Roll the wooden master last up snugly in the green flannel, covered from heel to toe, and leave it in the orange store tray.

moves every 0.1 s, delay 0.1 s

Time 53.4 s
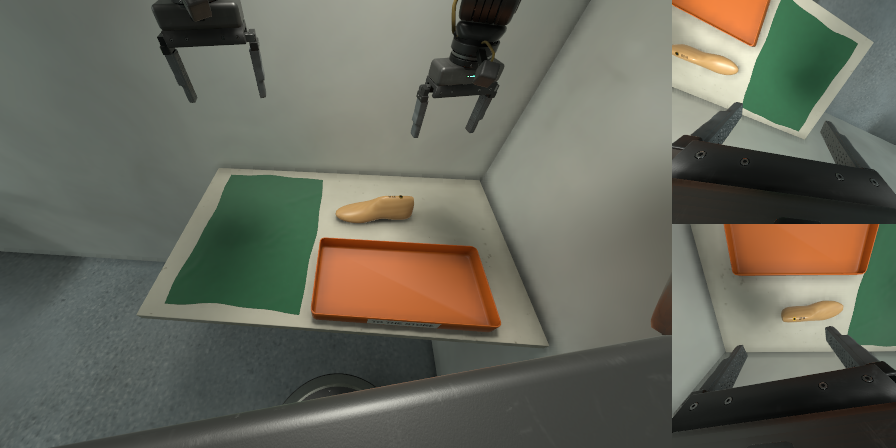C552 R554575369500600500401500485110e590497318 L450555364500600500401500484110e438493300

hold
R500497500 L500497500
R500490500e500491500 L500490500e500491500
R500481500e500482500 L500481500e500481500
R500475499e500475500 L500474499e500475500
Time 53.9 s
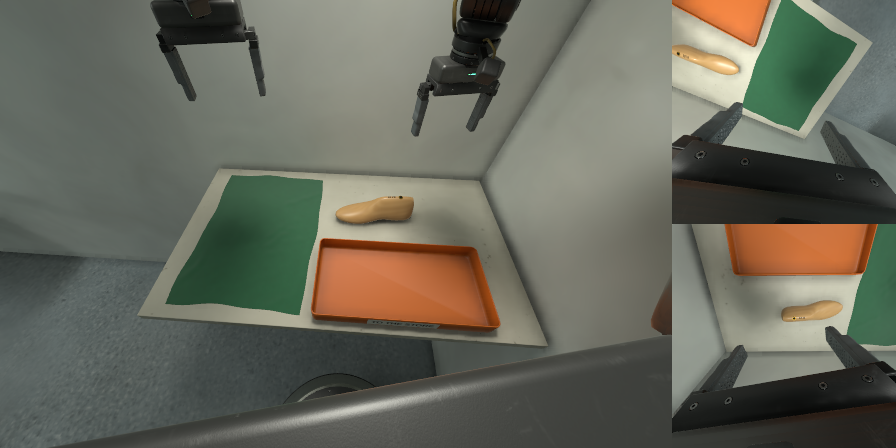C552 R554574369500600500401500485110e590498318 L450554364500600500401500484110e439494300

R500473499e499475499 L500473499e503476499
R500474499e499476499 L500474500e503477499
R500479500e500479500 L500480500e499478500
R500488500e502485502 L500488500e494484502
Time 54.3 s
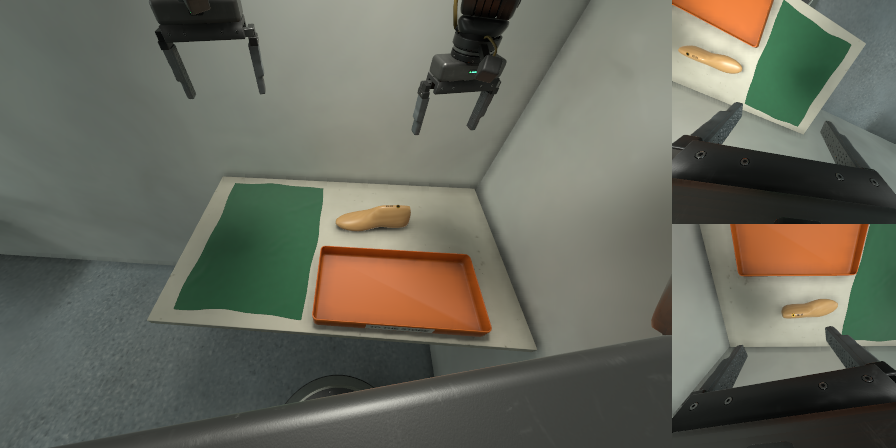C552 R554573369500600500401500485110e590497318 L450553364500600500401500485110e440493300

Re501493502
hold
hold
hold
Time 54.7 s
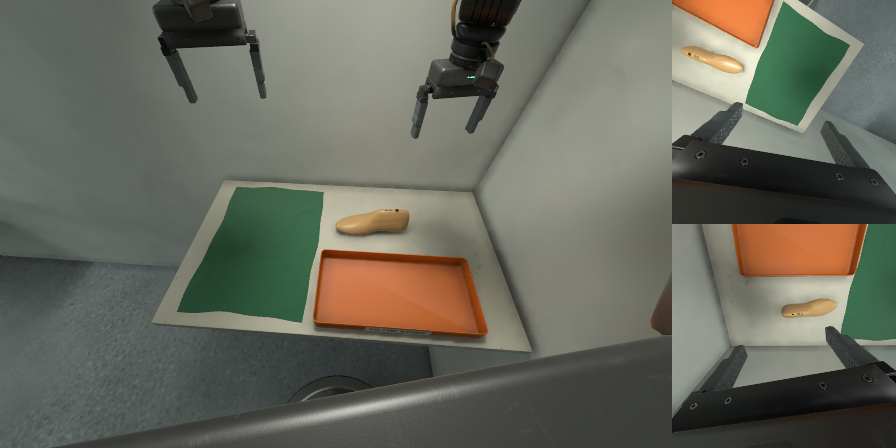C552 R554575369500600500401500485110e590497318 L450555364500600500401500484110e439493300

hold
hold
B500500505
B500500513
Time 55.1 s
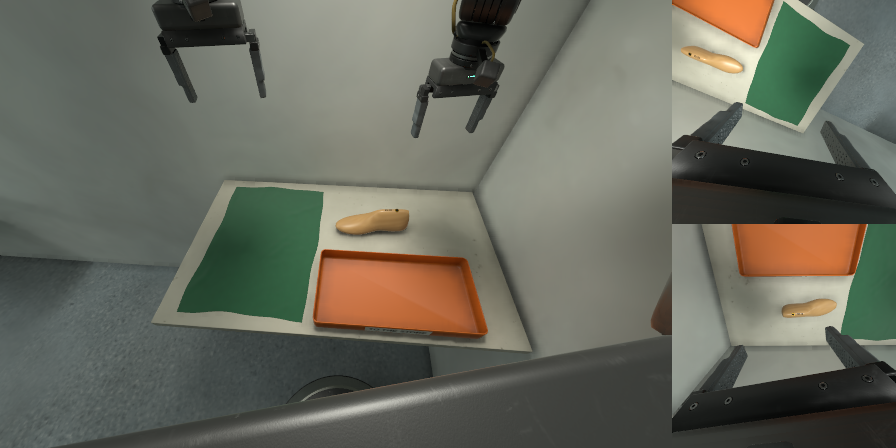C552 R554575369500600500401500485110e590497318 L450555364500600500401500484110e439493300

B500500524
R497500500 L497500500 B500500533
B500500541
L497500499 B500500548
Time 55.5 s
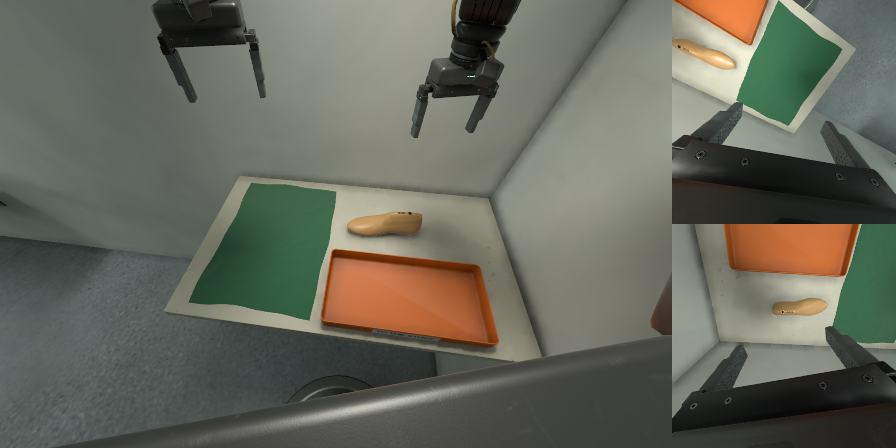C552 R554575369500600500401500485110e590497318 L450555364500600500401500484110e438493300

R499499500 B500500555
B500500562
L499500499 B500500567
R499500500 B500500574
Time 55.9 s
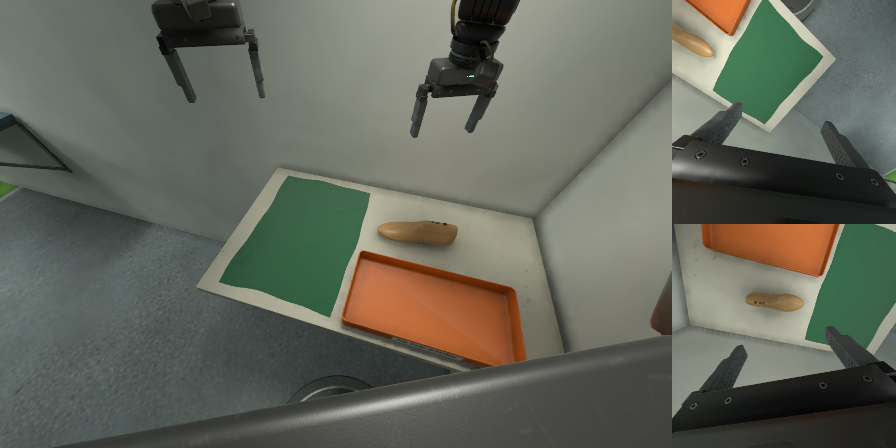C552 R553575369500600500401500485110e592497316 L450555364500600500401500484110e440493302

R498500500 L498500499 B500500578
B500500581
B500500583
L500499499 B500500585
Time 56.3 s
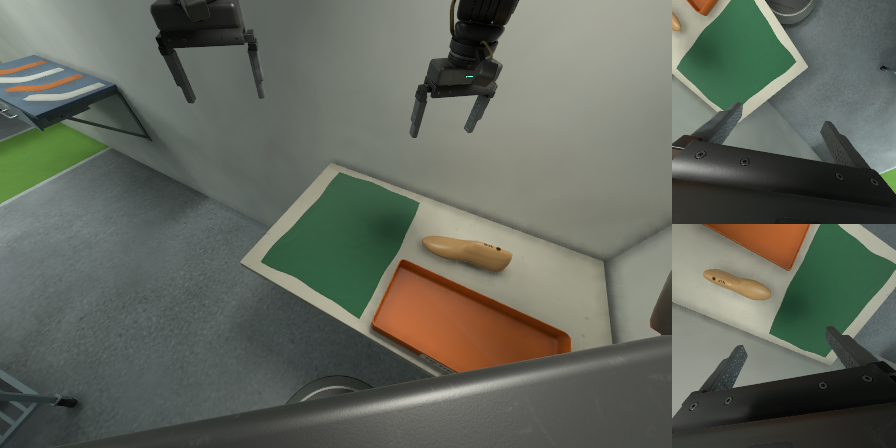C552 R553575369500600500401500485110e593497315 L450555364500600500401500484110e440492302

B500500584
B500500582
R500499499 B500500581
B500500577
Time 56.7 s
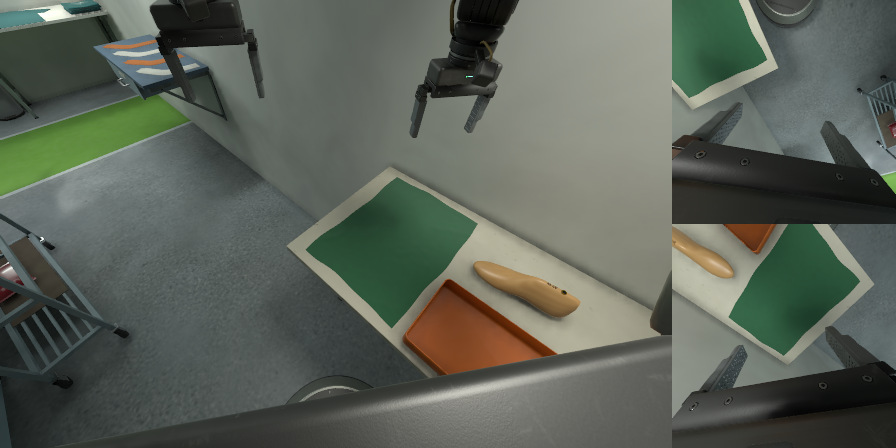C552 R553575369500600500401500485110e593497316 L450555364500600500401500484110e440492302

B500500575
B500500570
B500500563
B500500557
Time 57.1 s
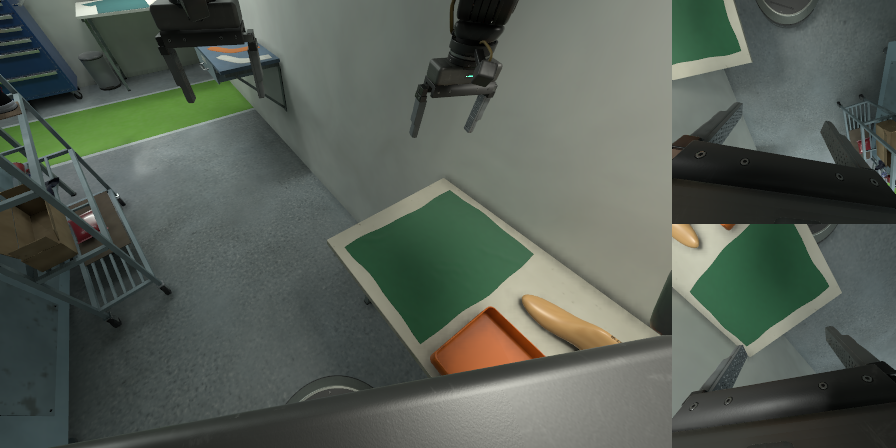C552 R553575369500600500401500485110e590497318 L450555364500600500401500484110e438492300

R502500499 B500500551
L502500500 B500500542
B500500534
B500500525
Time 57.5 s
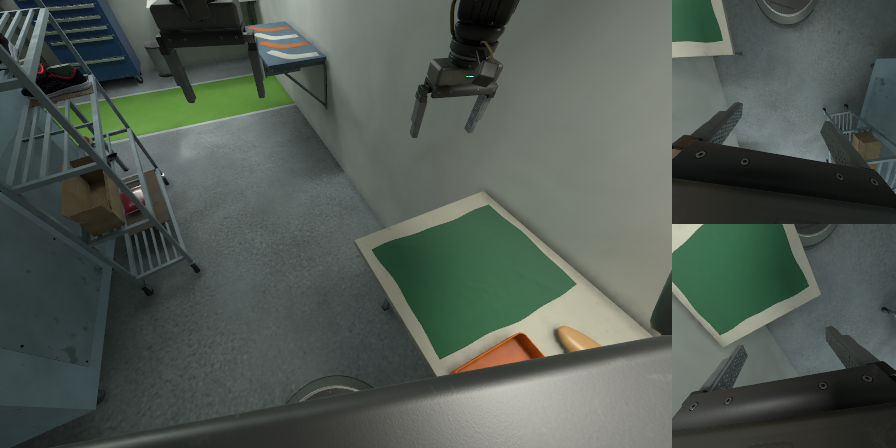C552 R553575369500600500401500485110e590497318 L450555364500600500401500484110e438492300

R502500500 B500500516
R503500499 L502499500
B505500501
B516500499
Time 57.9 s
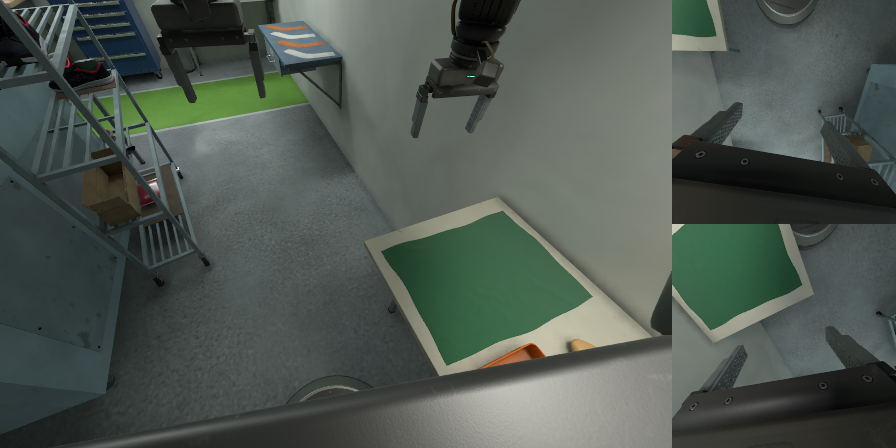C552 R554575369500600500401500485110e590497318 L450555364500600500401500484110e439493300

B528500500
B539500500
B549500500
B557500499
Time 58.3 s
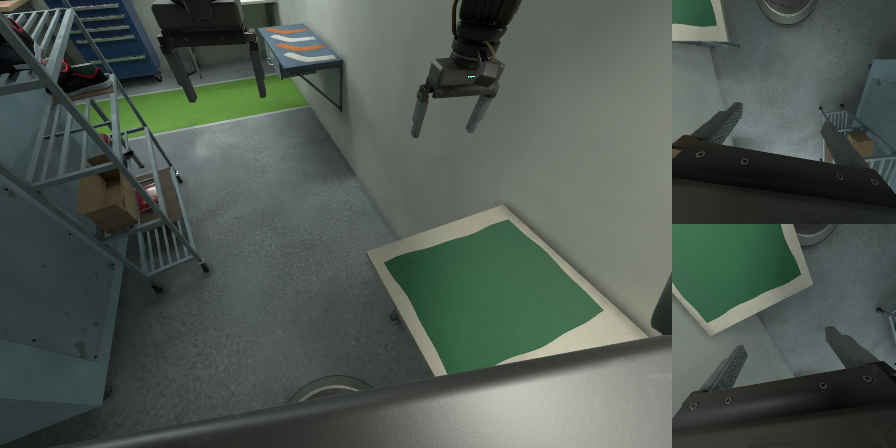C552 R554574369500600500401500485110e591497316 L450554364500600500401500484110e439493298

B562500499
B563500499
B563500500
B561500500
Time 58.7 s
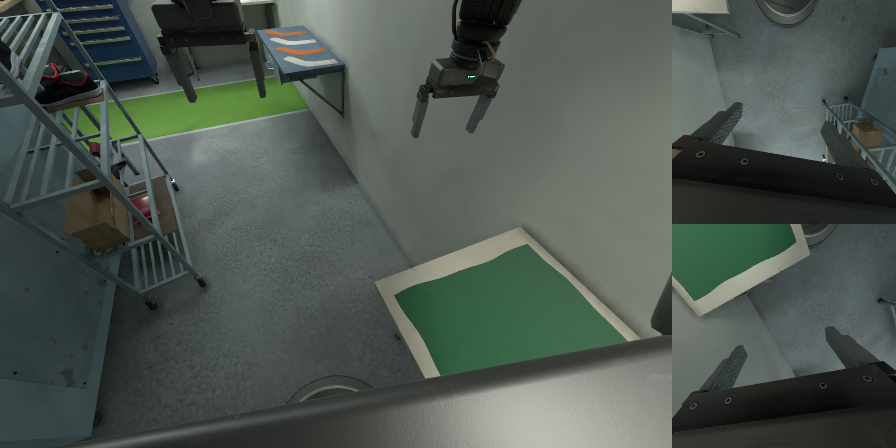C552 R554575369500600500401500485110e590497318 L450555364500600500401500484110e438493300

B556500500
R499499499 B549500500
B539500500
B529500500
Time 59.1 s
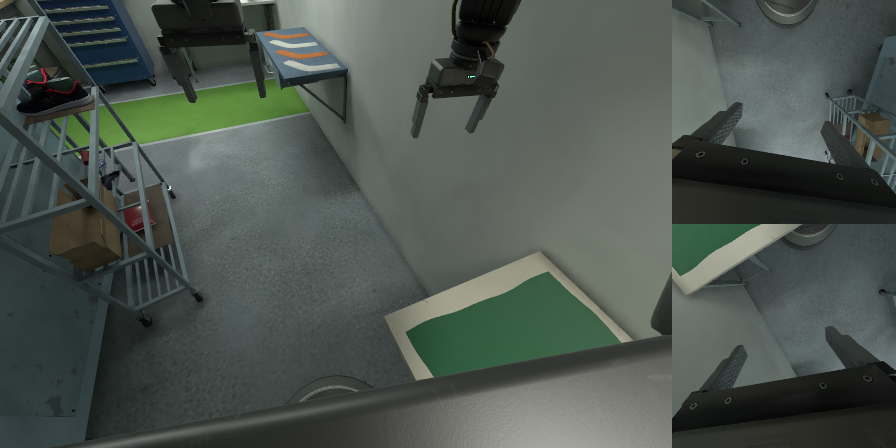C552 R554575369500600500401500485110e591497315 L450555364500600499401500484110e439493297

B517500500
B506500499
B501500494
B500500487
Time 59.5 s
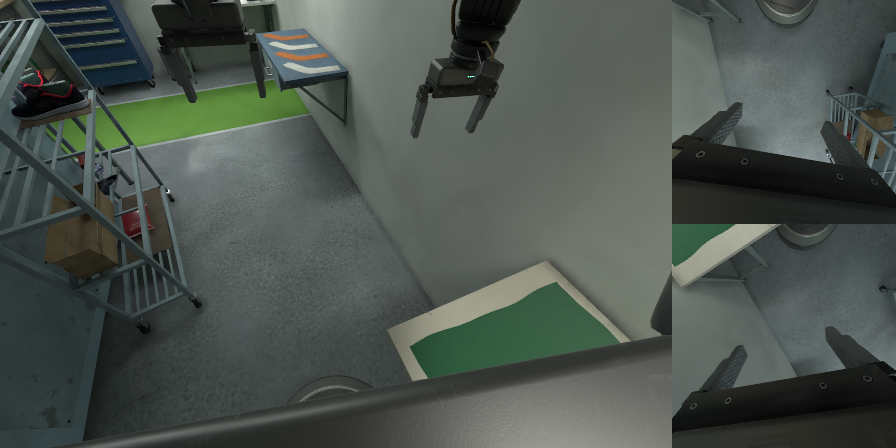C552 R554575369500600500401500485110e590497318 L450555364500600499401500484110e439493299

B501500479
R502501502 L502501502 B502500471
B504500463
R502500500 B504500456
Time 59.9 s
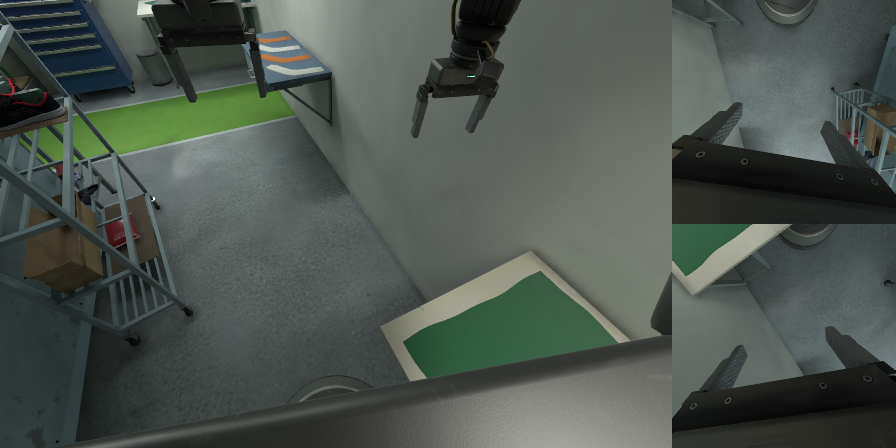C552 R554575369500600500401500485110e589497319 L451555364500600500401500484110e438493299

B504500450
L501499499 B505500444
R501499498 B506500438
B506500433
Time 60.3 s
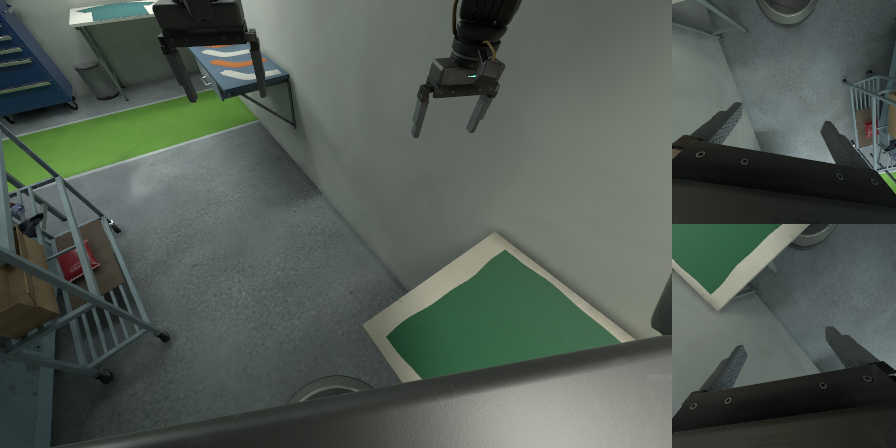C552 R554574369500600500401500485110e588497320 L451555364500600500401500484110e437493299

R501501501 L501501501 B506500429
B507500425
L502499499 B507499421
R501499499 B507499417
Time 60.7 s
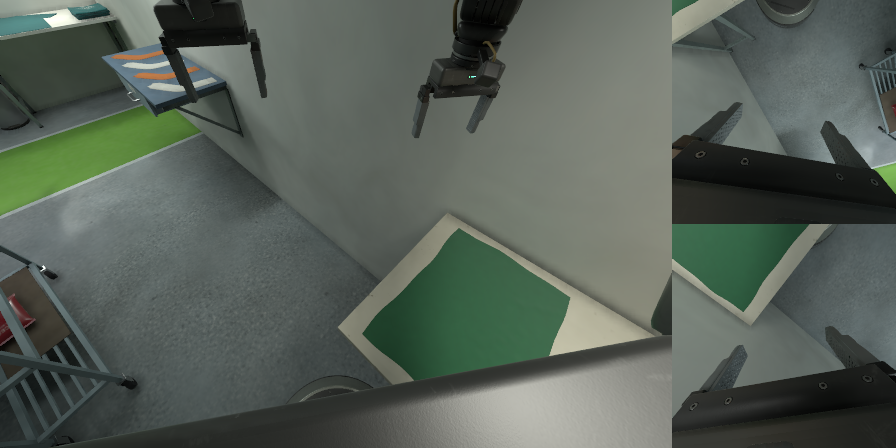C552 R554575369500600500401500485110e588497320 L451555364500600500401500484110e437493298

B507499417
R501500499 B508499415
B508499415
B508499415
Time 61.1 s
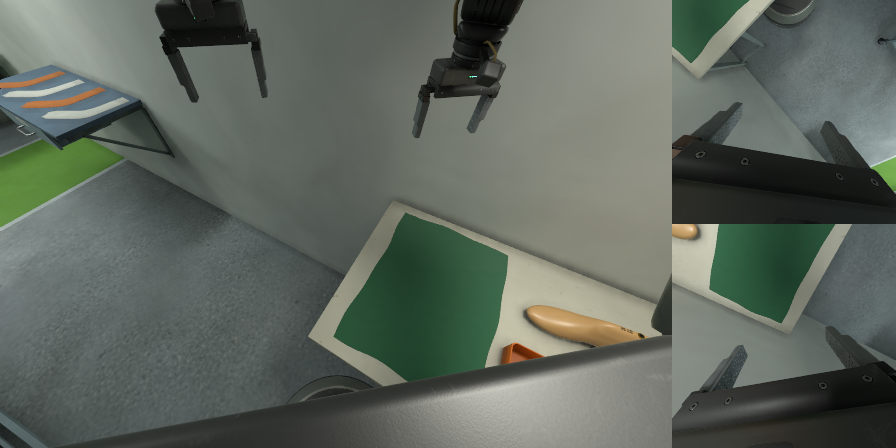C552 R554575369500600500401500485110e588497320 L451555365500600500401500484110e437493298

B507499416
B507499418
B507499420
B507499422
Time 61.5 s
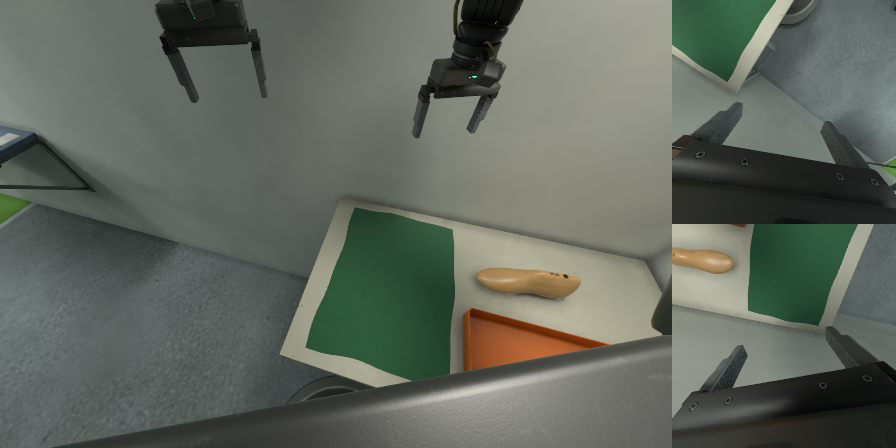C552 R554575369500600500401500485110e588497320 L451555365500600500401500484110e437493298

B506499427
B506499432
R499499499 B506499437
B505499442
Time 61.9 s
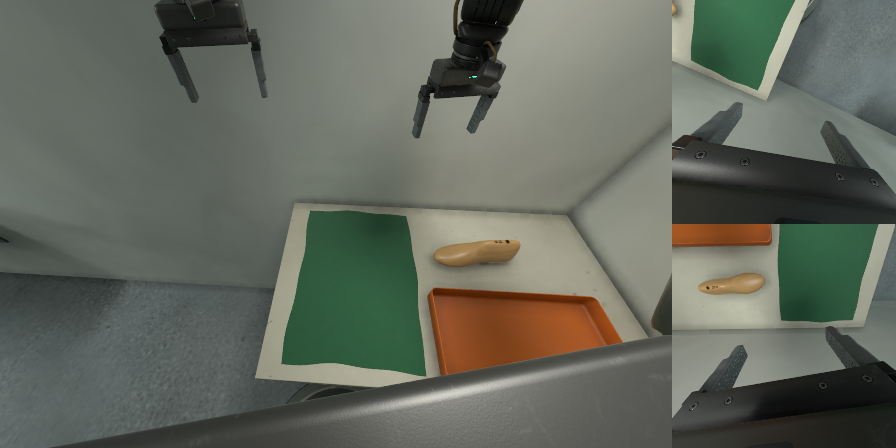C552 R554575369500600500401500485110e588497320 L451555364500600500401500484110e437493298

L498500499 B504500447
B504500454
R499499500 B504500461
R498500500 B503500468
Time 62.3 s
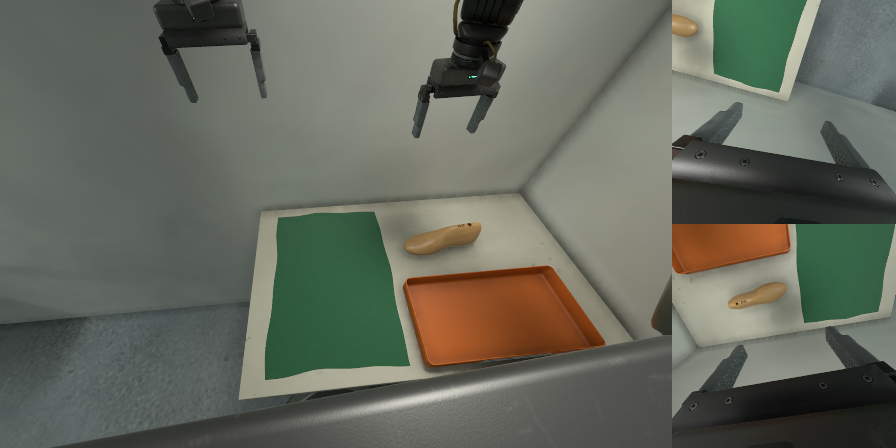C552 R554575369500600500401500485110e589497319 L451555364500600500401500484110e438493299

R498500500 B502500476
L498500499 B501500483
R498499500 B501500490
L498499499
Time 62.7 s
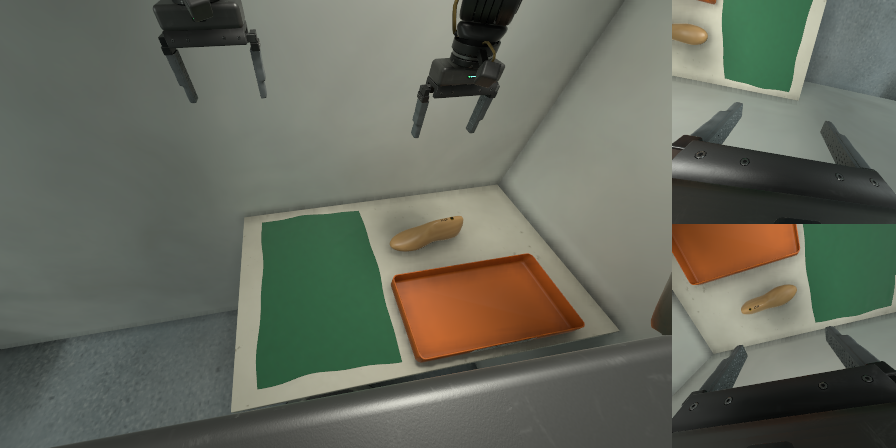C552 R554575369500600500401500485110e590497318 L451555364500600500401500484110e438493300

hold
hold
hold
hold
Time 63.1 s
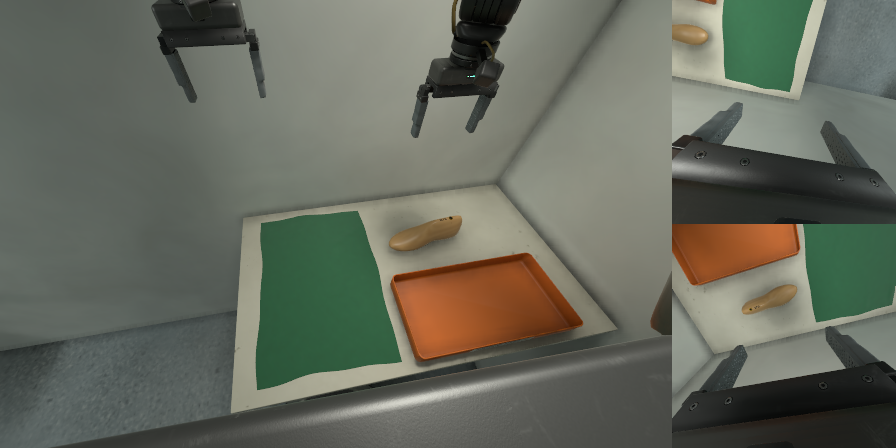C552 R554575369500600500401500485110e590497318 L450555364500600500401500484110e439493300

R504508499500493500500 L496510492500507500500e479494496
R507516499500485500500 L492521485500514500500e460492493
R508521498500481500500 L489526481500518500500e453494493
R507520499500480500500 L490526482501518499500e459498495
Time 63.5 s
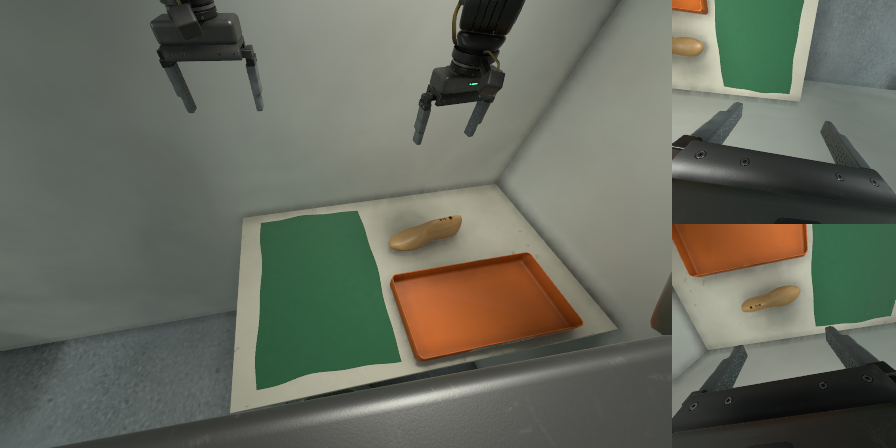C552 R556579369500600500404500472110e591498319 L448560361500600500400500497110e431491299

R509520499500481500500 L491526482500518499500e462503497
R511521499500481500500 L491526481500518500500e466507498
R510520499500481500500 L491526481500518500500
R509521498500481500500e511513503 L490527481500518500500
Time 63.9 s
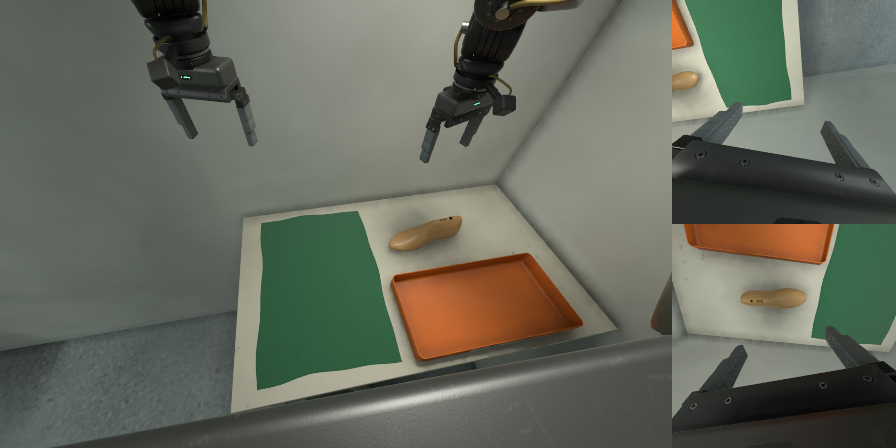C552 R559587368500600500415500447110e595502320 L445571353500600500402500522110e416492297

R508520498500481500500e513516504 L489527482500518500500
R509520498500481500500e512515504 L489527482500518500500
R509520499500481500500e512516504 L491526482500518500500
R509521499500481500500e512517504 L491526481499518500500
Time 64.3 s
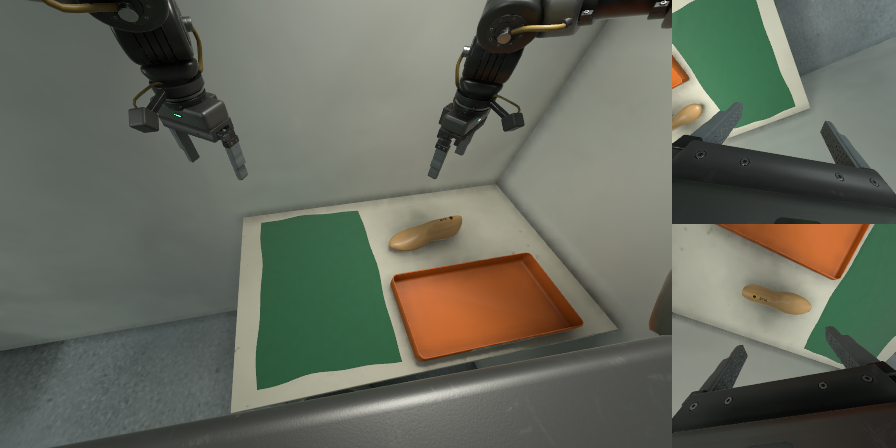C552 R562594368500600500429500429110e600507321 L441580347500600500410500543110e405495296

R509521499500481500500 L490526481499518500500
R509520499500481500500 L490527481500518500500
R509520499500481500500e510514502 L490527481500517500500
R509521498500481500500e511518503 L490527481500517500500
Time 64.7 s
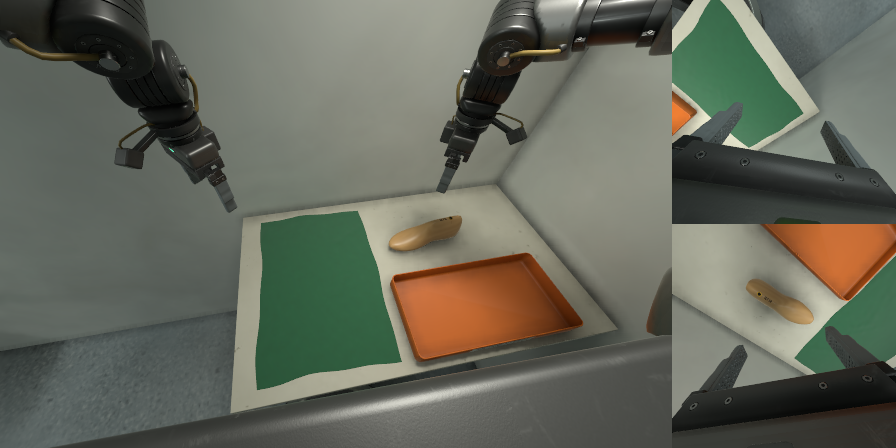C552 R566604368500600500454500411110e603513323 L437592339500600500425500567110e397498296

R510521499500482500500e511517502 L490526482500518500500
R510521499501481500500e510517502 L490526482500518500500
R509521499500481500500e510518501 L490526482500518500500e482519502
R508520498500481500500e508516501 L491527482500518500496e479526504
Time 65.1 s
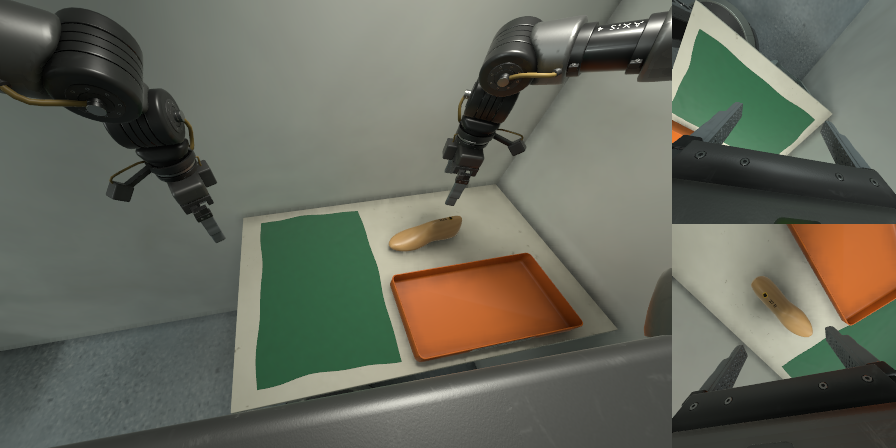C552 R570612367500600500479500402110e607520324 L433603331500600500444500583110e391503296

R507520499500481500500e506514501 L491528483500518500500e481527504
R506522499500481500500e506515502 L491529484500517500472e487522504
R507528500500483500500e505521504 L493533486500516500500e491521506
R507536501500484500495e505529505 L495539489500515500460e492529510
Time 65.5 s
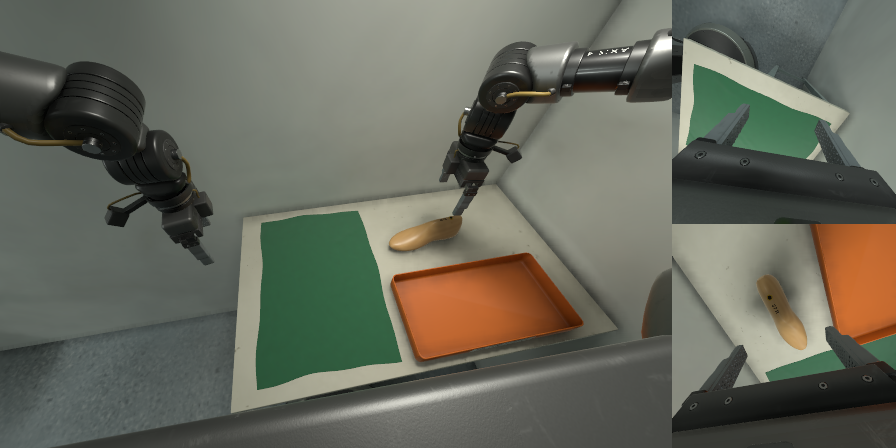C552 R573619367500600500502500400110e610526324 L430613325500600500463500593092e384512297

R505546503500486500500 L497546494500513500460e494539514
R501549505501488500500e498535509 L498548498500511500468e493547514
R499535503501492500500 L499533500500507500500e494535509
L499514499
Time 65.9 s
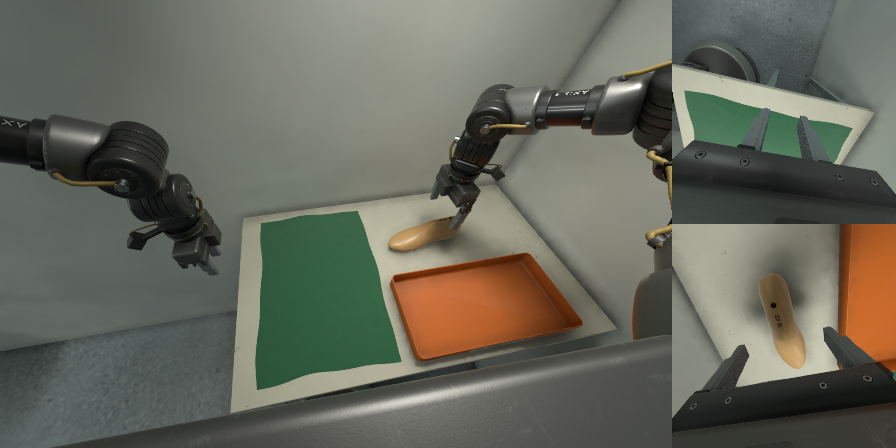C552 R575639368500600500524500403105e610538327 L428633322500600500483500599036e381527302

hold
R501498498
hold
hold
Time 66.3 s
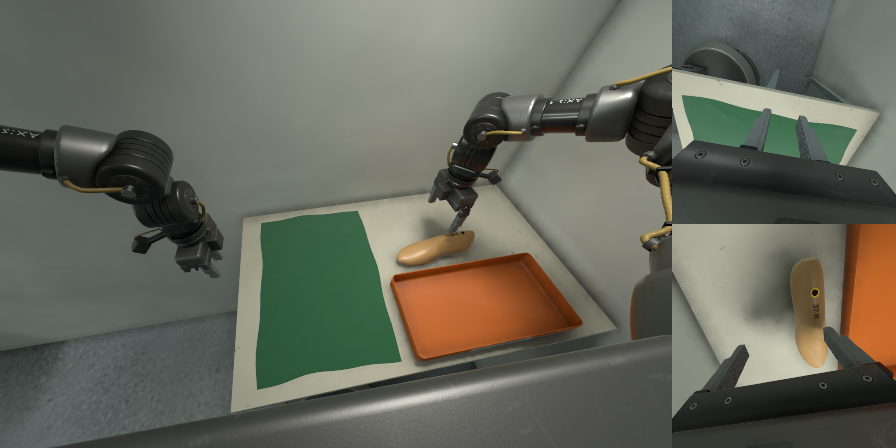C552 R575640368500600500525500403105e611541328 L428634322500600500484500599036e380531303

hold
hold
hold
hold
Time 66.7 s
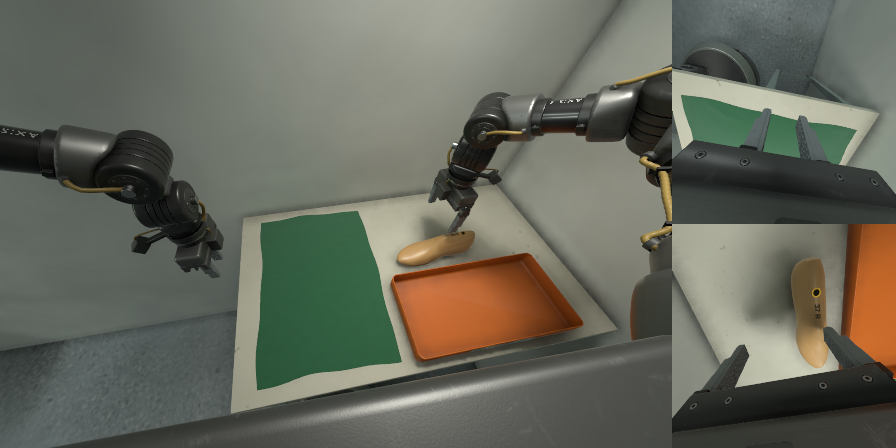C552 R575640368500600500525500403105e611541328 L428634322500600500484500599036e381531302

hold
R504502482500502500486
R509507465500503500482
R510519463500503500500
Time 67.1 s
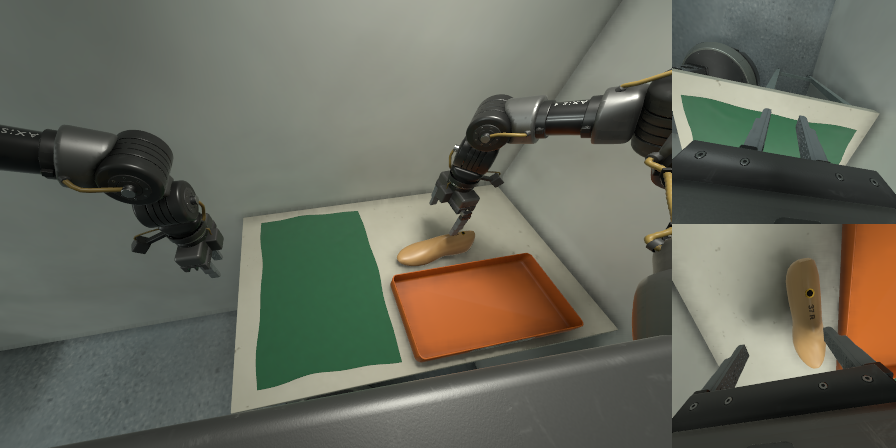C552 R576641363500600500523500403105e613541326 L428634322500600500484500599036e381531302

R507533474
R503543488e503534500
R501545498499500500500e497534503
R500540501e494526504
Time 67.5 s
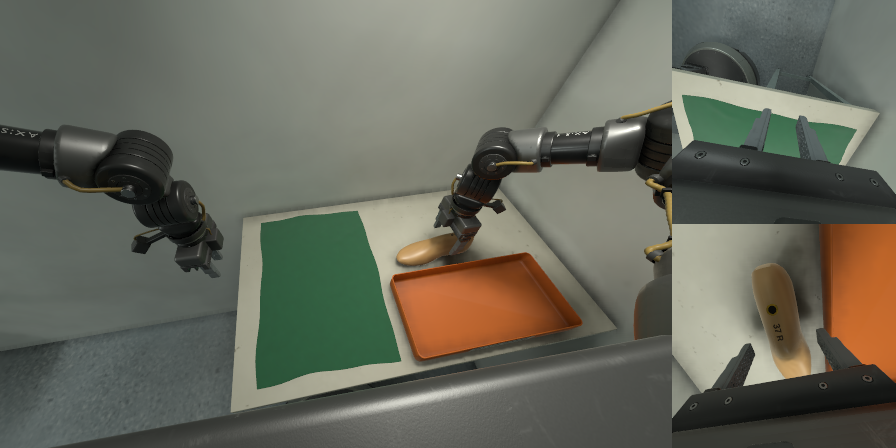C552 R578654355500600500521500402087e618549324 L428634322500600500484500599036e380531303

R500532500
R500519499
hold
hold
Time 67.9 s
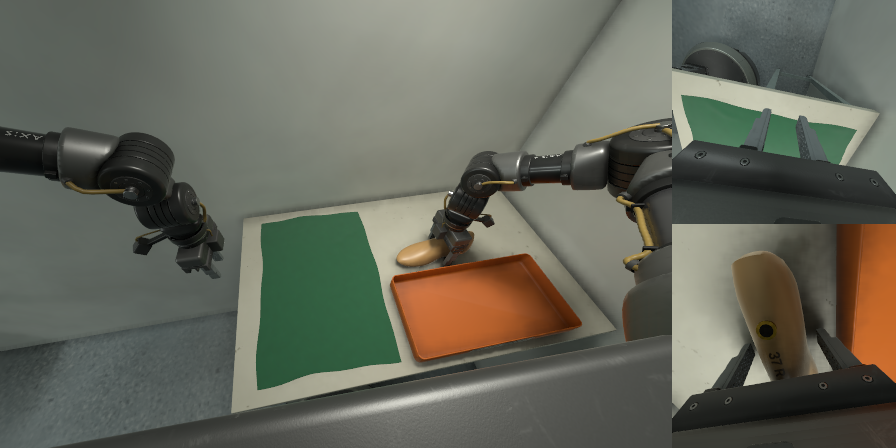C552 R578666355500600500521500402087e616559325 L428635322500600500484500599036e381532303

hold
R500499500500500500460
R500500499500500500460
R500500499500500500460
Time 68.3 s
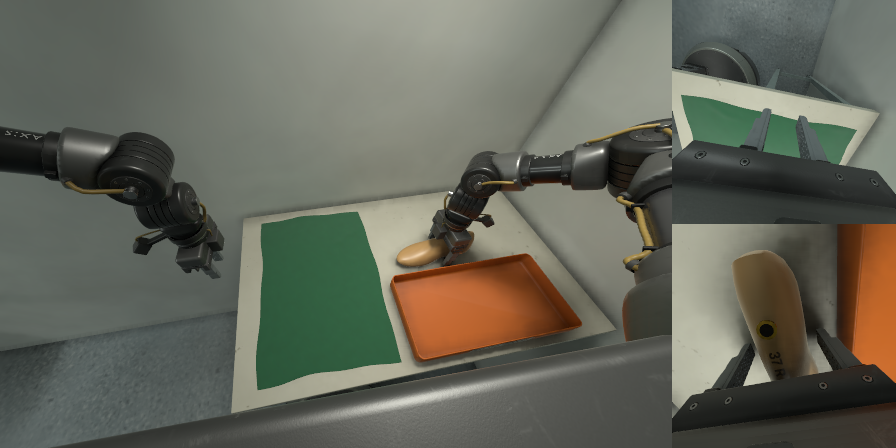C552 R578666355500600500521500402086e616559325 L428635322500600500484500599036e381532303

R500500500500500500460
R500499500500500500460
R500499500500500500490
R497488499500500500490
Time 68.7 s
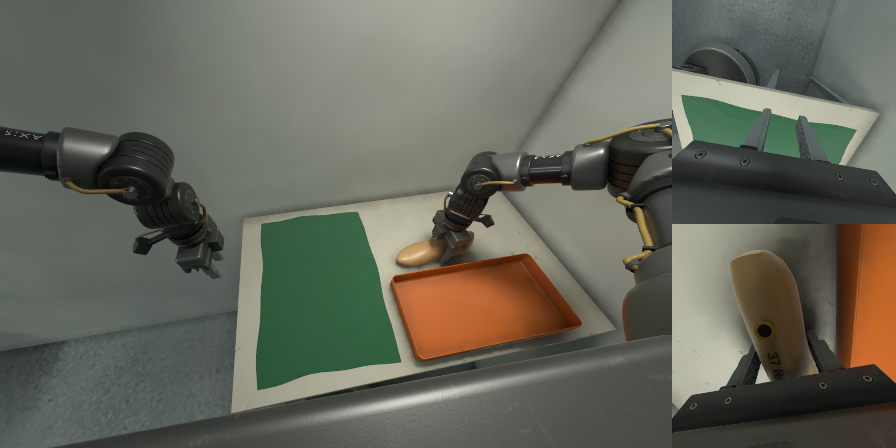C552 R578666355500600500521500402061e616559325 L428635322500600500484500599036e381532303

R491467497500500500490
R481452494
R470450490
R458464486500501500500e482480511
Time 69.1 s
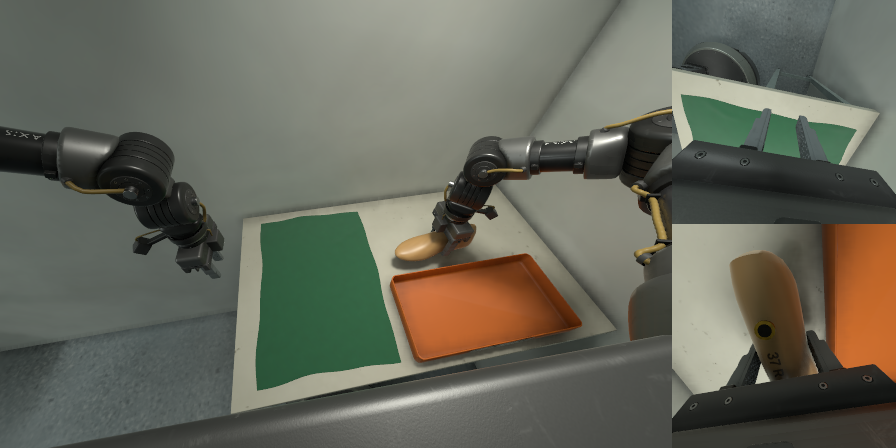C552 R573654353500600500521500402061e617554325 L428635322500600500484500599036e380532303

R449480484e469489518
R445493482499501500500e463497521
R444497482500501500500e459500522 Le499499500
R444499480500502500500e455503520 Le500501501
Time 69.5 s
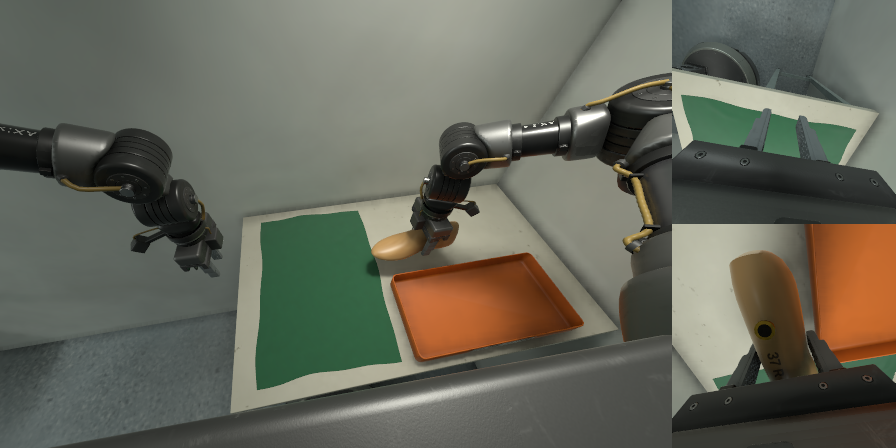C552 R554646347500600500520500402061e607547331 L428633322500600500484500599036e381530302

R445498480e453502518 Le501500501
R444498480500501501500e451502516
R445498481500501501500e449502513
R445498482e447503511 Le499500499
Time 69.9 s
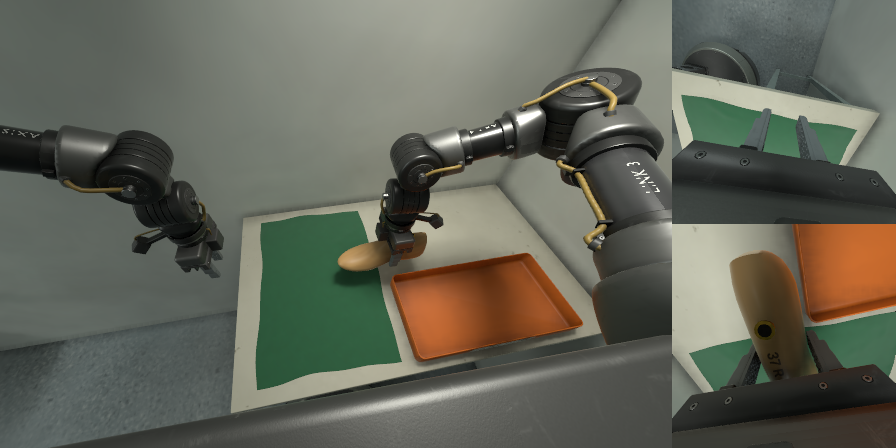C552 R534647340500600500518500402061e587549338 L428634322500600500484500599036e381531303

R445498481500501500500e445503508
R446504481500501500500e445508505
R449513482e446516502
R454525484e450525498
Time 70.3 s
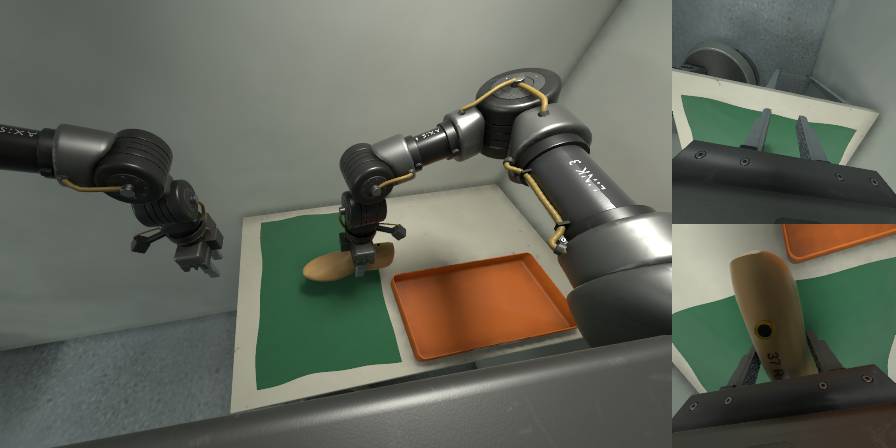C552 R510647332501600500516500401061e565550342 L428633322500600500484500599036e381530302

R459534486500500501500e455530495
R471538489e467531494
R484530494e482524495
R494517498e493514497
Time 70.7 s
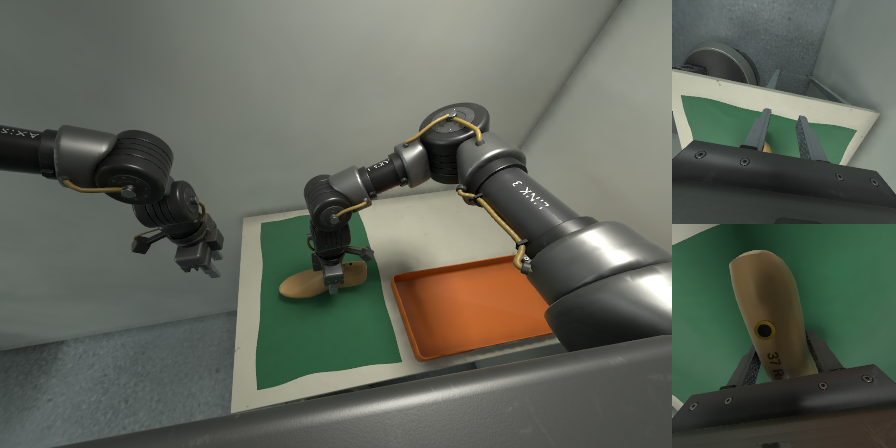C552 R495661326500600500516500401061e547562340 L428634322500600500484500599036e381531302

R499507499e499506499
Re500501500
hold
hold
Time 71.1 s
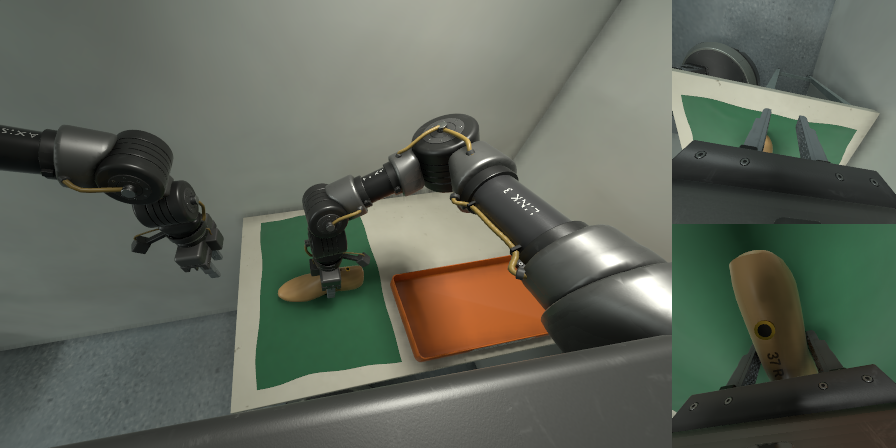C552 R494665326500600500516500401061e545566339 L428634322500600500484500599036e381531302

R500499500500501500527
hold
R501499500500500500500
hold
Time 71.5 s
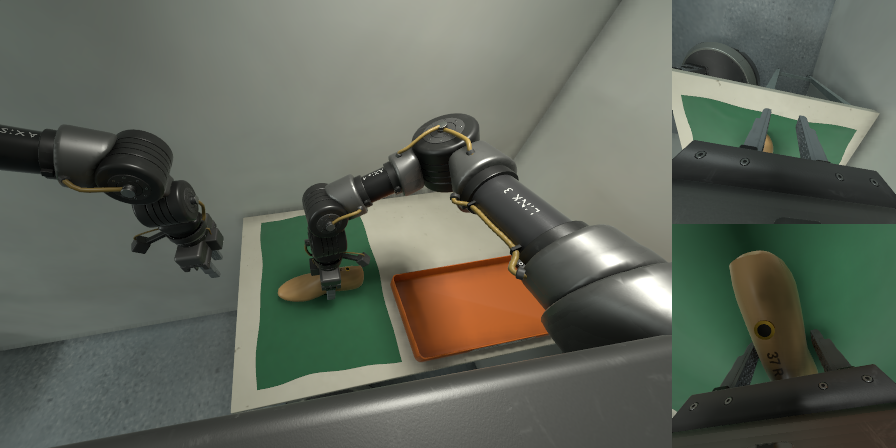C552 R494665326500600500515500401073e545566339 L428634322500600500484500599036e381531302

hold
hold
R500496500 L503501498
R500477500 L516505487
R500455499 L531510474
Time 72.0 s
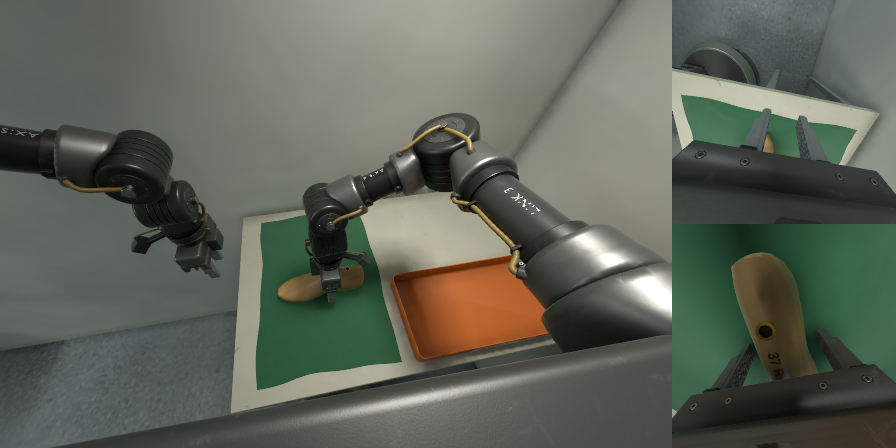C552 R494664326500600500516500401088e546566339 L428634322500600500484500599036e381531303

R503444496e506458504 L540513465
R507446491e505452501 L542514464
R517465477e507461500 L541514465
R527485462499500500489e509477500 L541515465
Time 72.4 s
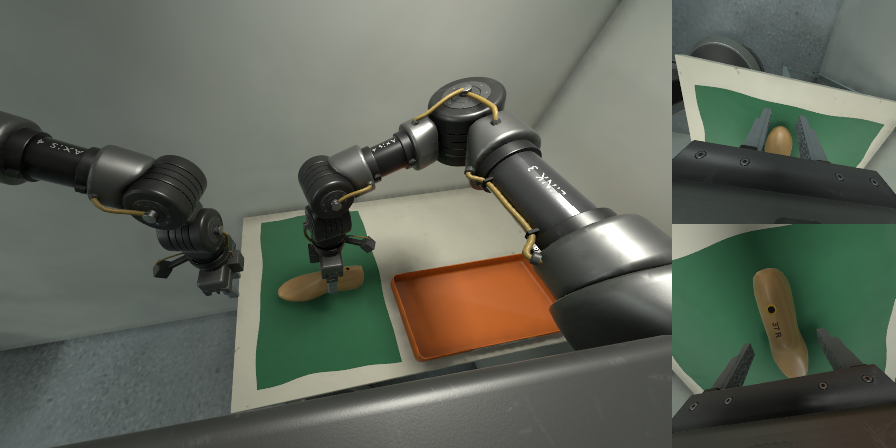C552 R495645325500600500516500401088e548551341 L442639310500600500484500599036e392535310

R534501454e508499500 L541514465
R535508452500500500460e503509501 L541514465
R534517453500499500466 L539516464499499500500
R530522455499499499473 L536519464
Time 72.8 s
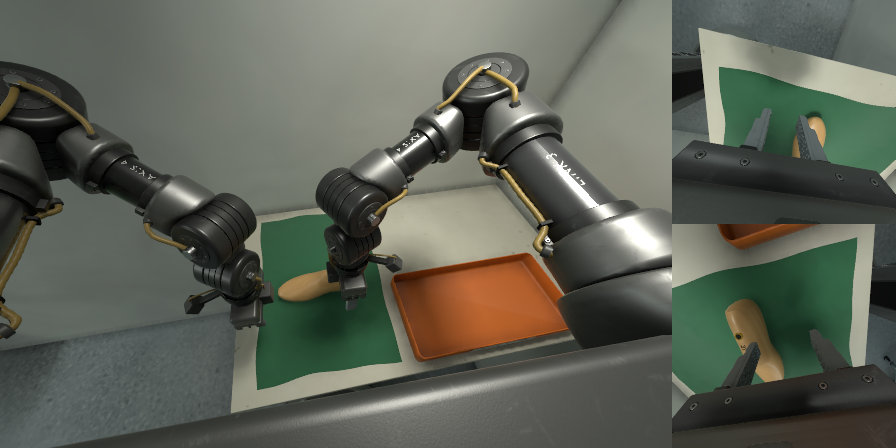C552 R507642309500600500515501401063e551547341 L459645296500600501484499599036e413542319

R524530455499499499500 L528525462
R517536456e467539492 L521531461
R512540457e460541488 L513536461
R508538462e463542485 L508536464e530556492
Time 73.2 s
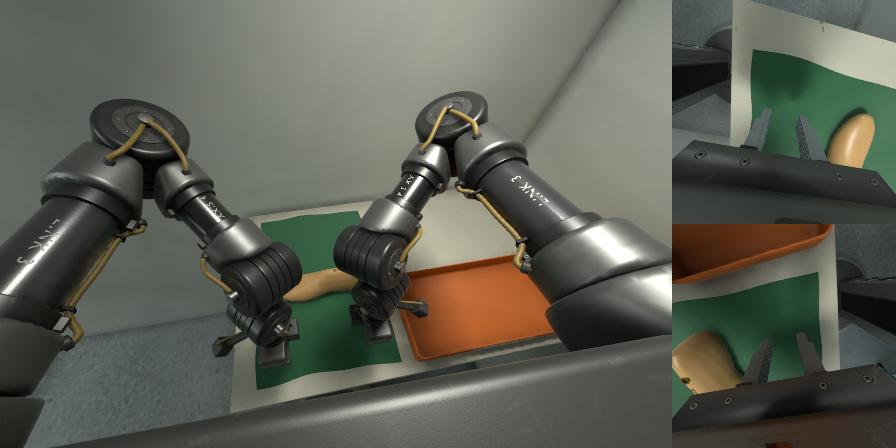C552 R517654291500600500517500401036e543560340 L470654281500600500483500599036e436555322

R504525475 L503524477e513542493
R501509490 L501509491
hold
hold
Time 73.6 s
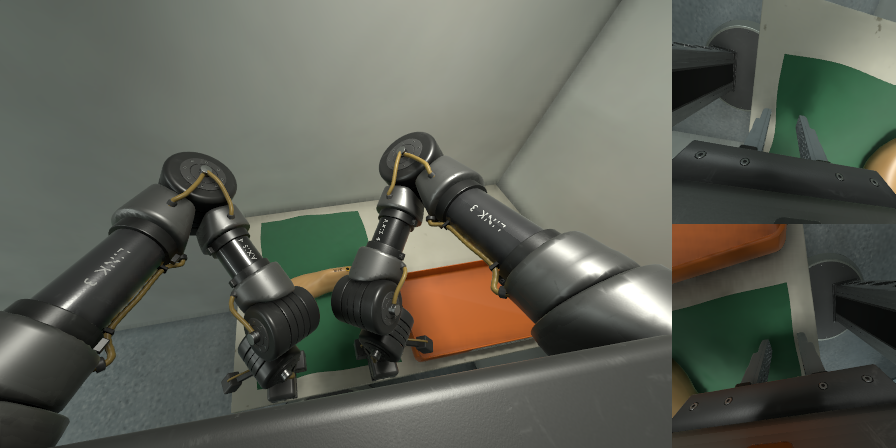C552 R520665280500600500517500401036e533572335 L473665272500600500483500599036e444571320

hold
R500506501500499500500 L500505498500499500500
R499511502500498500500 L500511497
R500512501 L500512498500499500500
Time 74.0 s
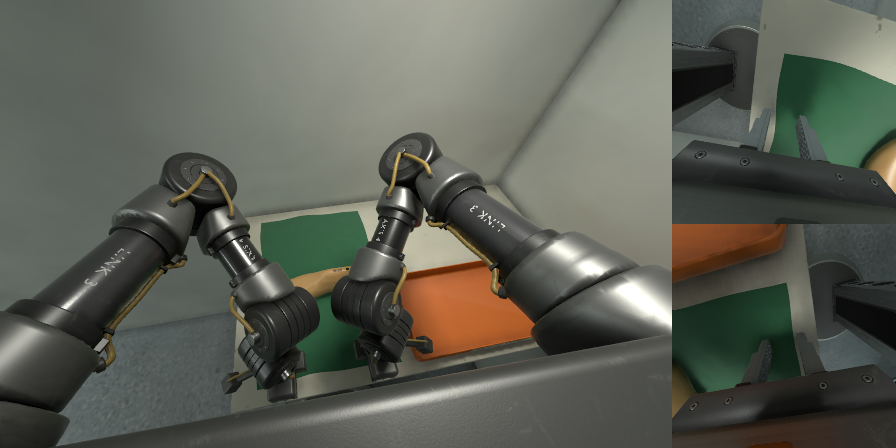C552 R519665280500600500517500401036e533573335 L473665272500600500483500599036e444572320

R500509501 L500509501
hold
R500504500
R500504500499500500464 L500503500500500500464
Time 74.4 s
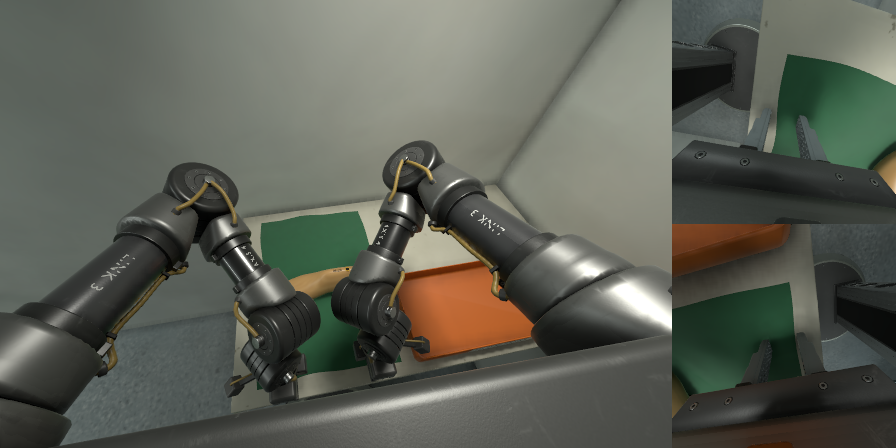C552 R519668281500600500518500402037e535576335 L473668272500600500482500598036e443575319

R500504500499500500500
hold
hold
hold
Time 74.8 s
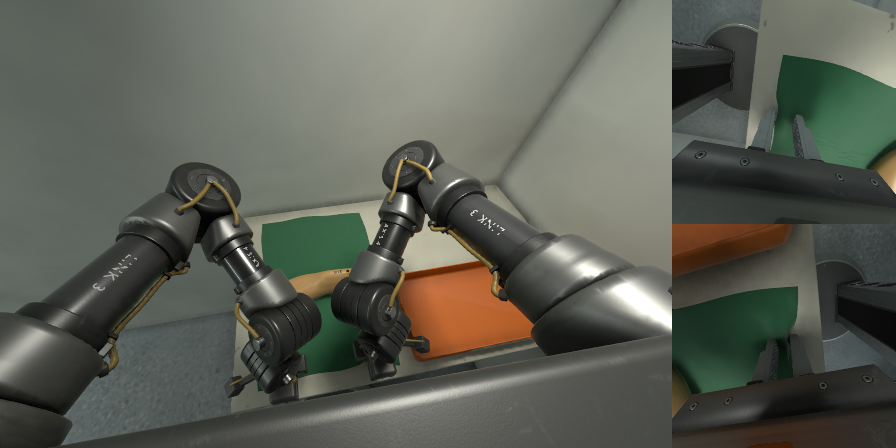C552 R519668281500600501519501402011e535576335 L473668272500600501482499598018e444575319

hold
hold
hold
hold
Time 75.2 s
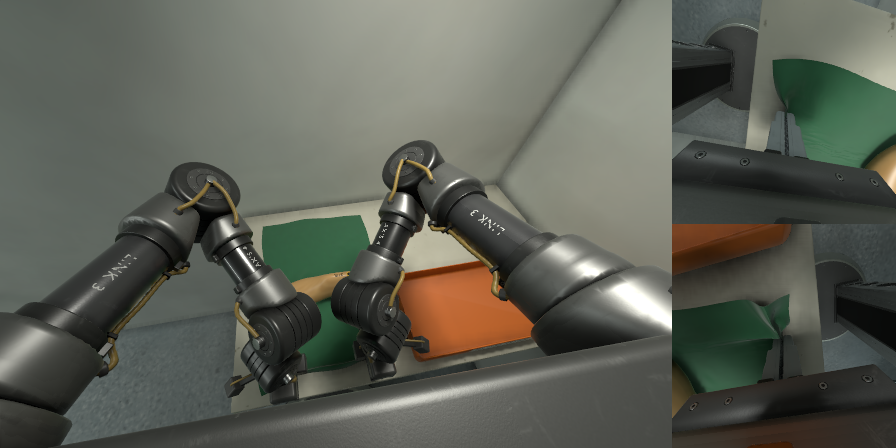C552 R519668281500600500519500402002e535576335 L473668272500600501482499598002e444575319

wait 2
R500488509 L498485510
R498472519 L496466522
R497461527 L494454531499500500500
R496461527 L493455532
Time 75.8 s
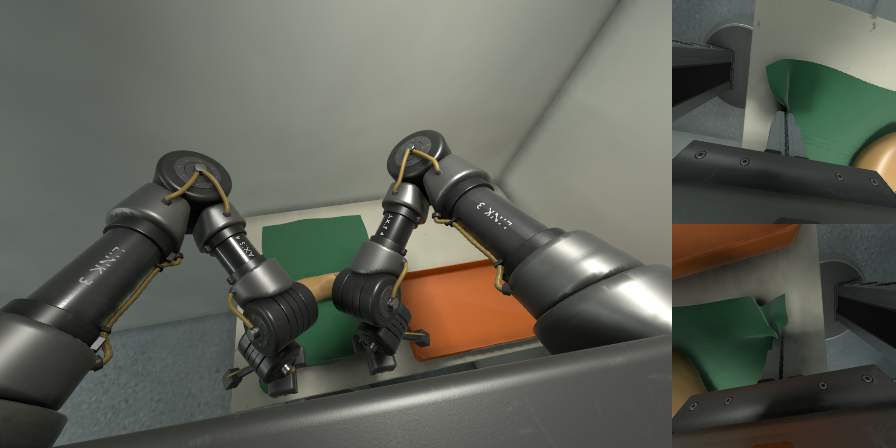C552 R518663284500600500518500402002e537569337 L472662275500600501482499598002e441568321

R495462528 L494457534
R495463531 L494459537
R496465533 L494461539
R496466534e530458501 L494464542
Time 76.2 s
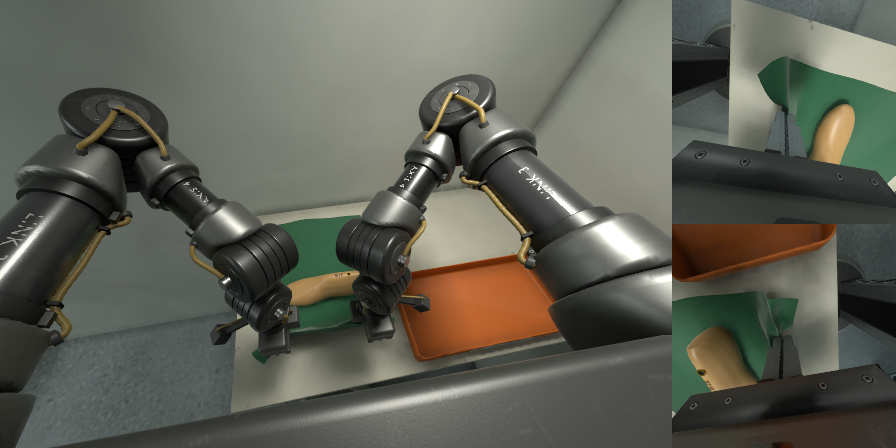C552 R517648296500600500518500402002e547551341 L470645289500600500482500598002e428547322

R496470535e527464498 L494474545e472471491
R495475539e526471497 L493485550e476483493
R494484543 L492499553e481498496
R493493546 L491510553e487508499
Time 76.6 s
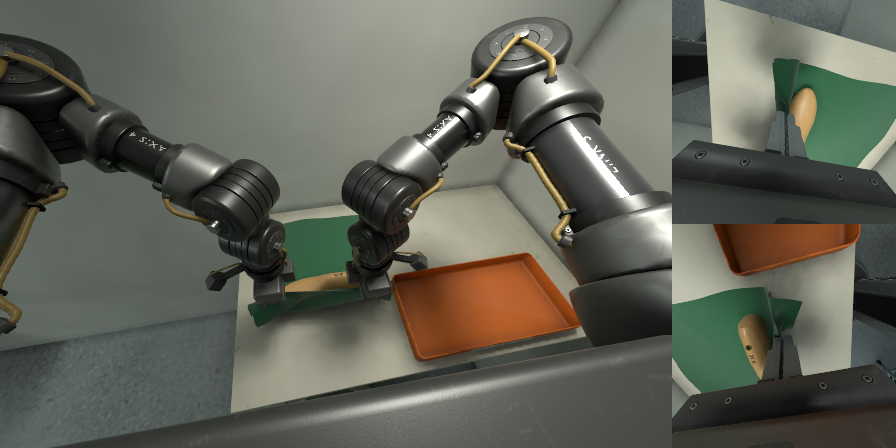C552 R515635310500600500519500402002e558536341 L468633307500600499482501598002e415535319

R494502547 L492521547e495517502
R494509546 L494527541e500519503
R495518538 L496532532
R497526528 L497534526
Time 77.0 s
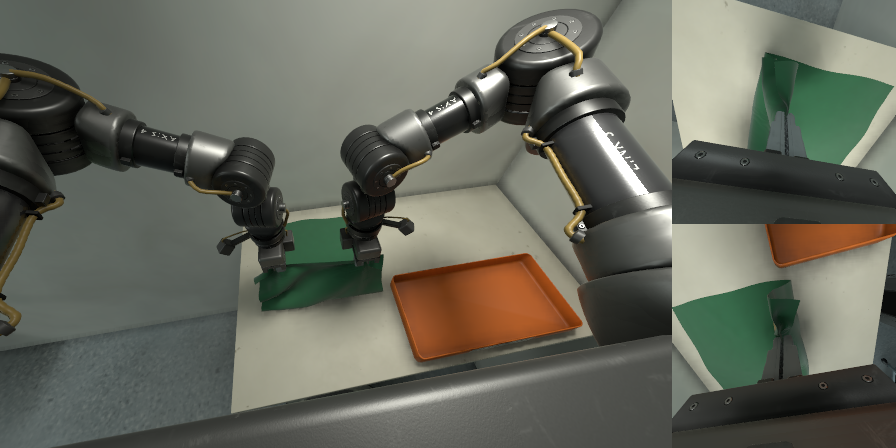C552 R512635328500600499518499402002e564535340 L465640326501600499482501598002e412540318

R498531519 L498536522
R498534514 L497538521
R498536511 L498538521
R499533509 L498535520
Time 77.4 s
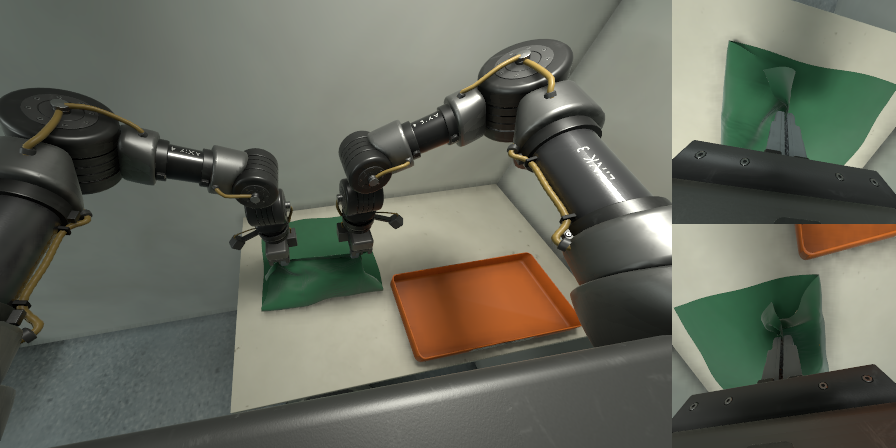C552 R510645338500600499518499402002e562544342 L464653336501600499482501598002e415550320

R500523505 L498523513
L499511505
L499503499501500501500
hold
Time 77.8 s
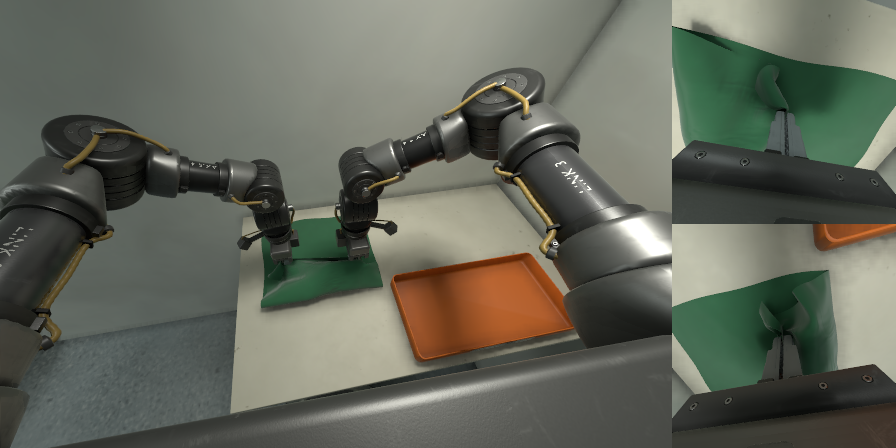C552 R510654340500600499518500402002e561551342 L463662342501600499482501598002e417557320

R501501499
hold
R501501499500500499518 L500502499500500501518
hold
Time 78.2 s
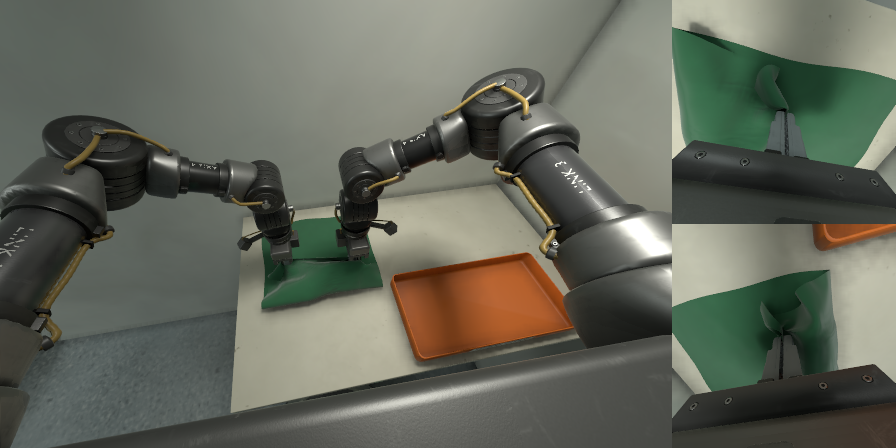C552 R510654341499600500518500402002e561551342 L463662342501600500482500598002e417557321

hold
hold
R500501499
hold
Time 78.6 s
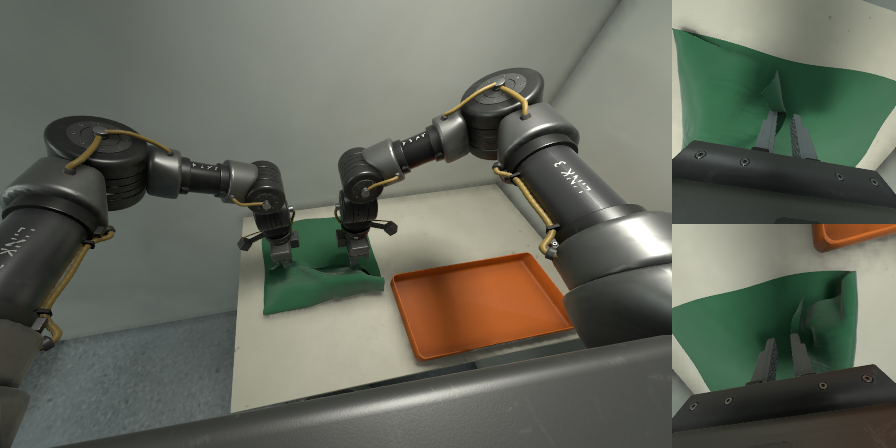C552 R510654340500600500518500402020e561551342 L463662342500600500482500598020e418557321

R499497502 L500496501
R497483512e500484500 L498482507e500484501
R495474526500500500507e498477499 L496470517500500500507
R493483541e491486499 L494476530
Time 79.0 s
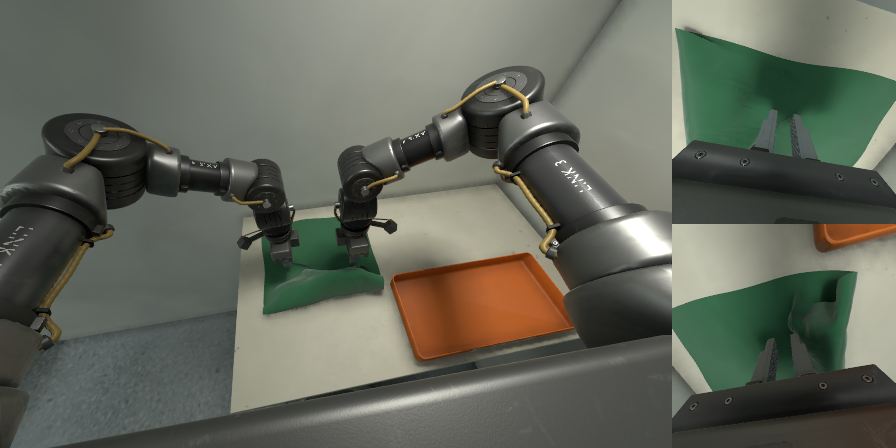C552 R510652342500600500518500402020e561549342 L463660343500600500482500598020e418555321

R492501550500500500513e486503500 L492489540500500500514
R490511556e478511500 L490498546
R491515557500500500503e471516499 L490503547
R491518555e463523497 L490510545
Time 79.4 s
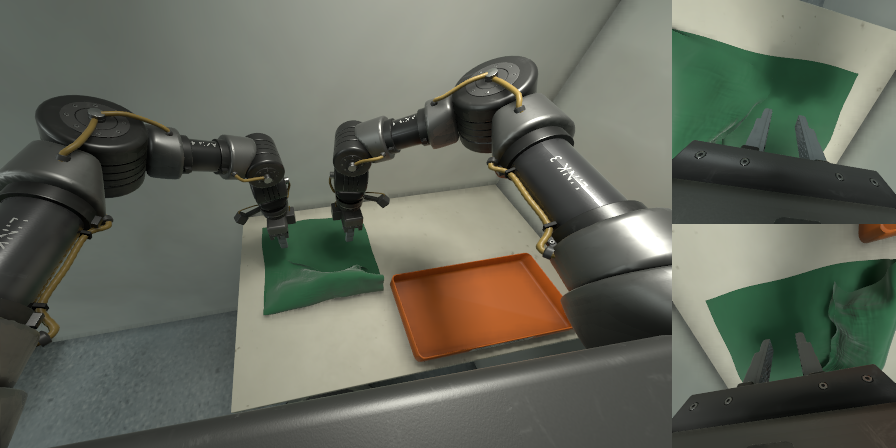C552 R506650361500600499518499402033e555548342 L460654357500600500482500598034e422552321

R491521551e456527493 L491514542
R492524542 L493519534e537534499
R494525535 L494521527500500500503e538535495
R495523528 L495520521
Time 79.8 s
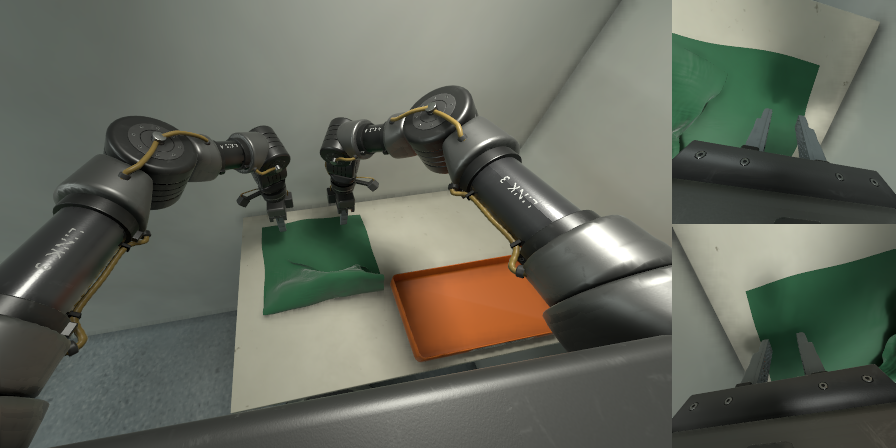C552 R503657381500600499518499402036e538558339 L456658374500600500482501598034e435561322

R496515517 L498511514501500500500
R497505507 L501504506
hold
R499501499501500500500
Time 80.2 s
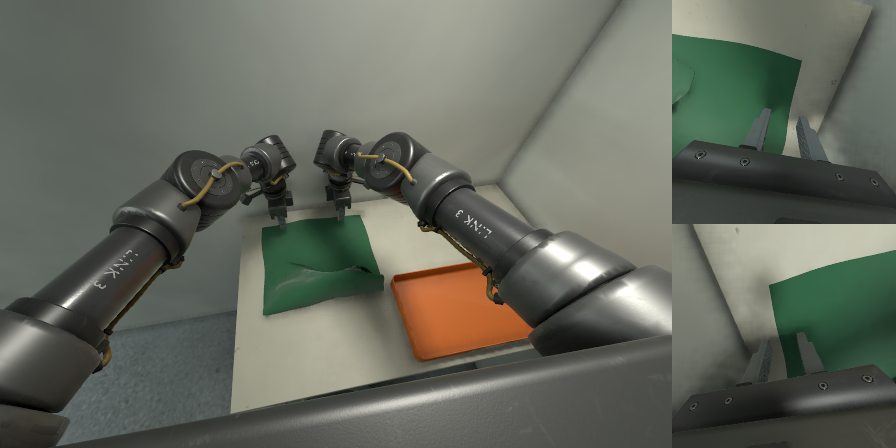C552 R502663388500600499518499402036e526570333 L455663379501600499482501598037e445570320

hold
hold
hold
hold
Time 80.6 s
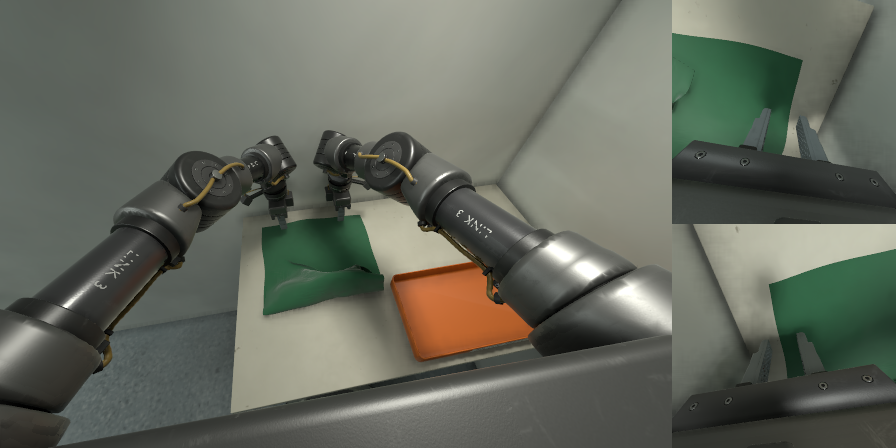C552 R501664388500600500518500402036e527570333 L455664380500600500482500598037e445570320

R501506498 L500506496
R501512498 L501511494
R501513498 L501513494
R499508500 L500509498
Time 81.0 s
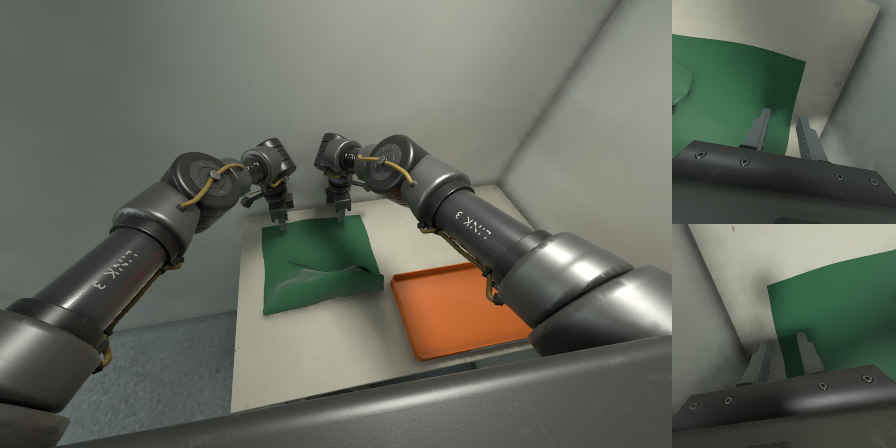C552 R502665388500600500518500402036e527572333 L455665379500600500482500598037e444571320

R500504500
hold
hold
R500502500500500500464 L501501501500500500463
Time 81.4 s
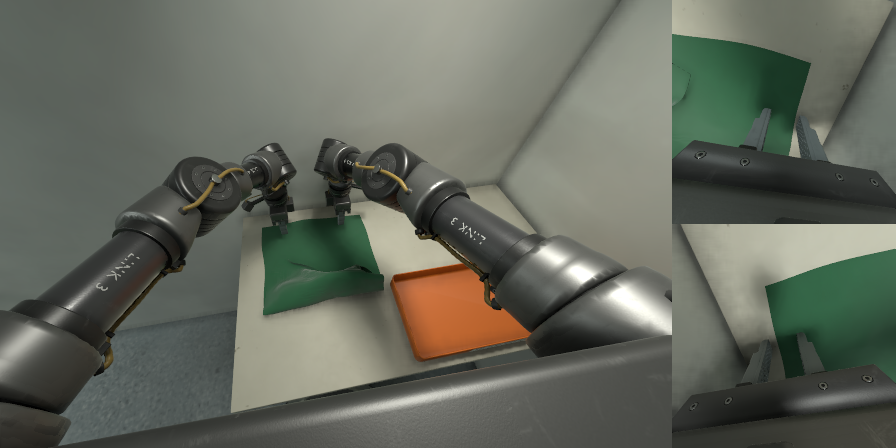C552 R502668388500600500519500402036e526574332 L455668378500600500482500598037e444573320

hold
hold
L500501500
hold
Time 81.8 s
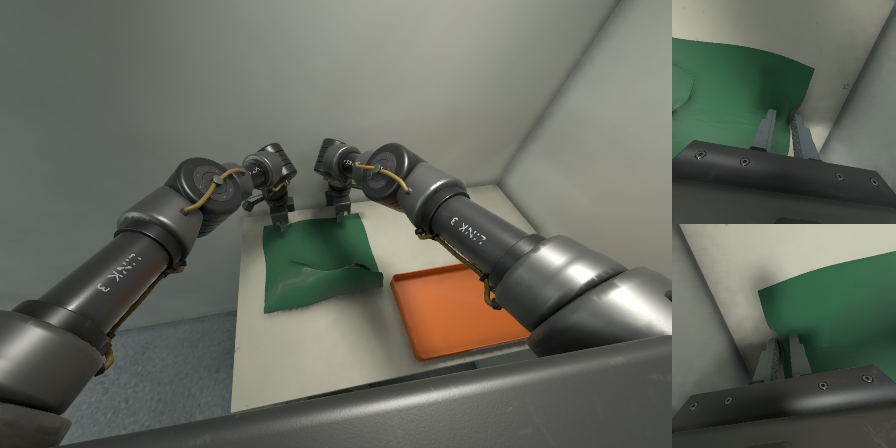C552 R501668388500600500519500402009e526574332 L455668378500600500482500598016e445573320

hold
hold
hold
hold
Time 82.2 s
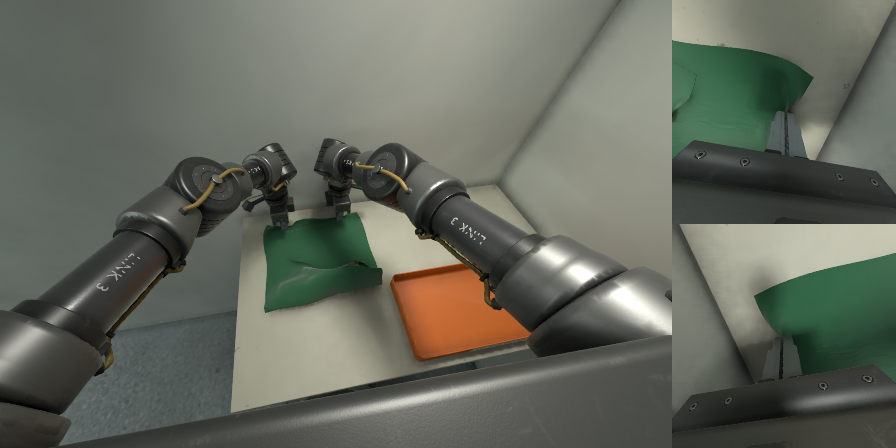C552 R501668388500600500519500402002e526574332 L455668378500600500482500598002e445573320

R504486492 L500484491
R505468483 L502465482
R504451477 L504448476
R505449472 L506447470
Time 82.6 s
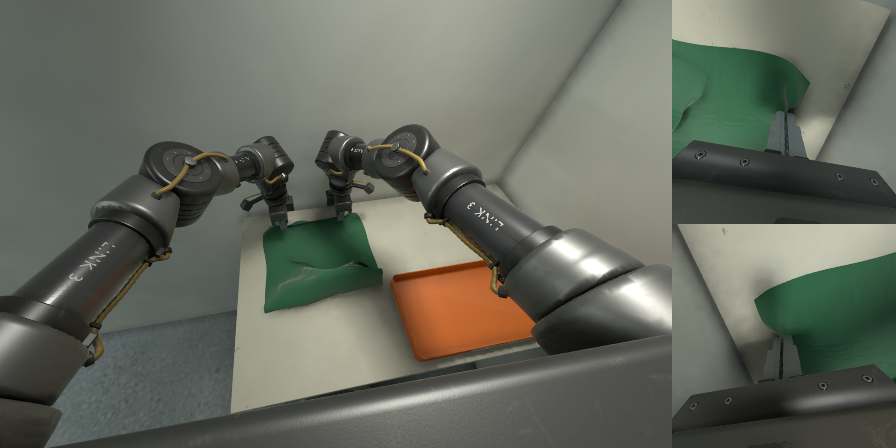C552 R502663384500600500518500402002e534566336 L456662374500600500481500598002e436565321

R506450468 L506448465
R507455464 L506453461
R507460461e534464502 L507458458e471463493
R508462458e529464499 L508460456
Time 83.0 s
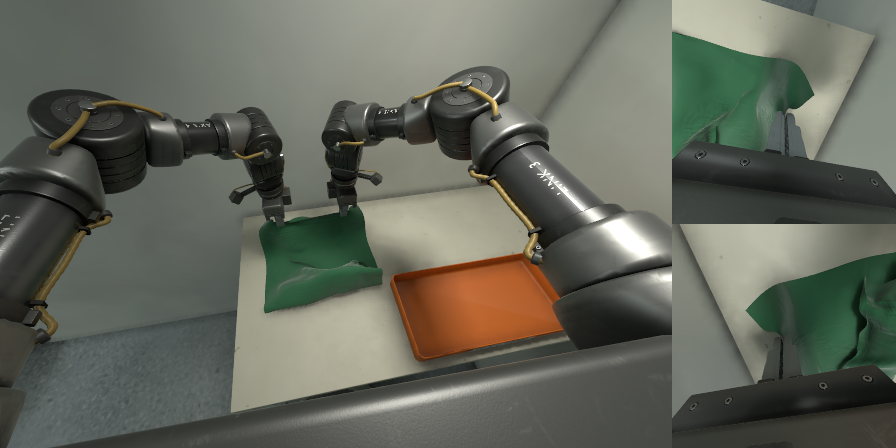C552 R504646375500600501519501402002e550549341 L458645364500600501482499598002e419548321

R509466455 L509466452
R510470452 L511472448e487477493
R511478449 L513481445e493481495
R512486447 L515489443e499486497
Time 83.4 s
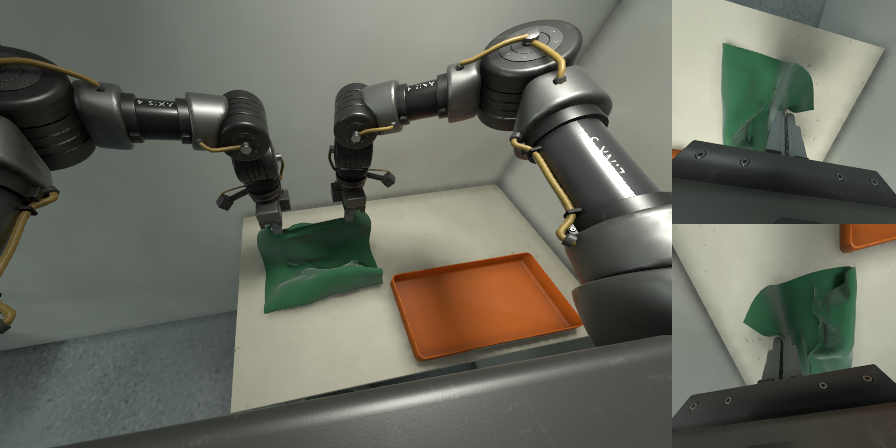C552 R507632358500600501519501402002e562537341 L461630346500600501482499598002e411536318

R513493446 L516496443
R513497446 L517502443
R513506448 L516513446
R513517450 L516525449
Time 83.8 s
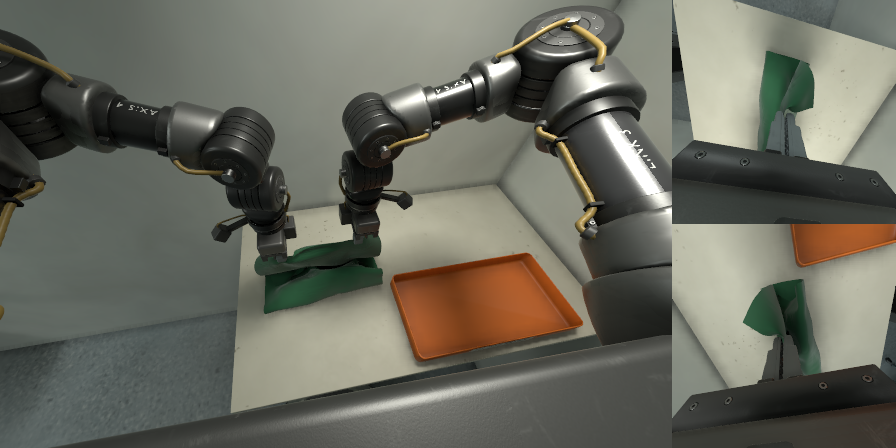C552 R512627337500600501519501402002e568534340 L467626324500600501482499598002e412533318

R512530456 L515534454
R510538463e489531505 L514538458
R508542471e488535504 L511540466
R506540478 L508540474
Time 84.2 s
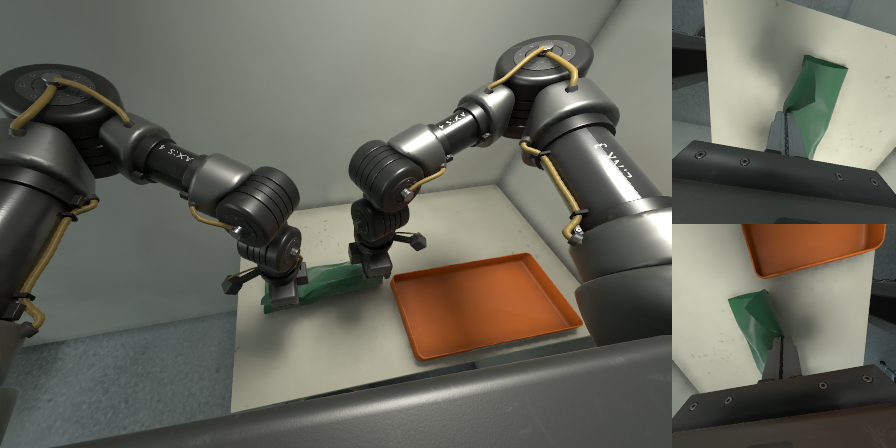C552 R517637316500600500519500402002e566543341 L474638302500600500482500598002e423544321

R504538484 L504539482e515536501
R502536489 L502538488e511533499
R502537492 L502538492
R501536493 L502538494
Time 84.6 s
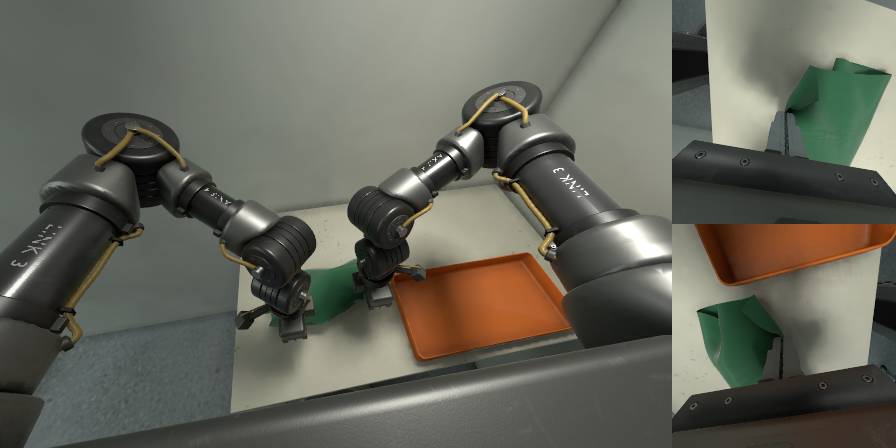C552 R519653309500600500518500402002e562557342 L477654294500600500482500598002e430559322

R501525495 L500526496
R500510498 L500511498
hold
hold
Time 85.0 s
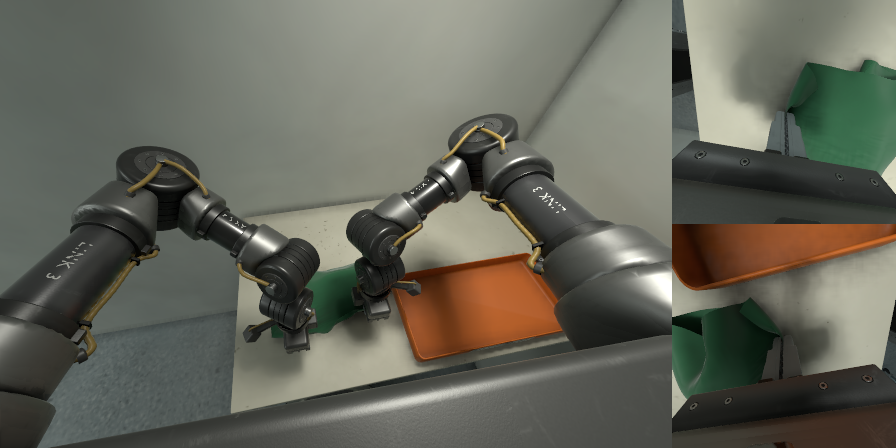C552 R519663307500600500519500402002e562567341 L477665292500600500482500598002e431569320

hold
L500500500
R500500500500500500518 L500500500500500500518
hold
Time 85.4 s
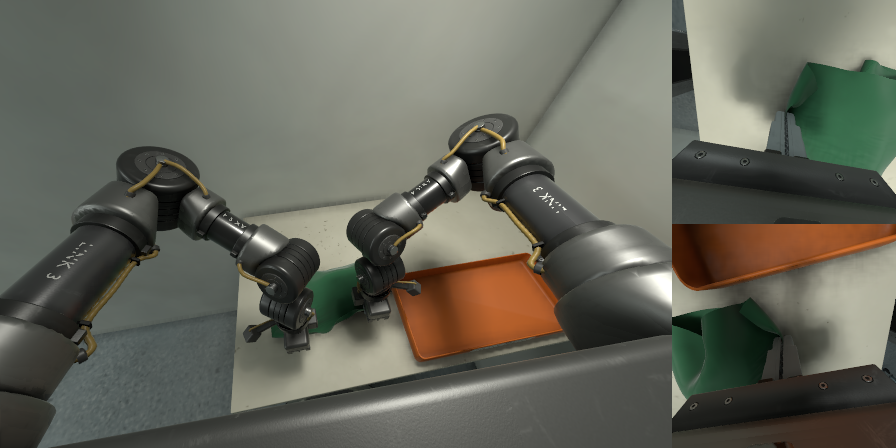C552 R519663307500600500519500402002e562567341 L477665292500600500482500598002e431569321

hold
hold
hold
hold
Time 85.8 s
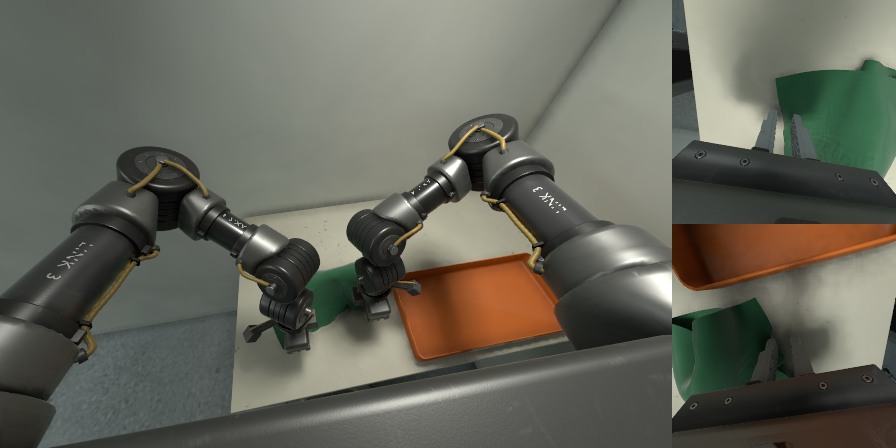C552 R519663307500600500519500402020e562567341 L477665292500600500482500598020e431569321

R500498500 L499497500
R500487500 L497480500
R500475501500500500510 L493463501
R499468503 L482458504
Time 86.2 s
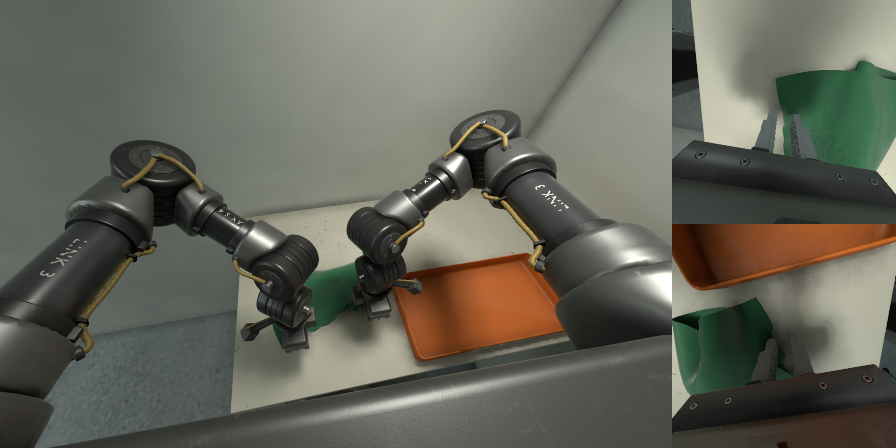C552 R519661307500600500519500402020e562566341 L477662292500600500482500598020e430567321

R498468506500500500528 L470463507
R497469511 L462467510
R495471515500500500530e505468500 L459470512
R490475518 L459475517
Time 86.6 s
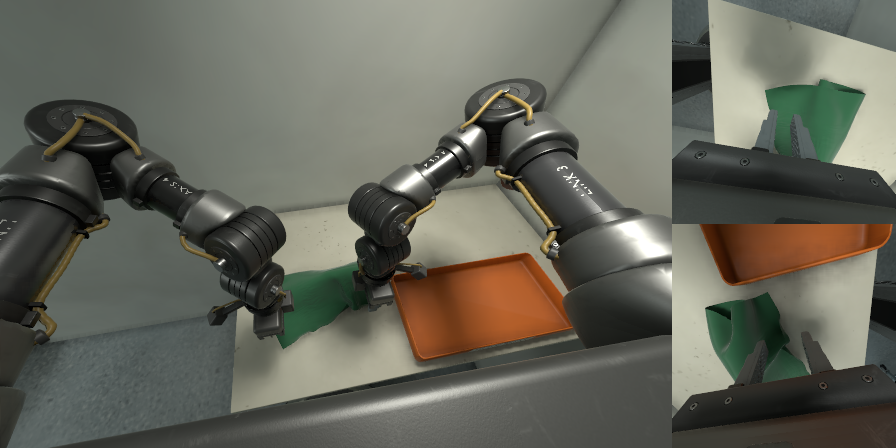C552 R519647311500600500519500402055e563554342 L465645295500600500482500598020e418552321

R484481518500500500520 L460481522
R477488516 L460486527e449482479
R472494516500501500514 L460489531e452484477
R470498515 L460491532
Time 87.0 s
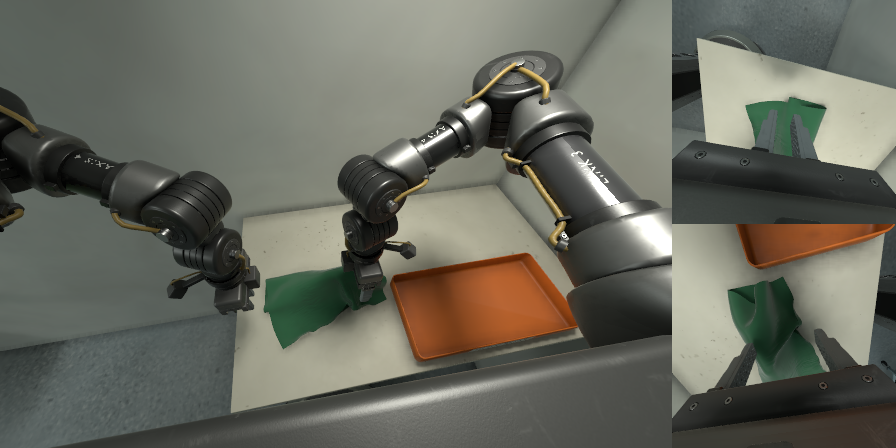C552 R511640318500600500519500402089e561545342 L448637305500600500482500598020e397543314

R470500514500501500515 L460492532
R470500514500500500500 L461491532
R472500513 L463492530
R482500508 L476494519
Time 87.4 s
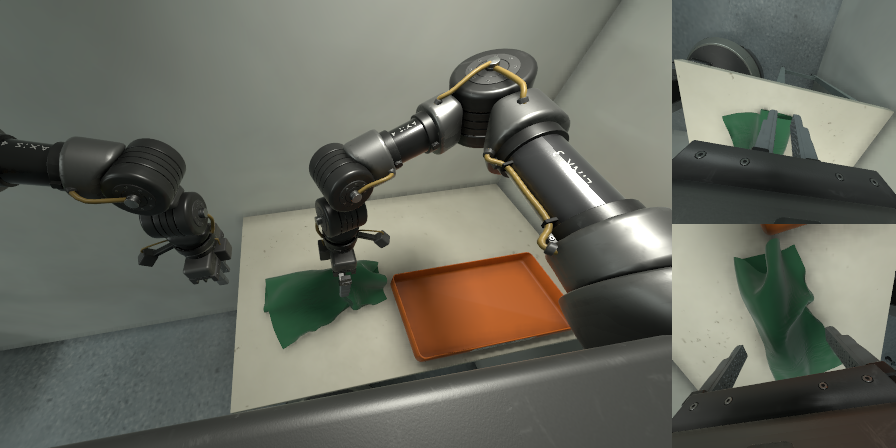C552 R499640323500600500518500402110e552545341 L433633317501600499482501598020e381539304

R493500503 L490497508
L500499501
hold
hold
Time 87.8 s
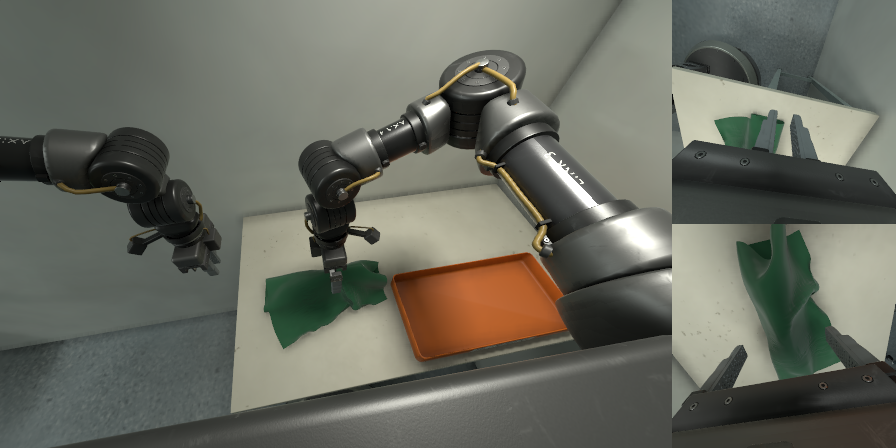C552 R496640325500600500518500402110e549545341 L428632321500600500482500598020e376538301

hold
R499519500
R500538500e495527501
R501549500
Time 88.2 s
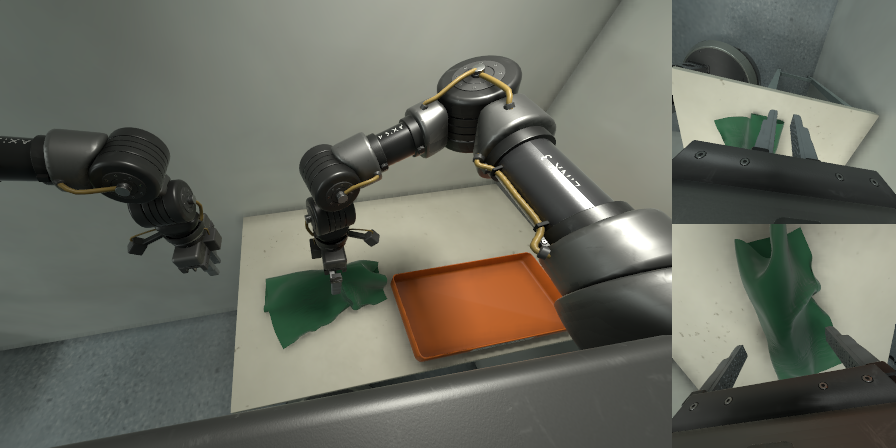C552 R496644325500600500518500402110e549547341 L428632321500600500482500598020e377538302

R501547500
R500543499
R500535499
R500521500
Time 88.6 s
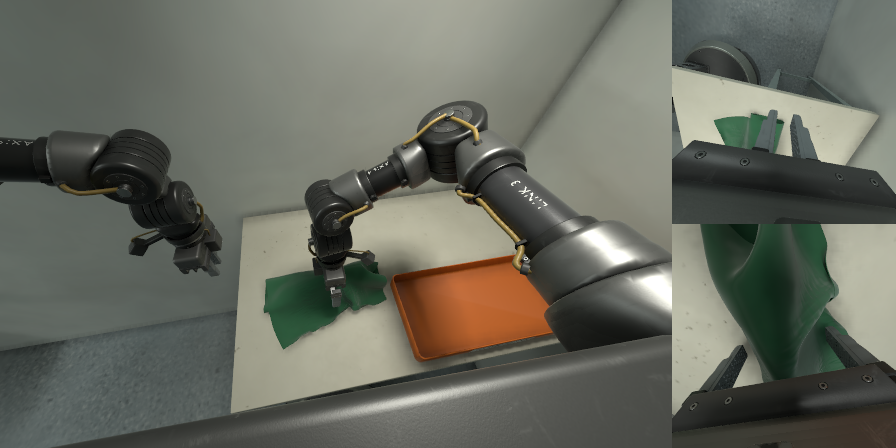C552 R496661325500600500518500402110e546562340 L428633321500600500482500598020e377538301

hold
hold
hold
hold
R500500500500500500460
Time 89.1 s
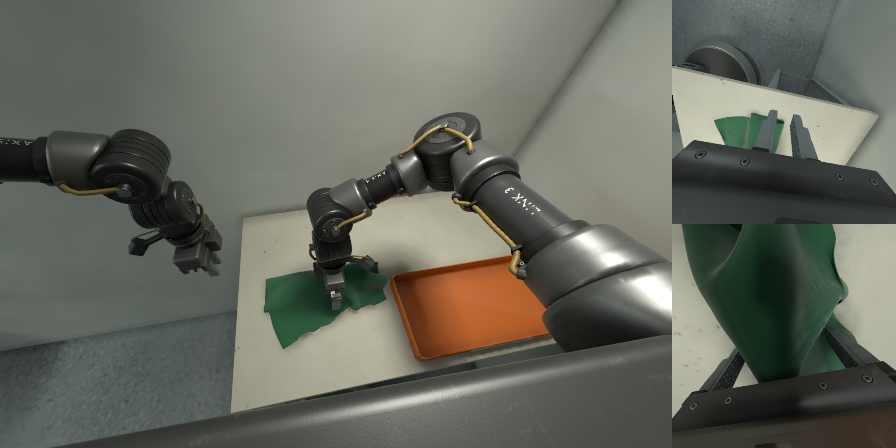C552 R496667325500600500518500402110e546566340 L428633321500600500482500598020e377538301

R500500500500500500460
R500500500500500500460
R500500500500500500460
R500500500500500500490
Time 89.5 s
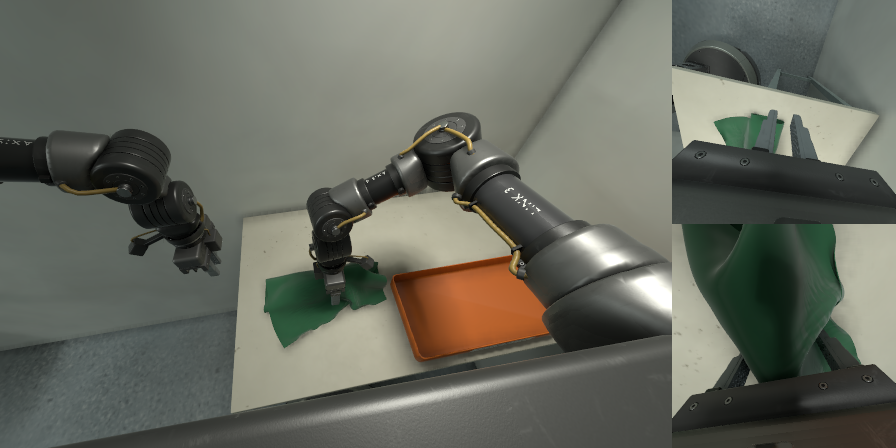C552 R496667325500600500518500402077e546566340 L428633321500600500482500598020e377538301

R500500500500500500490
R500500499500500500490
R500500499500500500460
R500500499500500500490
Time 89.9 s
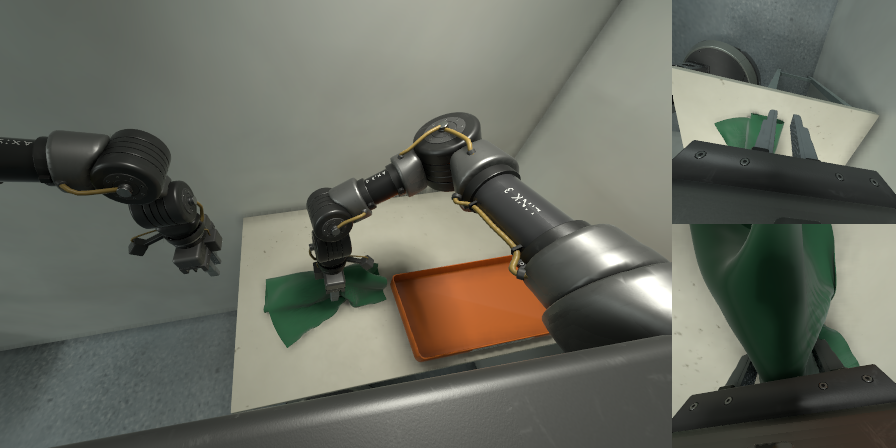C552 R496667325500600500518500402063e546566340 L428633321500600500482500598020e377538301

R500500500500500500490
R500499500500500500490
R500494500
R500485500
R499468504e502474503
R499453507e505461503 Le500501500
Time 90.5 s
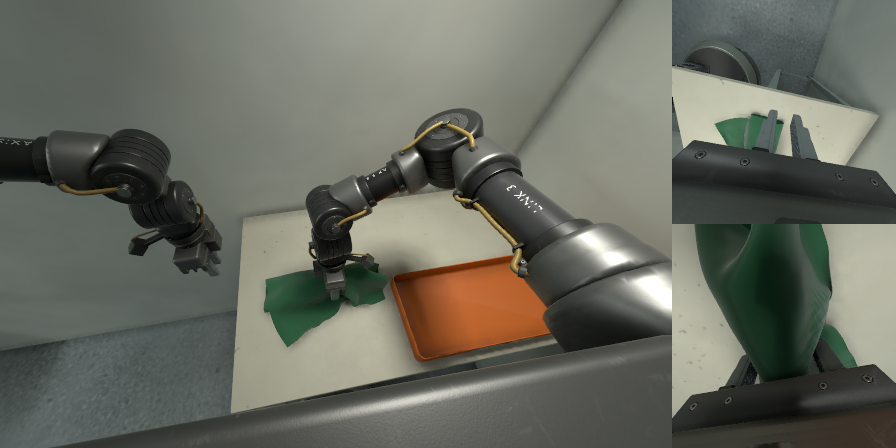C552 R496663325500600500518500402063e546564340 L428633321500600500482500598020e377538301

R501442509e509454502
R507442508e514456501
R521452507499500501500e529464501
R536464504e544473501
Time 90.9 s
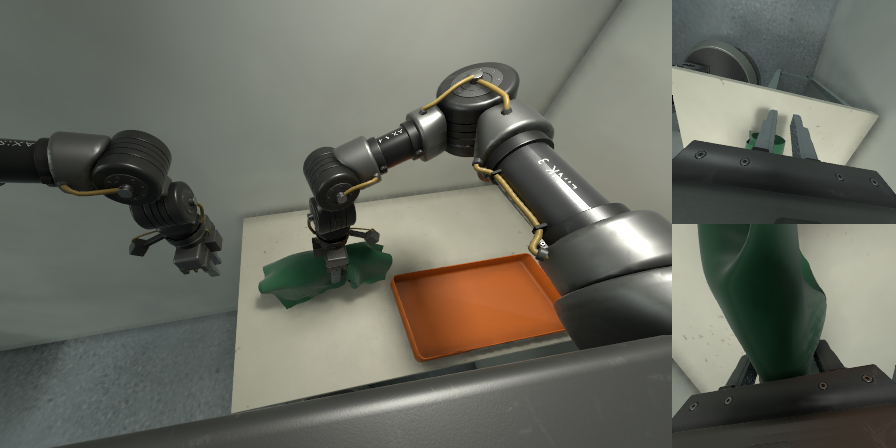C552 R498642328500600500518500402063e550549341 L428633321500600500482500598020e377539301

R548479502499500502500e553484499
R554491499500500502500e558493497
R556497498500500503500e561498493
R555499497e561500490
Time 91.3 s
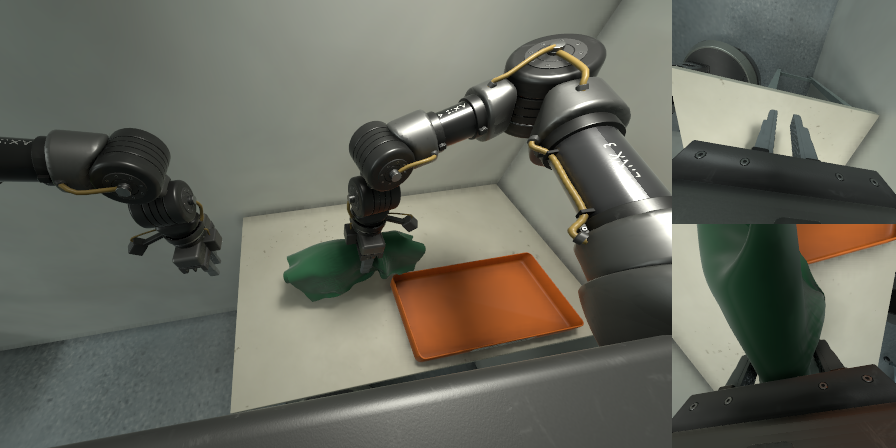C552 R514635329498600500518500402063e569541341 L428633321500600500482500598020e377538301

R555499497499500502500e561500485
R555499497499500502500e563501480
R556498497499500502500e565501475
R556498497500499502500e563502470
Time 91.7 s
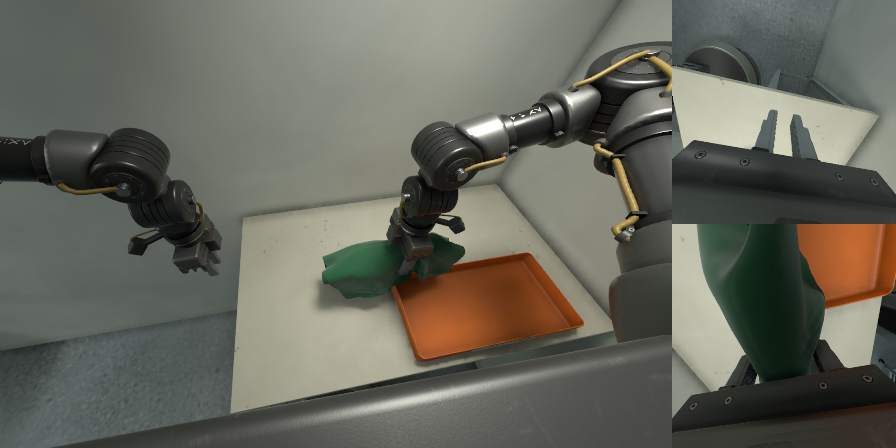C552 R539635328494600499518500402063e595541335 L428632321500600500482500598020e377538301

R556498497500500502500e562503465
R554498498500500502500e559504461
R555498498499500502500e556504456
R555498498e551505454
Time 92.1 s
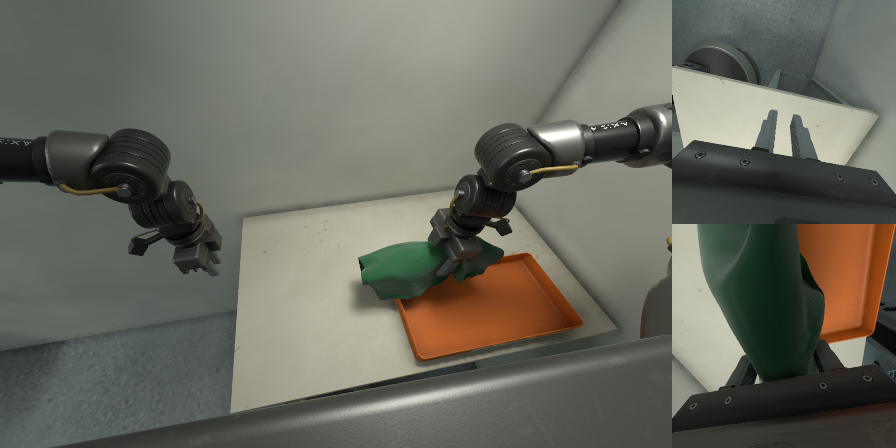C552 R558635328492600499518500402063e620543322 L428633321500600500482500598020e376538301

R554498497500500502500e546505451
R555498497500500502500
R555498497500500502500
R551498497
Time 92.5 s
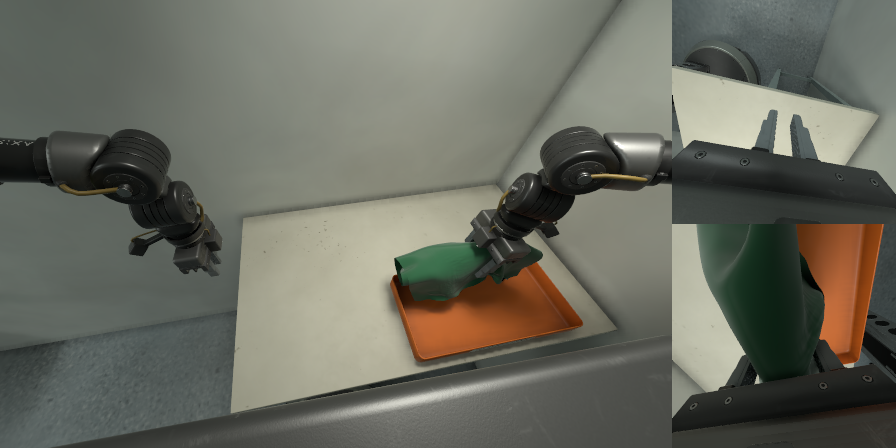C552 R581635327489599498518500402063e639545302 L428633321500600500482500598020e376538301

R532498498500500501500
R513498500
hold
hold
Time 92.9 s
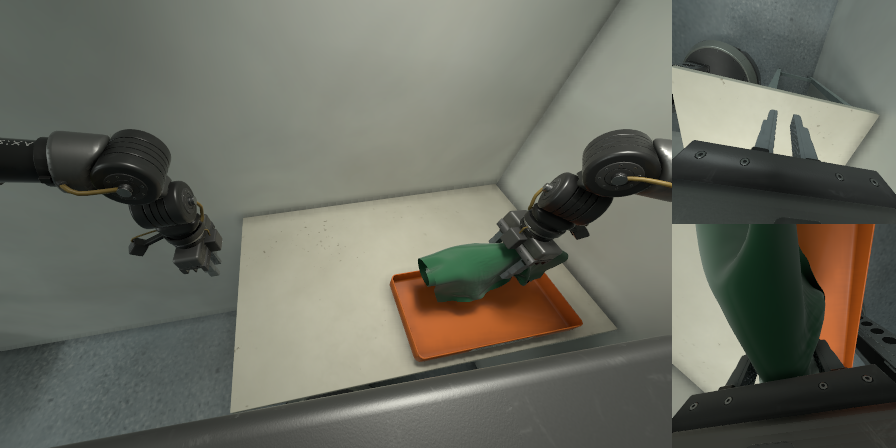C552 R595635326487599498518500402063e647548290 L428633321500600500482500598020e376539301

hold
hold
hold
R500498499
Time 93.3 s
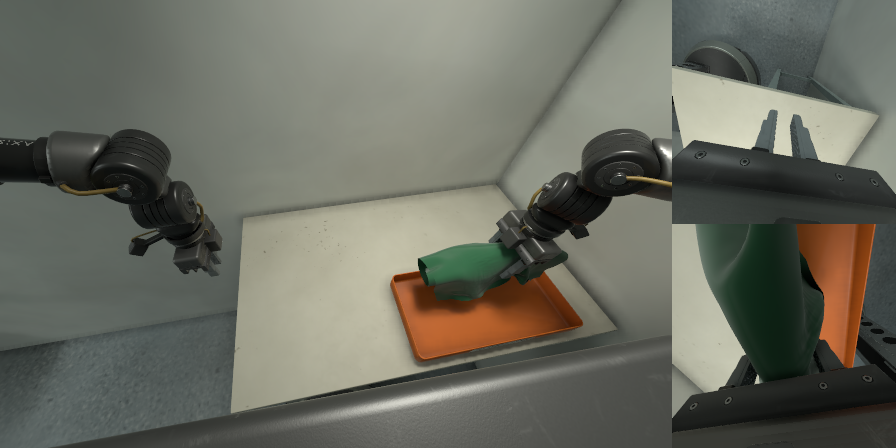C552 R595635326487599498518500402063e647548290 L428633321500600500482500598020e376538301

R499498499
hold
hold
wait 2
R500517498
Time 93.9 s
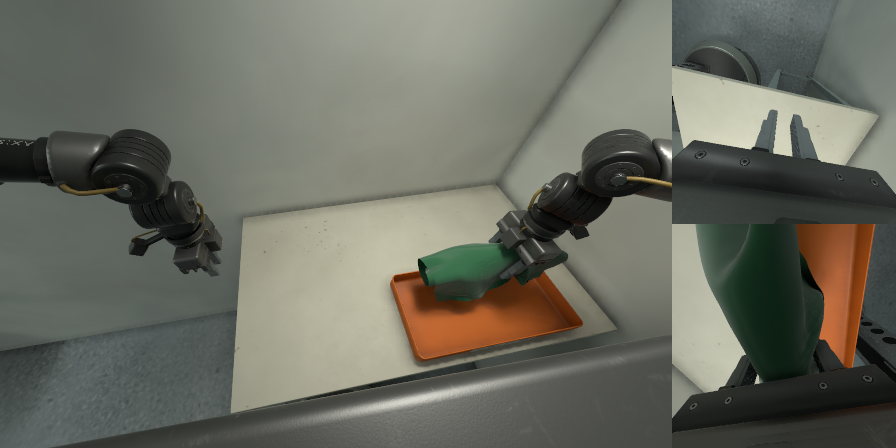C552 R595635326487599498518500402063e647548290 L428633321500600500482500598020e376538301

R500536496
R502543491
R503537488
R503531483
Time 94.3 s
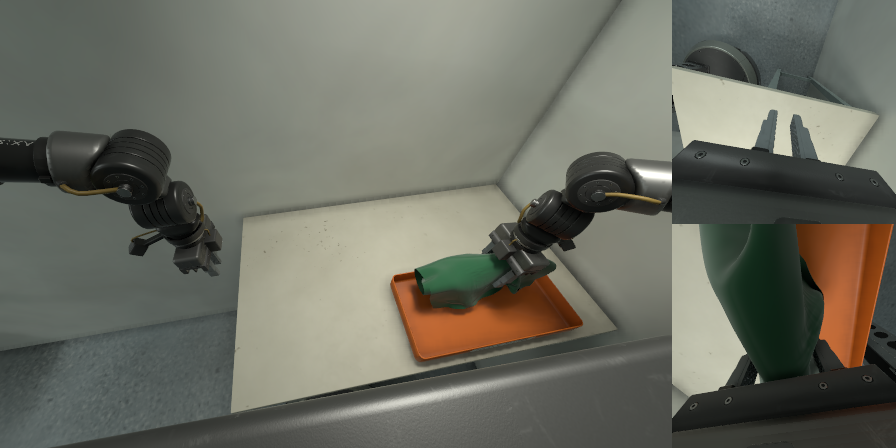C552 R595647324488599497519500402063e646552291 L428633321500600500482500598020e377538301

R503526480
R503522479
R503520480500500499500
R504517482500500497500
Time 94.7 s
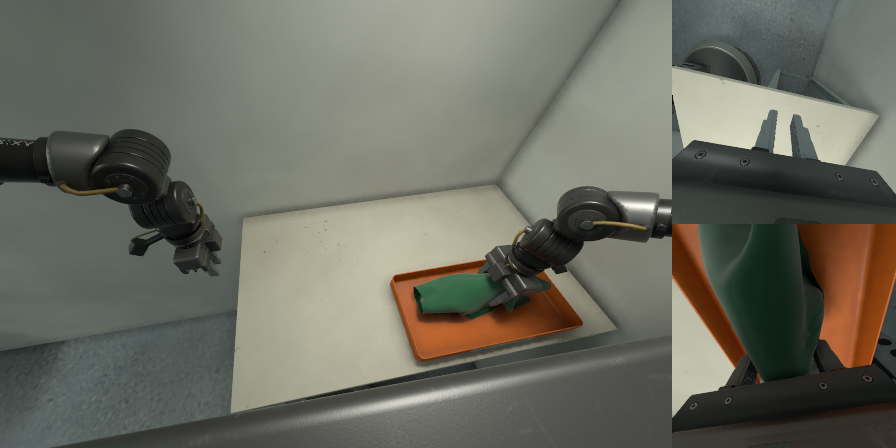C552 R596658318487599498518500402063e647557289 L428633321500600500482500598020e376538301

R504513486501500496500
R502506492501500497500
hold
hold
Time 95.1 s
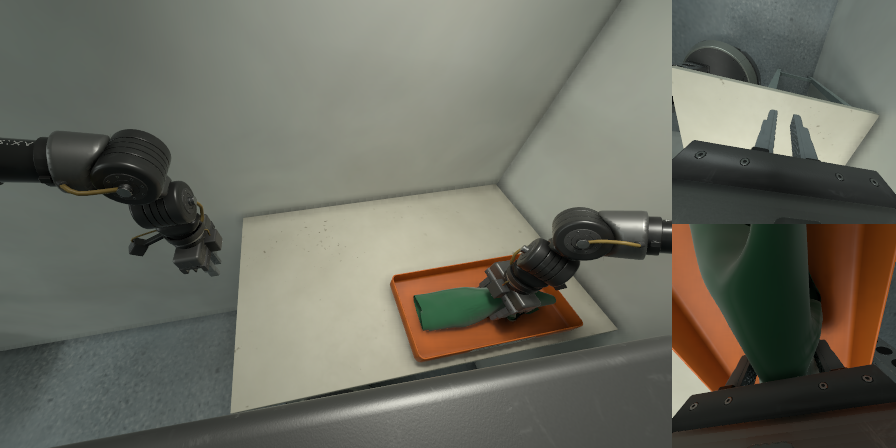C552 R598665312492600499518500402063e647560289 L428633321500600500482500598020e376538301

hold
R500499500
hold
R500500499500500500529
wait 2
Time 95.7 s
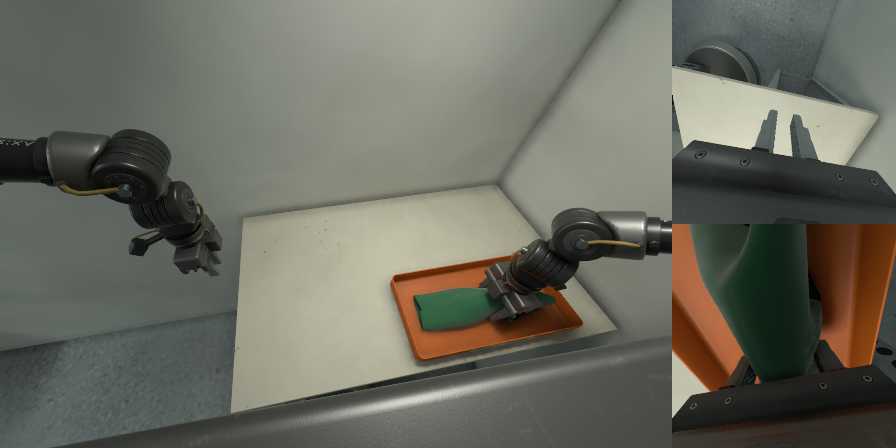C552 R598665312493600499518500402063e647560289 L428633321500600500482500598020e377539301

hold
hold
hold
R500488500
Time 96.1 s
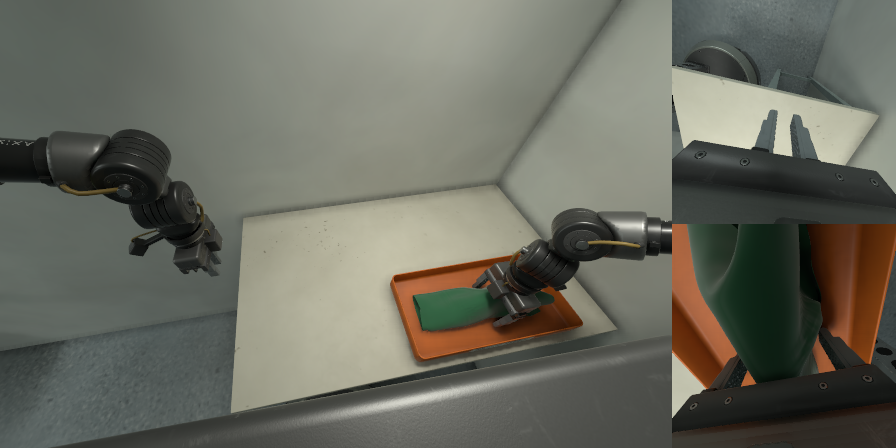C552 R598665312492600499518500402092e647560289 L428633321500600500482500598020e377539301

R500468500
R499451501
R498445501
R494448507
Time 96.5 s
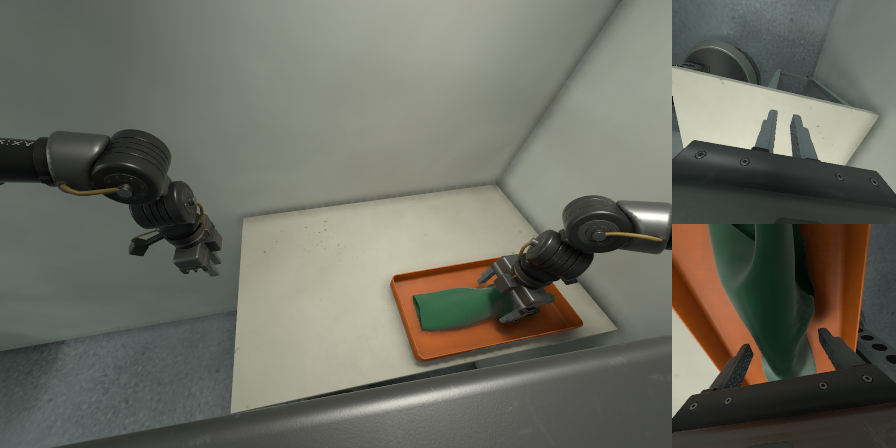C552 R598655312492600499518500402092e649556285 L428633321500600500482500598020e376539301

R486456518500500498500
R478464530500500496500
R473469537500500496500e472474549
R471473540500500496500e466467550 L499501501
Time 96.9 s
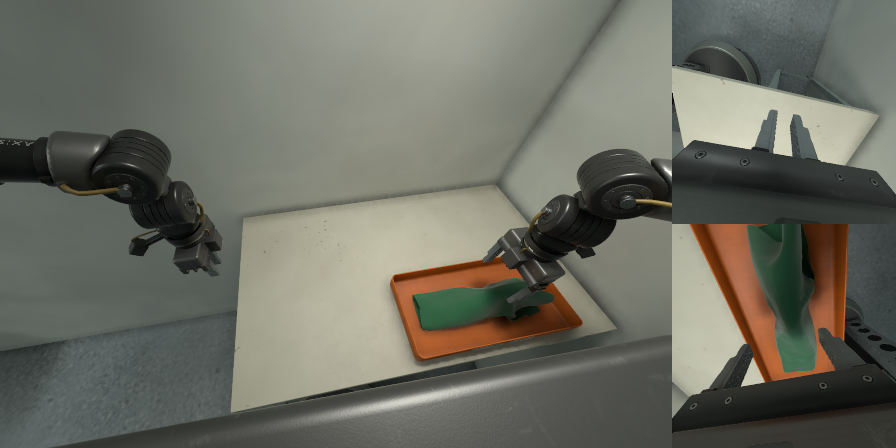C552 R593636318494600500518501402092e647551291 L428633321500600500482500598020e376539302

R471473540500500496500e463461546
R477479530500500497500e469470534
R488488516
hold
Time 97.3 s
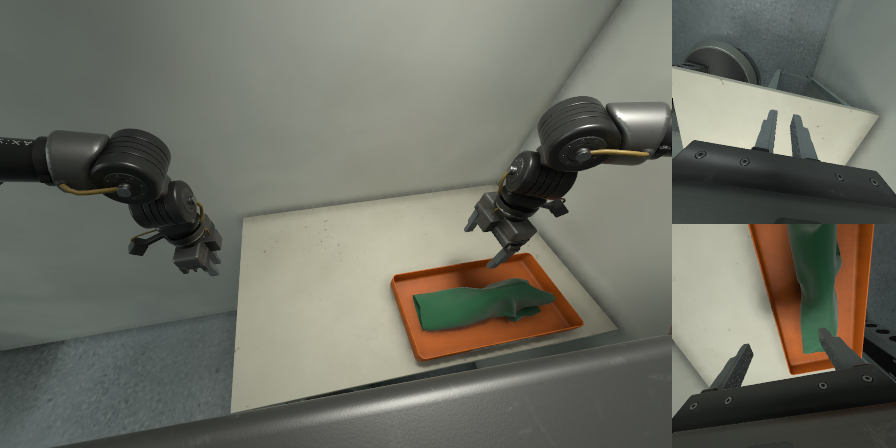C552 R583626332499600499518500402092e634537308 L428633321500600500482500598020e377538301

hold
hold
hold
hold
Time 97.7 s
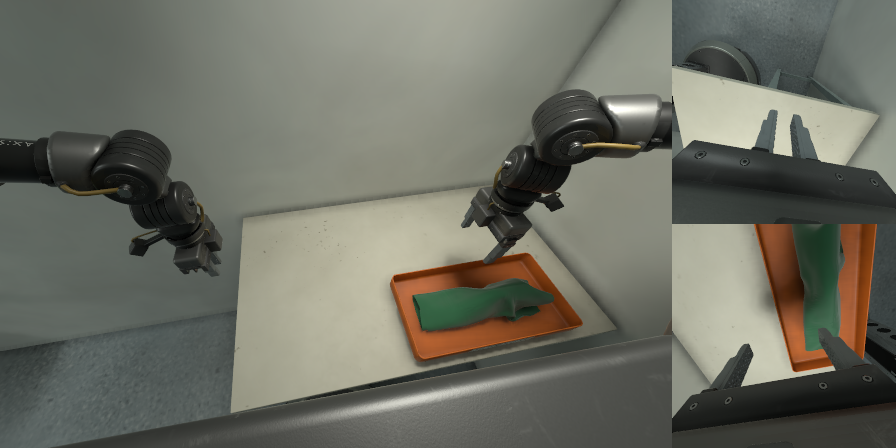C552 R581625334500600500518500402092e632536309 L428633321500600500482500598020e376539302

hold
hold
hold
hold
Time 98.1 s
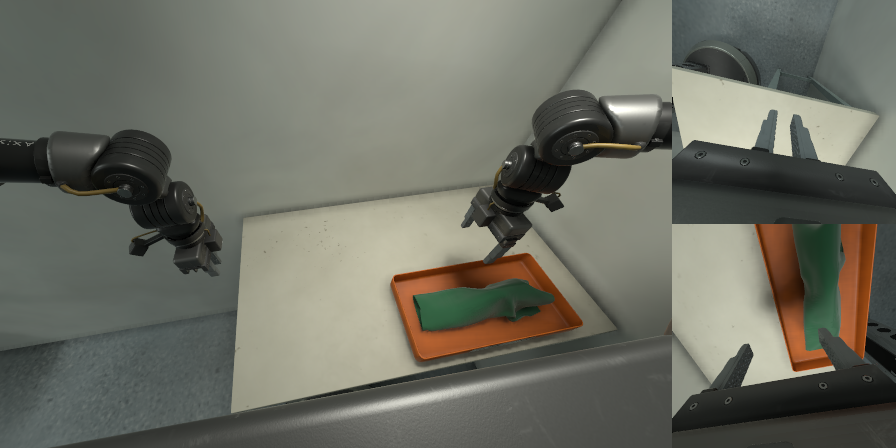C552 R582625334500600500518500402092e633536309 L428633321500600500482500598020e377539301

hold
hold
hold
hold
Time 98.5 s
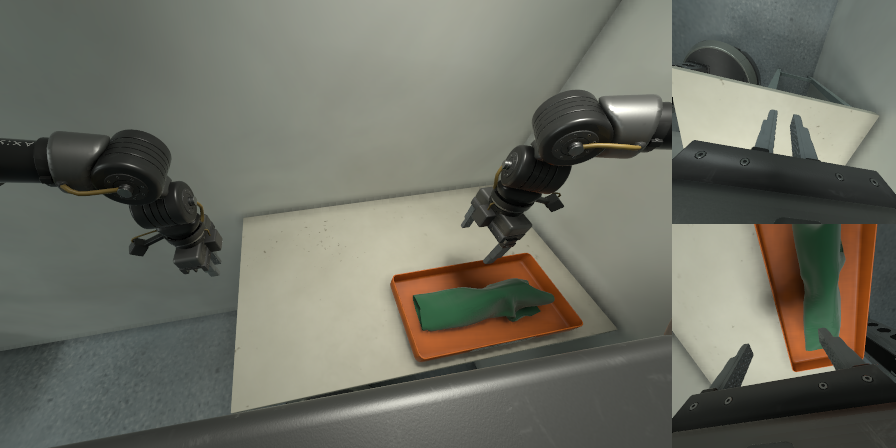C552 R582625334500600500518500402092e633536309 L428633321500600500482500598020e377539301

hold
hold
hold
hold
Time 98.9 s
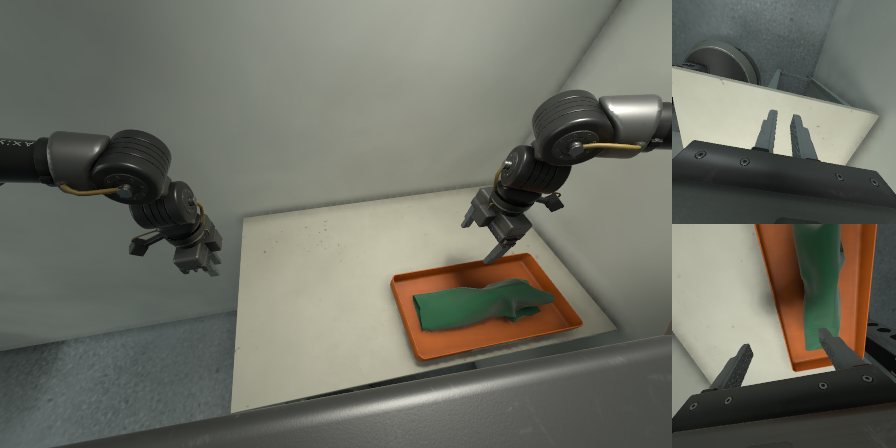C552 R582625334500600500518500402092e633536309 L428633321500600500482500598020e377539301

done
